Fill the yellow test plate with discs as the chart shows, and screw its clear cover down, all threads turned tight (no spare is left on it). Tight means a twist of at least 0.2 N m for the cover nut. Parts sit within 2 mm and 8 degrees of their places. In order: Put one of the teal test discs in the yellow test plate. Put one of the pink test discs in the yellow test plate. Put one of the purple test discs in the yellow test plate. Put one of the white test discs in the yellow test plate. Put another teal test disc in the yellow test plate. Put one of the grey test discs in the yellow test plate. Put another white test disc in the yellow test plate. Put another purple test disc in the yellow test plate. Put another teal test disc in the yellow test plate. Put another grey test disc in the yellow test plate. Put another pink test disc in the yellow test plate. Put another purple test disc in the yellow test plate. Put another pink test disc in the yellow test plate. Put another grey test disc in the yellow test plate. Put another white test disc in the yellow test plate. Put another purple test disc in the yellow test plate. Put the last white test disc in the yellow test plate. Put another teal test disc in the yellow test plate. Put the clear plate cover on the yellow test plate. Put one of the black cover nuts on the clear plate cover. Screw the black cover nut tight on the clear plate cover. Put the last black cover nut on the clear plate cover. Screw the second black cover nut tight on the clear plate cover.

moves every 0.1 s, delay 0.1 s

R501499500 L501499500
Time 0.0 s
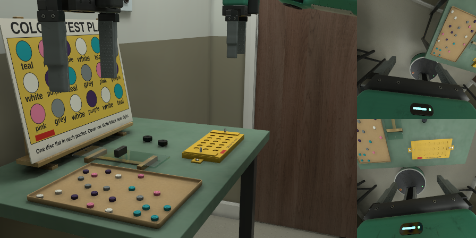C513 R532516473500600500528500596110e586474548 L472515371499600500527500596110e510474287

B500496500
B500484500
B500469500
B500456501
B500448500
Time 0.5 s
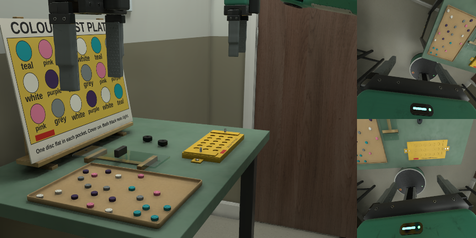C513 R536516484501600500528500596110e590475560 L476516382500600500527500596110e514474299

B500443500
B500444500
B500451501
B500462500
B500474500
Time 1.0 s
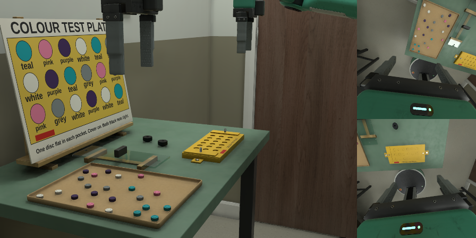C513 R544516512500600499528501596110e597474586 L484515410499600499527501596110e522474325

B500489500
hold
hold
hold
hold
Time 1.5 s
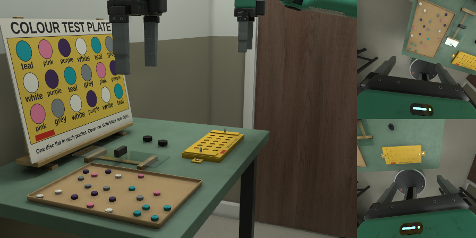C513 R544516513501600500527500596110e597474589 L484516411500600500527500596110e522474328

hold
hold
hold
L501502500500500500460
L500505503500501500460
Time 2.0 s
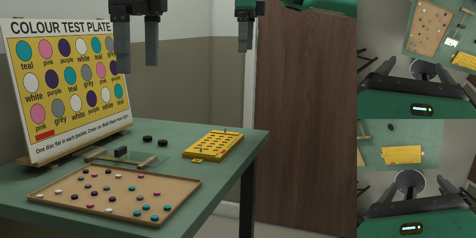C513 R544516514501600500528500596110e597474589 L484516412500600500527500596102e522474328

L498514507500501500460
L496524511500502500460
L495534515500503500460
L494542519500503500477
L493546520500504500500e488516520
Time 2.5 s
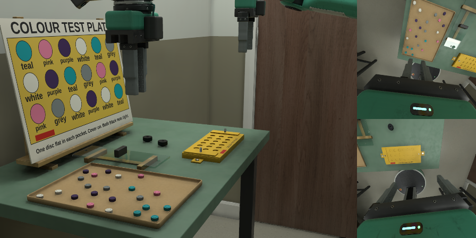C513 R544516514501600500528500596110e597474589 L481531419500600500531500595019e518480334

L493547520501504500500
L494547518501504501500
L495547516500504501500
L496542512500503500500
L497535509501502500500e495515513
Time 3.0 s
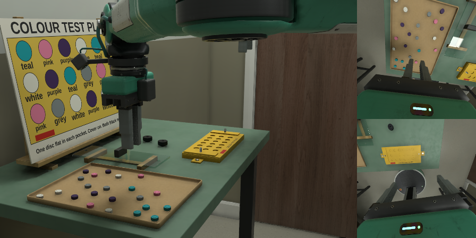C513 R544516514501600500528500596110e597474589 L477557428500600499538500593019e513491343

L499526505
L500518502500501501500
L501510500
L501504500
hold
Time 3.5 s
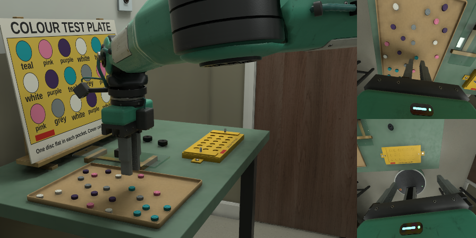C513 R544516514501600500528500596110e597475589 L477566430500600500539500592019e512495345

hold
hold
hold
L501499499
L501498499
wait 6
L502508499
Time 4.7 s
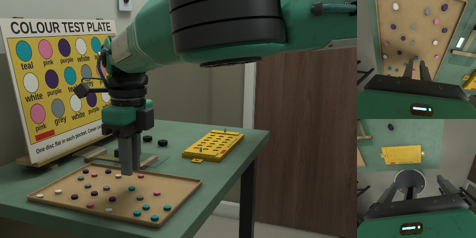C513 R544516514501600500528500596110e597475589 L477566430500600500539500592019e512495345

L502516499
L501517499
L500513500
L501509500
L501504500
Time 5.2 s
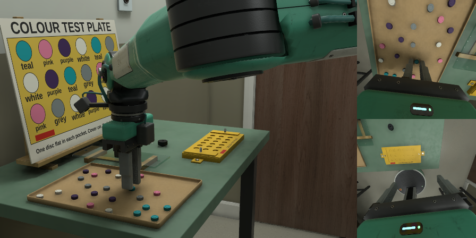C513 R544516514501600500528500596110e597475589 L477574430500600500539500592019e512499346

hold
hold
L501499500500500500492
hold
hold
L501499499501500500497
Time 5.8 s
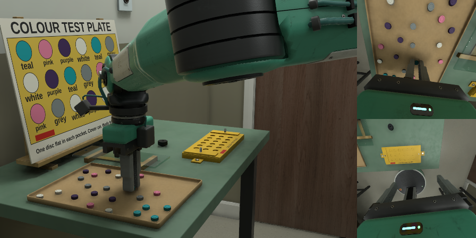C513 R544516514501600500528500596110e597475589 L477574430500600500539500592012e512499346

hold
L501499499500500500500
hold
L501496500
L501492500
L501488501
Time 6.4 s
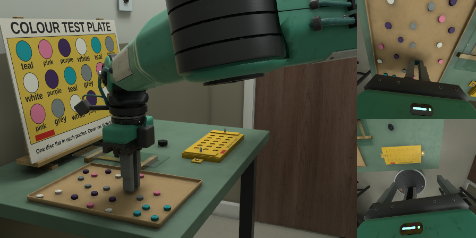C513 R544516514501600500528500596110e597475589 L477573430500600500539500592012e513499346

L503485504
L511483517
L519483532
L524489543
L526496546
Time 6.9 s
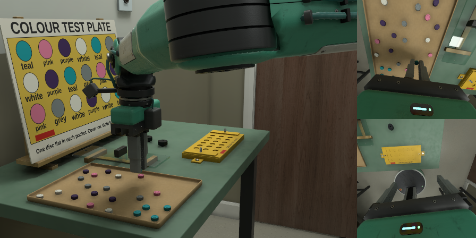C513 R544516514501600500528500596110e597475589 L482565440500600500539500592012e510497354

L527499547
L527499547
L527499546
L527499546
L526499545
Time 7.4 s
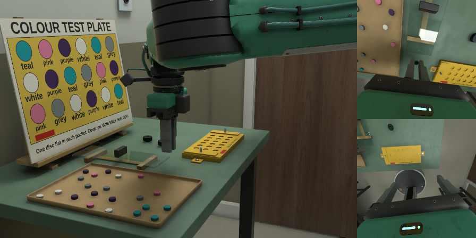C513 R544516514501600500528500596110e597475589 L497565466500600500539500592012e507499376

L526499543
L523500538
L519502532
L513506521
L508509512
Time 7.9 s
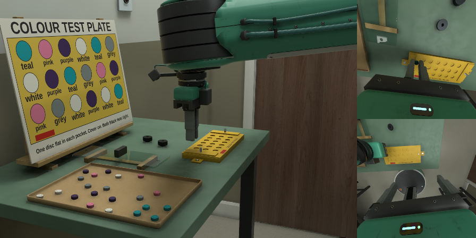C513 R544516514501600500528500596110e597475589 L508566486500600500539500592012e508502393

L503507504
L501503500
L501500499
hold
hold
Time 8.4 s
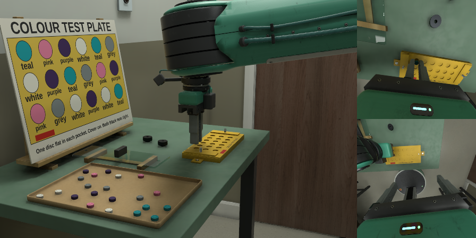C513 R544516514501600500528500596110e597475589 L510569489500600500539500592012e509504397

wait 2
L501501499
L501505499
L501506499
L501505498
L501503498
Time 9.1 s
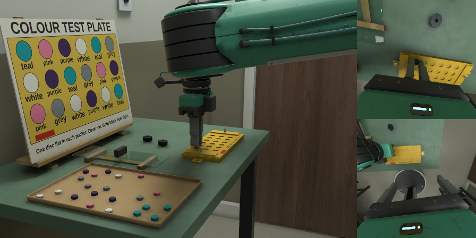C513 R544516514501600500528500596110e597475589 L510571489500600500539500592012e509505397

L500502499
L500501499
hold
hold
L501499499500500500503
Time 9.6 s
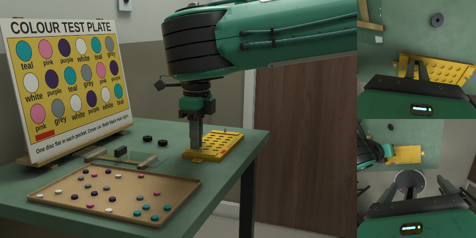C513 R544516514501600500528500596110e597475589 L510572489500600500539500592012e509506397

hold
hold
L500496499
L500492499
L500488498
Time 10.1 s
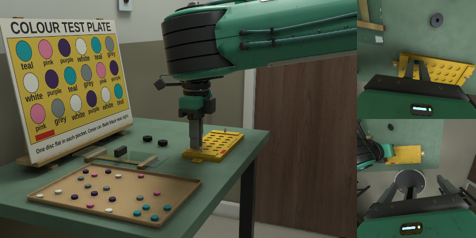C513 R544516514501600500528500596110e597475589 L510571489500600500539500592015e509505397

L499486493
L494485478
L489487462
L486492452e496492455
L486497450
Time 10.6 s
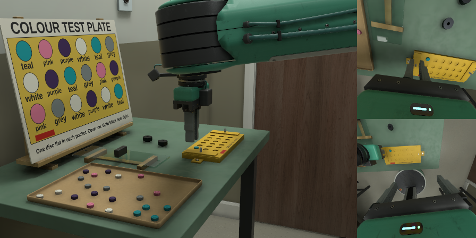C513 R544516514501600500528500596110e597475589 L505565475500600500539500592015e507501382

L485499450
L485500449
L485500449e507498453
L485499449e509496454
L485499450e510495459
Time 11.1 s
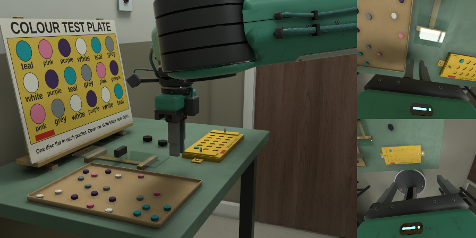C513 R544516514500600500528500596110e598474589 L497565447500600500539500592015e510500356

L486500452e512497460
L488500458e512498466
L490500465e511499472
L493502474e508501482
L495503483e505502490
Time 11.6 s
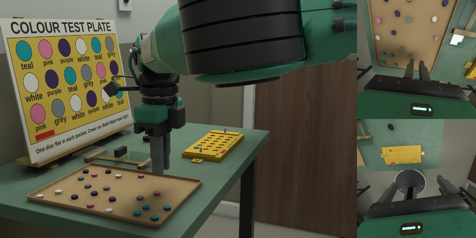C513 R544516514501600500528500596110e597474589 L490565426500600500539500592015e516499337

L498504491e502501496
hold
L501500499
hold
L501500500
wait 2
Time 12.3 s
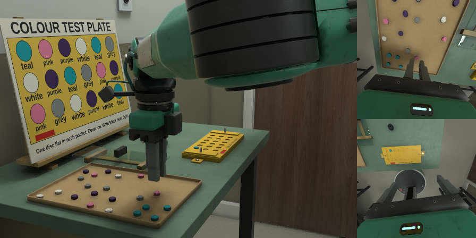C513 R544516514501600500528500596110e597474589 L489567424500600500539500592015e517499336

hold
L500506500500500500503
L500514500
L500516500
L500513500
L501508499
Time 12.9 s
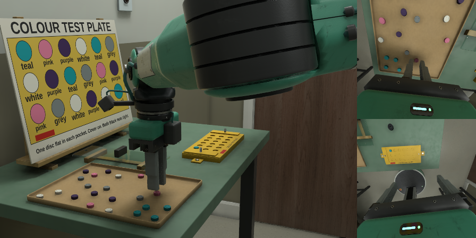C513 R544516514501600500528500596110e597474589 L489573424500600500539500592018e517502337

L502504499
L501501500
hold
hold
hold
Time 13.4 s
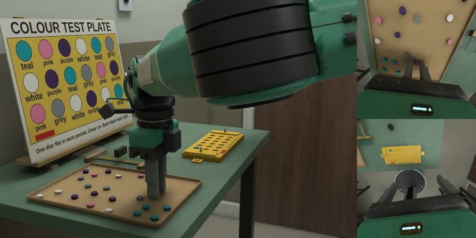C513 R544516514501600500528500596110e597474589 L489575424500600500539500592018e517503337

L501499500500499500492
hold
hold
hold
L501497499
L501494499
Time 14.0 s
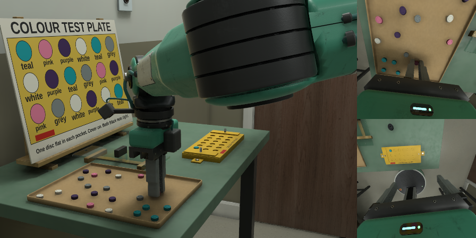C513 R544516514501600500528500596110e597475589 L489574424500600500538500592012e517502337

L501490500
L501487501
L504483509
L508480524
L513483538
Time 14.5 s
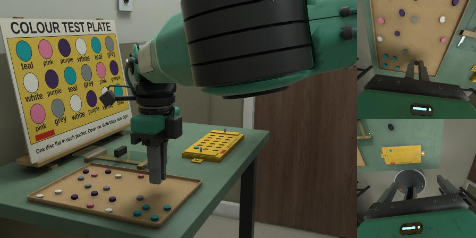C513 R544516514501600500528500596110e597474589 L491567429500600500538500592012e515500340

L516491546
L517498548500501500500
L517499548
L517499548
L517499548
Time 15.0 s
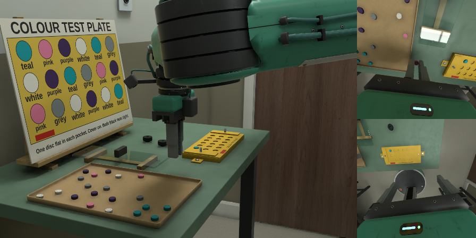C513 R544516514501600500528500596110e597474589 L499565455500600500539500592012e508502363

L517499548
L517499548
L517499548
L516499547
L515500542
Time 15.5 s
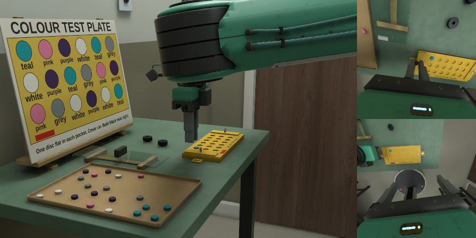C513 R544516514501600500528500596110e597474589 L508565482500600499539500592012e508505390

L513503536
L509507525
L506510514
L503509506
L501506501
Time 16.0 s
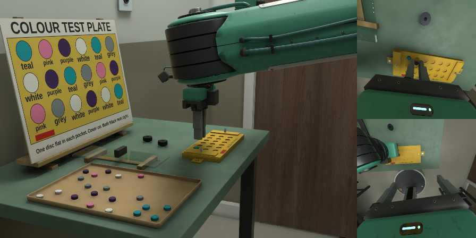C513 R544516514501600500528500596110e597474589 L512569495500600500539500592012e511508402

L501502500
hold
L501499499
hold
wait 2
L500501499
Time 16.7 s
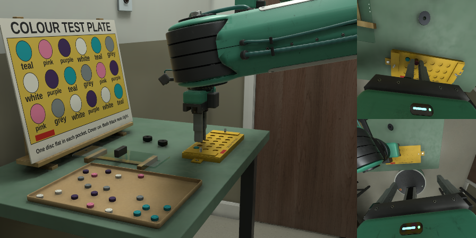C513 R544516514501600500528500596110e597474589 L512570495500600500539500592012e511509402

L500503498
L501504498
L501504498
L500503499
L500502499
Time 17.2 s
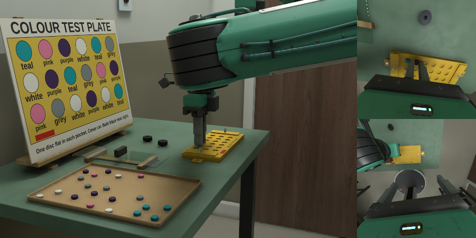C513 R544516514501600500528500596110e597474589 L512572495500600500539500592012e511510402

L501501499
hold
hold
L501499499500500500503
hold
hold
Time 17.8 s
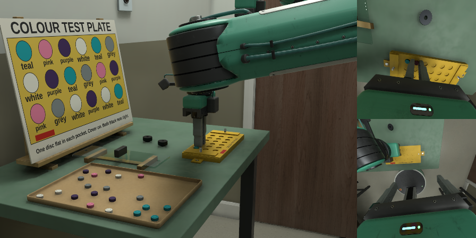C513 R544516514501600500528500596110e597474589 L512573495500600500539500592015e511510402

L501496499
L500492498
L499488498
L497485496
L485484487
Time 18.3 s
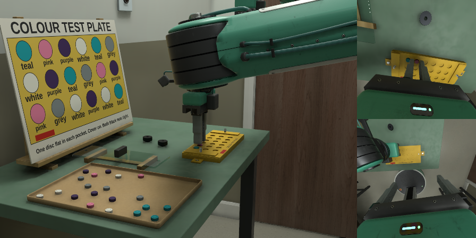C513 R544516514501600500528500596110e597474589 L512569495500600500539500592015e510508401

L473485476
L465490468
L462496466e495493473
L461499466
L461500467
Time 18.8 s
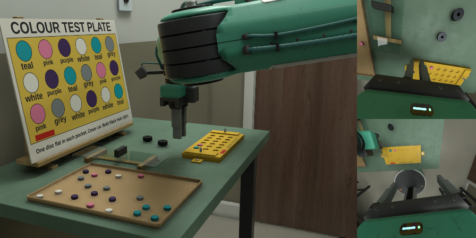C513 R544516514501600500528500596110e597475589 L495564480500600500539500592015e508504387

L462500466
L461499466
L462499467
L464500468e500496485
L468500472
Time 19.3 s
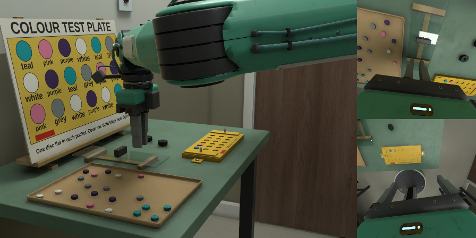C513 R544516514501600500528500596110e597474589 L474564463501600500539500592015e507504375

L473500476
L481503483
L487504488
L494503493
L499502497
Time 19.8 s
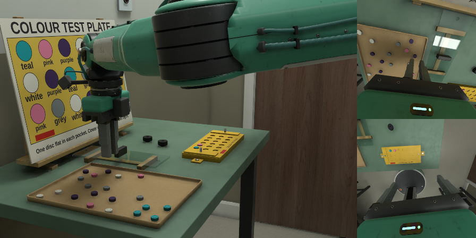C513 R544516514501600500528500596110e597474589 L462566453501600500539500592015e508504372

hold
hold
hold
L501507499500500501503
L500515499
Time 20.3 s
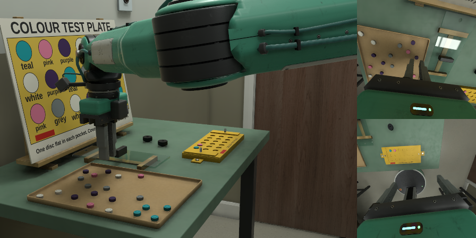C513 R544516514501600500528500596110e597474589 L462567452500600500539500592018e508505372

L501517499
L501513500
L501508499
L501503499
hold
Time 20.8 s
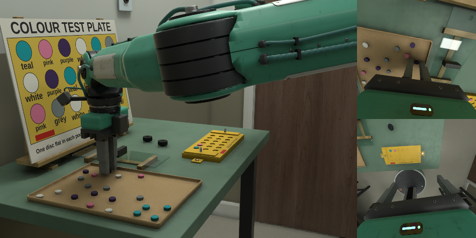C513 R544516514501600500528500596110e597474589 L462574452500600500539500592018e508508372

hold
hold
L500499499500500500492
hold
hold
hold
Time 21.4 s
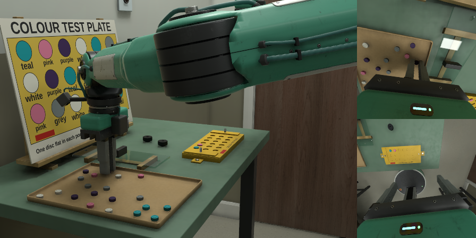C513 R544516514501600500528500596110e597474589 L461574452500600500539500592012e508508372

L501497500
L501494500501500500497
L501490500501500500507
L502487499
L509484506
L520482516
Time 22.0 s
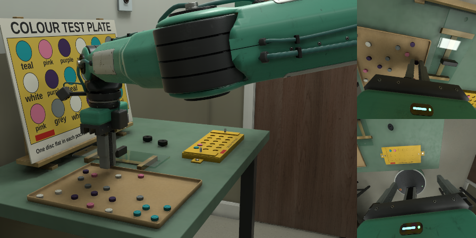C513 R544516514501600500528500596110e597474589 L462570453500600501539500592012e508506372

L529484526
L534491530
L537497533
L538500533
L538499532
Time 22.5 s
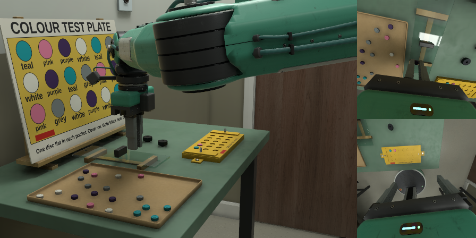C513 R544516514501600500528500596110e597474589 L479565468499600500539500592012e508506381

L537499532
L537499532
L538499532
L537499531
L536499531
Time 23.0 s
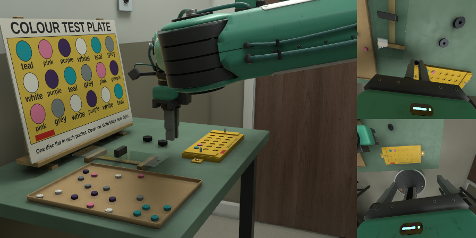C513 R544516514501600500528500596110e597474589 L499565487500600500539500592012e509509395

L532500528
L528503524
L522506517
L513510510
L506509504
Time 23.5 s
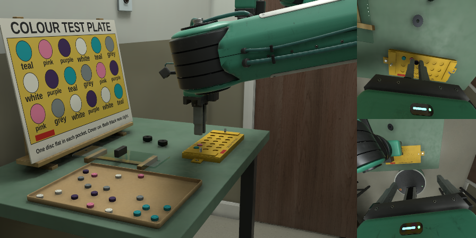C513 R544516514501600500528500596110e597474589 L514567500500600500539500592012e513512407

L502505500
L501502499500500500500
hold
hold
hold
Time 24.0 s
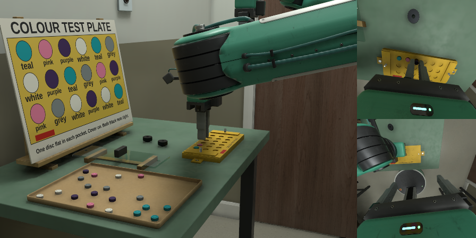C513 R544516514501600500528500596110e597474589 L515570501500600500539500592012e513513408

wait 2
L501500498
L502502498
L502504498
L501504499
L500503499
L501502499
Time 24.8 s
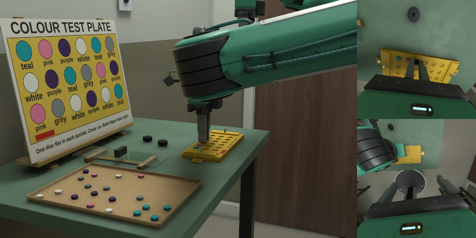C513 R544516514501600500528500596110e597474589 L515572501500600500539500592012e513515407

L501501499
L501500499
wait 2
L501500499500500500510
hold
L501498499
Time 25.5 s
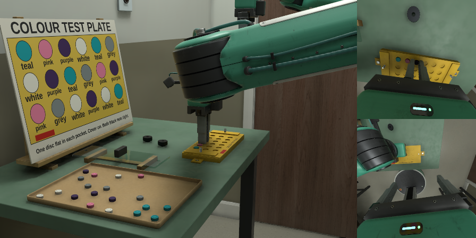C513 R544516514501600500528500596110e597474589 L515573501500600500539500592021e514515408

L500494498
L499490497
L499487497500500500492
L493485491
L483485479
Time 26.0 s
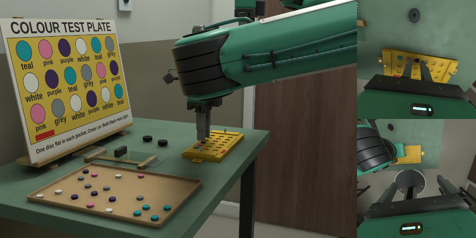C513 R544516514501600500528500596110e597474589 L515568500500600500539500592014e512512406

L474489469
L471494464e492493467
L470498462
L470499462
L470500463
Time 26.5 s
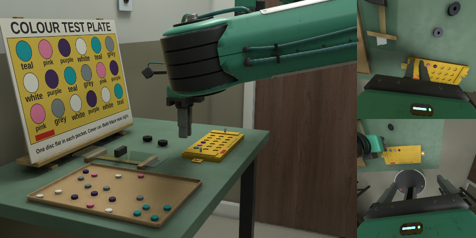C513 R544516514501600500528500596110e597475589 L500565482500600500539500592014e509510388

L469500463
L470499463
L470499463e500495473
L470500463
L471500464
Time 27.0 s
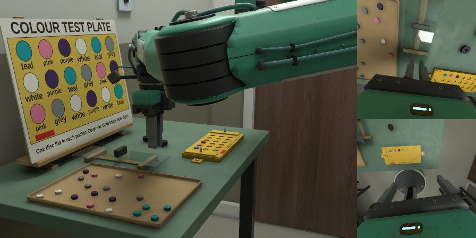C513 R544516514500600500528500596110e597474589 L482565462500600500539500592014e508508371

L473500467
L476500471
L482501477
L488503484
L493503490
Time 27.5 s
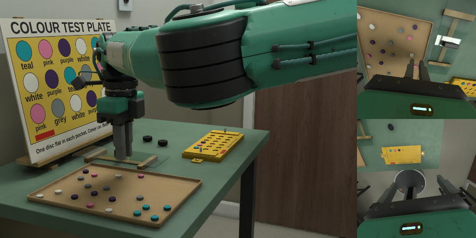C513 R544516514501600500528500596110e597474589 L470565447500600500539500592014e510508362

L498502496
L500501499
hold
hold
hold
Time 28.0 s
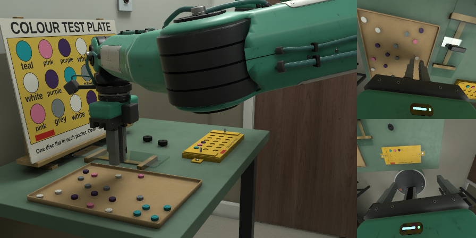C513 R544516514501600500528500596110e597474589 L468567445500600500539500592014e510509362

L501507500500500500504
L500515500e500505505
L500516500e500505505
L500512500
L501508499
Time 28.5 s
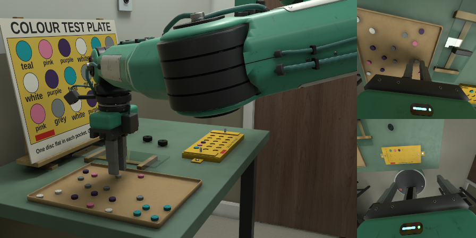C513 R544516514501600500528500596110e597474589 L468573446500600500539500592018e510511363

L501504499
hold
L501500499
hold
hold
L501499499500500500492
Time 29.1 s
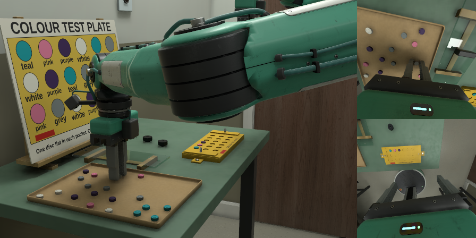C513 R544516514501600500528500596110e597474589 L468575446500600500539500592018e510512363

hold
hold
hold
L500498500
L500496500500500500497
L501492500500500500507
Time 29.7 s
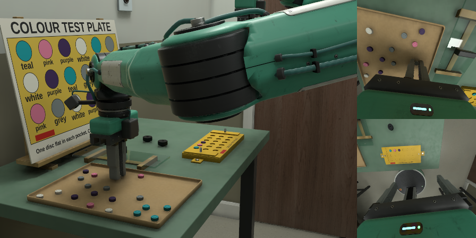C513 R544516514501600500528500596110e597474589 L468574446500600500539500592012e510511363

L502488500
L504484502
L513481514
L523481528
L530488537
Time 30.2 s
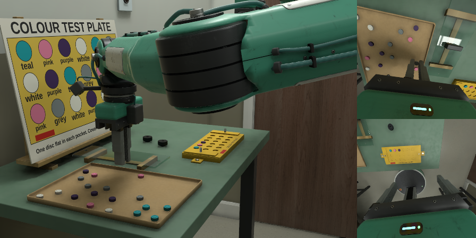C513 R544516514501600500528500596110e597474589 L471567450500600500539500592012e509509364

L534495541
L535499541
L535499541
L534499540
L535499541
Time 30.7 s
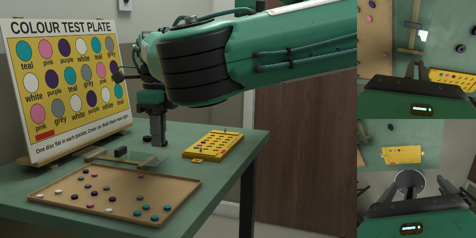C513 R544516514501600500528500596110e597474589 L490565473500600500539500592012e508511380

L535499541
L534499541
L533499539
L533499537
L529501533
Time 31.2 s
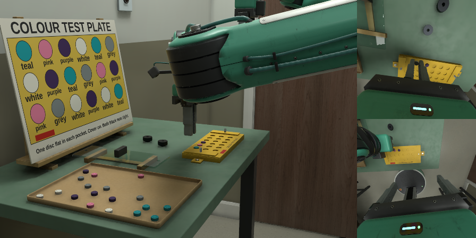C513 R544516514501600500528500596110e597474589 L510565497500600499539501592012e512514405

L524504527
L515508517
L508511509
L503508503
L502504500
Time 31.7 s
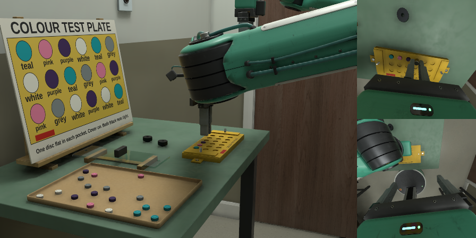C513 R544516514501600500528500596110e597474589 L517570507500600500539500592012e516517414

hold
hold
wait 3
L501500498
L502502498
L502504498
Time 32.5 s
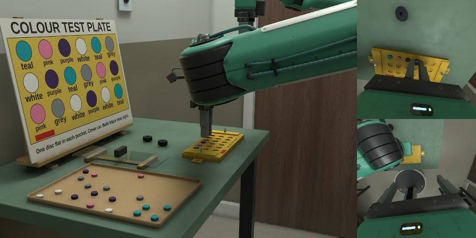C513 R544516514501600500528500596110e597474589 L517570506500600500539500592012e516517413

L501504499
L501503499
L501502499
hold
hold
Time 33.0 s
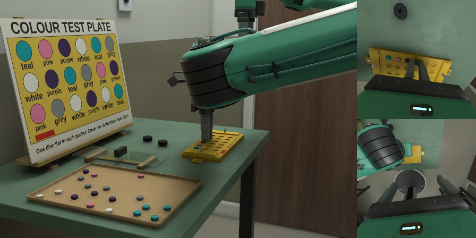C513 R544516514501600500528500596110e597474589 L518573506500600500539500592012e517518413

hold
L500499499501500500510
hold
L501498498
L501495498
L500490497
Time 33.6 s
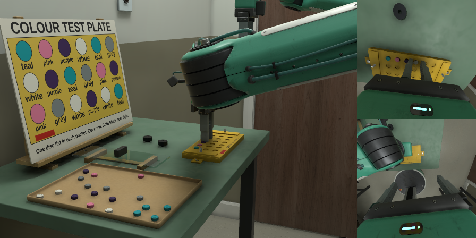C513 R544516514501600500528500596110e597474589 L518572507500600501539499592022e516518413

L500486496499500500492
L497486486
L494486470
L490489457
L489495451e489498454
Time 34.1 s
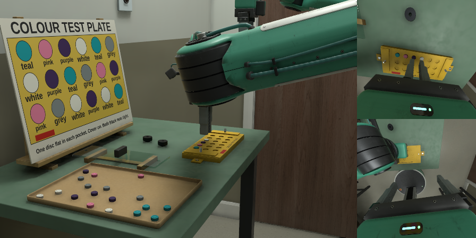C513 R544516514501600500528500596110e597474589 L515565498500600500539500592014e512516402

L489499450500500500500
L489499450
L489500450
L489500449
L489499449e502497452
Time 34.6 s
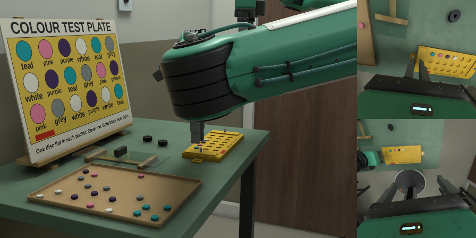C513 R544516514500600500528500596110e598474589 L509565470500600500539500592014e510516375

L489499450e504494453
L489499450
L489499450
L489500450500499500500
L489500450
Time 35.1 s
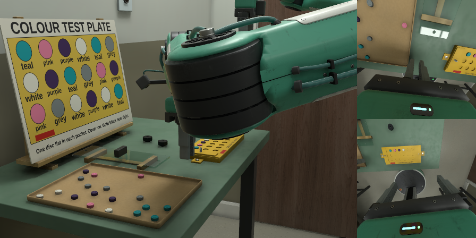C513 R544516514501600500528500596110e597474589 L502565443500600500539500592014e515514348

L489500450
L489499452e517491460
L490499456e516490466
L491499461
L493502470
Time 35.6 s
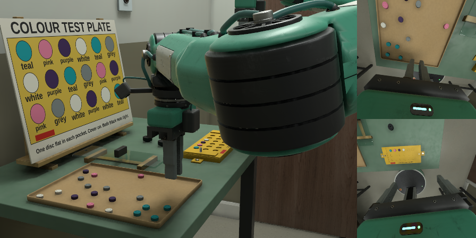C513 R544516514501600500528500596110e597475589 L496565417500600501539500592014e524510326

L496503479
L498504487
L499503494
hold
L501500500
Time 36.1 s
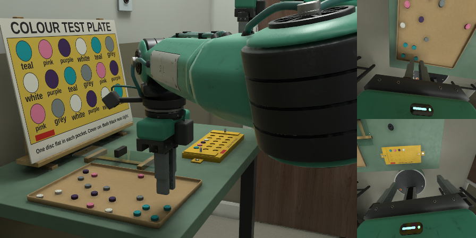C513 R544516514501600500528500596110e597474589 L494567409500600500539500592014e527510322

hold
hold
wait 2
L501506500500500500504
L500513500
L500515500
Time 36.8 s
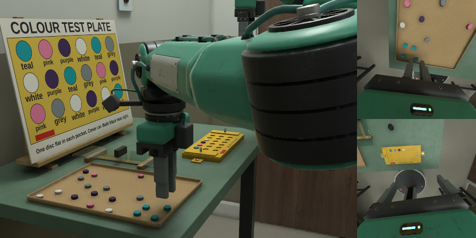C513 R544516514501600500528500596110e597474589 L494570409500600500538500592018e527511322

L501512500
L502508500
L501505500
hold
hold
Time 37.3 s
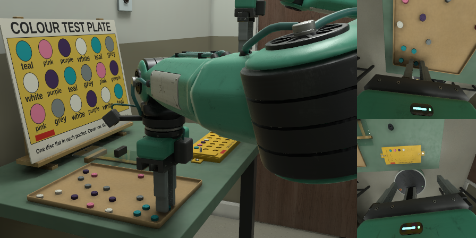C513 R544516514501600500528500596110e597474589 L494575409500600500538500592018e528513322

hold
L501499500500500500492
hold
hold
hold
L501497500500500500497
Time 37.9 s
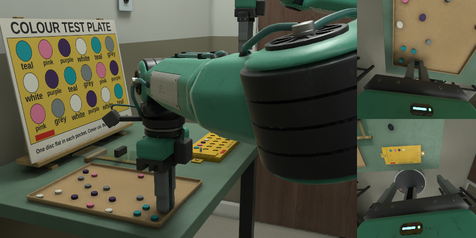C513 R544516514501600500528500596110e597474589 L494575409500600500538500592012e528513322

L501494500
L501490500
L501487500
L503483509
L507480525
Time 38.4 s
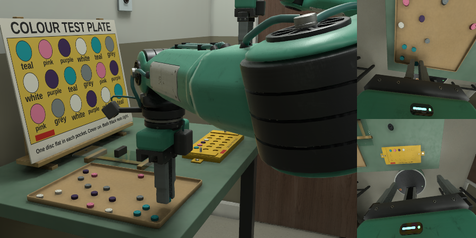C513 R544516514501600500528500596110e597474589 L494569410500600500538500592012e527511323

L510483539
L512492545
L513498548
L513499548
L513499549500501501500
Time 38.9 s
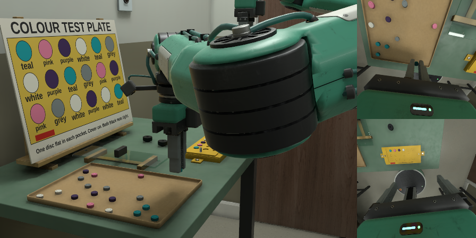C513 R544516514501600500528500596110e597474589 L500565435500600500538500592012e516514343

L513499549
L513499549
L513499548
L513499548
L513499548
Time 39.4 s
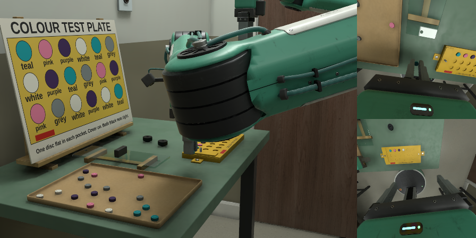C513 R544516514501600500528500596110e597474589 L506565459500600500539501592012e511517364

L512499548
L513499548
L513499548
L513499548
L512499547
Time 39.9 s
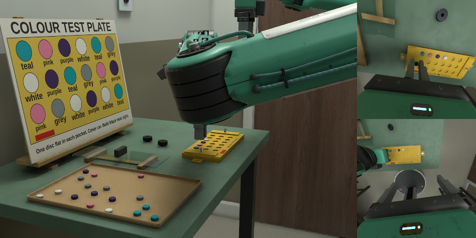C513 R544516514501600500528500596110e597474589 L514565489500600499539501592012e512519397

L512499545
L511501541
L510504536
L507507526
L505510514501500500500
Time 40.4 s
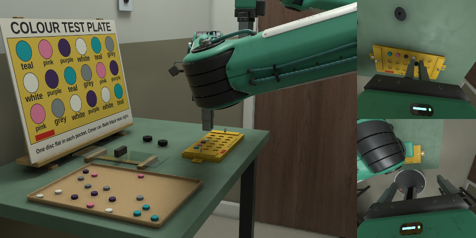C513 R544516514501600500528500596110e597474589 L519567511500600499539501592012e519519418

L502510505
L501506501
hold
hold
L501499499
hold
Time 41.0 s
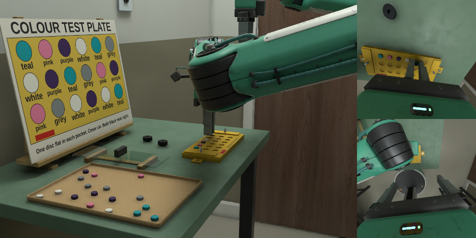C513 R544516514501600500528500596110e597474589 L519570513500600500539500592012e520521419

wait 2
L500500499
L500503499
L500504498
L500503498
L500502499
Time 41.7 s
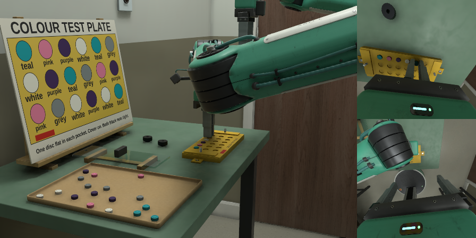C513 R544516514501600500528500596110e597474589 L519572512500600500539500592012e520521419

L501502499
L501501499
L501500499
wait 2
L501499499500500500503
hold
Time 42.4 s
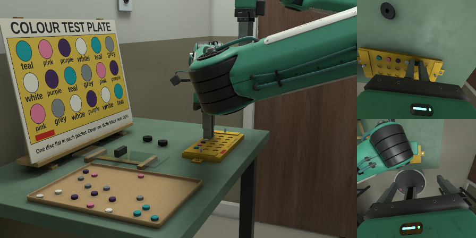C513 R544516514501600500528500596110e597474589 L519573512500600500539500592015e520522419

L501498499
L501494499
L500490498
L499487497
L493485489
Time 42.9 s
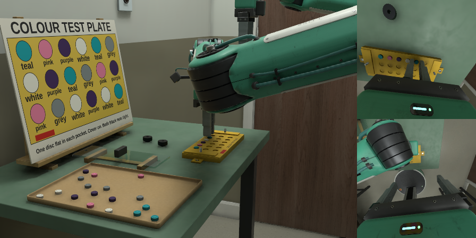C513 R544516514501600500528500596110e597474589 L519569512500600500539500592015e519520419

L484485475
L477489463
L474494458e487497462
L474498457e489498461
L473500458e491498462
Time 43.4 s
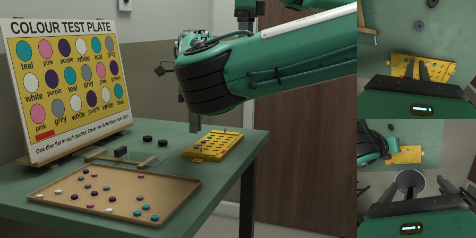C513 R544516514501600500528500596110e597474589 L507565494500600500539500592015e513519401

L473500458
L473499457
L473499457
L473499457
L473499457
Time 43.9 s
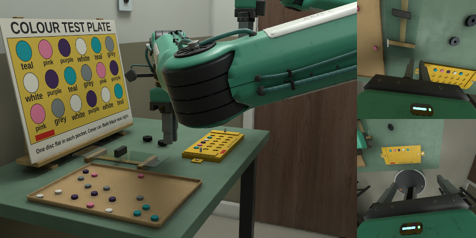C513 R544516514501600500528500596110e597474589 L493565473500600500539500592015e510518383

L473500457e500495467
L473500457e501494468
L473499457e503496469
L473499458e504496472
L474499459e504495475
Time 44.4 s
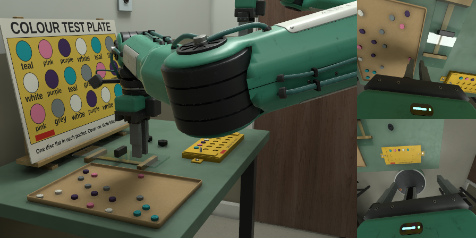C513 R544516514500600500528500596110e597474589 L476565447500600500539500592015e511516361

L477499462
L479500467
L484502474
L489503482
L494503489
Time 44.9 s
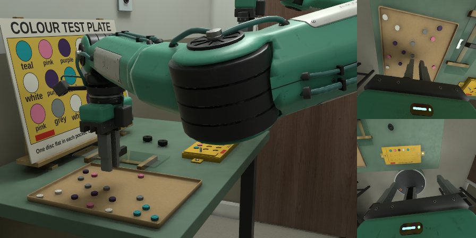C513 R544516514501600500528500596110e597474589 L465566431500600500539500592015e514514351

L498503495
hold
hold
hold
hold
L500506500500500500503
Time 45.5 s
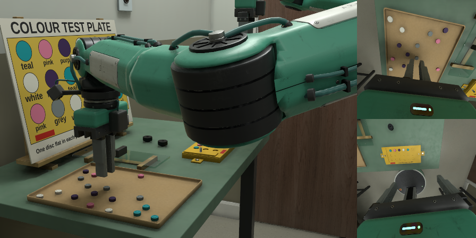C513 R544516514501600500528500596110e597474589 L465567430500600500539500592015e514515351

L500514500
L501516500
L501513500
L501508500
L501504500
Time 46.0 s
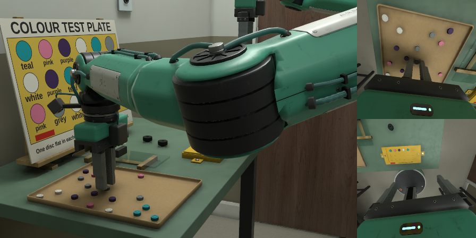C513 R544516514501600500528500596110e597474589 L464574430500600500539500592018e515518351

hold
hold
hold
L501499499500500501492
hold
hold
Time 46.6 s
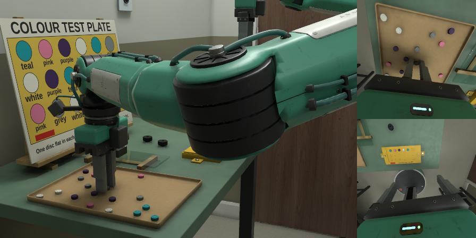C513 R544516514501600500528500596110e597474589 L464574430500600500539500592017e515518351

hold
L501497500
L501494500
L501490500500500500497
L501486500500500500507
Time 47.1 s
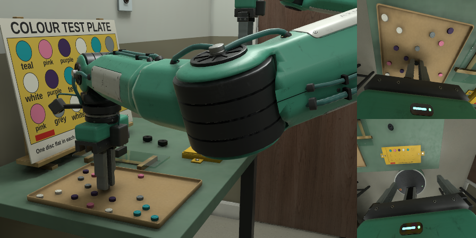C513 R544516514501600500528500596110e597474589 L465572430500600500539500592012e515517351

L506483508
L515481521
L523485533
L526492539
L528497541
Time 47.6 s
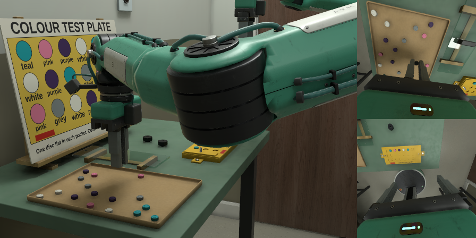C513 R544516514501600500528500596110e597474589 L473565443499600500539500592012e512516359

L529499541
L528500541
L528499541
L529499541
L528499541
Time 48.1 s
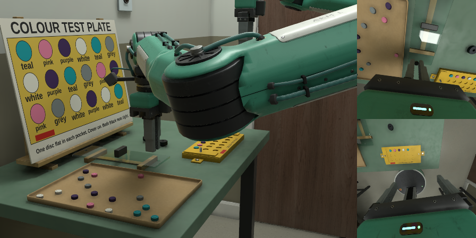C513 R544516514501600500528500596110e597474589 L488565466499600500539501592012e511520376

L528499540
L528499540
L528500540
L528499540
L528499540
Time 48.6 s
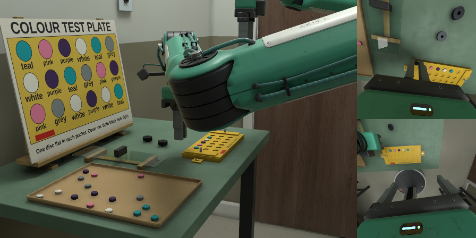C513 R544516514501600500528500596110e597474589 L503565489500600499539501592012e513522397

L528499540
L527499540
L526498539
L524500535
L521503530
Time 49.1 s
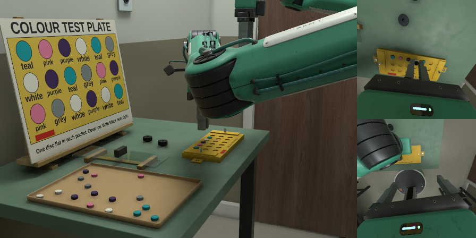C513 R544516514501600500528500596110e597474589 L518566511500600499539501592012e520522419

L516507521
L510510512
L504510504
L502506501
hold
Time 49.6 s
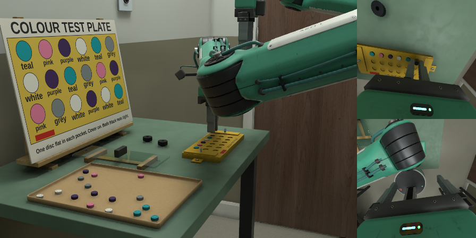C513 R544516514501600500528500596110e597474589 L522570518499600500539501592012e524524425

hold
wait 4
L501500498
L500502498
L500504498
L500504499
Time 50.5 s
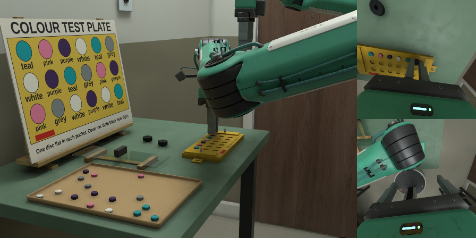C513 R544516514501600500528500596110e597474589 L522571518499600500539500592012e524525425

L501503499
L501501499
L501500499
hold
L501500499
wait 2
L501500499500500499510
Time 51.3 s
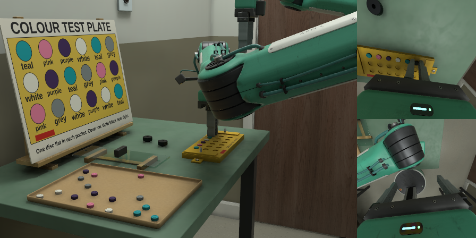C513 R544516514501600500528500596110e597474589 L522573518499600500539501592012e525525425

hold
L501498498
L500495497
L499490497
L498486497500500500493
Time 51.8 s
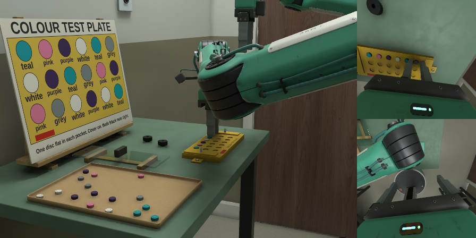C513 R544516514501600500528500596110e597474589 L522571518500600500539500592022e524525425

L493485490
L482485477
L473488467
L469494462
L468498460
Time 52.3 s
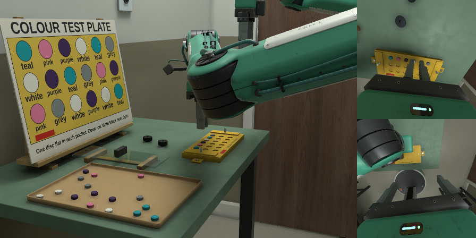C513 R544516514501600500528500596110e597474589 L511565505500600500539500592015e518523413

L467499460e487497464
L468499461e489496466
L468499461e492497467
L468500461e494498468
L468500461e495497469
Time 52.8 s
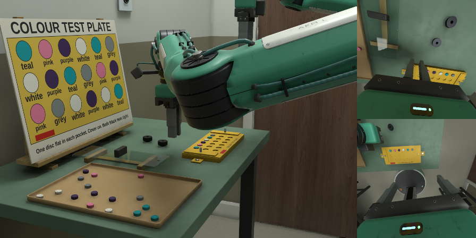C513 R544516514500600500528500596110e597474589 L493565484500600500539500592015e513522393

L468499460e495495470
L468499460500500501500
L468499461
L468499461
L468499461
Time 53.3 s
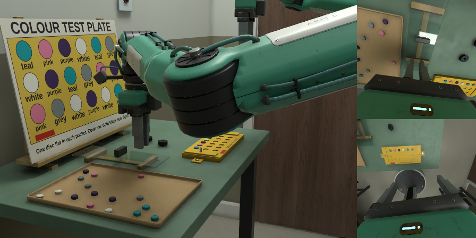C513 R544516514501600500528500596110e597474589 L475565463500600500539500592015e511520377

L467500460
L467499460
L468499461
L469499462e500492485
L469499462e499491488
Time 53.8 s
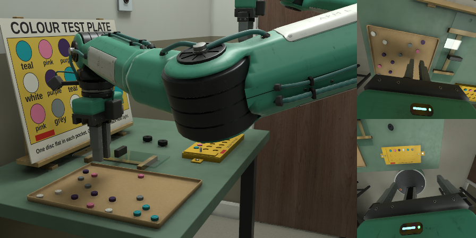C513 R544516514501600500528500596110e597474589 L458565443500600500539500592015e511518367

L471499465e499493492
L476500470
L481501476
L487503483
L493504490
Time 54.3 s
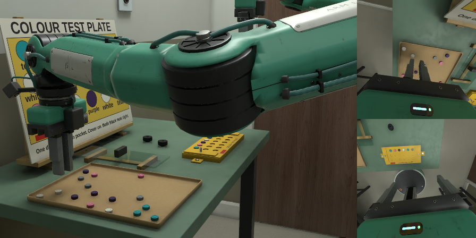C513 R544516514501600500528500596110e597474589 L444566427500600500539500592015e511515361

L498503495
L500501498
hold
hold
hold
L501506500500500500503
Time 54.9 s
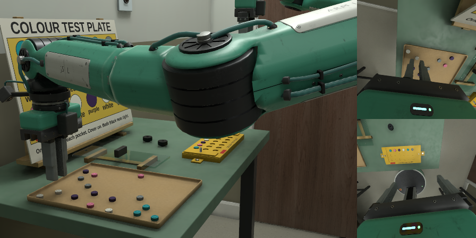C513 R544516514501600500528500596110e597474589 L443567425500600500539500592015e511515361

L500513500
L500515500
L501513500
L501508499
L501504499
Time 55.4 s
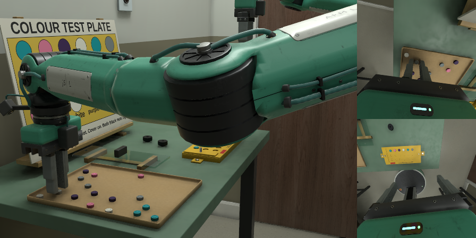C513 R544516514501600500528500596110e597474589 L443574425500600500539500592018e512518362

hold
hold
hold
L501499500500500500493
hold
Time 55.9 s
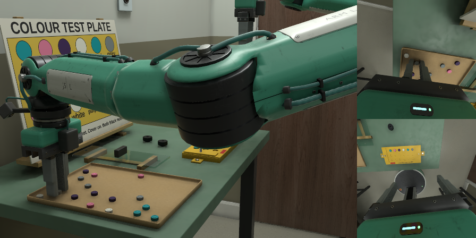C513 R544516514501600500528500596110e597474589 L443574425500600500539500592012e512518362

L501499499500500500497
hold
L501497500
L501494500
L501490500
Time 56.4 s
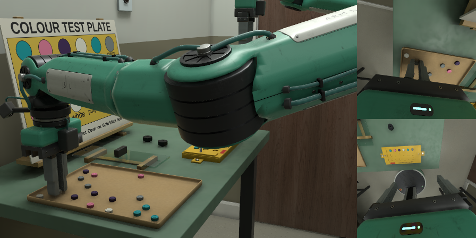C513 R544516514501600500528500596110e597474589 L443573426500600500539500592012e512518362

L502486500
L509483506
L521481517
L531484526
L537492530
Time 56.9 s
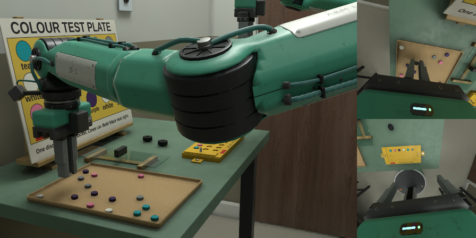C513 R544516514501600500528500596110e597474589 L451565432500600500539500592012e512517361

L539498532
L539499532
L540499532
L539499532
L539499532
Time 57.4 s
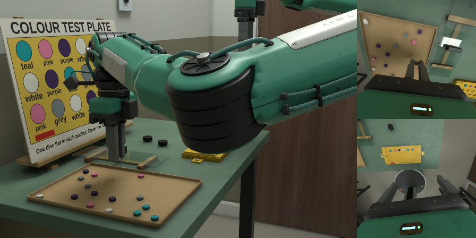C513 R544516514501600500528500596110e597474589 L472565450500600500539500592012e512522367

L540499532
L540499532
L539499532
L539499531
L539499531
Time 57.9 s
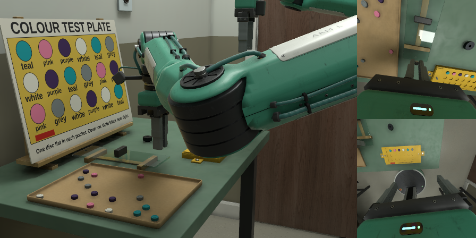C513 R544516514501600500528500596110e597474589 L493565468500600500539500592012e513526378

L539499531
L538499530
L535501527
L530503523
L522507517
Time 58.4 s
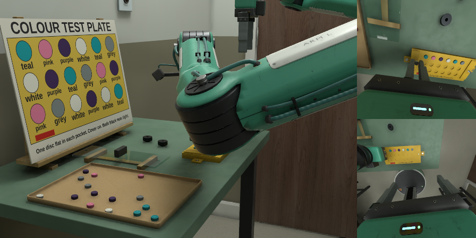C513 R544516514501600500528500596110e597474589 L512566484500600500539501592012e516530393

L513510509
L506510504
L502506500
L501502499
hold
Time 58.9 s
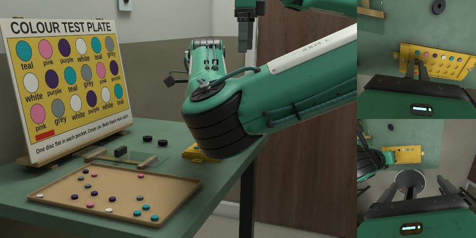C513 R544516514501600500528500596110e597474589 L516570487500600500539500592012e517533396

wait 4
L500500498
L500502498
L500504498
L500504498
L501503499
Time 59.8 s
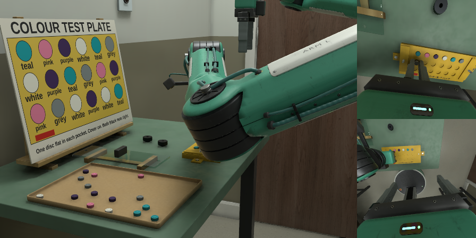C513 R544516514501600500528500596110e597474589 L516572487500600500539500592012e518534395

L501502499
L501501499
L500500499
hold
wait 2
L501499499500500500503
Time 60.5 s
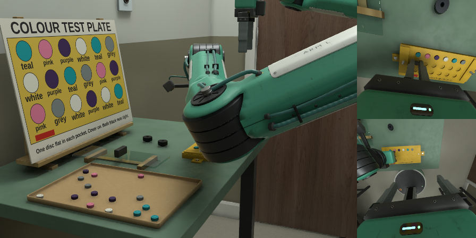C513 R544516514501600500528500596110e597474589 L516573487500600500539500592012e518534395

hold
L501497499
L501494499
L500490499
L498487498e495490500
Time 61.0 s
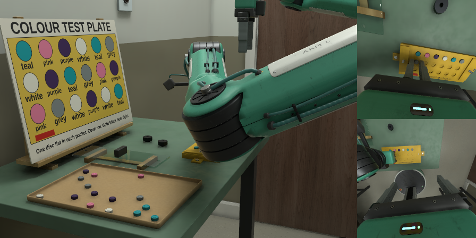C513 R544516514501600500528500596110e597474589 L516571487500600500539500592015e518533395

L490486493e490480493
L475486486e489479486
L464490480e492486482
L459495478e494490481
L457498477
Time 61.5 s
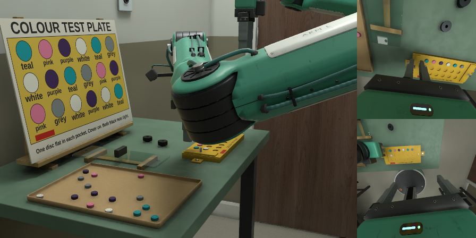C513 R544516514501600500528500596110e597474589 L501565479500600500539500592015e513524388

L457499477
L457500477
L457499477
L457499476
L457499477
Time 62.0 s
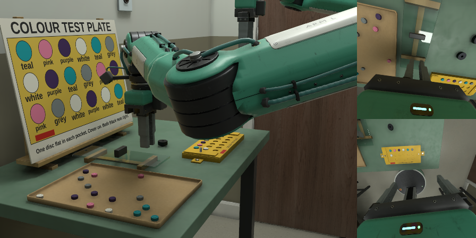C513 R544516514501600500528500596110e597474589 L479565468500600500539500592015e511521382

L458500477
L459499477
L462499479e497489502
L467499482
L475501486
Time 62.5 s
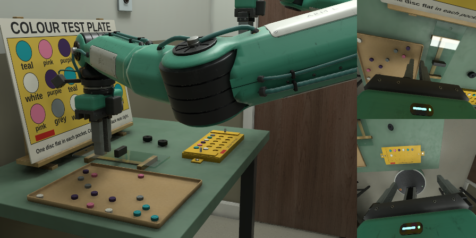C513 R544516514500600500528500596110e597474589 L456565456501600500539500592015e510517380

L483503491
L490504494
L496503497
hold
hold
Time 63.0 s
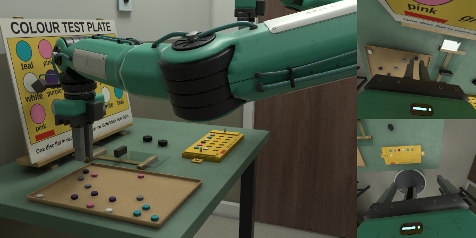C513 R544516514501600500528500596110e597474589 L449567453500600500539500592015e510515382

hold
hold
L501506499500500500503
L501513499
L501515499
L501513499
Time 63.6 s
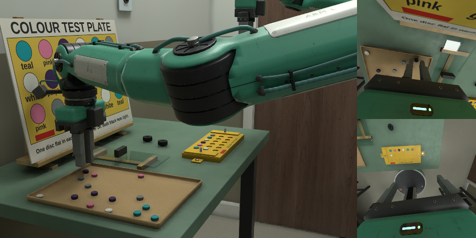C513 R544516514501600500528500596110e597474589 L449572453500600500539500592018e510517382

L501509499
L501504499
hold
hold
hold
L501499500500500501492
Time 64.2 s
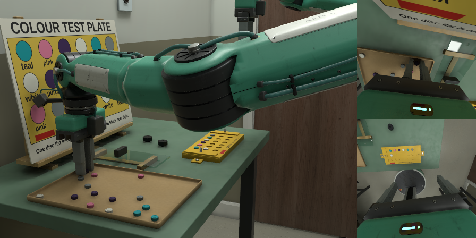C513 R544516514501600500528500596110e597474589 L449575453500600500539500592018e511519382

hold
L501499499
hold
L501497499
L501494499
L501489500
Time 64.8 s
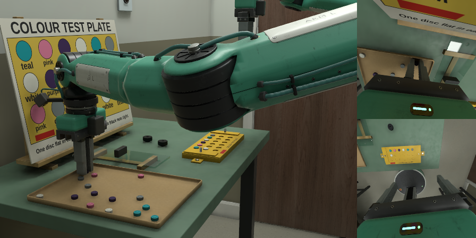C513 R544516514501600500528500596110e597474589 L449574453500600499539501592012e511519382

L502486500
L511483505
L526481513
L538484521
L545492525
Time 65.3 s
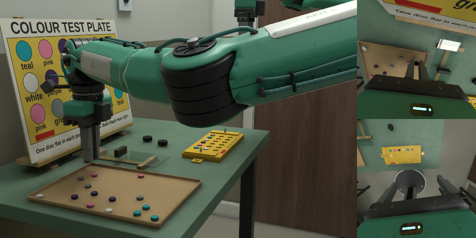C513 R544516514501600500528500596110e597474589 L457566457499600500539501592012e510517380

L548498526
L548500526501500499500
L548500526
L548499527
L548498527
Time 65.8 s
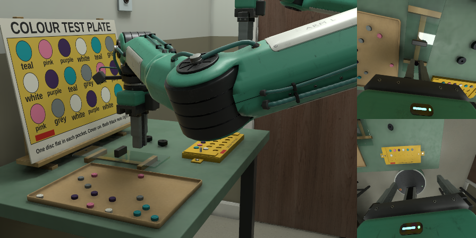C513 R544516514501600500528500596110e597474589 L482565472499600500539500592012e512524385

L548499526
L548499526
L546499525
L542501523
L536503519
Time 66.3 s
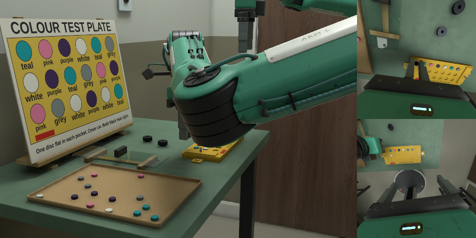C513 R544516514501600500528500596110e597474589 L508565487499600500539500592012e516529397

L527506513
L516510507
L508511503
L503507501
hold
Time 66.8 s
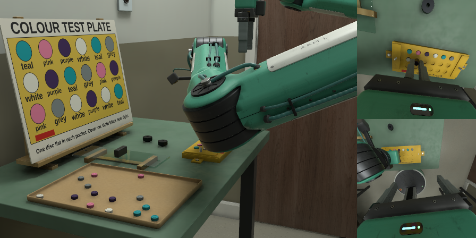C513 R544516514501600500528500596110e597474589 L518570492500600500539500592012e518532401

hold
hold
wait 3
L501501498
L501503498
L501504498
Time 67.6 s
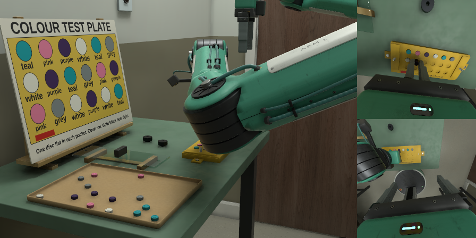C513 R544516514501600500528500596110e597474589 L518571492500600500539500592012e518533401

L500504499
L500503499
L501501499
L501500499
hold
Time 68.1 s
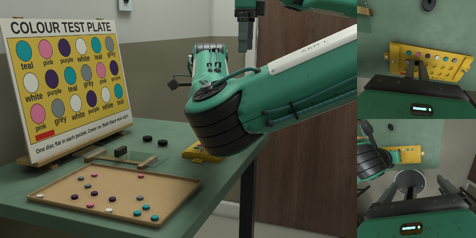C513 R544516514501600500528500596110e597474589 L518573492500600500539500592012e519534400

hold
L501500499500500500503
hold
L501498499
L501495499
L500490498500499500500
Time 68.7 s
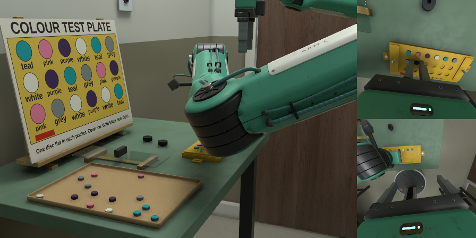C513 R544516514501600500528500596110e597474589 L518573492500600500539500592015e519533401

L499486497500497500500
L496485487500495500500e492488490
L490486471500492500500e487483473
L485489459500489500500e489488461
L483494453500488500500
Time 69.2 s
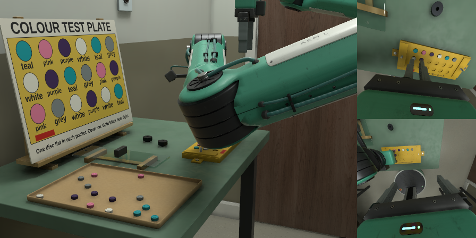C513 R544516514501600500528500596110e597474589 L515566484499600500530500595015e514528390

L482498452500488500500
L482500451500488499500
L483499452500488499500
L483499451499488500500
L482499451499487500500
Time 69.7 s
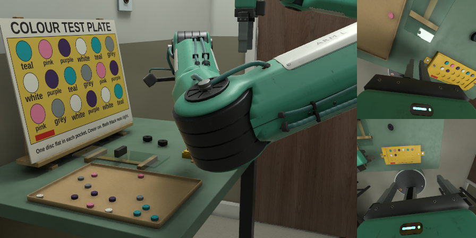C513 R544516514501600500528500596110e597474589 L506565461500600501509499600015e515529369

L482500452500488500500
L482500452500488500500e509493458
L482499452499488500500
L482499453499488500500
L483499454500488500500
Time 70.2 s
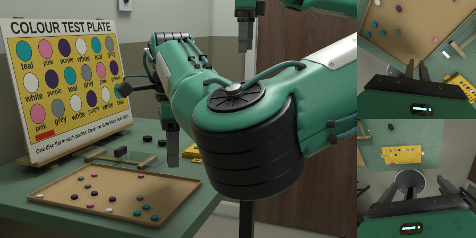C513 R544516514501600500528500596110e597474589 L494565431500600500484500599015e521526341

L485500457500490500500
L487500463500494500500
L489501471500497500500
L493503480
L496504488
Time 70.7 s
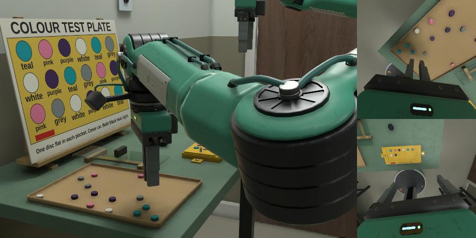C513 R544516514501600500528500596110e597474589 L487566412500600501471500596015e528524328

L499503494
hold
hold
hold
hold
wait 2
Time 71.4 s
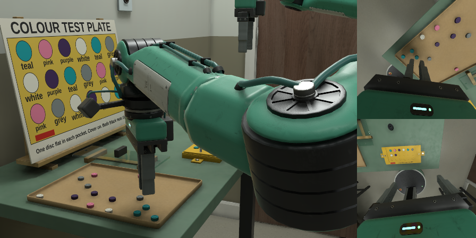C513 R544516514501600500528500596110e597474589 L486567409500600500471500596015e528524327

L501500501
hold
L501499500
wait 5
L501506499500499501503
L501513499
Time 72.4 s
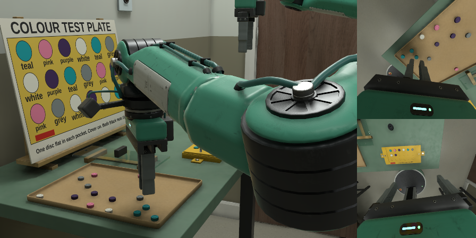C513 R544516514501600500528500596110e597474589 L486568409500600500470500595018e529524327

L501515499500500500500
L501513500
L501509500
L501504500
L501501500
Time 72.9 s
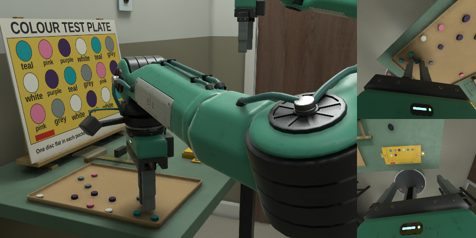C513 R544516514501600500528500596110e597474589 L486574409500600500470500596018e530526327

hold
hold
L500499500500500500492
hold
L501499499
hold
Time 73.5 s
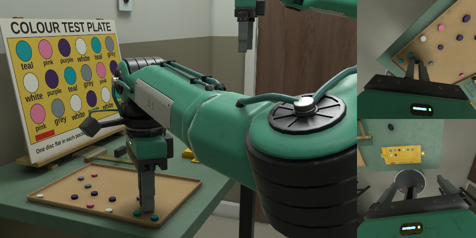C513 R544516514501600500528500596110e597474589 L486574409500600500470500596012e530527327

hold
L501496500
L501492500
L501488501500501500500
L502485504500503500500
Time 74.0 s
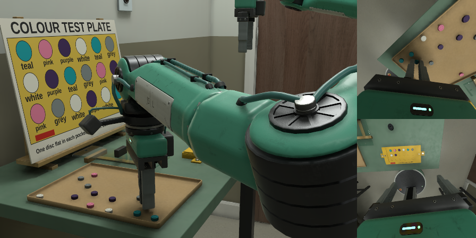C513 R544516514501600500528500596110e597474589 L486573409500600500470500596012e529526327

L507482517500507500500
L513482531500509500500
L517488541500510500500
L519495545500511500500
L520499547500511500500
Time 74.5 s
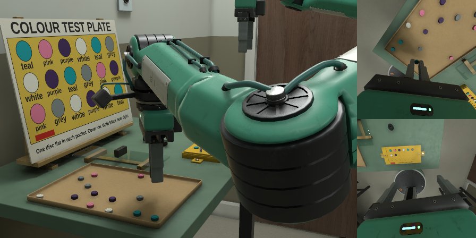C513 R544516514501600500528500596110e597474589 L492565424500600500485500599012e522527340

L519499547500511500500
L519499546500511500500
L519499546500511501500
L520499547500511500500
L520499546501510500500
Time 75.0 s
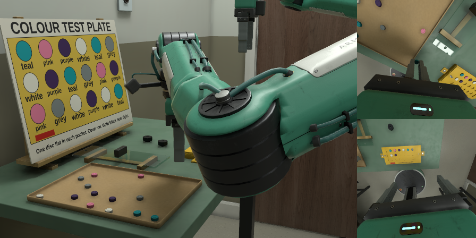C513 R544516514501600500528500596110e597474589 L502565450500600499506501600012e516530363

L519499546501510500500
L519499546500511500500
L519499546500511500500
L519500545501511500500
L519499545501510500500
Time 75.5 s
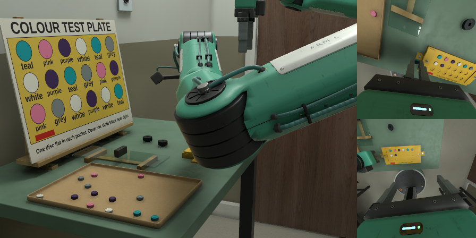C513 R544516514501600500528500596110e597474589 L512565476500600499526501596012e515531388

L518499543501510501500
L516502537501507501500
L513505530501504500500
L509508519
L505510509
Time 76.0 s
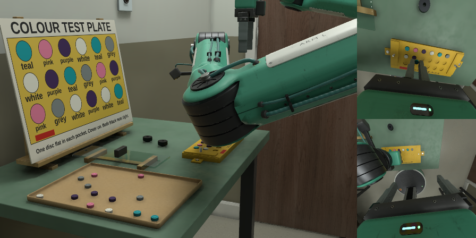C513 R544516514501600500528500596110e597474589 L520567497500600500539500592012e519531406

L502508502
L501504500
hold
hold
hold
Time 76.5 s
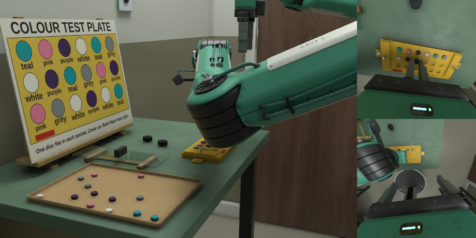C513 R544516514501600500528500596110e597474589 L521571498500600500539500592012e520532406

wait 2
L501500499
L501501498
L502502498
L501503499
L501503499
L501503499
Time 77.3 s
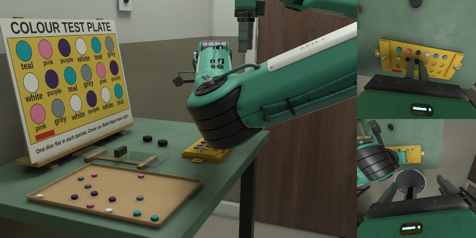C513 R544516514501600500528500596110e597474589 L521572498500600500539500592012e520533406

hold
hold
hold
L501499499500500500503
hold
L500497499
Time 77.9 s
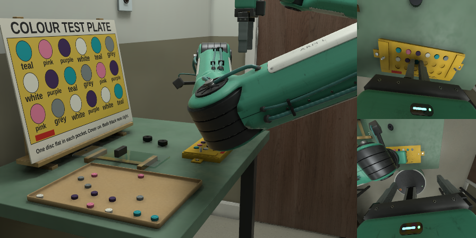C513 R544516514501600500528500596110e597474589 L521573498500600500539500592015e520533406

L500494499
L500490498
L500487497
L495486488
L487486472e485482474
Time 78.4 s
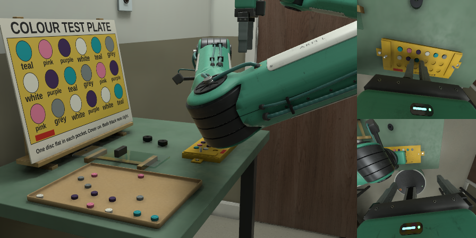C513 R544516514501600500528500596110e597474589 L521568497500600500539500592015e519531405

L481490460e483480461
L478494454
L479499453
L478499454
L478499454
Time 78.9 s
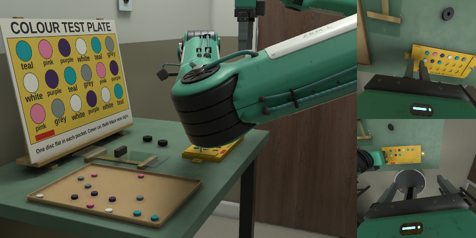C513 R544516514501600500528500596110e597474589 L510565475500600500539500592015e513526381

L478500454
L478500453
L478499453e503492459
L478499454
L478499455
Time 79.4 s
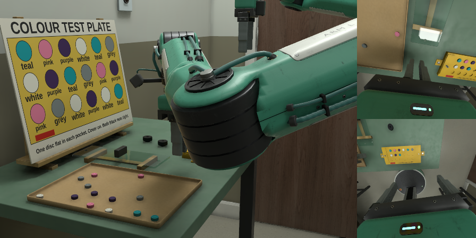C513 R544516514501600500528500596110e597474589 L499565452500600500539500592015e514524361

L479499455
L480499456
L481499459
L483500464
L487501472
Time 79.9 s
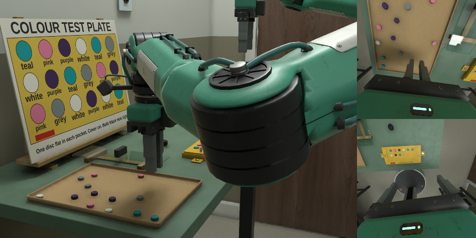C513 R544516514501600500528500596110e597474589 L486565426500600500539500592015e520521339

L491504481
L495504489
L499503495e500497498
L500501498
hold
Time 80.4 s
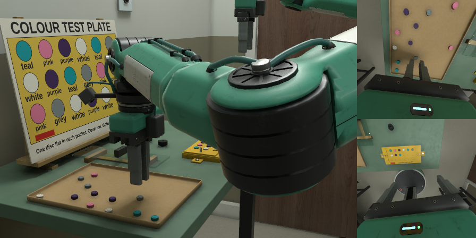C513 R544516514501600500528500596110e597474589 L482567419500600500539500592015e522520335

hold
hold
L501507500500500501503
L500514499
L500515499
L500512499
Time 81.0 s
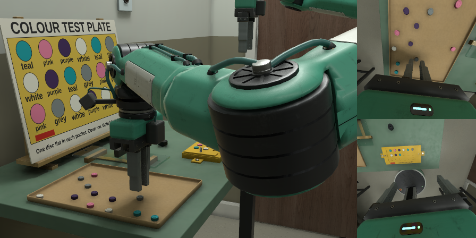C513 R544516514501600500528500596110e597474589 L482571419499600500539500592018e523521335

L501508500
L501504500
L501501500
hold
hold
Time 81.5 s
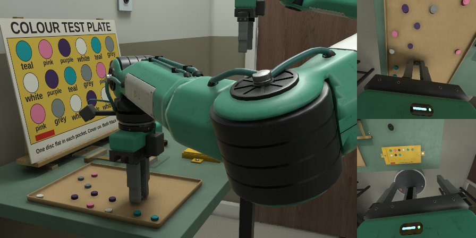C513 R544516514501600500528500596110e597474589 L482575419499600500539500592018e523523335

L501499500500500500492
hold
hold
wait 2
L501495499
L501492500
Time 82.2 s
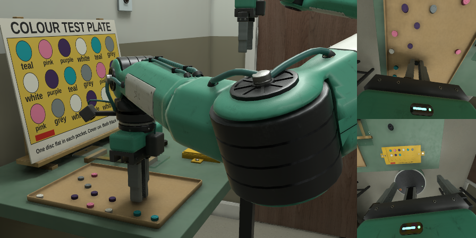C513 R544516514501600500528500596110e597474589 L482574419500600500539500592012e523522335

L501488501
L503485503
L509483516
L515482530
L519487539
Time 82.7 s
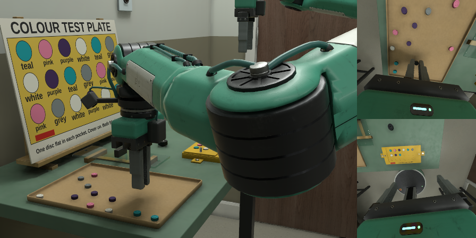C513 R544516514501600500528500596110e597474589 L484567424499600500539500592012e520521340

L522495543
L523499545
L523500545
L523499545
L523499544
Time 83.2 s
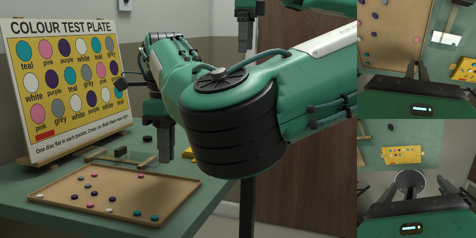C513 R544516514501600500528500596110e597474589 L496565448499600500539500592012e515525360

L522499544
L522499544
L523499544
L523499544
L522499544
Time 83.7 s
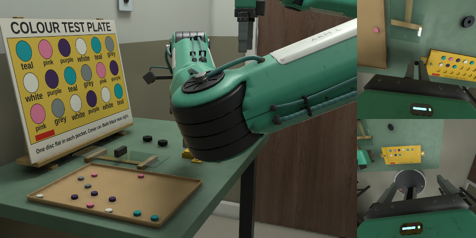C513 R544516514501600500528500596110e597474589 L508565473499600500539501592012e514528384

L522499544
L522499543
L521500540
L519502536
L515505529
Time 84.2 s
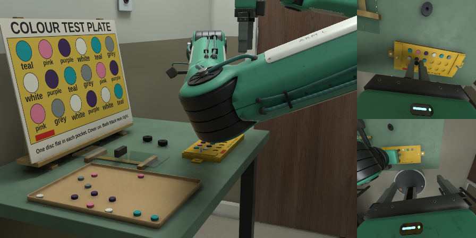C513 R544516514501600500528500596110e597474589 L518566495499600499539501592012e517528403

L510509518
L506511509
L502508502
L501503500
hold
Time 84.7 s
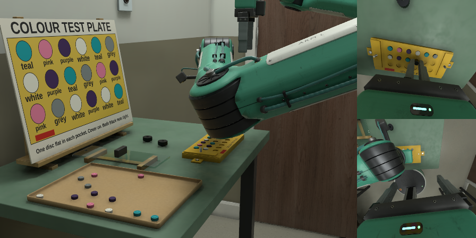C513 R544516514501600500528500596110e597474589 L523570504499600500539501592012e521530412

hold
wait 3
L501500498
L501502498
L501503498
L501504498
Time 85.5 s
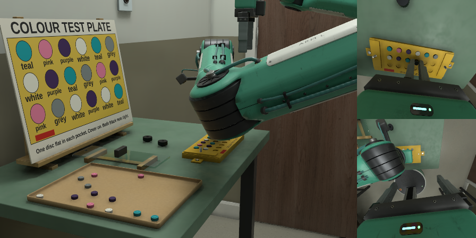C513 R544516514501600500528500596110e597474589 L523571504499600500539500592012e521531412

L501503499
L501502499
hold
L501500499
hold
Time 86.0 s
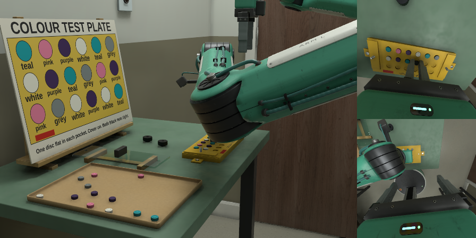C513 R544516514501600500528500596110e597474589 L523573504499600500539500592012e521531412

hold
L501500499500500499503
hold
L501498499500500500500
L501495499
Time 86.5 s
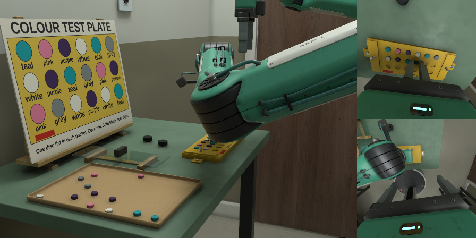C513 R544516514501600500528500596110e597474589 L523573504500600500539500592015e521531412

L500490498
L499486497500499500500
L490485491500498500500
L477486480500497500500
L467489471500496500500
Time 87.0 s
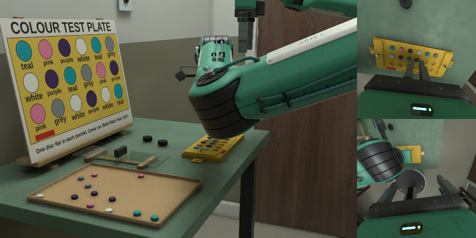C513 R544516514500600500528500596110e597474589 L520567502500600500537500593015e519529408

L463495467500495500500
L462498467500495500500
L462499467500496500500e492494472
L462499467500496500500e493493472
L461500466500495500500e494494474
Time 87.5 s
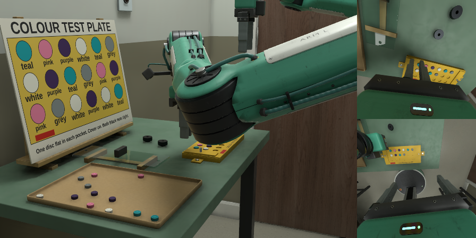C513 R544516514500600500528500596110e597474589 L499565484500600500529500596015e514526392

L461500467500495501500
L462499467500496501500
L462499466500496500500
L462499467500495500500
L462499468500495500500
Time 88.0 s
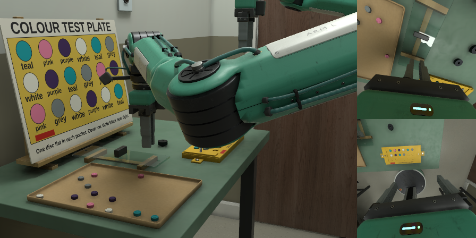C513 R544516514501600500528500596110e597474589 L478565466500600500521500598015e512524379

L463499468500496501500
L467499470500496501500
L471500474e497490493
L477501480e498492496
L484502485
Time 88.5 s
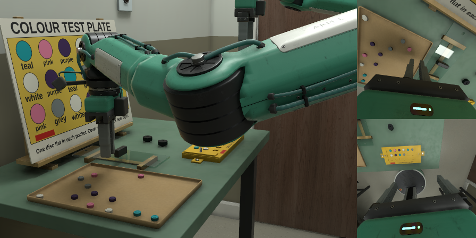C513 R544516514500600500528500596110e597474589 L459565451500600500514500599015e511520373

L492504491
L497503496
L499502499500499500500
hold
hold
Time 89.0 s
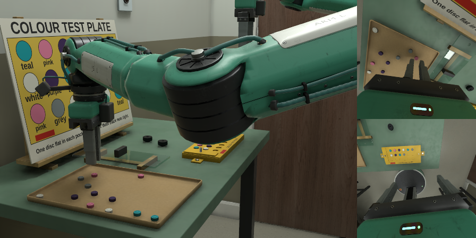C513 R544516514501600500528500596110e597474589 L455567448500600500514500599015e511520373

hold
L501506499500500501503
L501513499
L501515499
L501512499
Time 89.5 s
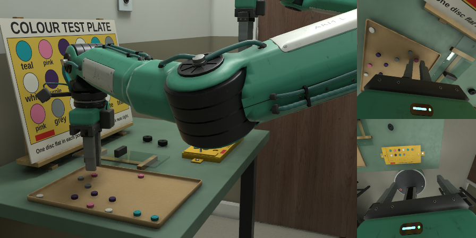C513 R544516514501600500528500596110e597474589 L455572448499600500514500599018e512522373

L501508499
L501504499
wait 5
L500499499
hold
L501499499
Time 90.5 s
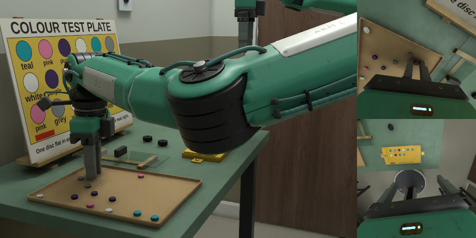C513 R544516514501600500528500596110e597474589 L455574447499600500514500599018e512523373

hold
hold
L501499499500500500492
hold
hold
hold
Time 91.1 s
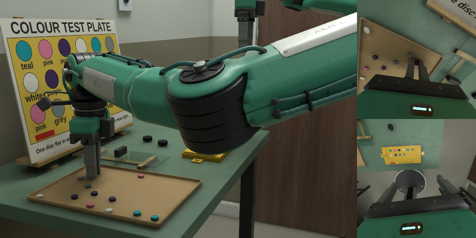C513 R544516514501600500528500596110e597474589 L455574447499600500514500599012e512523373

hold
L501495499
L501492499500500500497
L501488500500500500507
L503485503500501500500
L514482511500503500500
L526481521500504500500
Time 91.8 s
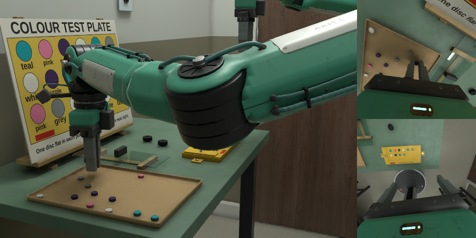C513 R544516514501600500528500596110e597474589 L456569448499600500515500599012e512521373

L533487528500504500500
L537495531500504499500
L538500532500504499500
L538500532500504500500
L538499532500504500500
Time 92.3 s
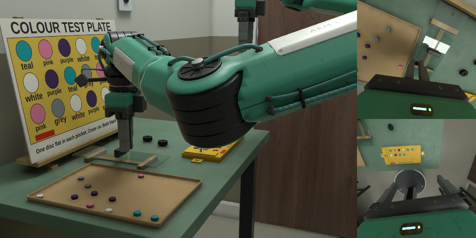C513 R544516514501600500528500596110e597474589 L475565465500600500522501597012e512524381

L538499532500504500500
L538499532500504500500
L539499533501504499500
L538499532501504499500
L538499531500504500500
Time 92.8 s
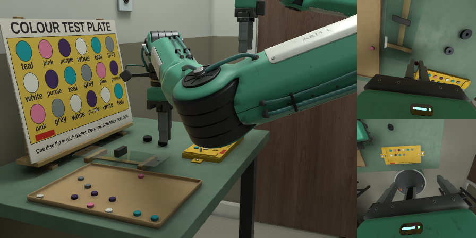C513 R544516514501600500528500596110e597474589 L495565483500600500530500595012e515528395

L538499531500504500500
L538499532500504500500
L537499531500504500500
L535499529501504500500
L532502526501503500500
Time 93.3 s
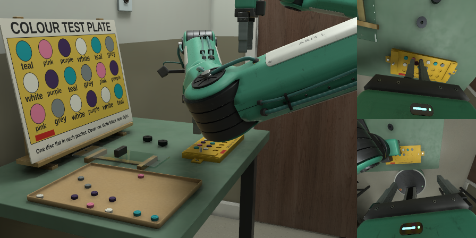C513 R544516514501600500528500596110e597474589 L516565501500600499537501593012e520530411

L526505521
L517508513500501500500
L509510506
L504507502
L502503500
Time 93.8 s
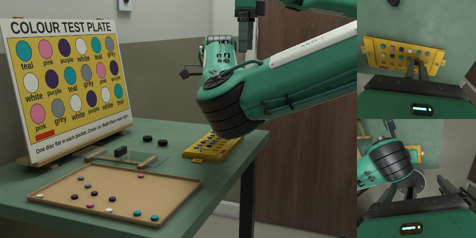C513 R544516514501600500528500596110e597474589 L525570509500600499539501592012e524532418

hold
hold
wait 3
L500500499
L500502499
L501504499
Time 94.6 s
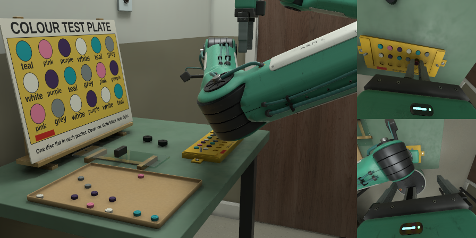C513 R544516514501600500528500596110e597474589 L526570510499600500539501592012e524532418

L501504499
L501503499
L501502499
hold
L500500499
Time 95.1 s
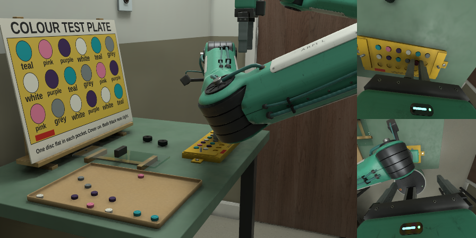C513 R544516514501600500528500596110e597474589 L526573510499600499539501592012e525533418

hold
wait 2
L501499499500500500510
hold
L501497499
L500494498
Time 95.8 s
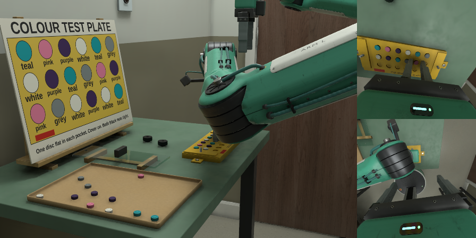C513 R544516514501600500528500596110e597474589 L526573510500600500540501592022e525534418

L499490497
L499487497500500500492
L495485489
L486485475e483485476
L479489463e479483464
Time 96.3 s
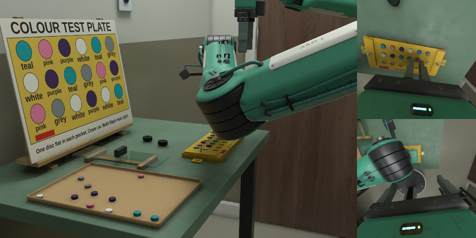C513 R544516514500600500528500596110e597474589 L524567506500600499540501592014e521529413

L476494458e484493460
L475498456e489500459
L475499457e491500459
L475499457
L475499457
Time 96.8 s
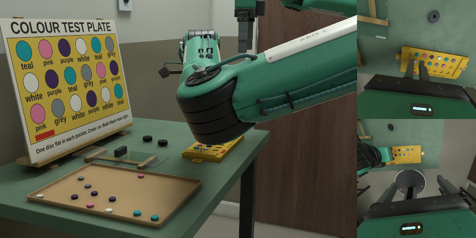C513 R544516514501600500528500596110e597475589 L510565484500600500539500592014e514528390

L475499457
L475500457
L475500456
L475499457
L475499457e502492464
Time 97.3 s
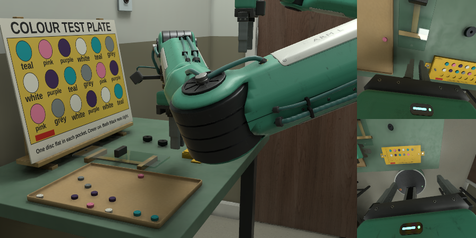C513 R544516514501600500528500596110e597475589 L496565460500600500539500592014e514527368

L475499458
L475499457
L475499457
L476499458
L476499459
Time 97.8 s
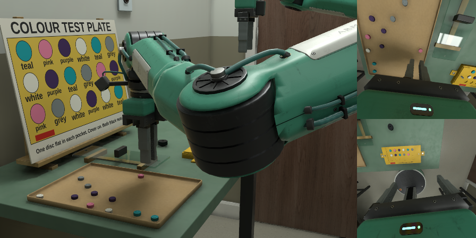C513 R544516514501600500528500596110e597474589 L481565437500600500540500592014e517523350

L478499462
L481500467
L485502474e504494486
L490503481
L495503489
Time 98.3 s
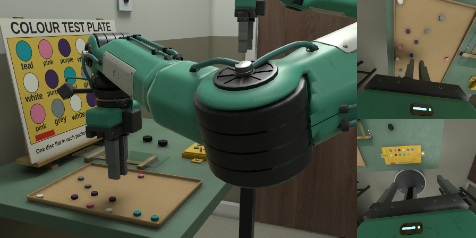C513 R544516514501600500528500596110e597474589 L471565420500600500539500592014e519520341

L498503495
hold
L501500500
hold
hold
hold
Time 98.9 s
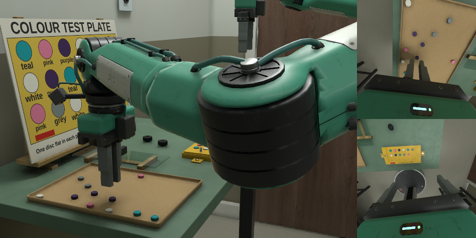C513 R544516514501600500528500596110e597474589 L469567417500600500539500592014e520520339

L501507501500499500504
L501514501
L501515501
L500512500501500501500
L501508499
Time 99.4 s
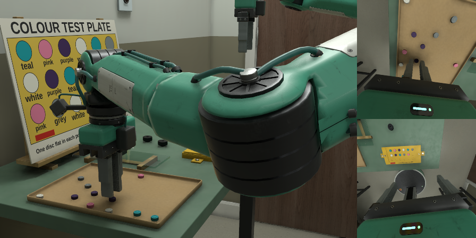C513 R544516514501600500528500596110e597474589 L469573418500600500539500592018e521523340

L501504499
L501501500
hold
hold
hold
L501499500500500500492
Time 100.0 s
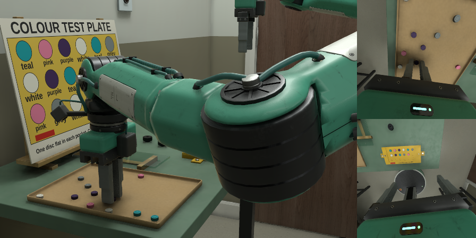C513 R544516514501600500528500596110e597474589 L470574418500600500539500592018e521524340

hold
hold
hold
L500497499
L500494499
L501490500
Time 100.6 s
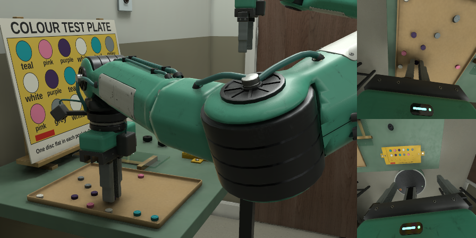C513 R544516514501600500528500596110e597474589 L469573418500600500539500592012e521523340

L502486502
L507483510
L516482525
L523486537
L527493543
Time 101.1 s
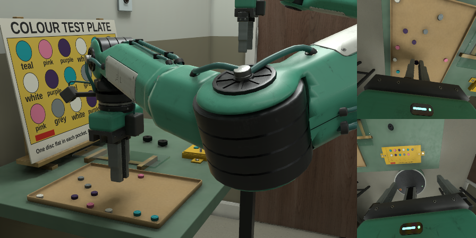C513 R544516514501600500528500596110e597474589 L475565427499600500539500592012e518522345

L528498545
L529499546
L528499546
L528499545
L529499545
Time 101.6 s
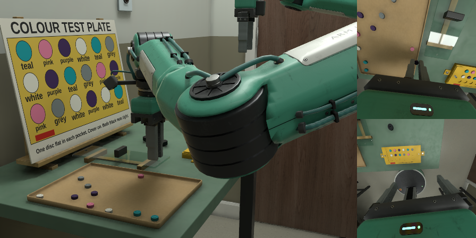C513 R544516514501600500528500596110e597474589 L490565453499600500539500592012e515527364

L529499545
L528499545
L528499546
L528499546
L528499545
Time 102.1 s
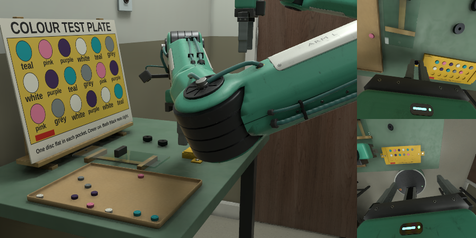C513 R544516514501600500528500596110e597474589 L506565478500600500539500592012e515530388

L528499545
L528499544
L528499544
L527499543
L525500539
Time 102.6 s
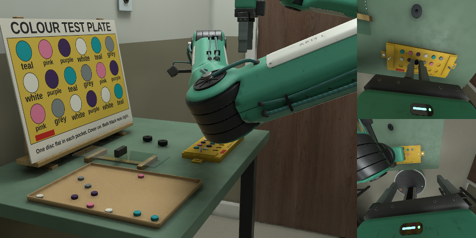C513 R544516514501600500528500596110e597474589 L519565501500600500539500592012e519530408

L521502533
L516506525
L509506512e502493511
L504504503e495488502
L501503500e495489501
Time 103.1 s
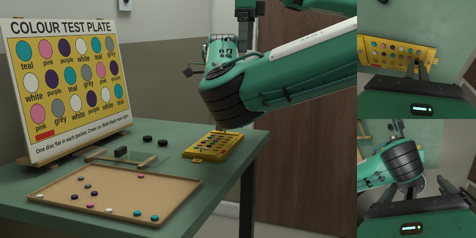C513 R544516514501600500528500596110e597474589 L528568515499600500539501592012e524527423

L501503500e495488501
L502503501
L501503500
L501502499
L500500499
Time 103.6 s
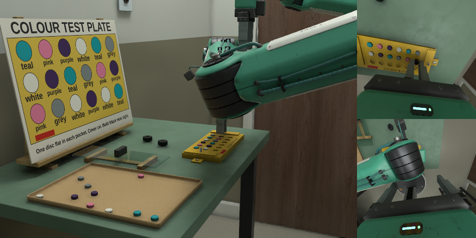C513 R544516514501600500528500596110e597474589 L528570516499600500539500592012e523525423

hold
L501499499
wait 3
L501500498
L501502498
L501504498
L501504499
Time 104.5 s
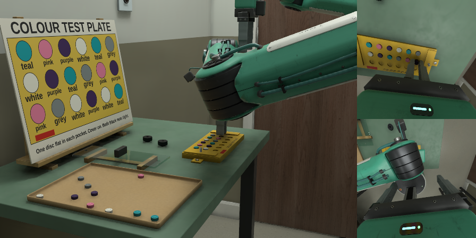C513 R544516514501600500528500596110e597474589 L528572515499600500539500592012e523525423

L501502499
L501501499
hold
hold
L501500499
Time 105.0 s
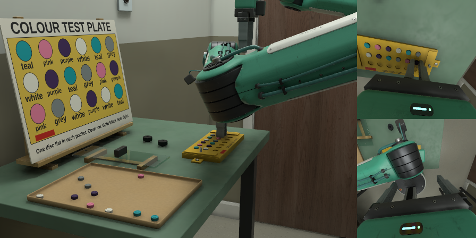C513 R544516514501600500528500596110e597474589 L528573515499600500539500592012e523526423

hold
L501499499500501500503
hold
hold
Le497492501
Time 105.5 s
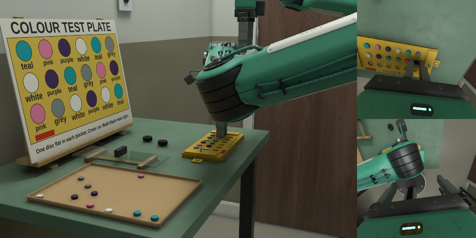C513 R544516514501600500528500596110e597474589 L528573515499600500539500592015e523526423

Le492480501
Le491474502
Le492473502
L501498499e494476503
L501495499e497486502
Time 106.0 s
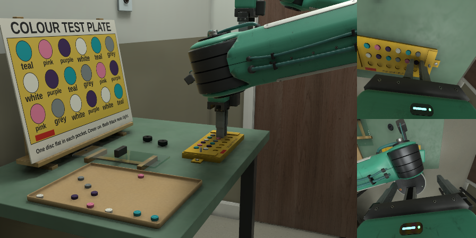C513 R544516514501600500528500596110e597474589 L528573515499600500539500592015e519513423

L500491498e498492501
L499487497500502500500
L496486491500506500500
L487486479500511500500
L478488467500515500500
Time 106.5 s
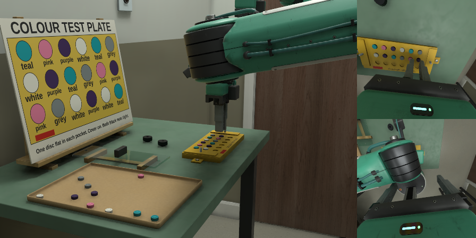C513 R544516514500600500528500596110e597474589 L525567511499600500548501588015e516509418

L474493460500516499500
L473498459500516499500e487496460
L473499459500517500500e489495460
L473499459500517500500e491496461
L473500458500516500500e493497461
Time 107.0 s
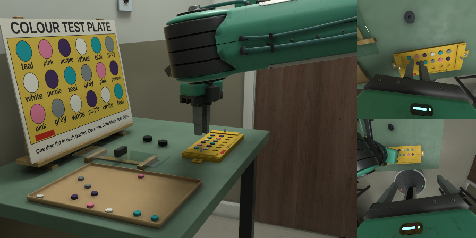C513 R544516514500600500528500596110e597474589 L510565489500600500573500568015e509506396

L473499458500516500500e495497462
L473499459500517500500e497497462
L472499459500517500500e498495465
L473499459500516501500
L473499459500516501500
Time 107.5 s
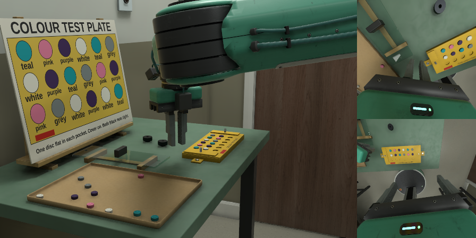C513 R544516514501600500528500596110e597475589 L495565467500600501591500542015e507504375

L474499460500516500500
L476500463499514500500
L479500467499510500500
L483501473500506500500
L488503481e502498489
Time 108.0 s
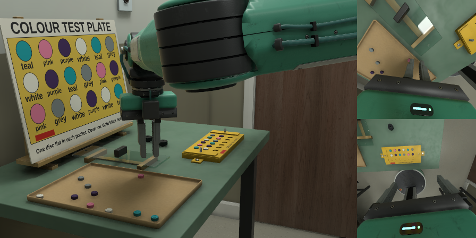C513 R544516514501600500528500596110e597474589 L482565448500600500598500521015e509503359

L492504488
L497502495
L500501498
L501500499
hold
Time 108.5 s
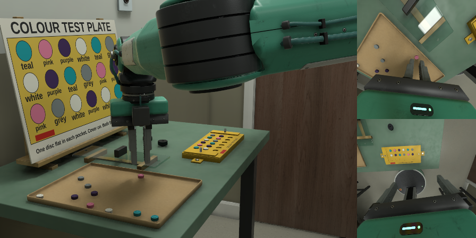C513 R544516514501600500528500596110e597474589 L480567445500600500598500521015e510503357

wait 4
L500506500500500500503
L500513500
L501515499
L501513499
L501509500
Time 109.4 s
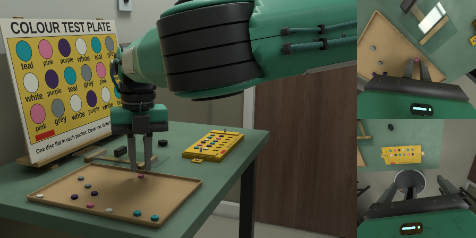C513 R544516514501600500528500596110e597474589 L480572445500600500598500521018e510506358

L501504500
hold
hold
L501499499500500500492
hold
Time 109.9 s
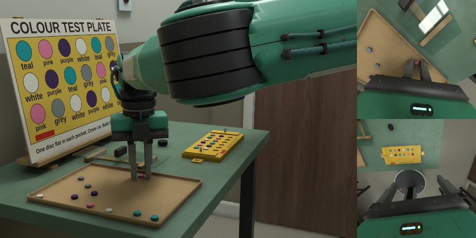C513 R544516514501600500528500596110e597474589 L480574445500600500598500521012e510507358

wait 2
L500499499500500500497
L500496499
L501492500
L502490500500498501500
L503488501500495501500
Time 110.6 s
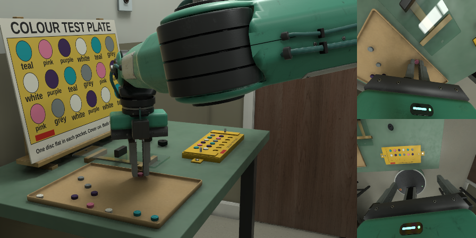C513 R544516514501600500528500596110e597474589 L480572445500600500598500521012e510505358

L509483508500489500500
L517480515500484500500
L525486521500483500500
L529494525500482500500
L530499526500482499500
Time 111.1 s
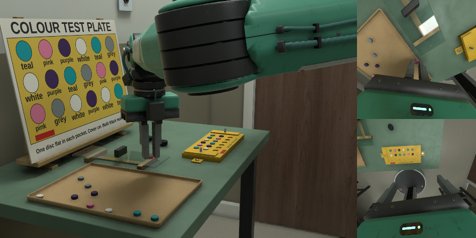C513 R544516514501600500528500596110e597474589 L488565453499600500589501545012e509504363

L530499526500482499500
L529499526500482500500
L530499526500482500500
L530499525500482500500
L529499525500482500500
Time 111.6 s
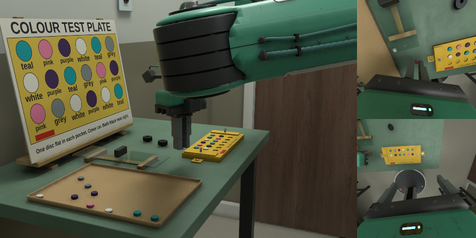C513 R544516514501600500528500596110e597474589 L504565467500600500569500573012e508508376

L529499525500482500500
L529500524500483500500
L527502522501485500500
L523504519501488500500
L516508513
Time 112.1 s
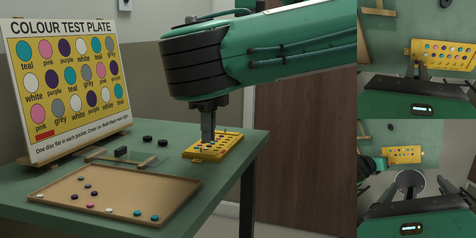C513 R544516514501600500528500596110e597474589 L519566481499600500543500590012e509512390

L509511507500498500500
L504508502
L502504499
hold
hold
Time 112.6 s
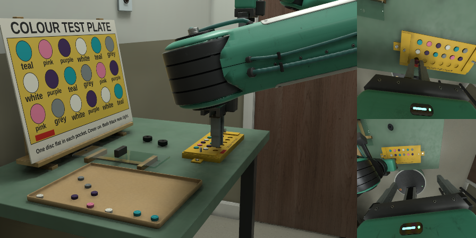C513 R544516514501600500528500596110e597474589 L522570484500600500539500592012e510515392

hold
hold
L500499499
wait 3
L500501499
L499503499
L500504499
L500503499
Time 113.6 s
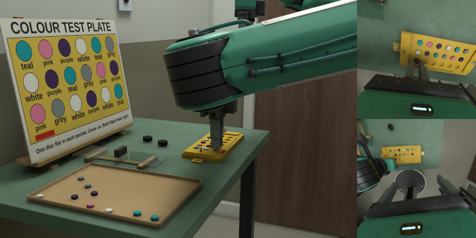C513 R544516514501600500528500596110e597474589 L522571484500600500539500592012e510515392

L501503499
L501502499
hold
hold
L500499499500500500503
hold
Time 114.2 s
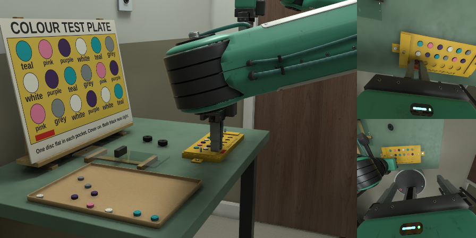C513 R544516514501600500528500596110e597474589 L522573484500600500539500592012e511516392

L501499499
L501496499
L501492499
L499488498
L495485495
L480485487
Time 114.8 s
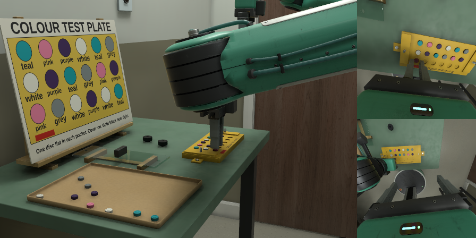C513 R544516514501600500528500596110e597474589 L521569484500600500539500592015e510514391

L465488479
L456493474
L454497472
L453499472e498492478
L453499473
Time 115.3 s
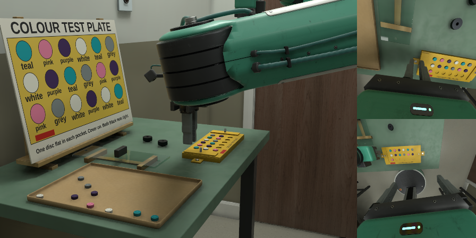C513 R544516514501600500528500596110e597474589 L500565472500600500539500592015e508509378

L453499473
L453500472
L453500472
L453499472
L454499473
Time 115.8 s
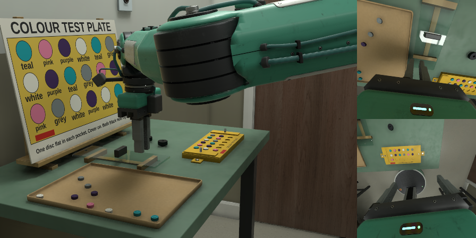C513 R544516514501600500528500596110e597474589 L474565457500600500539500592015e508508370

L456499474e499493499
L462499477
L468500480
L477503486
L484504490
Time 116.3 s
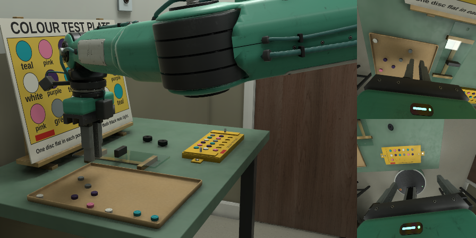C513 R544516514501600500528500596110e597474589 L453565445500600500539500592015e508506370

L492503495
L498502498
hold
hold
hold
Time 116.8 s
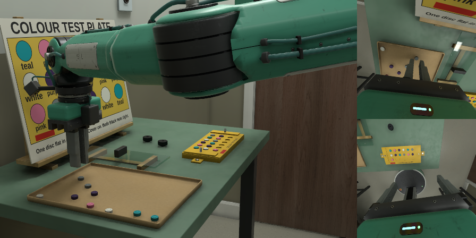C513 R544516514501600500528500596110e597474589 L449567443500600500539500592015e508506371

L501507499500500500503
L501514499
L501516499
L501512500
L501508500
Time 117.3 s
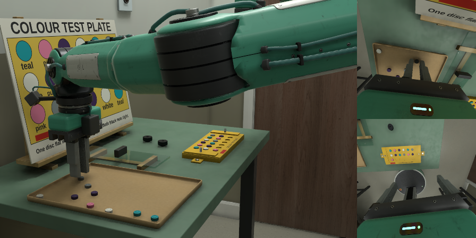C513 R544516514501600500528500596110e597474589 L449573443500600500539500592018e509509371

L501504499
L501501499
hold
hold
L501499499500500501492
hold
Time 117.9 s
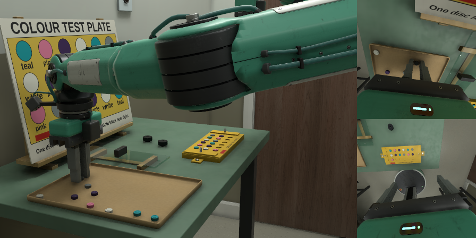C513 R544516514501600500528500596110e597474589 L449575443500600500539500592018e509510371

hold
hold
L501497500
L501494500
L501489500
L502486500
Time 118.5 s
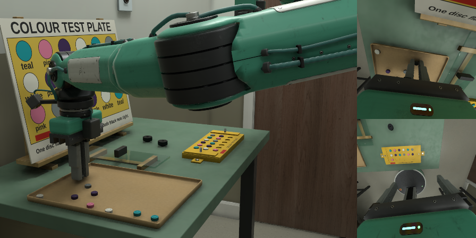C513 R544516514501600500528500596110e597474589 L449572443499600500539501592012e509509371

L510483505
L524481514
L536484522
L542492526
L545498527
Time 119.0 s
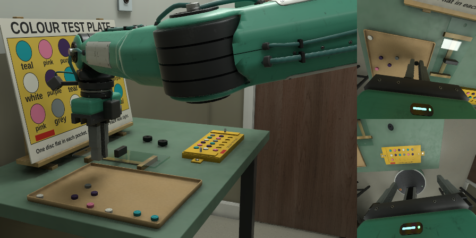C513 R544516514501600500528500596110e597474589 L463565452499600500539501592012e508508370

L545499527
L545499527
L546499528501500499500
L546499527
L545499527
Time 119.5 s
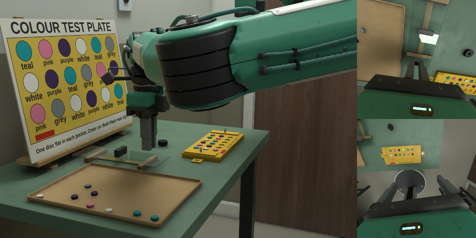C513 R544516514501600500528500596110e597474589 L488565467499600500539500592012e509511376

L544500527
L545500528
L545499527
L544498526
L540500524
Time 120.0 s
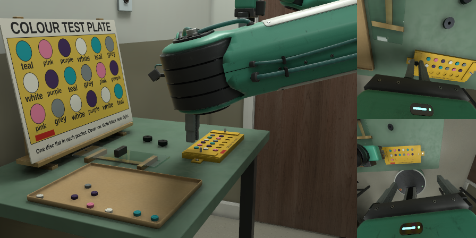C513 R544516514501600500528500596110e597474589 L512565483499600500539500592012e510515390

L534503520
L526507514
L515510508
L508510503
L503506500
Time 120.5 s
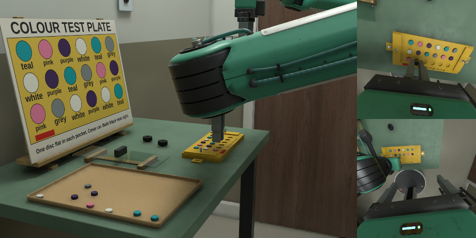C513 R544516514501600500528500596110e597474589 L524570490499600500539500592012e512519398

L501502499
hold
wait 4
L501500499
L501502499
L501504499
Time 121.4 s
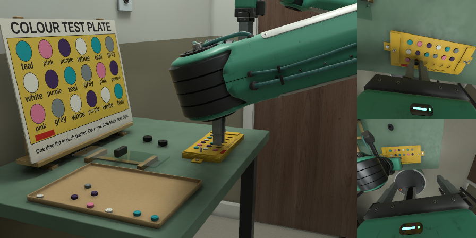C513 R544516514501600500528500596110e597474589 L524571490499600500539500592012e513520398

L501504498
L501503498
L501502499
hold
L500500499500500500497
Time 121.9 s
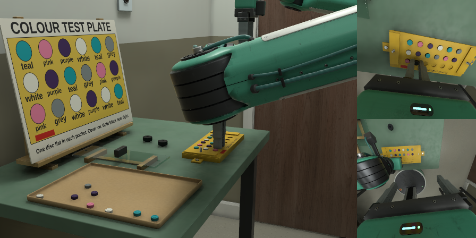C513 R544516514501600500528500596110e597474589 L524573490499600500539500592012e513521398

hold
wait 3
L501500499500500500503
hold
L500498499
L500495499
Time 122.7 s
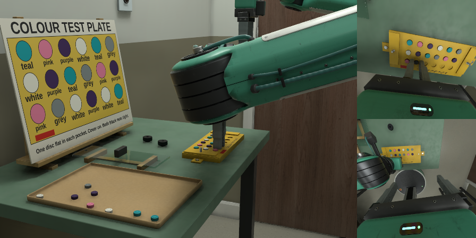C513 R544516514501600500528500596110e597474589 L524573490500600500539500592015e513521398

L501491499500501500500
L501489498500503500500
L497486493500507500500
L491484484500513500500
L485486475500516500500
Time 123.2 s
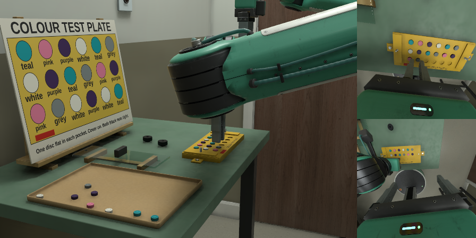C513 R544516514500600500528500596110e597474589 L522567487500600500549501587015e511517395

L482493470501517500500
L481498468501518500500
L481499468500518500500
L481499468499518500500e498492470
L481499468500517500500e499491470
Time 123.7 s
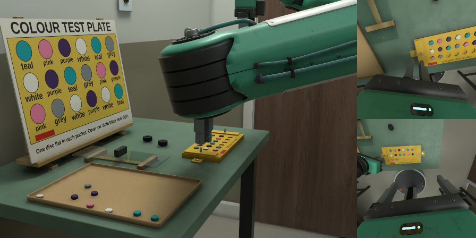C513 R544516514501600500528500596110e597474589 L511565470500600500576500565015e509514377

L480499468500517500500
L481500468500518500500
L482500468500518500500
L481499468500517500500
L480499468500517501500
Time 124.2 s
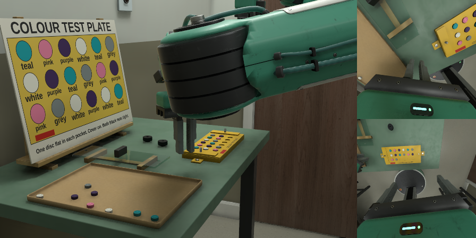C513 R544516514501600500528500596110e597474589 L500565453500600500593500537015e510510360

L481499469500518501500
L481499469500518500500
L480499468500517500500e506492475
L480499468500517500500
L481499469500518500500
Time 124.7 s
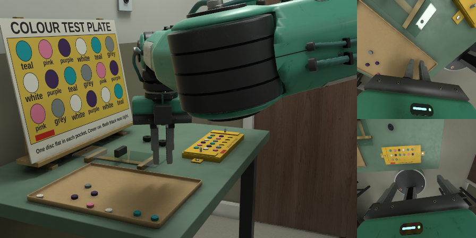C513 R544516514501600500528500596110e597474589 L489565436500600500600500504015e514507346

L482499469500518501500
L481499468500518501500
L481499468500517500500
L481500469500517500500
L482500470500514501500e506493486
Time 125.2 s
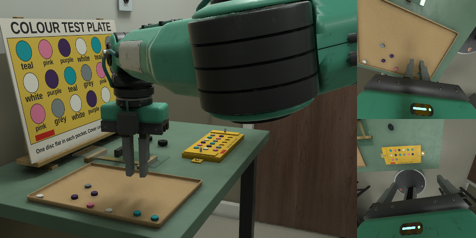C513 R544516514501600500528500596110e597474589 L479565420500600501596500474015e518505336

L482500471499510501500e506494487
L485500474499506500500
L489502481500502500500
L493503489
L498503495
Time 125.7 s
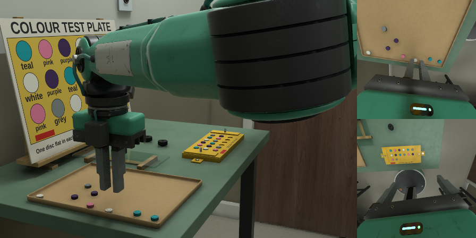C513 R544516514501600500528500596110e597474589 L471566407500600500592500461015e521504329

hold
L501500500
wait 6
L501499501
hold
hold
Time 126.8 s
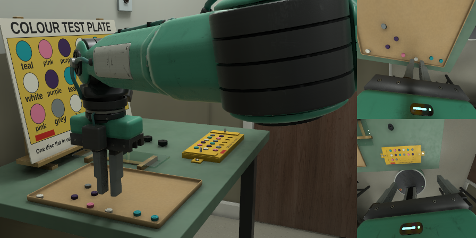C513 R544516514501600500528500596110e597474589 L471567407500600500592500461015e521504329

hold
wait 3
L501507500500500500503
L501514500
L501516500
L501513500
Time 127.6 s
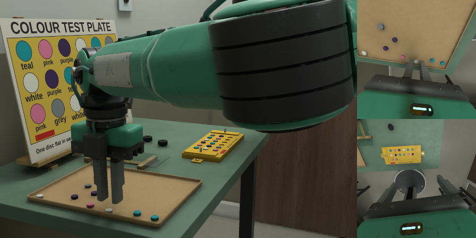C513 R544516514501600500528500596110e597474589 L471572407500600500592500461018e521506329

L501508500
L501504500
hold
hold
hold
L501499500500500500492
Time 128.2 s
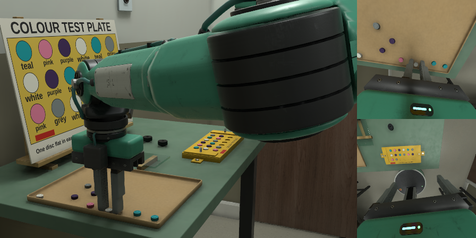C513 R544516514501600500528500596110e597474589 L471574407500600500592500461018e522507329

hold
hold
hold
L501497500
L501494500
L501490500500499500500
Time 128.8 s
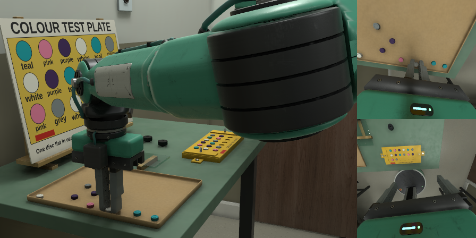C513 R544516514501600500528500596110e597474589 L471574407500600500592500461012e522507329

L501488500500497500500
L504485506500493500500
L511482516500487500500
L516483525500484500500
L520491531499483500500
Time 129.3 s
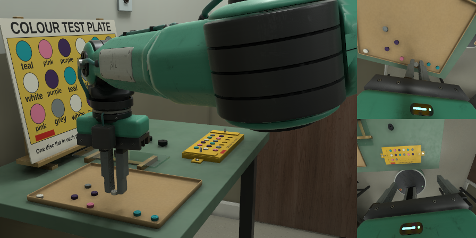C513 R544516514501600500528500596110e597474589 L475566413500600500598500478012e520505332

L522497534500482500500
L522500534500482500500
L522499534500483500500
L522499535500482499500
L522499534500482499500
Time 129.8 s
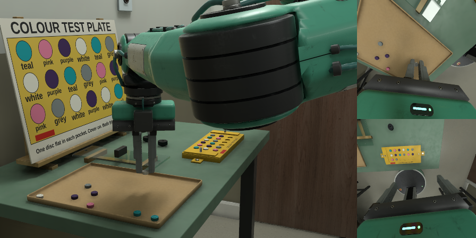C513 R544516514501600500528500596110e597474589 L486565432500600500599500512012e515509344

L523499534500482500500
L522499534500482500500
L522499534500483500500
L522499534500483500500
L522499534500482500500
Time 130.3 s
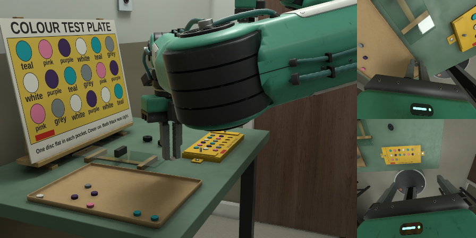C513 R544516514501600500528500596110e597474589 L498565451500600499589500545012e511513359

L522500533500482500500
L522500533500482500500
L521499534501482500500
L522498534501482500500
L522499533500483500500
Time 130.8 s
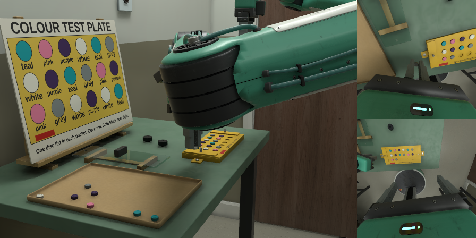C513 R544516514501600500528500596110e597474589 L510565470500600500569500572012e510517378

L522499534500483500500
L522499533500483500500
L522499533500483500500
L521501532500486500500
L519503529501491500500
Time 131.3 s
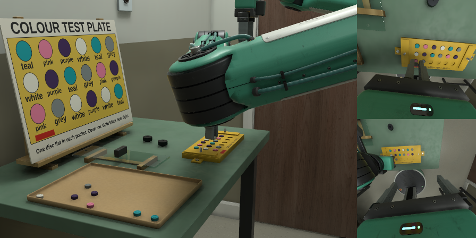C513 R544516514501600500528500596110e597474589 L521566489500600499543501590012e513521397

L515507523501495500500
L509511513
L505511505
L502506500
L501501499
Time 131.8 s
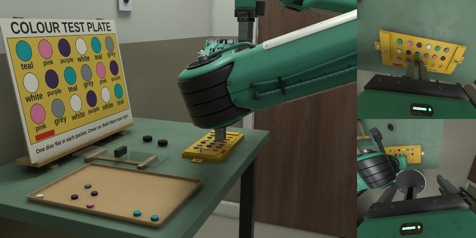C513 R544516514501600500528500596110e597474589 L526570496500600500539500592012e515524404

hold
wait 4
L500500499
L499502499
L499504499
L500504499
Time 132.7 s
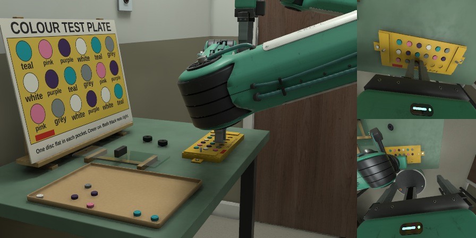C513 R544516514501600500528500596110e597474589 L525571496500600500539500592012e516525404

L501503499
L501502499
hold
hold
L500500499500500501503
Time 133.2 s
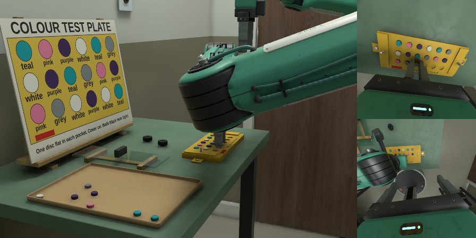C513 R544516514501600500528500596110e597474589 L525573496500600500539500592012e516525404

hold
L501498499500500500500
L501495499
L500490498
L499486497
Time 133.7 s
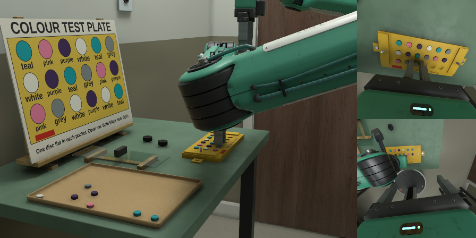C513 R544516514501600500528500596110e597474589 L525572496500600500539500592015e516525404

L492485490
L482485478
L473489468
L469495464
L468498462e494494463
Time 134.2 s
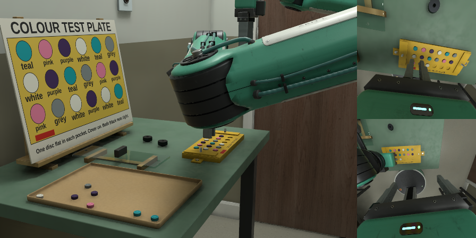C513 R544516514501600500528500596110e597474589 L514565484500600500539500592015e512521392

L467499462e495493464
L467499462
L468500462
L467499462
L467499462
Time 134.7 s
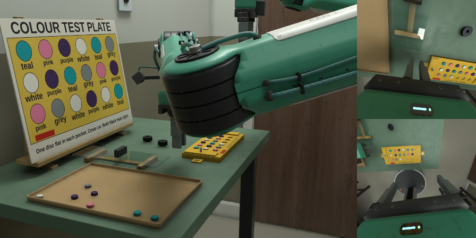C513 R544516514501600500528500596110e597474589 L496565464500600500539500592015e511519372

L467499462
L468500463e502492473
L468499463
L468499462
L469500463
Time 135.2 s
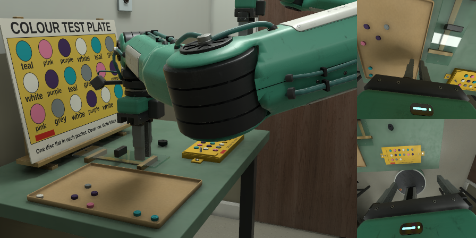C513 R544516514501600500528500596110e597474589 L479565445500600500539500592015e512516359

L469499464
L471499467
L475500471
L481502477
L487503483
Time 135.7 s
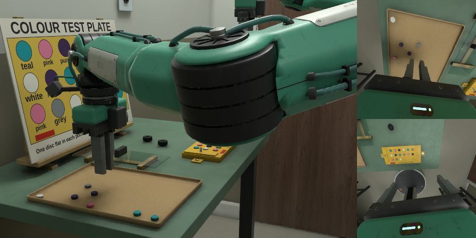C513 R544516514501600500528500596110e597474589 L462565426500600500539500592015e514514349

L493503491
L497503496
hold
hold
hold
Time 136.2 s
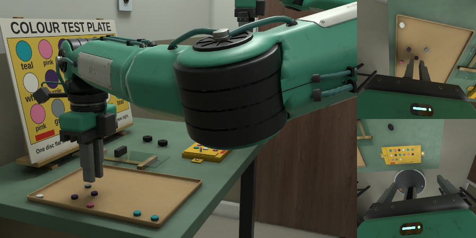C513 R544516514501600500528500596110e597474589 L460567424500600500539500592015e515514348

hold
L501506500500500500503
L501513500e500503503
L501515499
L501512499
L501509500
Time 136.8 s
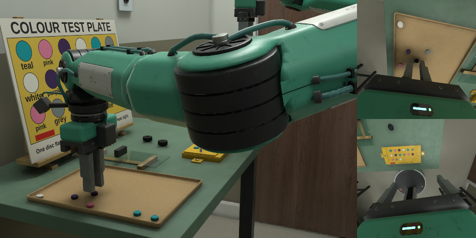C513 R544516514501600500528500596110e597474589 L460573424500600500539500592018e515516348

L501504500
L501501500
hold
hold
R504498505 L501499500500500501492
R508496513
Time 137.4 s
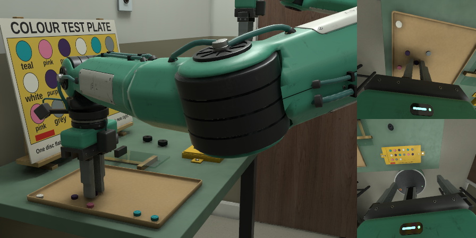C513 R544516514501600500528500596110e598475589 L460574424500600500539500592018e515517349

R515494527 L501495500
R520492540 L501491500
R523490546 L502487501
R524490546e548505513 L505485503
R523491544e546505510 L514483514
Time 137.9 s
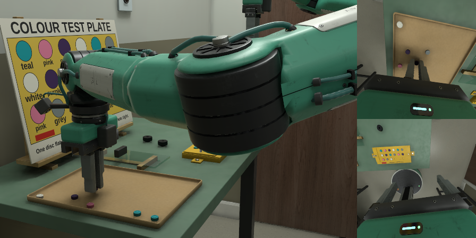C513 R553513533500600499528501596110e621478597 L461571424499600500539500592012e515515348

R522491542e542507507 L525483527
R519493534 L532488536
R514494525 L535496539
R507496514 L536500540500500499500e495505525
R504497506 L537500540e495504527
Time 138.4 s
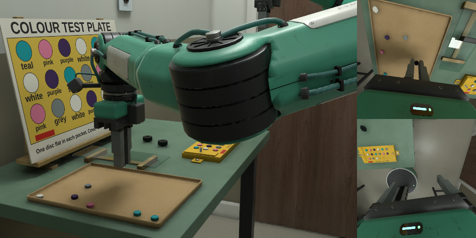C513 R562509551500600499527501596110e637481600 L474565439499600500539501592012e513515355

L537499539e496505528
R501499499 L537499539e497507530
L536499539e497505533
L537499540
L537498540
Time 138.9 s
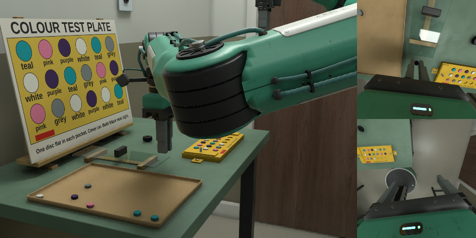C513 R563509553500600499527501596110e639481600 L496565464500600499539501592012e511518375

L536499539
L536499539
L537499539
L536499539
L534500537501500500500e508502540
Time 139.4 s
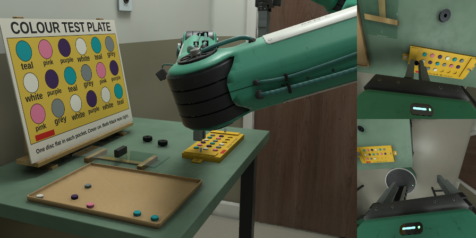C513 R563509553500600499527501596110e638481600 L515565486500600499539501592012e513522397

L531502532e508501535
L525504526
L516508517
L509511508
L504508502
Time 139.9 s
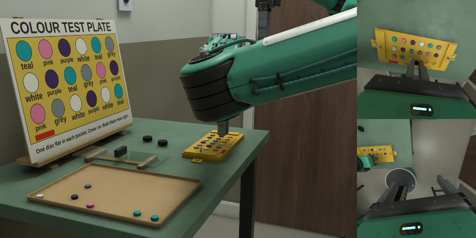C513 R563509553500600499527501596110e638481600 L528569501500600500539500592012e517524409

L501504500
hold
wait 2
R501499499
hold
hold
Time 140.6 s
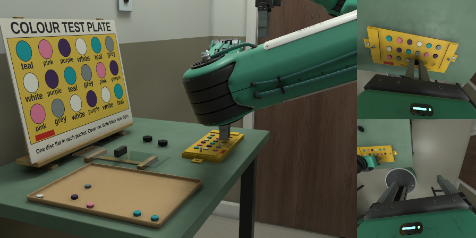C513 R563509553500600499527501596110e638481600 L529571502500600500539500592012e517524410

hold
hold
R501498498 L501499498
hold
R501498498 L500499498
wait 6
L501500499
L502502499
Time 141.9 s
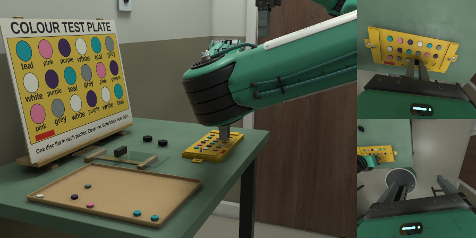C513 R563509553500600499527501596110e638481600 L529571501500600500539500592012e517524409

L502503499
L501503499
L501503499
L501502499
L501501499
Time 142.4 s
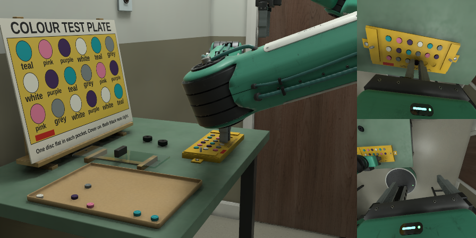C513 R563509553500600499527501596110e638481600 L529573501500600500539500592012e518525409

hold
hold
L501500499500500500503
hold
L501499499
L500496499
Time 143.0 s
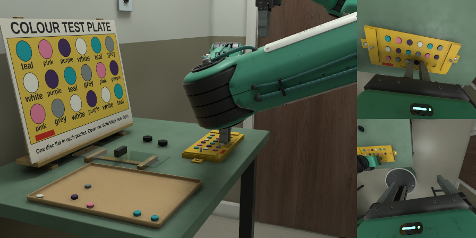C513 R563509553500600499527501596110e638481600 L529573501500600500539500592015e518526409

L500492498
L500488498
L497485496
L485484486
R501499498 L472485475
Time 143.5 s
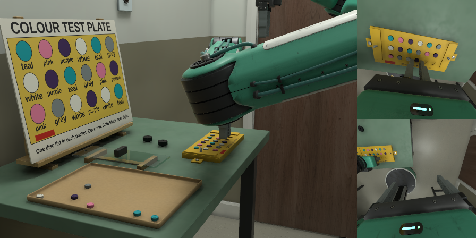C513 R563509553500600499527501596110e638481600 L528568500500600500539500592015e516523407

L465491468
L463496466
L462499465e492492467
L462499466
L462499465
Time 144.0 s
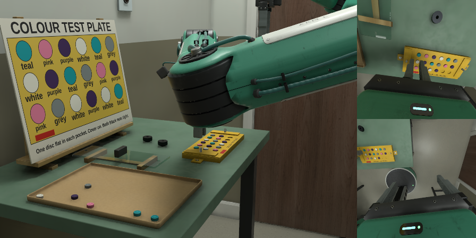C513 R563509552500600499527501596110e638481600 L510565485500600500539500592015e512520392

L462500465
L461499465
L462499466
L462500466
L462500466
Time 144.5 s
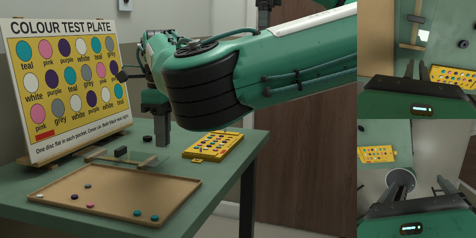C513 R563509552500600499527501596110e639481600 L488564466500600500539500592015e510518376

L462499465e500492480
L462499465e500491483
L462499466e500493487
L462499466
L462499465
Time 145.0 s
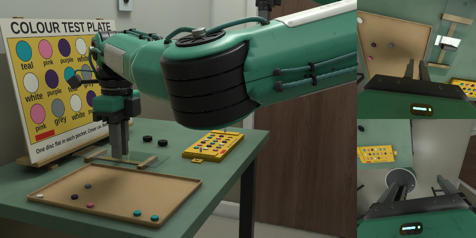C513 R563509552500600499527501596110e639481600 L465564446500600500539500592015e510513364

L462499465
L463500465
L465500467
L469500472
L474500477
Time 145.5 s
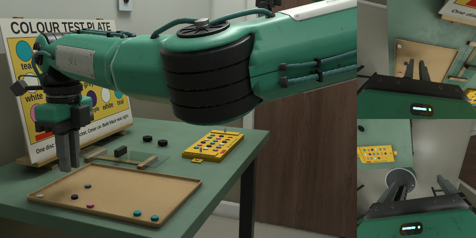C513 R563509552500600499527501596110e639481600 L444565427501600500539499592015e510511362

L481503483
L488506488
L495505493
L499503497
hold
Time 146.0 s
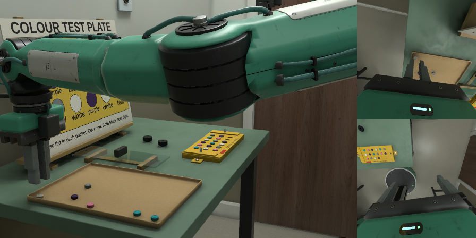C513 R563509552500600499527501596110e639481600 L436567421500600500539500592015e510511363

hold
hold
hold
L501499499500500500485
hold
hold
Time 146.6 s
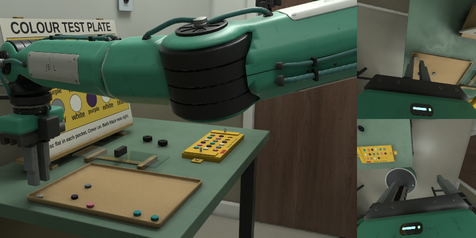C513 R563509552500600499527501596110e639481600 L436567421500600500539500592009e510511363

hold
L501500500
L501505501e499499505
L502510501
L502511500
L502511499
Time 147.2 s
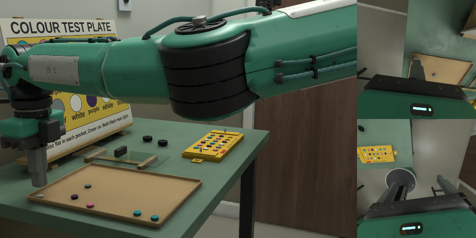C513 R563509552500600499527501596110e639481600 L436570421500600500539500592000e510512364

L501507499
L501504499
hold
L501500499
hold
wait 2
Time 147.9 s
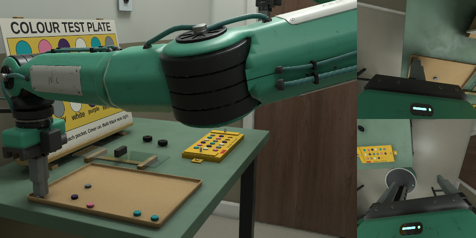C513 R563509552500600499527501596110e639481600 L436573421500600500539500592000e510513364

L501501500
L502501502
L503501505
L504501507
L504501506
L503501503500500500500
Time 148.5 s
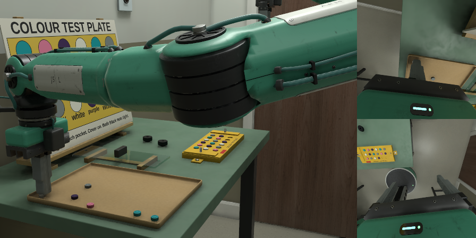C513 R563509552500600499527501596110e639481600 L437573424500600500539500592000e510513365

L502501501
hold
hold
L502497499500500500518
L502492499
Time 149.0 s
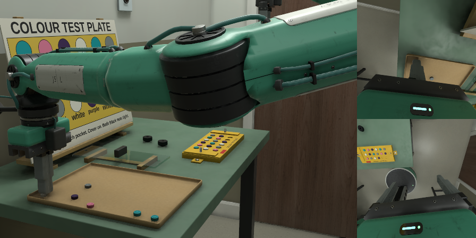C513 R563509552500600499527501596110e639481600 L438573424500600499539501592006e510513365

L500486499
L500483499
L500484497
L500487496
L500494497
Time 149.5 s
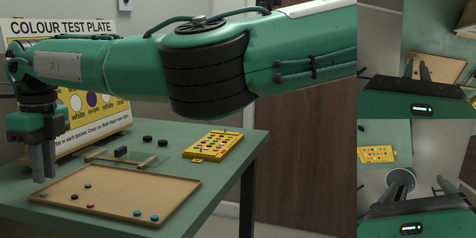C513 R563509552500600499527501596110e639481600 L437566424500600499539501592018e510511364

L500501498
hold
hold
hold
L501507498
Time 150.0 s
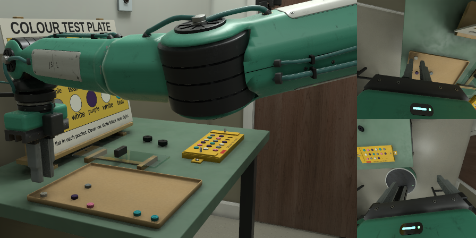C513 R563509552500600499527501596110e639481600 L437566423500600499539500592018e510511364

L500514497
L500516498
L501512499
L502508499
L501504499
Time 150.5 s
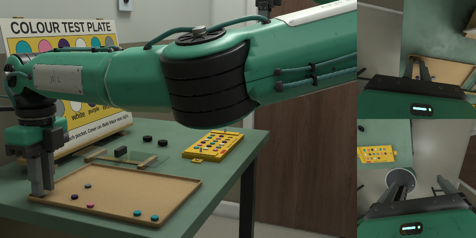C513 R563509552500600499527501596110e639481600 L437574423500600499539500592018e510514365

hold
hold
hold
L501499499501500500492
hold
hold
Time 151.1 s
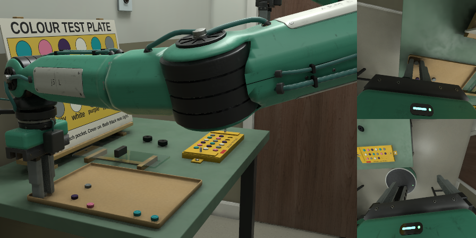C513 R563509552500600499527501596110e639481600 L437574423500600500539500592012e511514365

hold
L501497499500500500497
L501494499500500500507
L501490500
L502486501
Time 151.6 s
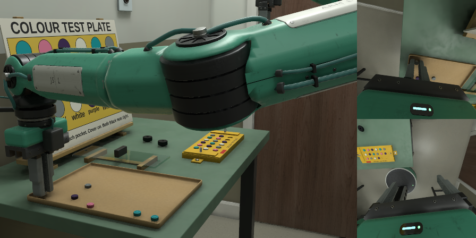C513 R563509552500600499527501596110e639481600 L437572423500600500539500592012e510514364

L510483507
L523483519
L533487528
L539493533
L541498535
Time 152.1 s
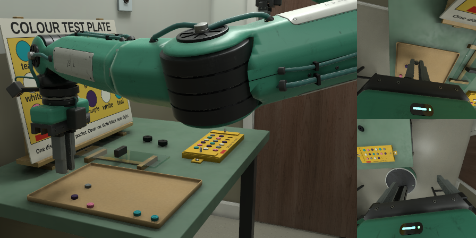C513 R563509552500600499527501596110e639481600 L448565432499600500539500592012e510513363

L541499535
L541499535
L541499536
L541499535
L541499535
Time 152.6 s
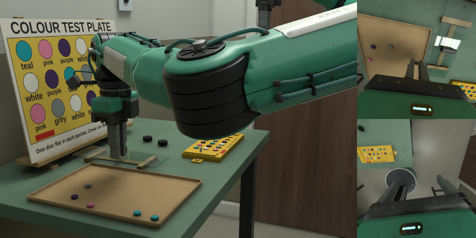C513 R563509552500600499527501596110e639481600 L472565454500600500539500592012e511518370

L541499535
L541499535
L541499535
L541499535
L541499535
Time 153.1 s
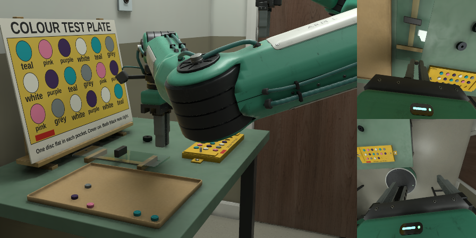C513 R563509553500600499527501596110e639481600 L494565474500600500539500592012e512523383

L541499535
L541499535
L541499534
L540499534
L539499534
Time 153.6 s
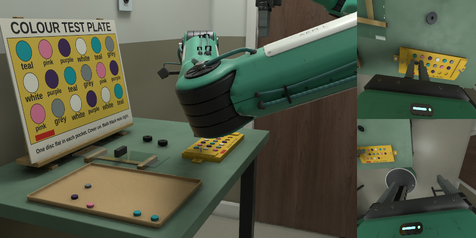C513 R563509553500600499527501596110e638481600 L514565492500600500539500592012e515526398

L535500530
L531502526
L524506519
L514510511
L506510504
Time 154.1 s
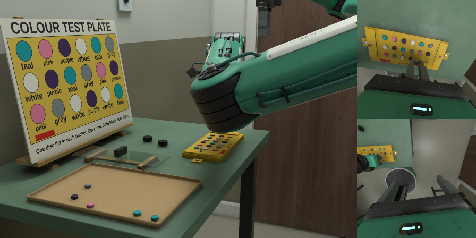C513 R563509553500600499527501596110e638481600 L531568507500600500539500592012e521529415

L503506500
L501502499
hold
hold
L501499499
hold
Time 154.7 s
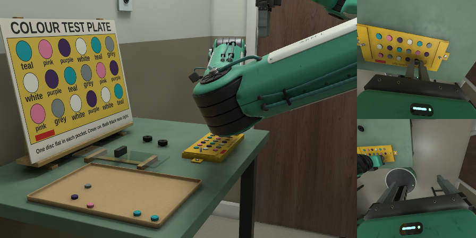C513 R563509553500600499527501596110e638481600 L531570507500600500539500592012e522530416

hold
L501501499
L500503498
L500504498
L501504499
L501503499
L501502499
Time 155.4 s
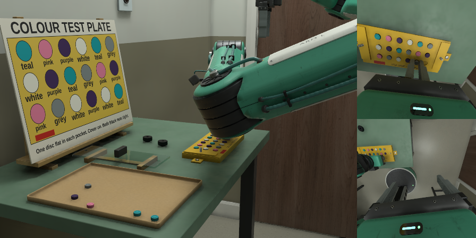C513 R563509552500600499527501596110e638481600 L531573507500600500539500592012e522531415

hold
hold
L501500499500500500510
hold
L500499499
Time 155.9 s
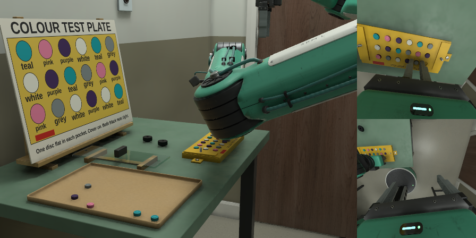C513 R563509553500600499527501596110e638481600 L532573507499600500539500592022e523531416

L500496498
L500493497
L499488497500500500493
L498485494
L492484480
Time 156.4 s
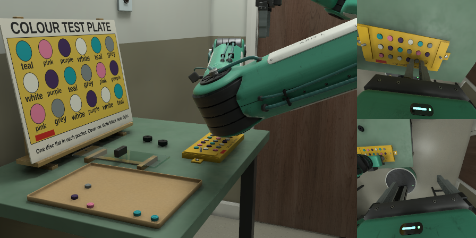C513 R563509552500600499527501596110e638481600 L531569506500600500539500592015e521529415

L485486465e483488467
L480491455e480483457
L478496452e485490453
L478499451e490497453
L479500452e494499453
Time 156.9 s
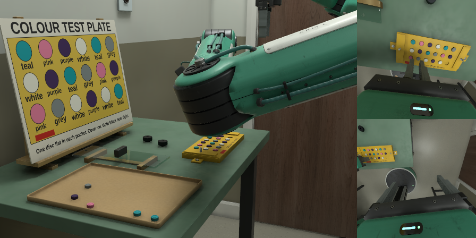C513 R563509552500600499527501596110e638481600 L520565483500600500539500592015e513525392

L478500452
L478500452
L478499452
L478499451
L479500451
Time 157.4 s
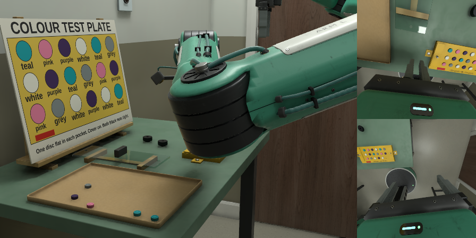C513 R563509552500600499527501596110e639481600 L509565460500600500539500592015e513524370

L478499452
L478499452e508491458
L479500452e510490459
L478500452e512491461
L478499452
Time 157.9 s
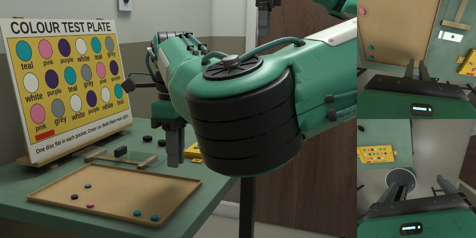C513 R563509552500600499527501596110e639481600 L495565431500600500539500592015e519519341

L479499452
L480500455
L482500460
L485500466
L489502475
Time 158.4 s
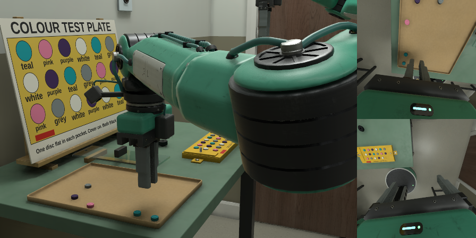C513 R563509552500600499527501596110e639481600 L485565408500600500539500592015e527516325

L493504484
L497504491
L499502496
L500501499
L501500500
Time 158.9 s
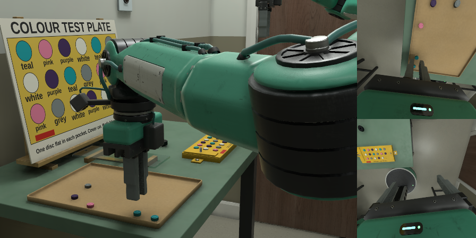C513 R563509552500600499527500596110e638481600 L482567403500600500539500592015e528516322

hold
hold
hold
hold
L501499500
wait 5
L500507500500500500503
L500514500
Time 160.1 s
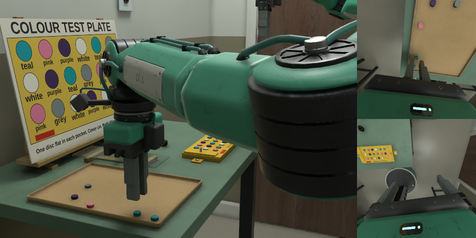C513 R563509552500600499527501596110e638481600 L482568404500600500539500592015e528516323

L501515500
L501512499e500502501
L501508499
L500504499
hold
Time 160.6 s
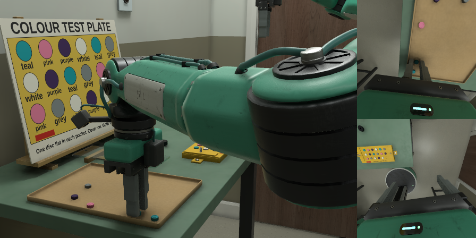C513 R563509552500600499527500596110e638481600 L482574404500600500539500592018e529518323

L501500500
hold
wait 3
L501499499500499500493
hold
hold
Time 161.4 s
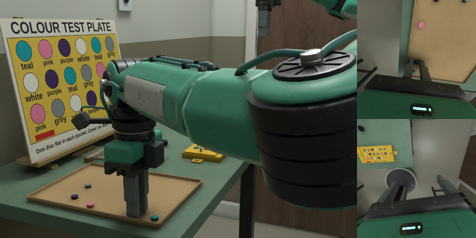C513 R563509552500600499527500596110e638481600 L482574404500600500539500592012e529518323

L500499500500500500497
hold
hold
L501498499
L501494499
L501490500
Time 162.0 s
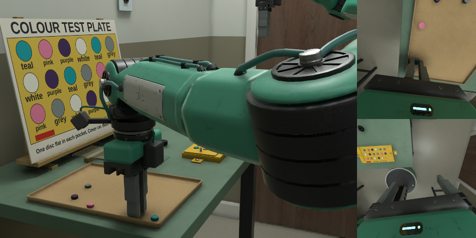C513 R563509552500600499527500596110e638481600 L482574404500600500539500592012e529518323

L502487501
L506484510
L512481524
R501499500 L517485537
L521493544
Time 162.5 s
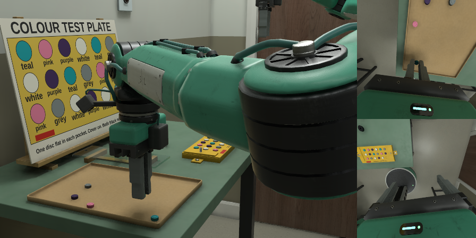C513 R563509552500600499527500596110e639481600 L486566411500600500538500592012e525517329

L523498546
L523499546
L523499546
L523499546501501500500
L522499546
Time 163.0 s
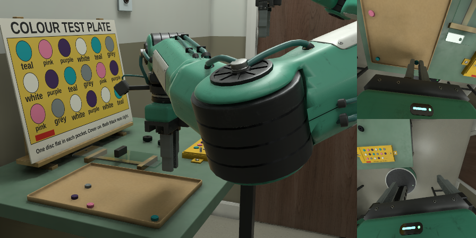C513 R563509552500600499527500596110e638481600 L498565437500600500539500592012e517522349

L522499546
L523499546
L523499545
L523499545
L522499545
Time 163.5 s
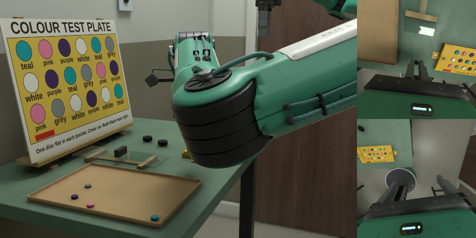C513 R563509553500600499527501596110e639481600 L510565463500600500539500592012e513526374

L523499545
L523499546
L523499546
L523499545
L522499544
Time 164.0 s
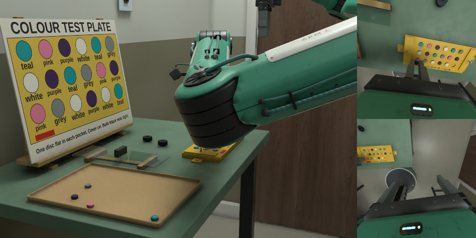C513 R563509553500600499527501596110e638481600 L522565489500600500539500592012e516528400

L521499544
L520500540
L518503534
L513506524
L507510514
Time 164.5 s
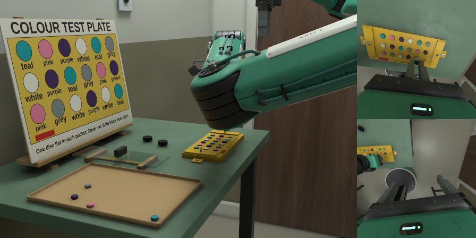C513 R563509553500600499527501596110e638481600 L533567511500600500539500592012e523528420

L504510506
L502506501
hold
hold
hold
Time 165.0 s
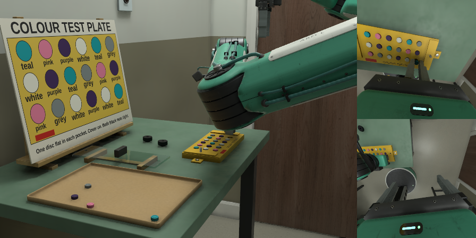C513 R563509553500600499527501596110e638481600 L534570513500600500539500592012e524529422

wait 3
L501501498
L500503497
L500504497
L501504498
L501503499
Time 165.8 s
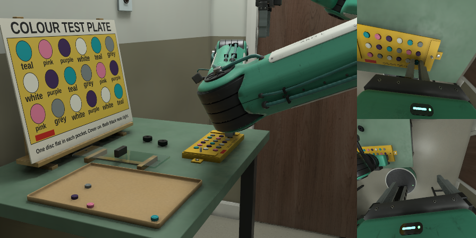C513 R563509553500600499527501596110e638481600 L534572513500600500539500592012e524530421

L501502499
L501501499
hold
hold
L501500499500500500503
hold
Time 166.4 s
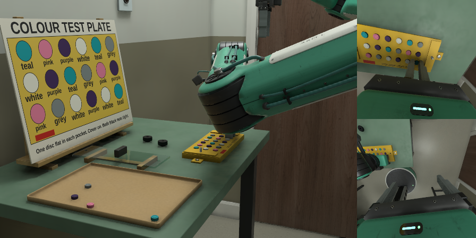C513 R563509553500600499527501596110e638481600 L534573513500600500539500592015e525530421

L500498499
L500495499
L501491499500499500500
L501489499500496500500
L500484498500492500500
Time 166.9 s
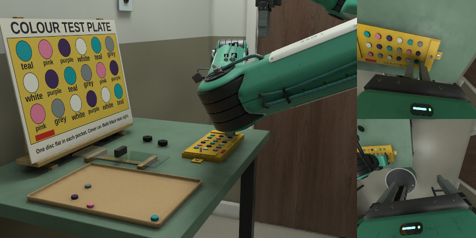C513 R563509553500600499527501596110e638481600 L534570513500600500537500593015e524529421

L498475497500487500500e493482501
L491473494500483500500e489477497
L482479489500482500500e490485492
L476488485500481500500e492495487
L472495483500481500500e493499485
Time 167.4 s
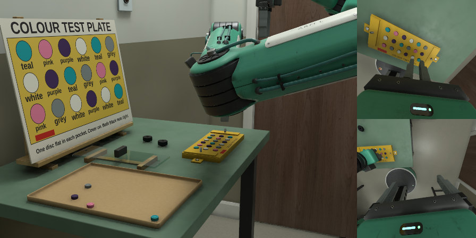C513 R563509553500600499527501596110e638481600 L527559509500600500506500600015e519522417

L472499482500482500500
L472499482500482500500
L471499482500481500500
L471500482500481500500
L471499482500482500500
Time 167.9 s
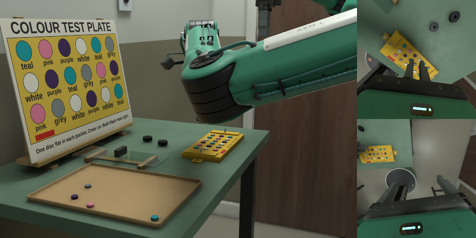C513 R563509553500600499527501596110e638481600 L510559500500600500471500596015e516523408

L471499483499482500500
L472499483500482500500
L472499482500481501500
L471500482500481501500e496496489
L471500483500482500500
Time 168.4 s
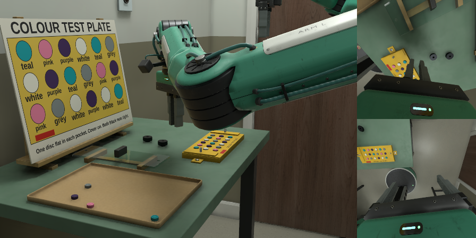C513 R563509553500600499527501596110e638481600 L494559491500600500440500580015e514523401

L471499482500482500500
L472499482500482500500
L472499482500482500500
L472499483500482501500
L473499483500484501500
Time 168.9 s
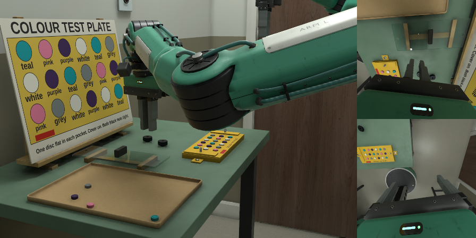C513 R563509553500600499527501596110e639481600 L478559481500600500416500554015e513522396

L473499483500487500500
L475499484500492500500
L481499488500497501500
L488500492
L494500496
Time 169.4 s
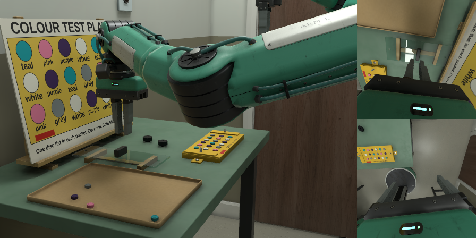C513 R563509553500600499527501596110e639481600 L466559475500600500409500542015e512520394

L498499497500500500500
hold
L501499499
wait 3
L501499498500499500509
L501499496500497500500
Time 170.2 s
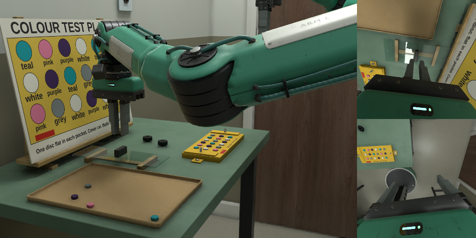C513 R563509553500600499527501596110e639481600 L465559474500600500409500542015e512520394

hold
hold
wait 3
L501499498500499500500
hold
hold
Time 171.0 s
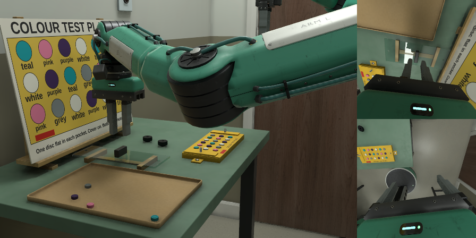C513 R563509553500600499527501596110e639481600 L466559473500600500408500539024e512520394

hold
hold
hold
L501499498
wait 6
L500505499
L500513499
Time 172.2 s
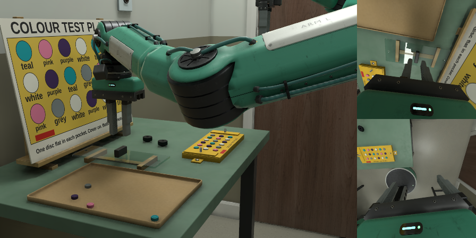C513 R563509553500600499527501596110e639481600 L465560473500600500408500539024e512521394

L501521498e502507501
L501524498e502507500
L500518499
L500509499
L501503499
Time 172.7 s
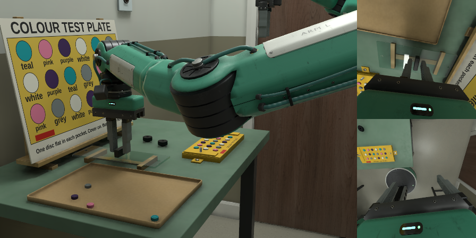C513 R563509553500600499527501596110e639481600 L465570473500600500408500539024e513524393

hold
hold
hold
L501499499500500500476
hold
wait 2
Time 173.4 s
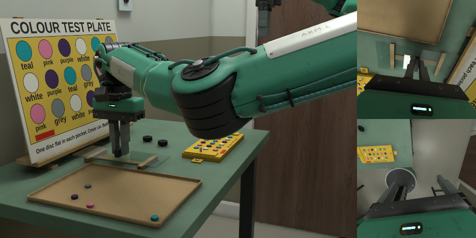C513 R563509553500600499527501596110e639481600 L465571473500600500408500539012e513524393

L501498498
L503497497
L505496497
L507496496
L512490496501501500500
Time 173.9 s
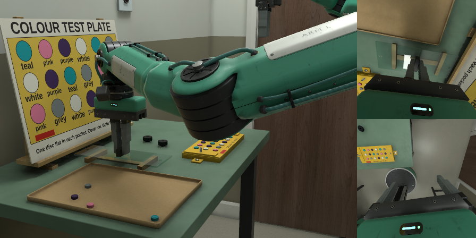C513 R563509553500600499527501596110e639481600 L467570472500600500408500539011e513525392

L520479495501502500500
L524475497500506500500
L524481502500513500500
L522489507500518499500
L521495510500519499500
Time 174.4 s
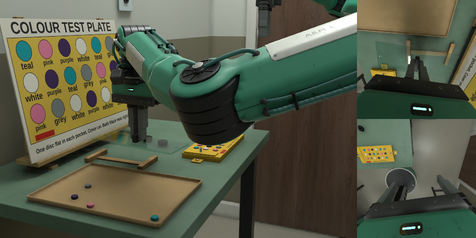C513 R563509553500600499527501596110e639481600 L479561473500600500417500555011e513525388

L520497511500519500500
L520498511500519500500
L520498511500519500500e500497508
L520499511500518500500e500497508
L519499511501518500500e500498508
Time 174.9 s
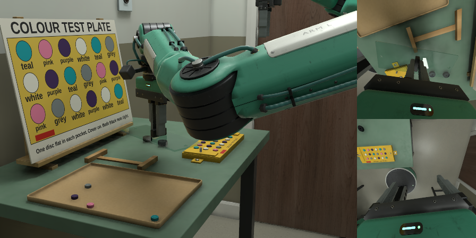C513 R563509553500600499527501596110e639481600 L488561479500600500439500579011e513524390

L520499511501519500500
L520498511500519500500
L520498512500519500500
L519499511500519500500
L520499511500519500500
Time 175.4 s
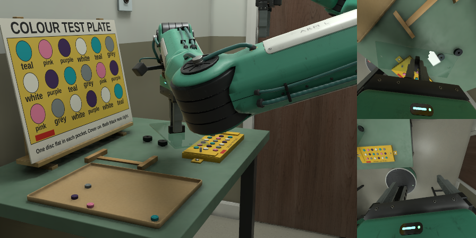C513 R563509553500600499527501596110e638481600 L500561486500600500475500597011e513523396

L520498511501518500500
L520498511501518500500
L519499511500519500500
L520499511500519500500
L520498511500519500500
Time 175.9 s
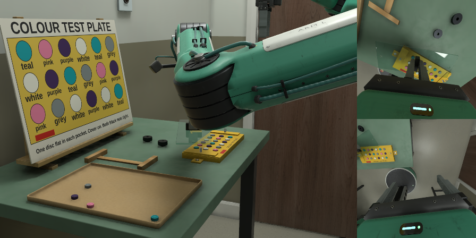C513 R563509553500600499527501596110e638481600 L510561493500600500510500599011e514523401

L519498511500518500500e502496512
L518499510501516500500e501494512
L518501510501514500500e503499512
L517505509500510500500e504502512
L513508507500505500500
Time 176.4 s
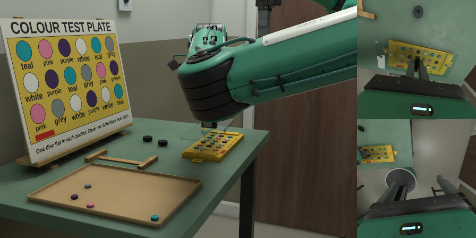C513 R563509553500600499527501596110e638481600 L520562499500600500538500593011e516522407

L508508504
L504505501
L501502499
hold
hold
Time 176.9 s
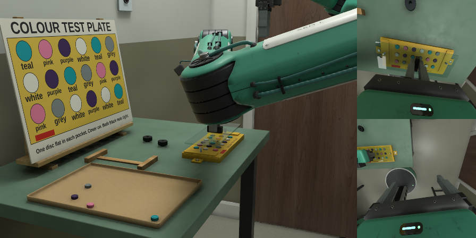C513 R563509553500600499527501596110e638481600 L522565501500600500539500592011e517523409

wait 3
L500500499
L500502499499501501500
L500504499
L500504500500500501500
L501504499
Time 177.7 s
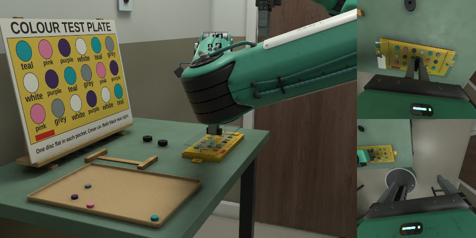C513 R563509553500600499527501596110e638481600 L521567501499600499540501592011e517524409

L501504499
L501505499
L501505499
L501504499
hold
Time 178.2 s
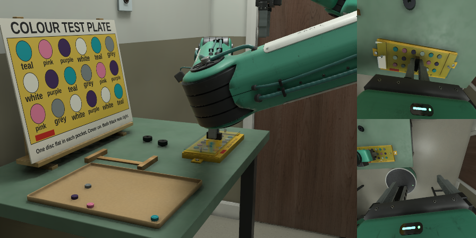C513 R563509553500600499527501596110e638481600 L522570501498600499540501592011e517525409

hold
L501500498500500500525
hold
hold
hold
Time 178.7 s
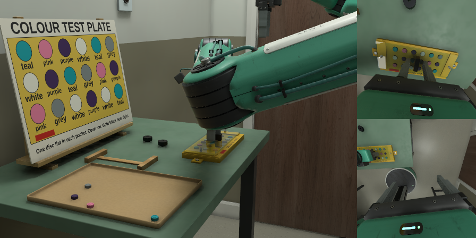C513 R563509553500600499527501596110e638481600 L522570501499600499540501592036e517525409

L500497499
L500492499
L500487499
L499484500
L492485500
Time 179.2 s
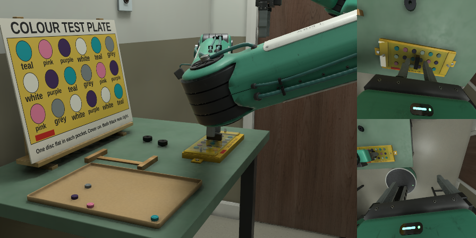C513 R563509553500600499527501596110e638481600 L521566501499600499540501592036e517523409

L475487502
L459489504
L453494505501500499500
L453498505
L458500504e500487511
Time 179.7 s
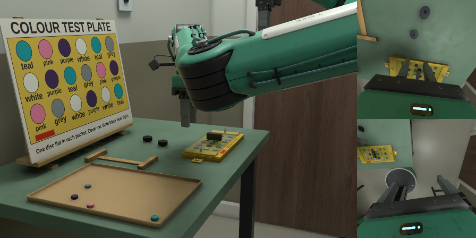C513 R563509553500600499527501596110e638481600 L501562504500600500540500592036e516518412

L466502503
L476505502
L486506501
L494504500
L499503499
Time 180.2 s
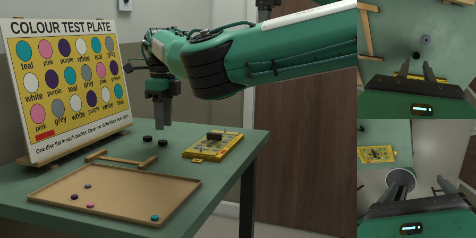C513 R563509553500600499527501596110e638481600 L489564505500600500539500592036e516515416

hold
hold
hold
L500505499
L499512499
L500520499
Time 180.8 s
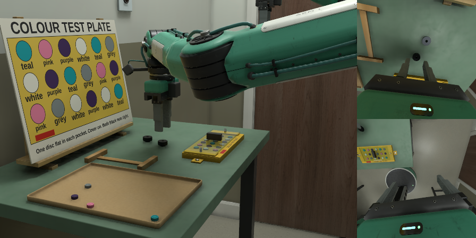C513 R563509553500600499527501596110e638481600 L488566505500600500540500592036e517516416

L501523498
L501517498
L501509499
L501503499
hold
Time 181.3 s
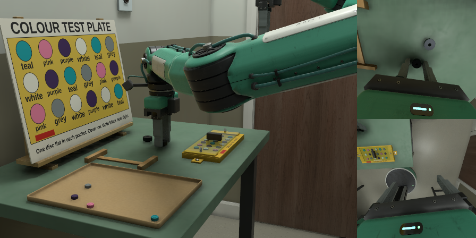C513 R563509553500600499527501596110e638481600 L488575505500600500540500592036e518521416

hold
L500499499500500499464
hold
hold
hold
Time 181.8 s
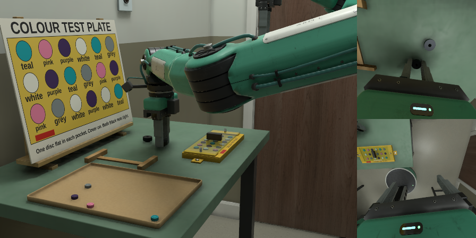C513 R563509553500600499527501596110e638481600 L488575505501600500540500592025e519520417

L501496499
L501492499
L501488499
L500486498
L504480494
L511470488e492489484
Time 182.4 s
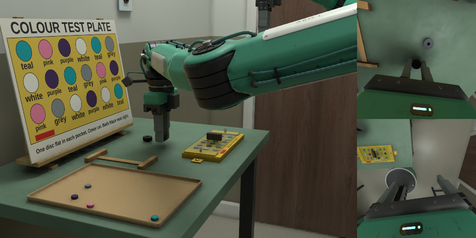C513 R563509553500600499527501596110e638481600 L488571505500600500540500592025e518519416

L519472478e489492475
L528485468
L533496463
L533499463
L531501466
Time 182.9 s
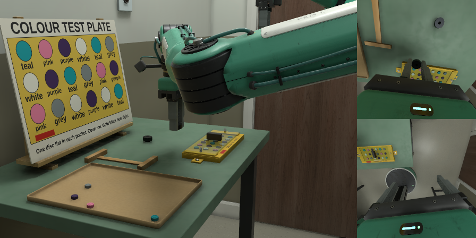C513 R563509552500600499527501596110e638481600 L501561490499600500540500592025e512520396

L528504470
L520507478
L512511486
L507510493
L503506497
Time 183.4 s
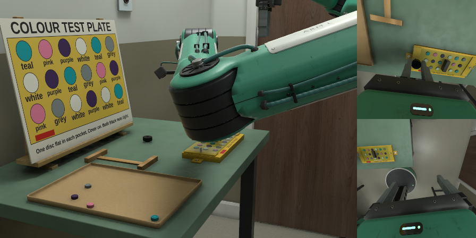C513 R563509553500600499527501596110e639481600 L512565479500600500540500592025e513525387

L501502498
hold
hold
hold
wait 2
L500502499
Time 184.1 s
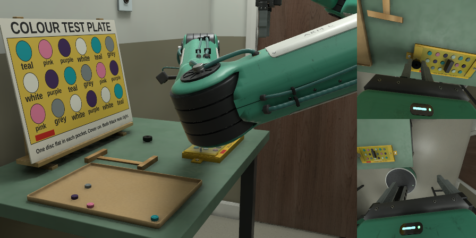C513 R563509553500600499527501596110e638481600 L512567478500600500540500592025e513526386

L500504499
L500505499
L500504499
L501503499
L501502499
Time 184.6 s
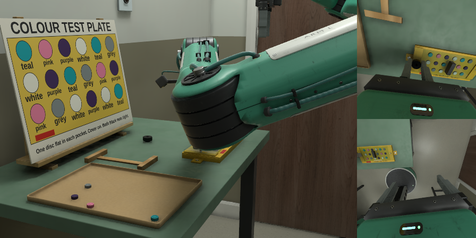C513 R563509553500600499527501596110e638481600 L512569478500600500540500592025e514527386

L501501499
hold
hold
L501500499501507500500e498495499
L501500499501517500500
L501500499501527500500
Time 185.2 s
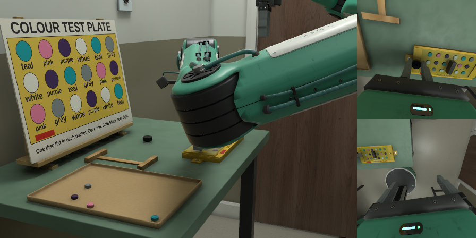C513 R563509553500600499527501596110e638481600 L512569479500600500550500586025e513525386

L501500499501536500500
L501500499501544500500
L501500499501550500500
L501500499501552500500
L501500499501552500500e496488500
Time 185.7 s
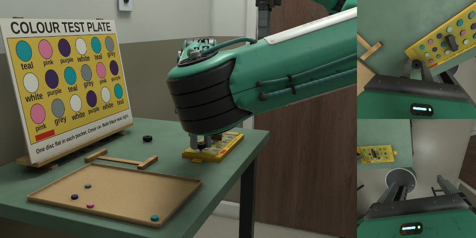C513 R563509553500600499527501596110e638481600 L512569479500600500598500520025e511520386

L501500498501552500500
L501500498501553500500
L501500498501553500500
L501500498501553501500e497488501
L501500498501552501500
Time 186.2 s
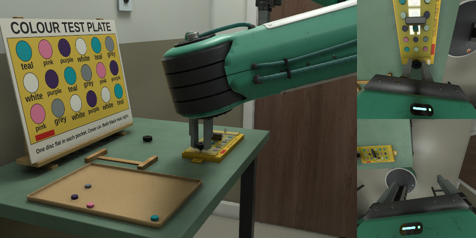C513 R563509553500600499527501596110e638481600 L512570479500600500569500428025e509514385

L501500498501552500500
L501500498501553500500
L500500498501552501500
L500500498501552501500
L500500498501552500500
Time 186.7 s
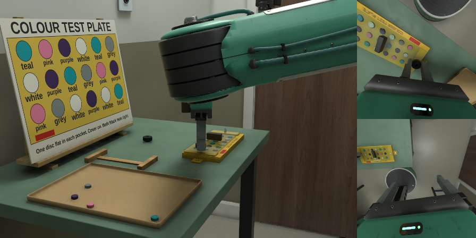C513 R563509553500600499527501596110e638481600 L512570478500600500477500403025e509510385

L500500499501552500500e498490500
L500500499501552501500
L500500499501547501500
L500500499501540500500
L500500499501531500500
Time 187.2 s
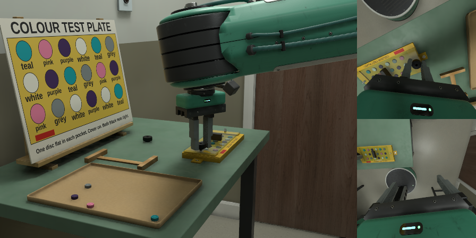C513 R563509553500600499527501596110e638481600 L512570478500600500409500458025e508506386

L501500499501521500500
L501500499501511500500
hold
hold
L501499499500492500510
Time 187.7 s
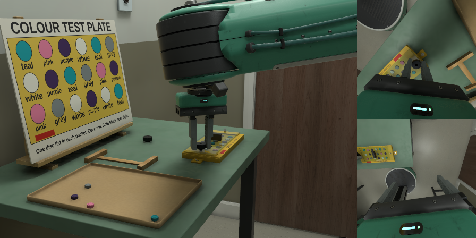C513 R563509553500600499527501596110e638481600 L512570478500600500403500477025e508506386

L501499499500483500507
L501499499500472499500
L500498499500463499500e501504500
L500498499500456500500
L500499499499450500500
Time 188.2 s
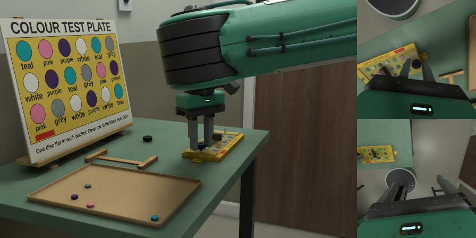C513 R563508553500600499527501596110e639481600 L512569478500600500431501428032e508508385

L501500498499448500500e501506501
L501499499500448500500
L501499499500448500500
L501499499499448500500
L500499499499448500500e502508502
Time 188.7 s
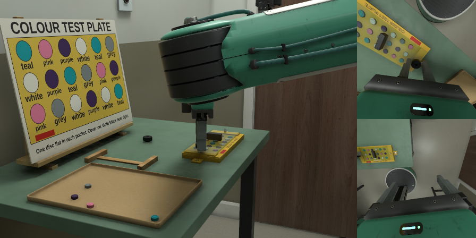C513 R563509553500600499527501596110e639481600 L512569478500600500523500403032e509512385

L500499499499448500500
L501500499499448500500
L501499499500448500500e502507501
L501499499500448500500
L501499499500448500500
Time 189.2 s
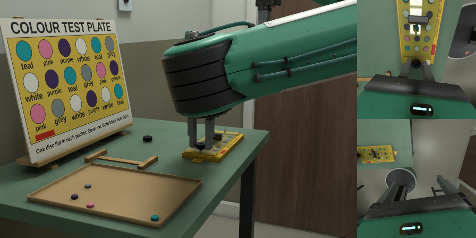C513 R563509553500600499527501596110e639481600 L512569478500600500594500466032e510516385

L501500499499447500500
L500499499499447499500
L500499499500448500500e503510501
L501499499500448500500
L501499499500448500500
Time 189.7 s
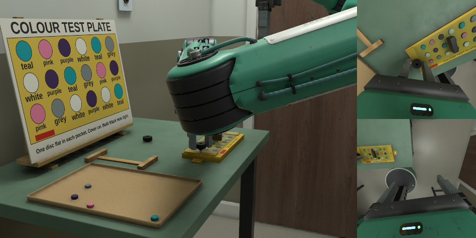C513 R563509553500600499527501596110e639481600 L512569478500600500585500553032e512521385

L501499499500448500500e504510502
L501500499499448499500
L500499499499447500500
L501499499500447500500
L501499499500448500500
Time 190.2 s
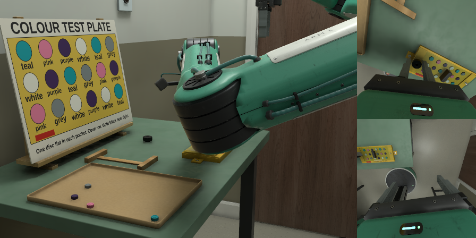C513 R563509553500600499527501596110e639481600 L512569478500600500492500600032e515530386

L500500498499448500500e504509503
L500499499500449500500e498497501
L501499499500453500500
L501499499500460500500
L501499499500470500500e504506503
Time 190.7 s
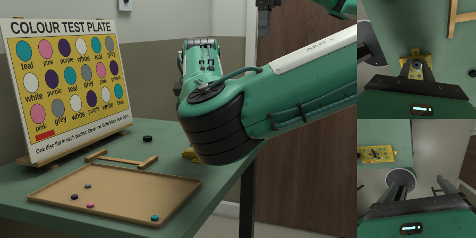C513 R563509553500600499527501596110e638481600 L512569478500600500416500555032e516533387

L501499499500479500500
L500499499500489500500
hold
hold
hold
L501499499500508500468
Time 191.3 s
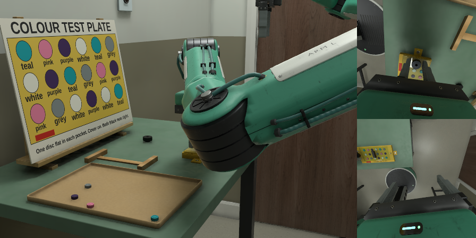C513 R563509553500600499527501596110e639481600 L512569478500600500407500537032e517534387

L500499499500517500500
L500499499501527500500
L500499499501536501500
L500499499500544501500e493486499
L501499499500549500500
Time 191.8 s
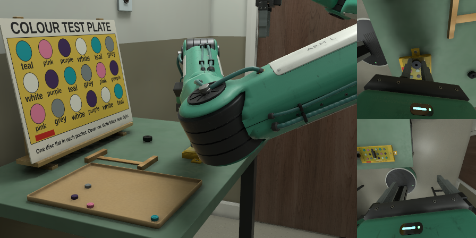C513 R563509553500600499527501596110e638481600 L512569478500600500435500576025e515530386

L501499499501552500500
L501499499501552500500e494485498
L501499499501552500500
L501499498501552500500
L501499498501552500500
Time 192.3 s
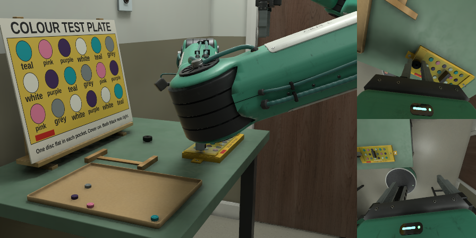C513 R563509553500600499527501596110e638481600 L512570479500600500527500596025e512523386

L501499498501552500500
L501499498501552500500e496488500
L501499498501551500500
L501499498501552500500
L501499498501553500500
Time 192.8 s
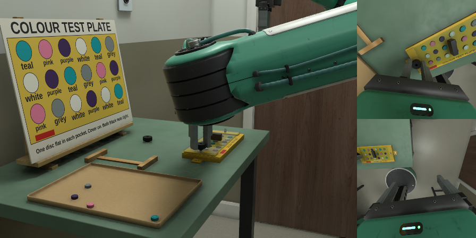C513 R563509553500600499527501596110e638481600 L512570479500600500595500531025e510517385

L500499498501552500500e497488500
L500499497501551501500
L500499497500552501500
L500499497500552501500
L500499498500551501500
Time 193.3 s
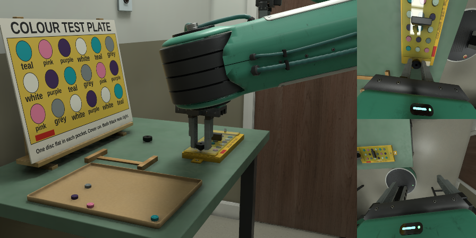C513 R563509553500600499527501596110e638481600 L512570479500600500583500445025e509513385

L500499498500552501500
L500499498501552501500e498490501
L499499498501552500500
L499499498501552500500
L499498498501551501500
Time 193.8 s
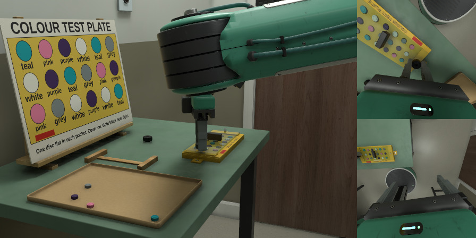C513 R563509553500600499527501596110e638481600 L512570478501600500489500401025e508508386

L499498498501551501500
L499498499502551501500e499493501
L500498499502547500500
L500498499501541500500
L500498499501531500500
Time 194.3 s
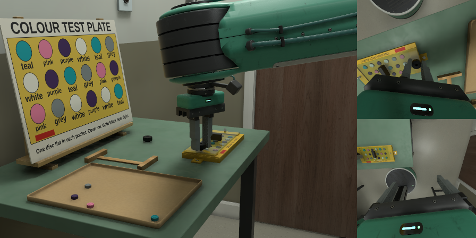C513 R563509552500600499527501596110e638481600 L512570478500600500414500449025e508505386

L500498499501521500500
L500498499501511500500
hold
hold
L500499499500492500510
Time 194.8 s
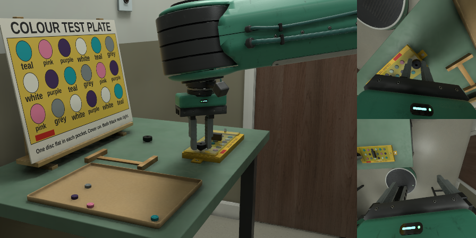C513 R563509553500600499527501596110e639481600 L512570478500600500403500474025e508505386

L501499499500483500507
L501499499500473500500e500501500
L501500499500464500500
L501499499500455500500
L501499499500450500500
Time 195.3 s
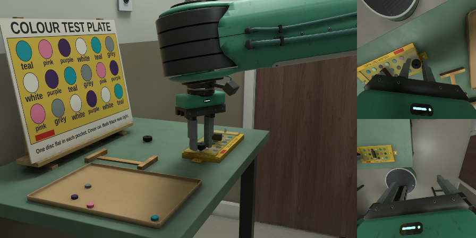C513 R563509553500600499527501596110e638481600 L512570478500600500427500432032e508506386

L500499499499449500500e501505501
L500499499499449500500
L501500499500448500500
L501500499500448500500e501506500
L501499499500448500500
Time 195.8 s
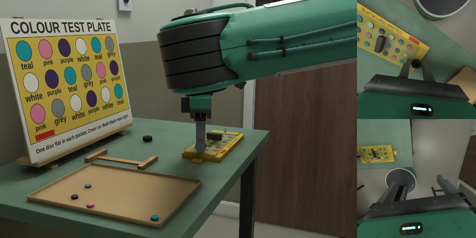C513 R563509553500600499527501596110e638481600 L512570478500600500515500401032e508509385

L501499499499448500500
L501499498499448499500
L500499499500448499500
L500499499500448500500e502507501
L501500499499448500500
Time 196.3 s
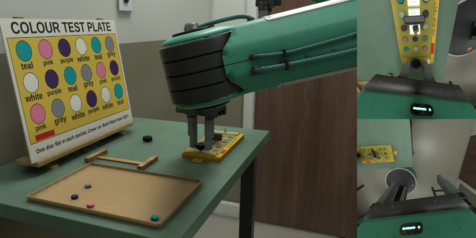C513 R563509553500600499527501596110e638481600 L512570478500600500591500459032e509514385

L501499499499449500500
L501499499500448500500
L501499499500448500500e503510501
L500499499499448500500
L500499499499448499500
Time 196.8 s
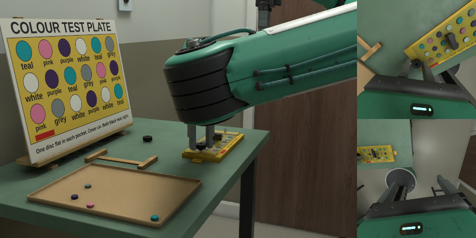C513 R563509553500600499527501596110e639481600 L512570478500600500584500554032e511519385

L501500499500448500500e503510501
L501499499500448500500
L501499499500449500500
L501499499500448500500
L501500499499448500500e505511503
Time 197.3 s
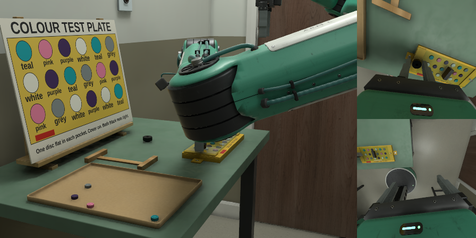C513 R563509553500600499527501596110e638481600 L512570478500600500502500600032e513526386

L500499499499448500500
L501499499500449500500
L501499499500453500500
L500499499500460500500e504509502
L500499499500470500500
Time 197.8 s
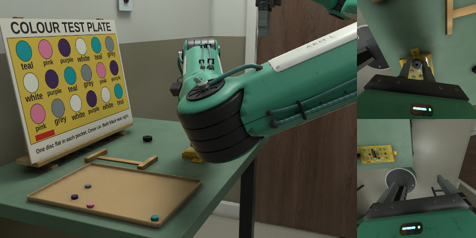C513 R563509553500600499527501596110e639481600 L512570478500600500420500561032e516532387

L501500498500479500500
L501500499500489500500
hold
hold
hold
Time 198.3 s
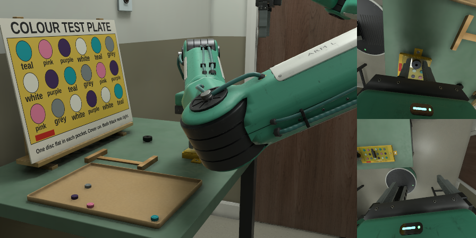C513 R563509553500600499527501596110e638481600 L512570478500600500407500537032e517534387

L500499499500508500468
L500499499500517500500
L500498499501527500500
L500498499501536501500
L500498499501544501500e493485499
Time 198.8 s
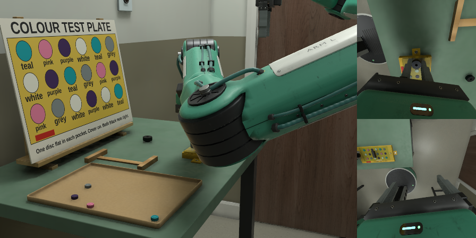C513 R563509553500600499527501596110e638481600 L512570478500600500429500570025e516532386

L500498499501549500500
L501498499501551500500
L501498499501552501500
L501498499501552501500e494484500
L501498499501553500500
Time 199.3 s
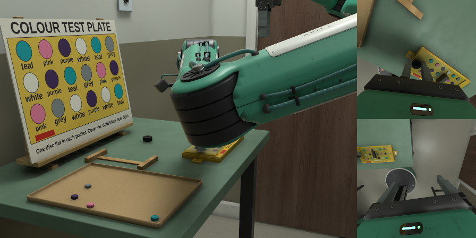C513 R563509553500600499527501596110e638481600 L512570479500600500517500599025e512524386

L501498499501553500500
L501498499501552500500
L501498499501552500500
L501498499501552500500e496487500
L501498498501552500500
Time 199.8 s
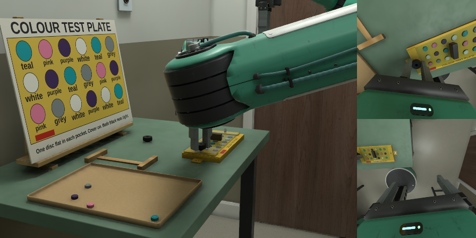C513 R563509553500600499527501596110e638481600 L512570479500600500592500540025e510517386

L501498498501552500500
L501498498501552500500
L501498498501552500500
L500498498501552500500e498491501
L500498498501551501500
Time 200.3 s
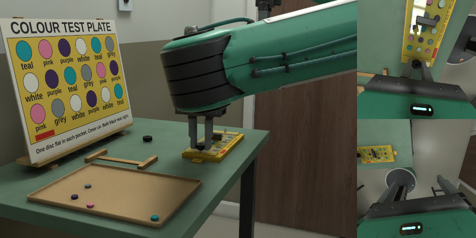C513 R563509553500600499527501596110e638481600 L512570479501600500583500444025e509513385

L500498498501551501500
L500498498501552501500e498490502
L500498498501552501500
L500498498501552501500
L500498498501552501500
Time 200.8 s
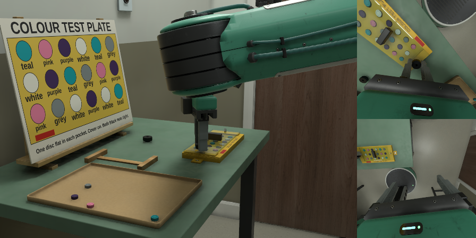C513 R563509553500600499527501596110e639481600 L512570478500600500500500400025e508508386

L500498498501552500500
L500498499501552500500e499493502
L500498499501551500500
L500498499501546500500
L500498499502541500500
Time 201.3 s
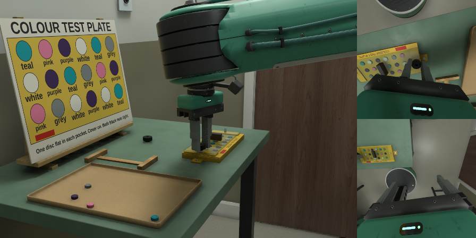C513 R563509553500600499527501596110e639481600 L512570478500600499418500443025e508505386

L500498499502531500500e499495500
L500498499501521500500
L500498499500511500500
hold
hold
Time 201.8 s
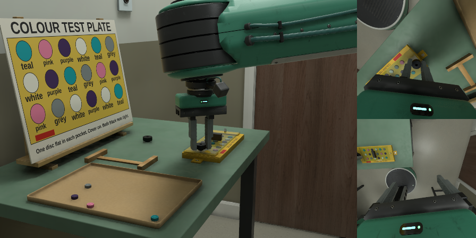C513 R563509553500600499527501596110e638481600 L512570478500600500403500474025e507504386

L500498499500492500510
L500499499500483500507
L501499499500473500500
L501500498500464500500
L501500498500456500500
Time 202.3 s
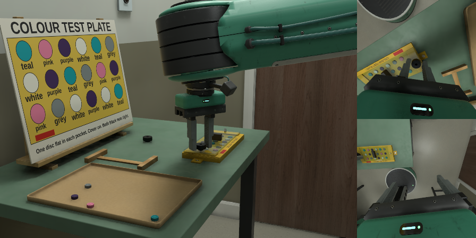C513 R563509553500600499527501596110e638481600 L512570478500600500421500439032e508505386

L501499499499450500500e501505501
L501499499499448500500
L501499499500448500500
L501499499500448500500e501506500
L501499499499449500500
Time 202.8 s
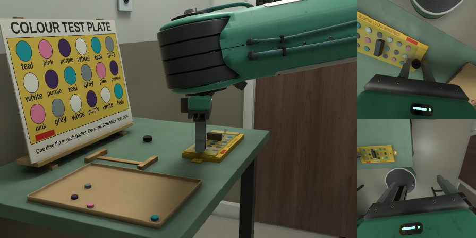C513 R563509553500600499527501596110e639481600 L512570478500600500506500400032e508509385

L501499499499449500500
L500499499500448500500
L500500499500447500500e502508500
L501500499500448499500
L501499499500448499500
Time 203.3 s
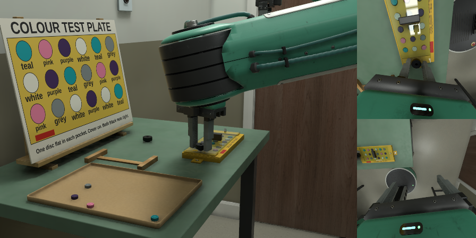C513 R563509553500600499527501596110e639481600 L512570478500600501586500450032e509513385

L501499498499448500500e502508501
L500499499499448500500
L501499500499449500500
L501499499499448500500e502508501
L501499499500448500500
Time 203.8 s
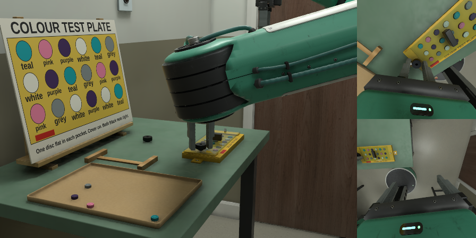C513 R563509553500600499527501596110e639481600 L512570478500600500589500545032e510518385

L501499499500448500500
L500499499500449500500
L500499499500448500500e504511501
L501500499500448499500
L501499499500448500500
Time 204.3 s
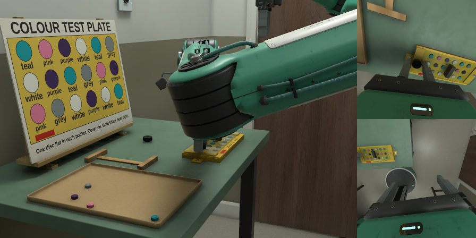C513 R563509553500600499527501596110e638481600 L512570478500600500511500599032e513524385

L501499499499448500500e504510503
L501499499499449500500
L501500499500450500500
L500500499500453500500
L500499498500460500500e504509502
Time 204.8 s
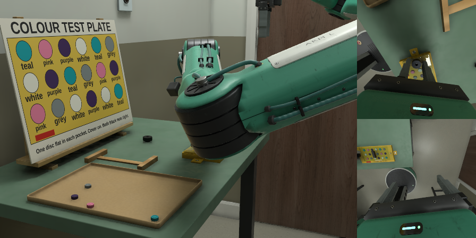C513 R563509553500600499527501596110e638481600 L512570478500600500425500567032e516531386

L500499499500469500500
L501499499500479500500
L501499499500489500500
L501499499
hold
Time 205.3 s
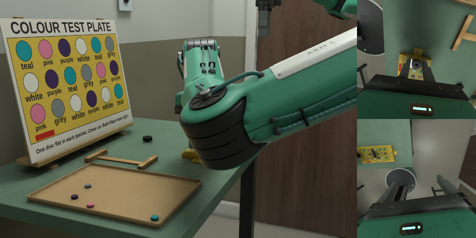C513 R563509553500600499527501596110e638481600 L512570478500600500407500537032e517534387

hold
L500499499500508500468
L500499499500517500500
L501499499500527500500
L501499499501536500500
L501499499501544500500e494486498
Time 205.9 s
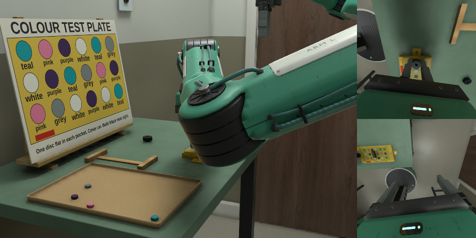C513 R563509553500600499527501596110e638481600 L512570478500600500423500564025e515531386

L501499499501549501500
L501499499501551501500
L501499499501552500500
L501499498501553500500e494485499
L501499498501553500500
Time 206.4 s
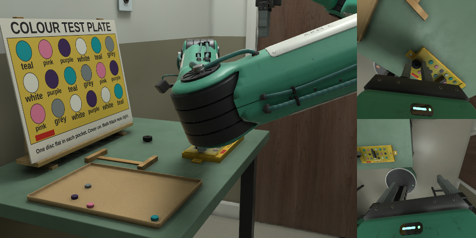C513 R563509553500600499527501596110e639481600 L512570478500600500507500600025e512523385

L501499498501552500500
L501499498501552500500
L501499498501552501500
L501499498501551501500e497489500
L501499498500552500500
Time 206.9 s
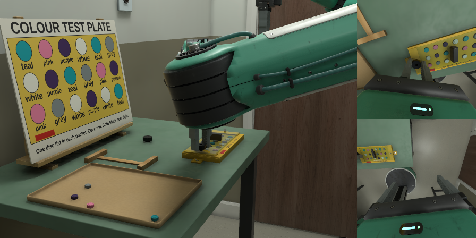C513 R563509553500600499527501596110e638481600 L512570479500600501588500548025e510518385

L501499498500552500500
L501498497500552500500
L501498497500552500500e497489501
L501498497501552500500
L501498497501552501500
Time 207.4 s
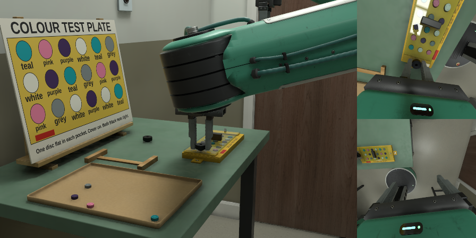C513 R563509553500600499527501596110e638481600 L512570479500600500588500453025e509512385

L500498498501552501500
L500498498500552501500e498490502
L500498498501552501500
L500498498501552501500
L500498498501552500500
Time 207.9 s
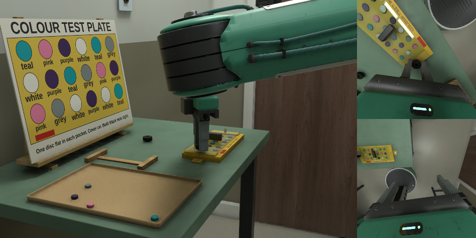C513 R563509553500600499527501596110e638481600 L512570479500600500519500402025e508509386

L500498498501552500500e499493501
L500498498501552501500
L500498498501551501500
L500498498501547500500
L500498499501541500500e499494501
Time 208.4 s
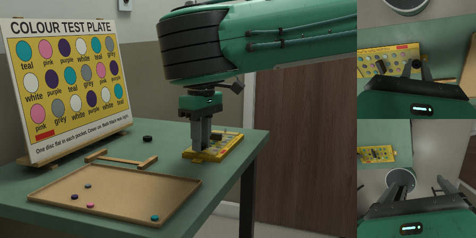C513 R563509553500600499527501596110e638481600 L512570478500600500423500437025e508505386

L500498499501531500500
L500498499501521500500
L501498499501511500500
hold
hold
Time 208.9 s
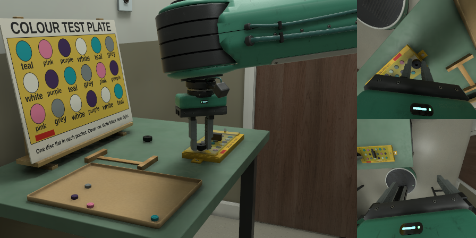C513 R563509553500600499527501596110e638481600 L512570478500600500403500475025e507504386

L501498499500500500500
hold
L501498499500496500510
L501499499500488500507
L501500498500478500500
L500500498500469500500
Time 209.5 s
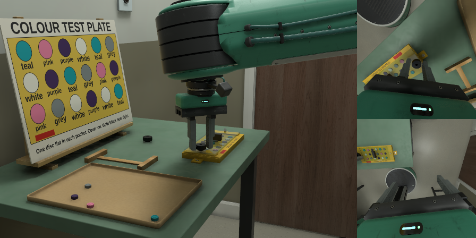C513 R563509553500600499527501596110e639481600 L512570478500600500409500458032e508505386

L500499499500460499500e501504502
L501499499499453499500
L501499499499449500500
L501500499499448500500e501507501
L500499499500448500500
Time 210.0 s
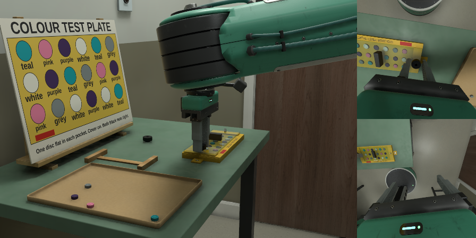C513 R563509553500600499527501596110e639481600 L512570478500600500475500403032e508507386

L500499499500448500500
L501499499499448500500e501505501
L501499499499448500500
L501499499499448500500
L501500499499448500500
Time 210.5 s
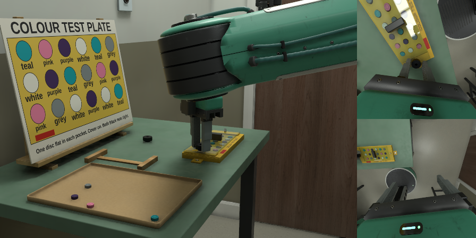C513 R563509553500600499527501596110e638481600 L512570478500600500568500426032e509511385

L500500499500448500500
L500499499500448500500e502507500
L501499498499448500500
L501498499500449500500
L501499499500448500500
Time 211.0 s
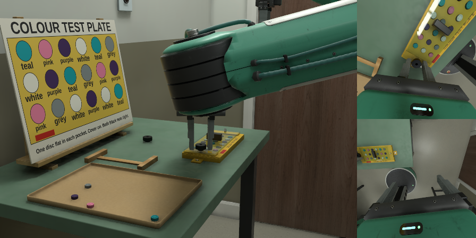C513 R563509553500600499527501596110e639481600 L512570478500600500599500516032e510516385

L500500499499448499500e502508501
L500500499500448499500
L501499499500448500500
L501499499499448500500
L501499499499448500500
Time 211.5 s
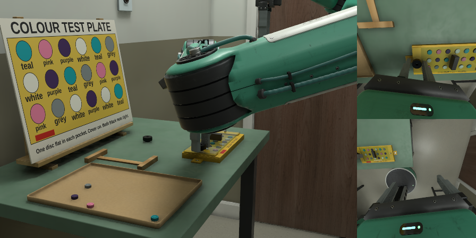C513 R563509553500600499527501596110e638481600 L512570478500600500540500591032e512522385

L501499499500448500500e504510502
L501499499500449500500
L501499499500449500500
L500499499500448500500
L501500499499451500500e505511503
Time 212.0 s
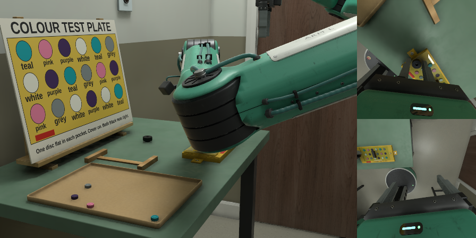C513 R563509553500600499527501596110e639481600 L512570478500600500446500584032e515529386

L501500499499456500500
L500499499500464500500
L500499499500473500500
L501499499500484500500
L501499499500494500500
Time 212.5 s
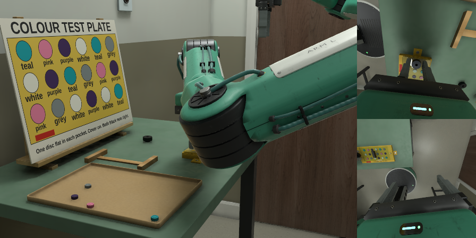C513 R563509553500600499527501596110e639481600 L512570478500600500408500539032e517534387

hold
hold
L500499499500508500468
L500499499500517500500
L501499499501527501500e495490498
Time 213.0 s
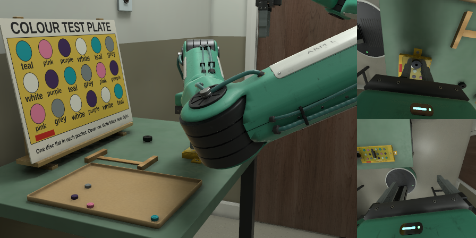C513 R563509553500600499527501596110e639481600 L512570478500600500413501549025e516533387

L501499499501536501500
L501499499501544500500
L501499499501550500500
L501499499501552500500e494485499
L501499499501552500500
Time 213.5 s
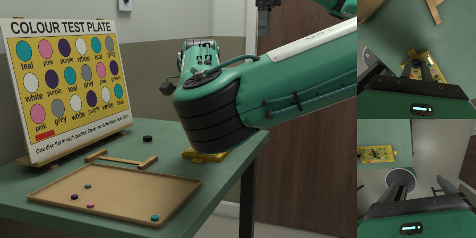C513 R563509553500600499527501596110e639481600 L512570478500600500479500598025e513526386

L501499499501552501500
L501499498501552501500
L501499498501551500500
L501499498501552500500e496488500
L501499498501552500500
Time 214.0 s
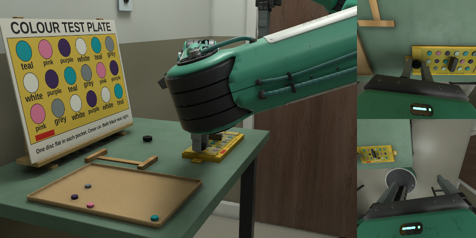C513 R563509553500600499528501596110e639481600 L512570479500600500569500572025e511520385

L501499498500553500500
L501499498500552500500
L501499498501552500500e497489501
L501499498501552500500
L501499498501552500500
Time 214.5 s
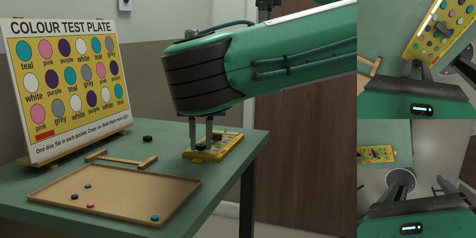C513 R563509553500600499527501596110e639481600 L512570479500600500598500481025e509514385

L501499498500552501500
L500499498500552501500
L500499498501552500500e498491501
L500499498501552500500
L500499498501552501500
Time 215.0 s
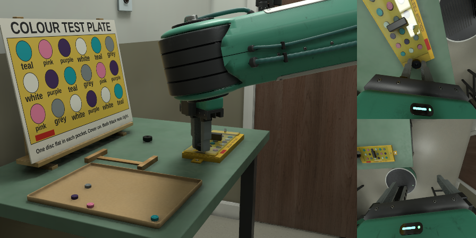C513 R563509553500600499527501596110e638481600 L512570479501600500547500412025e509511386

L500499498501552501500
L500499498501552501500e498490501
L500499498501551501500
L500498498501552500500
L500498498501550500500
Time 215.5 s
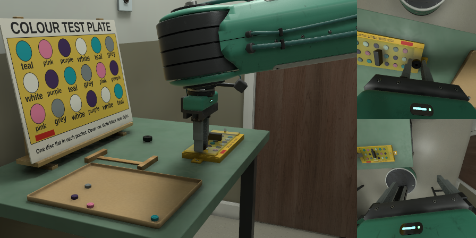C513 R563509553500600499527501596110e638481600 L512570478500600500444500417025e508506386

L501499499500484500500
hold
hold
hold
hold
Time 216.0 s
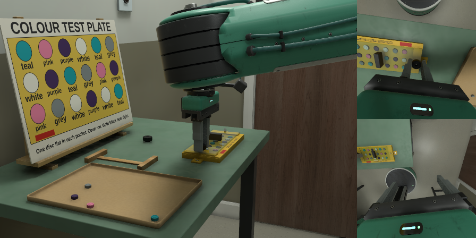C513 R563509553500600499527501596110e638481600 L512570478500600500456500410025e508507386

L500499499500512501500e499494501
L500499499500525500500
L500499499500531500500
L501499499501533500500
L501499499501533500500
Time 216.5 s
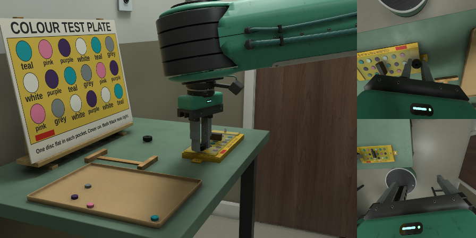C513 R563509553500600499527501596110e638481600 L512570478500600500423500436025e508505386

L501499499501532500500
L501499499500532500500
L501499499500530500500
L501499499501518500500
L501499499501506500500
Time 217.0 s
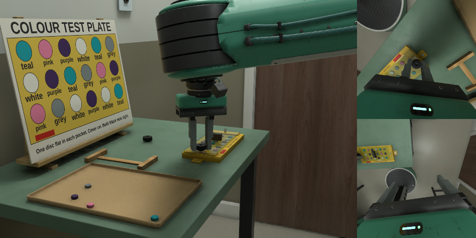C513 R563509553500600499527501596110e638481600 L512570478500600500402500482025e507504386

hold
hold
R499500498500500500460 L501499499500501500511
R495502496500500500460
R487506492500501500460
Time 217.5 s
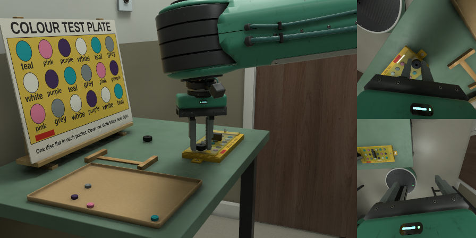C513 R562509552500600499527501596078e637481600 L512570478500600500401500484036e507504386

R479510489500501500460 L500498499
R470515485500501500476 L500493499e499493500
R462519481 L500486499
R459521479501502501500 L500481499
R458521479501502501500e456500490 L501478499
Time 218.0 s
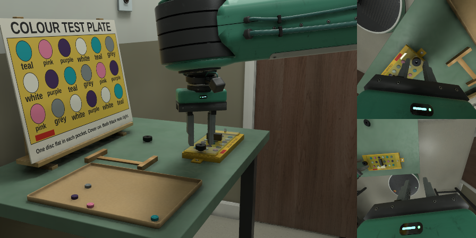C513 R547517545501600499529501596036e624481598 L512566478500600500401500484036e507501386

R458521479500502501500e456500487 L501472498
R458522479500502501500 L501469499
R458521480500502501500 L501477499
R458521480500502500500 L501487499
R457522479500502501500 L500494499
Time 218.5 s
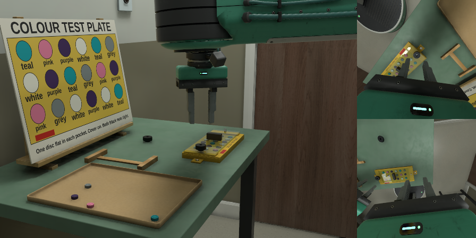C513 R521531534501600500534500594036e595483589 L512553478500600500401500484036e506494386

R457522479500502501500
R458521479500502501500
R459522479500502501500
R459523480501502501500
R460525481
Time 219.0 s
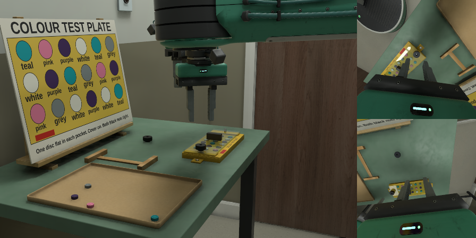C513 R498544523501600500537500593036e574489575 L512553478500600500401500484036e506494386

R462528482500502501500
R467530484
R475530488500501501500
R482531490
R490528493
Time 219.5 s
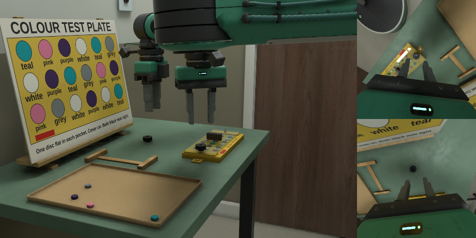C513 R481559516502600496538503592036e562497562 L512554478501600500402501483036e506494385

R496520497
R499509500
R500504500
hold
R501499500
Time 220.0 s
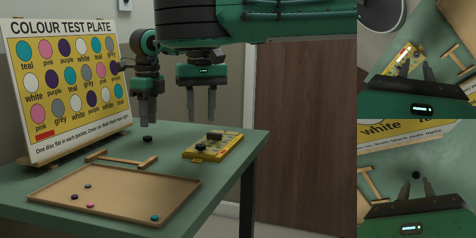C513 R479566515500600500539500592036e561500560 L512553478500600500401500484036e506494386

hold
hold
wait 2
R500505499
R498512500
R498520500
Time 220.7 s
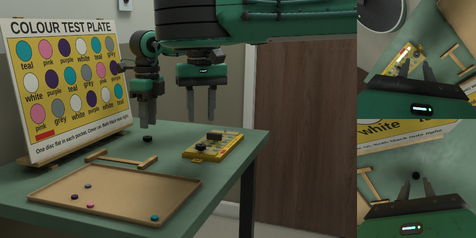C513 R479568515500600500540500592036e561501559 L512553478500600500401500484036e506494386

R499524499
R500519499
R501509500
R501503500
hold
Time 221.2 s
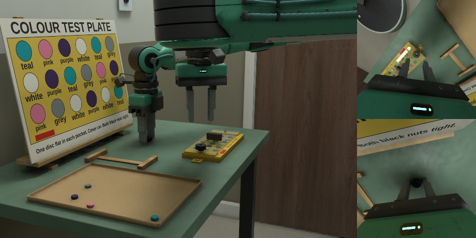C513 R478576515500600500539500592036e560505557 L512553478500600500401500484036e506494386

R501499499
hold
R501498499500501500464
hold
hold
R501499500
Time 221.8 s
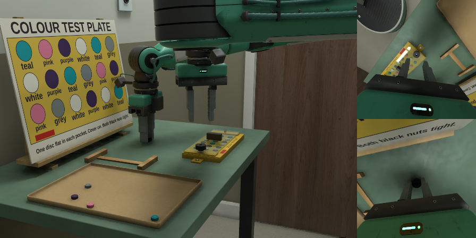C513 R478576515500600500540500592025e560505557 L512553478500600500401500484036e506494386

R501498500
R501495500
R501490499
R501487499
R503484499e498491500
R511476501e503485508
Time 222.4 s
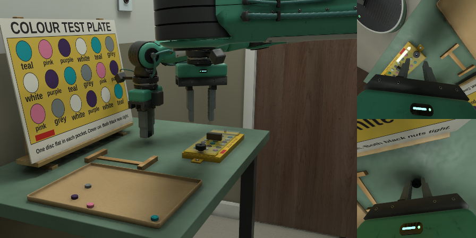C513 R479571515500600500540500592025e560502558 L512553478500600500401500484036e506494386

R520470503e510485516
R533479505
R543492506
R547498507
R548499507
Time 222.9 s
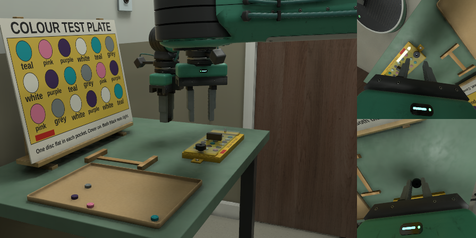C513 R495563518499600500540500592025e569497569 L512553478500600500401500484036e506494386

R548500506
R548500506
R547500506501500500500
R544500506
R540502505
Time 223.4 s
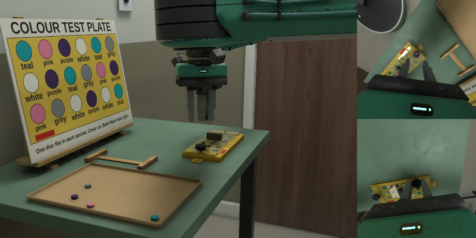C513 R523563522499600500540500592025e589497586 L512553478500600500401500484036e506494386

R533504504e521499512
R523507502
R513508501
R506507500
R502503499
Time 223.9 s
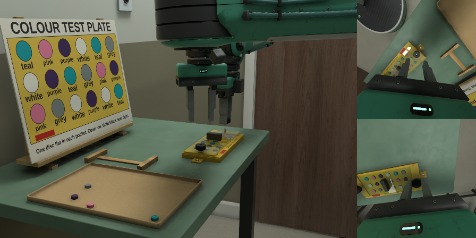C513 R533567523500600500540500592025e597498590 L512553478500600500401500484036e506494386

hold
hold
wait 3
R499503498
R498506498
R499506498
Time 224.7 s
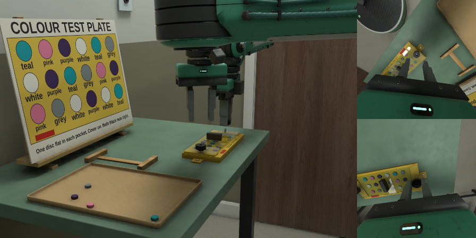C513 R533568523500600500540500592025e596499589 L512553478500600500401500484036e506494386

R500504499
R501503499
R501502499
hold
hold
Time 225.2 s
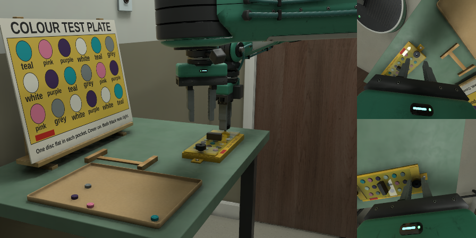C513 R533570523500600500540500592025e596499589 L512553478500600500401500484036e506494386

hold
R500501498500507500500
R500501498500517500500
R501501498500527500500
R501501498500536500500
R501501499500544501500e499502499
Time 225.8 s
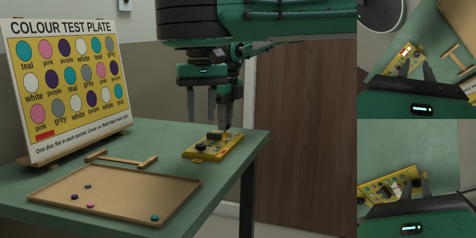C513 R533570523500600500566500575025e597501589 L512553478500600500401500484036e506494386

R501501498500549501500
R501501498500550500500
R501501498499551501500
R501501498499551501500
R501501498500551500500
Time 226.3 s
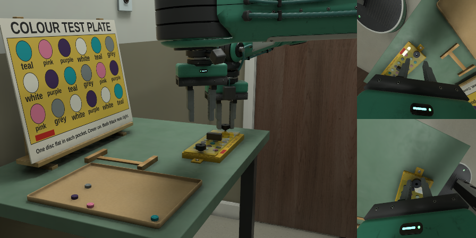C513 R533570523500600500600500493025e597503589 L512553478500600500401500484036e506494386

R501501498500551501500e499503499
R501501498500551501500
R501501498500551501500
R501501498500551501500
R500501498500552501500
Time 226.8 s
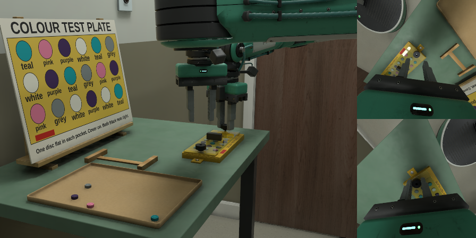C513 R533570523500600500552500414025e598505589 L512553478500600500401500484036e506494386

R500501498500552501500e500506499
R500501498500551501500
R500501498500551500500
R500501498500551500500e499505499
R500501498500551501500
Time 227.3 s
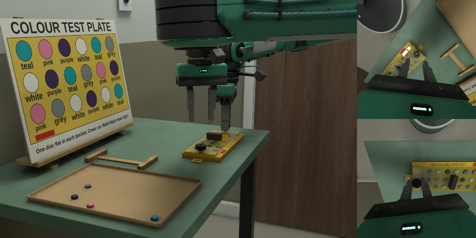C513 R533570523500600500459500409025e598508589 L512553478500600500401500484036e507494386

R500501498500551501500
R500501498500551501500
R500501499500551501500e500505499
R500501499500551501500
R500501499499547500500
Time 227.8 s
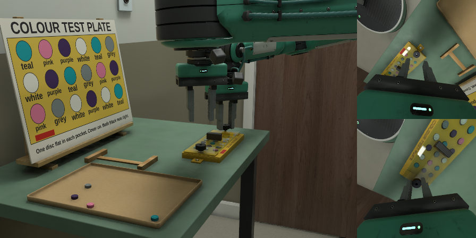C513 R533571523500600500402500481025e598511588 L512553478500600500401500484036e507494386

R500501499499541500500
R500501499500531501500
R501501499500522500500
R501501499500512500500
hold
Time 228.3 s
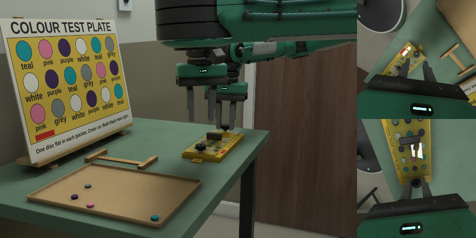C513 R533571523500600500408500540025e599513588 L512553478500600500401500484036e506494386

hold
R501499499500492500510e498496500
R501498499500483500507
R501498499500473500500
R501498499500464500500
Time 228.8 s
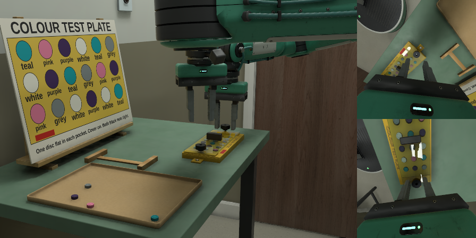C513 R533570523500600500403500524032e599512588 L512553478500600500401500484036e506494386

R501498499500456500500
R500499499500450500500
R500499499501447500500e496492500
R501499499501448500500
R501498499500448500500
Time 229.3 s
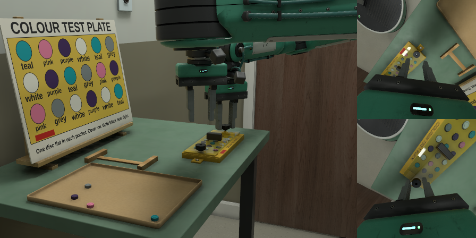C513 R533570523500600500420500439032e598508589 L512553478500600500401500484036e506494386

R501499499500447500500
R500499499500447500500
R500499499500447500500e497495499
R500499499500447500500
R501499499500448500500
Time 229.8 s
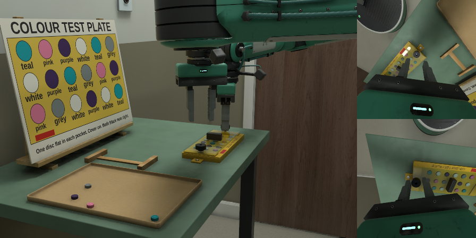C513 R533570523500600500509500400032e598506589 L512553478500600500401500484036e506494386

R501499499501448500500
R501499499501447500500e496493499
R501499498500447499500
R501499499500448499500
R500499499500447500500
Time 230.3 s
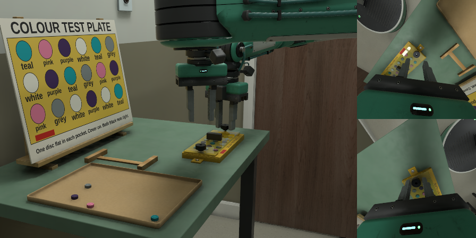C513 R533570523500600500589500454032e597503589 L512553478500600500401500484036e506494386

R500499499500447500500
R501499499500447500500e497494499
R501499499500447500500
R501498499501448500500
R500499499501447499500
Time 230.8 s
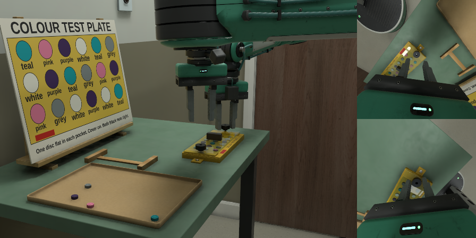C513 R533570523500600500587500550032e597501589 L512553478500600500401500484036e506494386

R500499499500447499500
R501499499500448500500
R501499499500448500500e497494499
R501499499500448500500
R500498499501453500500
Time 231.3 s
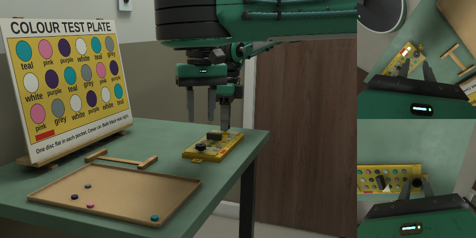C513 R533570523500600500514500599032e596499589 L512553478500600500401500484036e506494386

R501499499501460500500
R501499499500469500500
R500499499500479500500
R500499499500489500500
hold
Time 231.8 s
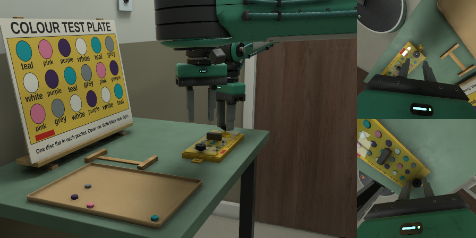C513 R533570523500600500447500585032e596498589 L512553478500600500401500484036e506494386

hold
R500499499501508500468
R500499500501517500500
R500499500500528500500e498499499
R501499499500537500500
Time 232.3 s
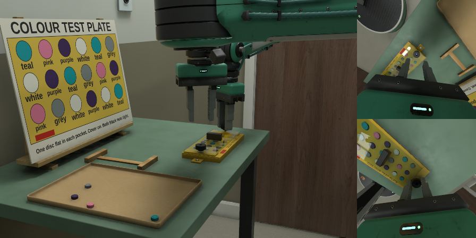C513 R533570523500600500461500592025e596498589 L512553478500600500401500484036e506494386

R501498499500544500500
R501498499500549501500
R501498499500552501500
R501498498500553501500
R501498498500553500500e498502499
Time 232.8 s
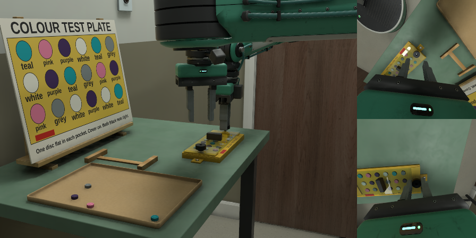C513 R533570523500600500548500588025e596500589 L512553478500600500401500484036e506494386

R501498498499552501500
R501498498499552501500
R501498498499553501500
R501498498500553501500
R500498498500553501500e499503499
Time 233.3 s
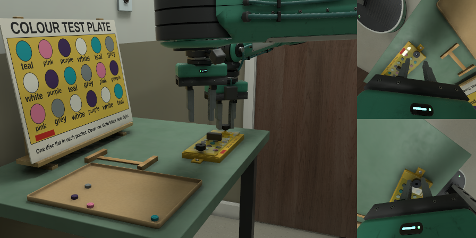C513 R533570523500600500599500517025e597502589 L512553478500600500401500484036e506494386

R500498497500553501500
R500498498500553501500
R500498498500552501500
R499498498500553501500e499503499
R499498498500553502500
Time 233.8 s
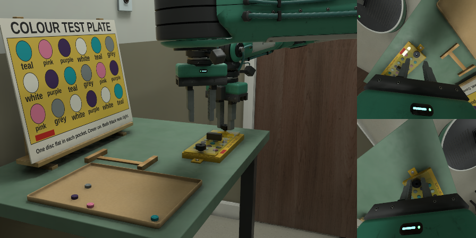C513 R533570523501600500559499419025e598505589 L512553478500600500401500484036e506494386

R499498498500553502500
R499498498500553501500
R499498499500552501500
R499498499501552501500e499503499
R499498499501553501500
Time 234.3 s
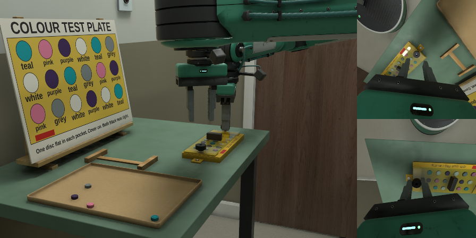C513 R533570523500600500463500407025e598508589 L512553478500600500401500484036e506494386

R499498499500553501500
R499498500500553501500
R499498500501553501500e499504499
R499498500501552501500
R500498500500547501500
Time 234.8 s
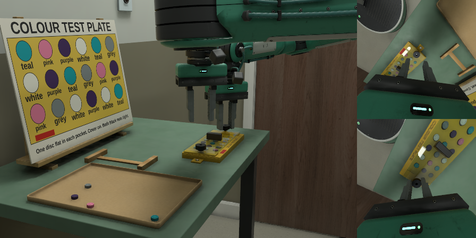C513 R533570523500600500402500482025e599511588 L512553478500600500401500484036e506494386

R500498500500541501500
R500498500501531500500
R500498500501521500500e498498500
R501498500500511501500
hold
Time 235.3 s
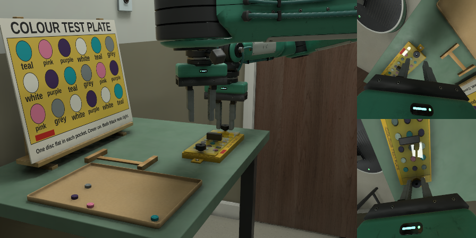C513 R533570523500600500408500540025e599512588 L512553478500600500401500484036e506494386

hold
R501498500501492500510
R501499500501483500507
R501499500501473500500
R501499499500463500500
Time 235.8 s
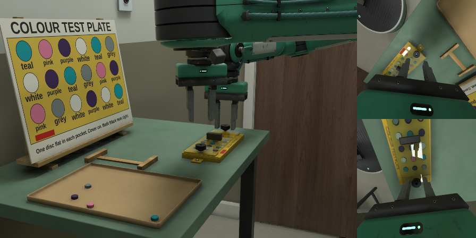C513 R533570523500600500403500525032e599511588 L512553478500600500401500484036e506494386

R501499498500455500500
R501499498500450500500
R500499499500448500500
R500499499501447500500e496492500
R501499499501447500500
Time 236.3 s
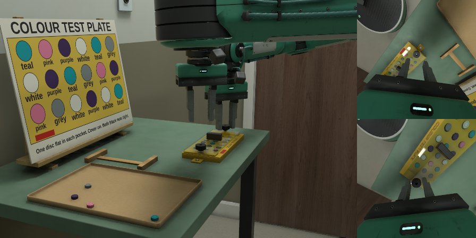C513 R533571523500600500420500440032e598508589 L512553478500600500401500484036e506494386

R501499499500447500500
R501499499500448499500
R500498499500448500500
R500499499500447500500
R501499499500447500500e498494500
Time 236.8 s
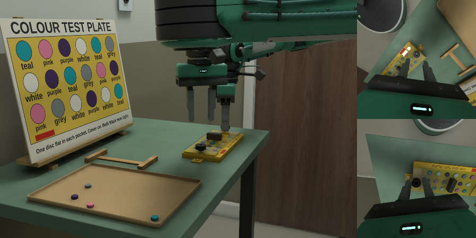C513 R533570523500600500508500400032e598506589 L512553478500600500401500484036e506494386

R501499499500447500500
R501499499500448500500
R501499499501447500500
R500499499501447500500e496494499
R500499498500447499500
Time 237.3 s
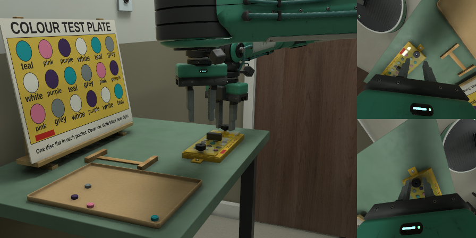C513 R533571523500600500589500454032e597503589 L512553478500600500401500484036e506494386

R500498499500447499500
R501499499500447500500
R501499499500447500500
R501499499500447500500e497494499
R501499499500447500500
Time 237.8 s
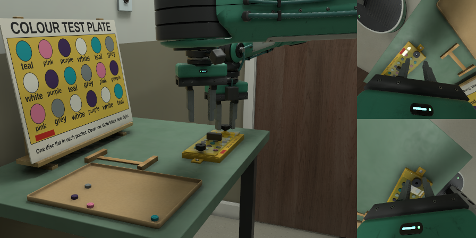C513 R533571523500600500586500550032e597501589 L512553478500600500401500484036e506494386

R500498499500447500500
R501499499501447499500
R501499499501447500500
R500499499500448500500e497494499
R500498499500454500500
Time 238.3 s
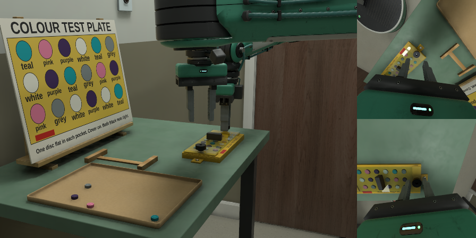C513 R533571523500600500504500600032e596498589 L512553478500600500401500484036e506494386

R501499499501460500500
R501499499501469500500
R500499499500478500500
R500499499500489500500
R501499499
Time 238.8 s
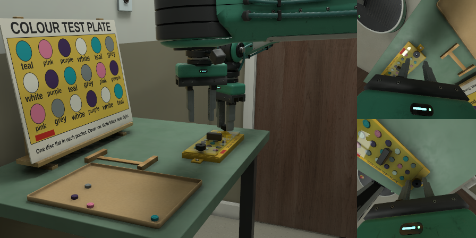C513 R533571523500600500446500584032e596497589 L512553478500600500401500484036e506494386

hold
hold
R501499499500508500468
R501499499500517500500
R501499499500527500500
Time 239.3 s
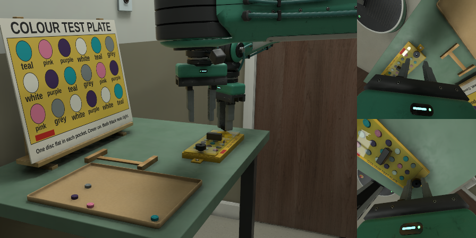C513 R533571523500600500456500590025e596498589 L512553478500600500401500484036e506494386

R501499499500536500500
R501499499500545500500e498501499
R501499499500551500500
R501499499500552500500
R501499499500552501500
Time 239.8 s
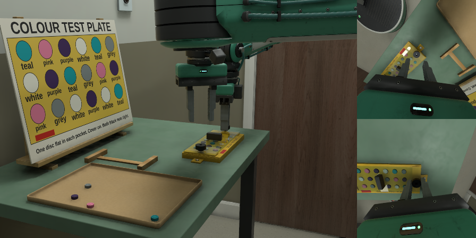C513 R533571523500600500539500592024e596499589 L512553478500600500401500484036e506494386

R501499499500553501500
R502499499500553501500e501504500
R502499499499552501500
R502499499499552501500
R502499499500553500500e500503500
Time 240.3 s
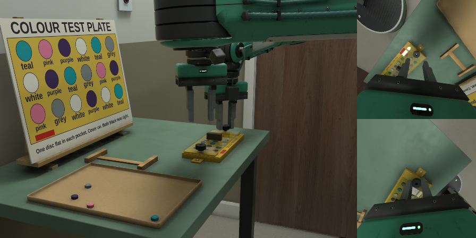C513 R533571523500600500599500517024e597502589 L512553478500600500401500484036e506494386

R502499499500553500500
R502499498500553501500
R502499498500553501500
R502499498500552501500
R502498498500552500500e499503499
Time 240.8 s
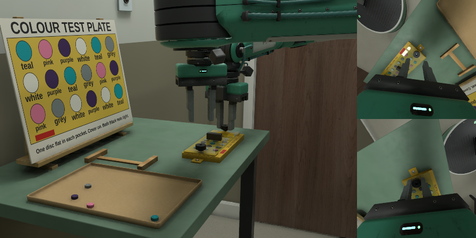C513 R533571523500600500567500426024e598505589 L512553478500600500401500484036e506494386

R502498498500552500500
R501498498500553500500
R501498498500553500500
R501498498500553501500e499504499
R501498498500553501500
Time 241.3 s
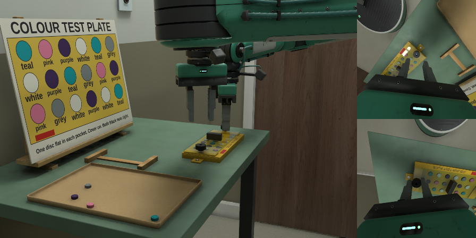C513 R533571523500600500483500402024e598507589 L512553478500600500401500484036e506494386

R501498498500552500500
R501498499500552500500
R501498499500553500500e500505499
R501498499500553501500
R501498499500552501500
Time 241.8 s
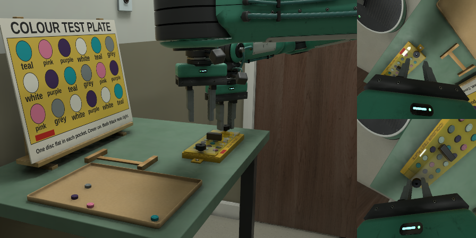C513 R533571523500600500404500471024e599510589 L512553478500600500401500484036e506494386

R501498499500547500500e499503499
R501498499500541500500
R501498499500531500500
R501498499500521500500
R501498499500511500500
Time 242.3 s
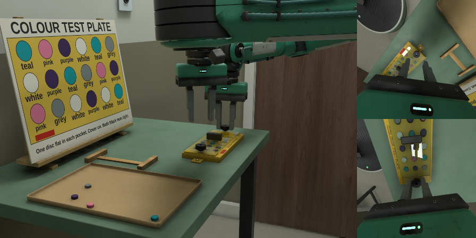C513 R533571523500600500407500538024e599512588 L512553478500600500401500484036e506494386

hold
hold
R501498499500492500510
R501498499500483500507
R501499500500473500500
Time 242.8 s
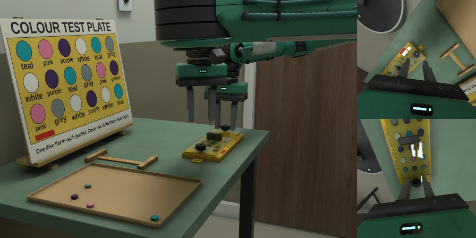C513 R533570523500600500404500529031e599512588 L512553478500600500401500484036e506494386

R501499500500464500500
R500499499500456500500e497494500
R500499498500451500500
R500499499500448500500
R501499499500447500500
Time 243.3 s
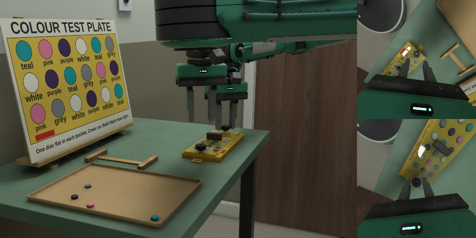C513 R533571523500600500410500456031e598510588 L512553478500600500401500484036e506494386

R501499499500448500500e497493500
R500499499500447500500
R500498499500447500500
R501498499500448500500
R501499499500447500500
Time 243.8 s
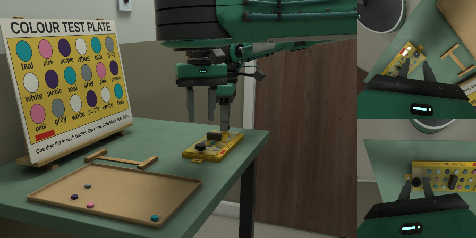C513 R533570523500600500488500401031e598507589 L512553478500600500401500484036e506494386

R501499499500447500500e497494499
R501499498500448500500
R500499499500447500500
R501499499501447500500
R501499499501447500500
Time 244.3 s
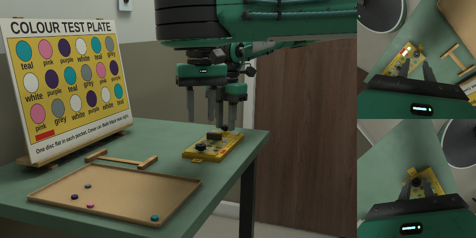C513 R533571523500600500584500445031e597504589 L512553478500600500401500484036e507494386

R500499499500447500500e496492499
R500499499500447499500
R501498499500448500500
R501499499500448500500
R501499499500447500500
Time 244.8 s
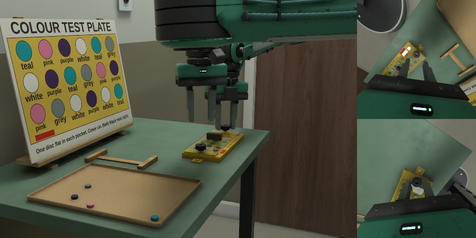C513 R533571523500600500591500541031e597501589 L512553478500600500401500484036e506494386

R500499498500447499500
R500499499501447499500
R501499499501448500500e497495499
R501499499500448500500
R501498499500448500500
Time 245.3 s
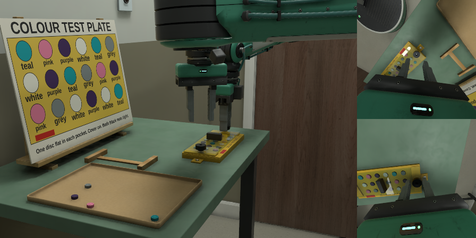C513 R533571523500600500514500599031e596499589 L512553478500600500401500484036e506494386

R501499499500453500500
R500499499501460500500
R500499499501469500500e496496498
R501499499500479500500
R501498499500489500500
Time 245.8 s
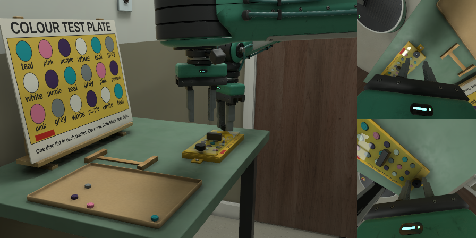C513 R533571523500600500448500586031e596497589 L512553478500600500401500484036e507493386

R501499499
hold
hold
R500499499500508500468
R501499499500517500500
R501499499500527500500
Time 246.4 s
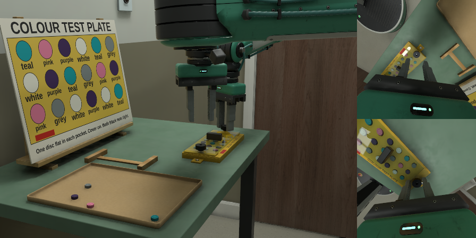C513 R533571523500600500453500588025e596497589 L512553478500600500401500484036e506494386

R501499499500536500500
R501499499500545500500e499501500
R501499499500551500500
R502499499500552501500
R502499499500552501500
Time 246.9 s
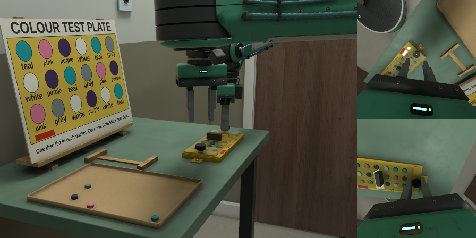C513 R533571523500600500530500595024e596499589 L512553478500600500401500484036e506494386

R502499499500552500500
R502499499499553500500e500504499
R502499499499553500500
R502499498500553501500
R502499498500553501500
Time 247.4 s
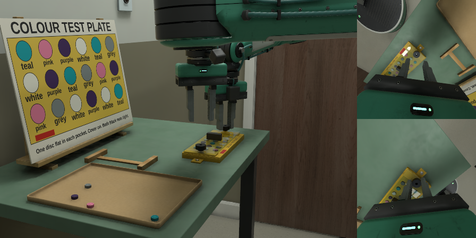C513 R533571523500600500597500526024e597502589 L512553478500600500401500484036e506494386

R502498498500552501500e500503500
R502498498499553501500
R501498498499553501500
R501498498500552500500
R501498498500552500500e499504499
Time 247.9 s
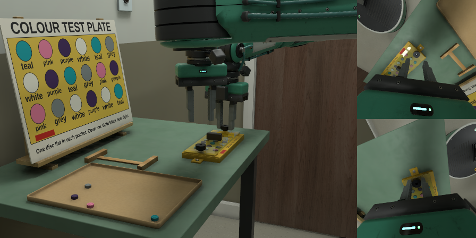C513 R533571523500600500574500433024e598504589 L512553478500600500401500484036e506494386

R501498498500553501500
R501498498500553501500
R501498498500553500500e499504499
R501498498500553500500
R501498498500553500500
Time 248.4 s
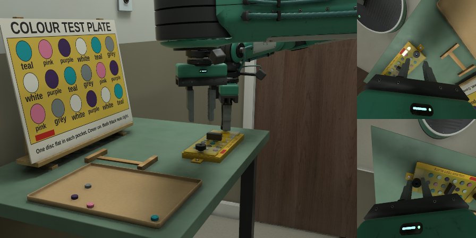C513 R533571523500600500483500401024e598507589 L512553478500600500401500484036e506494386

R501498499500553501500
R501498499500552501500e500504499
R501498499500552500500
R501498499500553500500
R501498499500552500500
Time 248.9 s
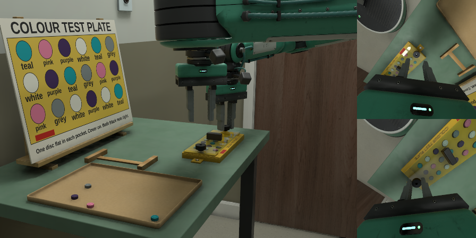C513 R533571523500600500408500462024e599510589 L512553478500600500401500484036e506494386

R501498499500547500500e499503499
R501498499500540501500
R501498499500531501500
R501498499500522500500
R501498499500511500500
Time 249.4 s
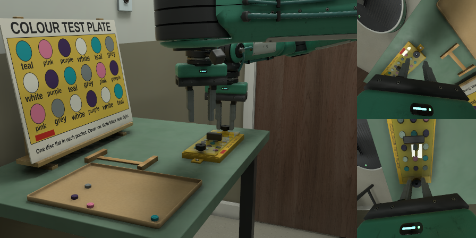C513 R533571523500600500406500535024e599512588 L512553478500600500401500484036e506494386

R502498499500503500500
hold
hold
R501499499500492500510
R501499499500483500507
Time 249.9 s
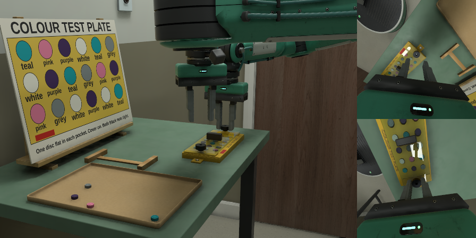C513 R533571523500600500408500540024e599512588 L512553478500600500401500484036e506494386

R501499499500473500500
R501500500500463500500
R500500500500455500500e497493500
R500499499501450500500
R501498498501448500500
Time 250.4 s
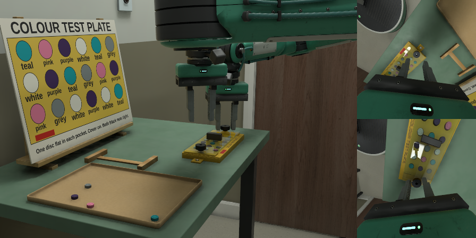C513 R533571523500600500403500475031e599509589 L512553478500600500401500484036e506494386

R501499498500448500500
R500499499500448500500
R500499500500447500500
R501499499501446499500e497494500
R501499499501447500500
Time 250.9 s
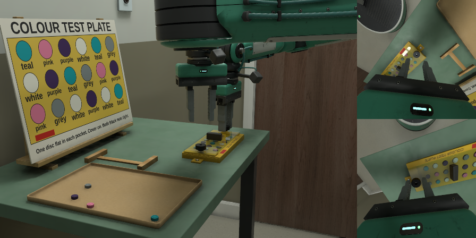C513 R533571523500600500469500405031e598507589 L512553478500600500401500484036e507494386

R500498499500447500500
R501499499500447499500e497494500
R501499499500448500500
R500498499500448500500
R501499499500447500500
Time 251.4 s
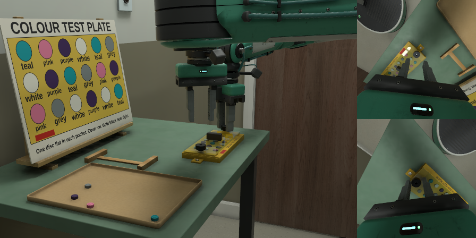C513 R533571523500600500564500423031e597504589 L512553478500600500401500484036e506494386

R501499498500447500500e497494499
R500499499500447500500
R500498499500447500500
R501499499501447499500
R501499499501448500500
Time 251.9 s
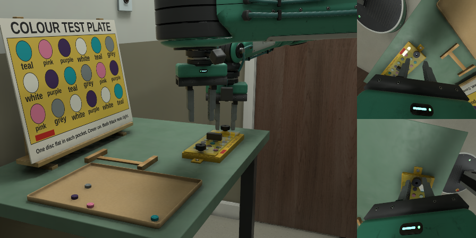C513 R533571523500600500599500513031e597502589 L512553478500600500401500484036e506494386

R501499499500448500500
R501499499500447499500e496493499
R500499499500447499500
R500499499500447500500
R501498499500448500500
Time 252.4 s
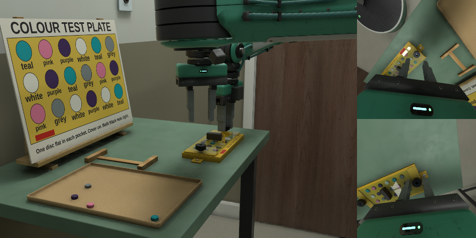C513 R533571523500600500542500591031e596499589 L512553478500600500401500484036e506494386

R501499499501448500500
R501499499501453500500
R501499499500459500500e498496499
R500499499500469500500
R500499499500479500500
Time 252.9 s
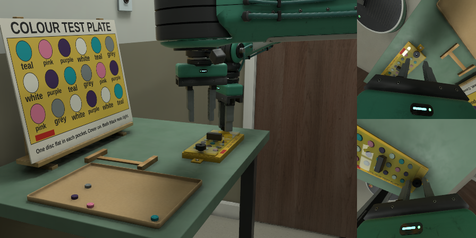C513 R533571523500600500457500590031e596497589 L512553478500600500401500484036e507494386

R501499499500489500500
hold
hold
R500499499501508500468
R500499500501517500500
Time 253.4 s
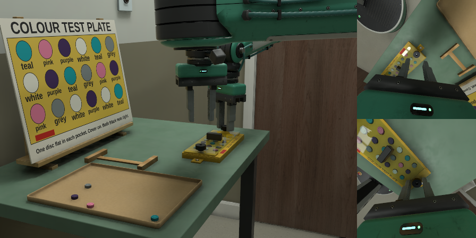C513 R533571523500600500446500584031e596497589 L512553478500600500401500484036e507494386

R501499499500527500500
R501499499500537500500e499500500
R501499499500545501500
R501499499500550501500
R501499499500552500500
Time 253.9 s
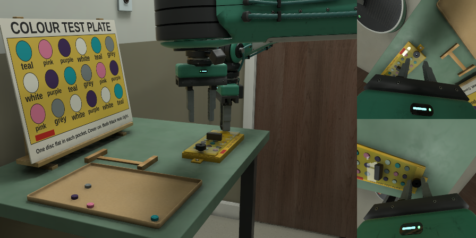C513 R533571523500600500510500600024e596498589 L512553478500600500401500484036e506494386

R501499499499552500500
R501499499499553501500
R501499499500553501500e500501500
R501499499500553500500
R501499499500553500500
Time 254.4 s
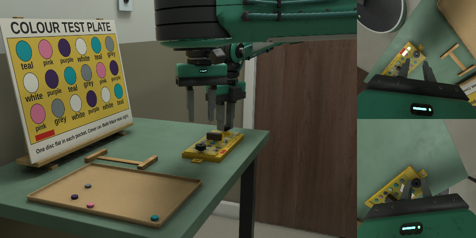C513 R533571523500600500584500554024e597500589 L512553478500600500401500484036e506494386

R501499499500553501500
R501499499500553501500
R501499499500553501500
R501499499500553501500e499502499
R501499499500553501500
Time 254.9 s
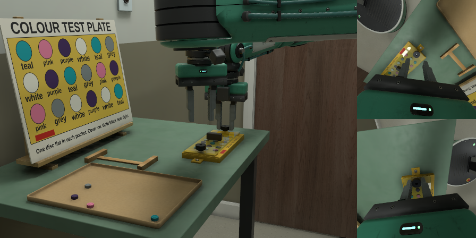C513 R533571523500600500586500449024e597503589 L512553478500600500401500484036e506494386

R501499499500553501500
R501499499500553501500
R501499499500553500500
R501499499500553500500e498503498
R501499499501553500500
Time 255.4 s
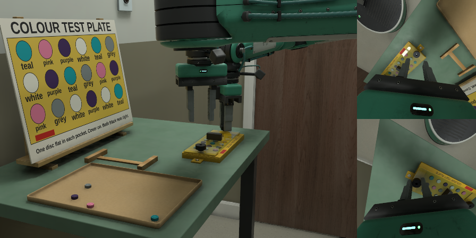C513 R533571523500600499503499400024e598506589 L512553478500600500401500484036e506494386

R501499499501554500500
R501499499500489500500
hold
hold
hold
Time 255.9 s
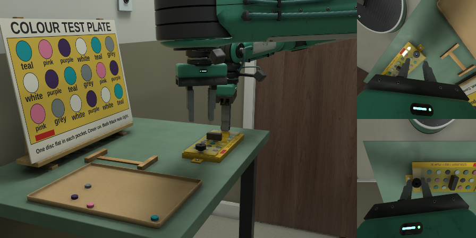C513 R533571523500600500482500402024e598507589 L512553478500600500401500484036e506494386

hold
R501499499500512500500
R501499499500527500500e499499500
R500499499500541500500
R500499499500550500500
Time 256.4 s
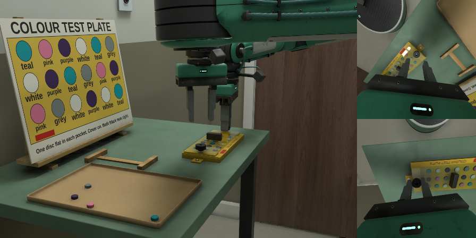C513 R534571523500600499464500407025e598507589 L512553478500600500401500484036e506494386

R500499499500554500500
R501499499500553500500
R501499499500545500500
R500499500501534500500
R501499500501519500500e498500499
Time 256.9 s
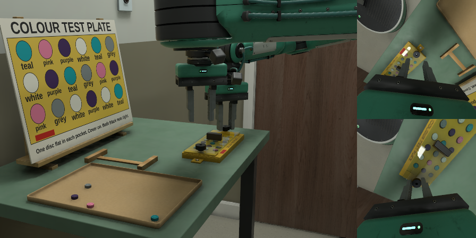C513 R533571523500600499404500472025e599510589 L512553478500600500401500484036e507494386

hold
hold
hold
R501499499500501500511 L500496495
R501498499 L499493489
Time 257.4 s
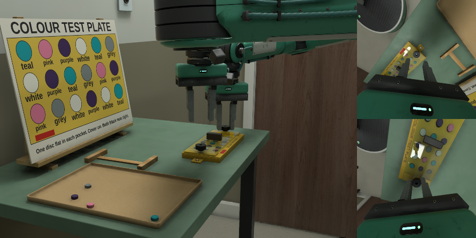C513 R533571523500600500401500489024e599510589 L512553478500600500401500484036e506494385

R501492499 L498487476
R501486498 L496480464
R501484498 L494476456
R501483500 L494476456
R504474507 L495479463
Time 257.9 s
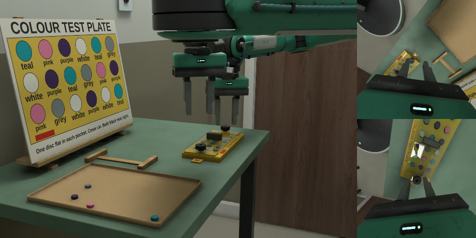C513 R533566523500600500401500489035e599508589 L510543461500600500401500484036e507489366

R507464514 L497484472
R510462521 L499490483e503493486
R513465526 L500495492e502494494
R514469528e526485512 L501498497
R514473528
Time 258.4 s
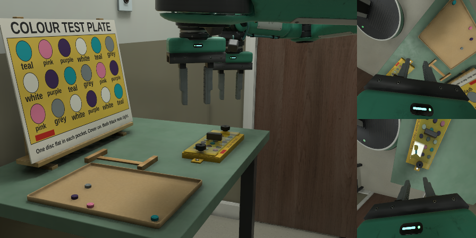C513 R538548533500600500401500489035e610499595 L508538451500600500401500484036e509486358

R511476523
R509484517
R505490510
R503495504
R502497500
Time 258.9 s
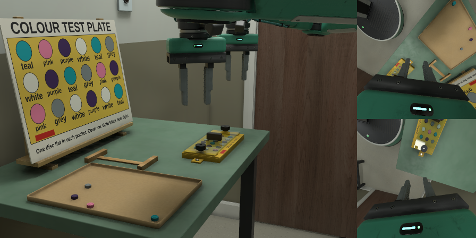C513 R542539543500600500401500489035e618495597 L508538451500600500401500484036e509485358

R501498499
hold
hold
hold
hold
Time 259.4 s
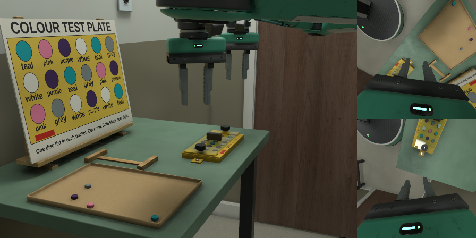C513 R543538544500600500401500489035e618495597 L508538451500600500401500484036e509485358

hold
hold
hold
hold
hold
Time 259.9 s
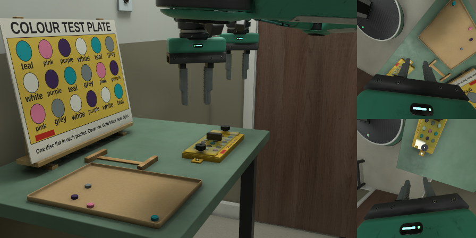C513 R543538543500600500401500489035e618495597 L508538451500600500401500484036e509485358

done
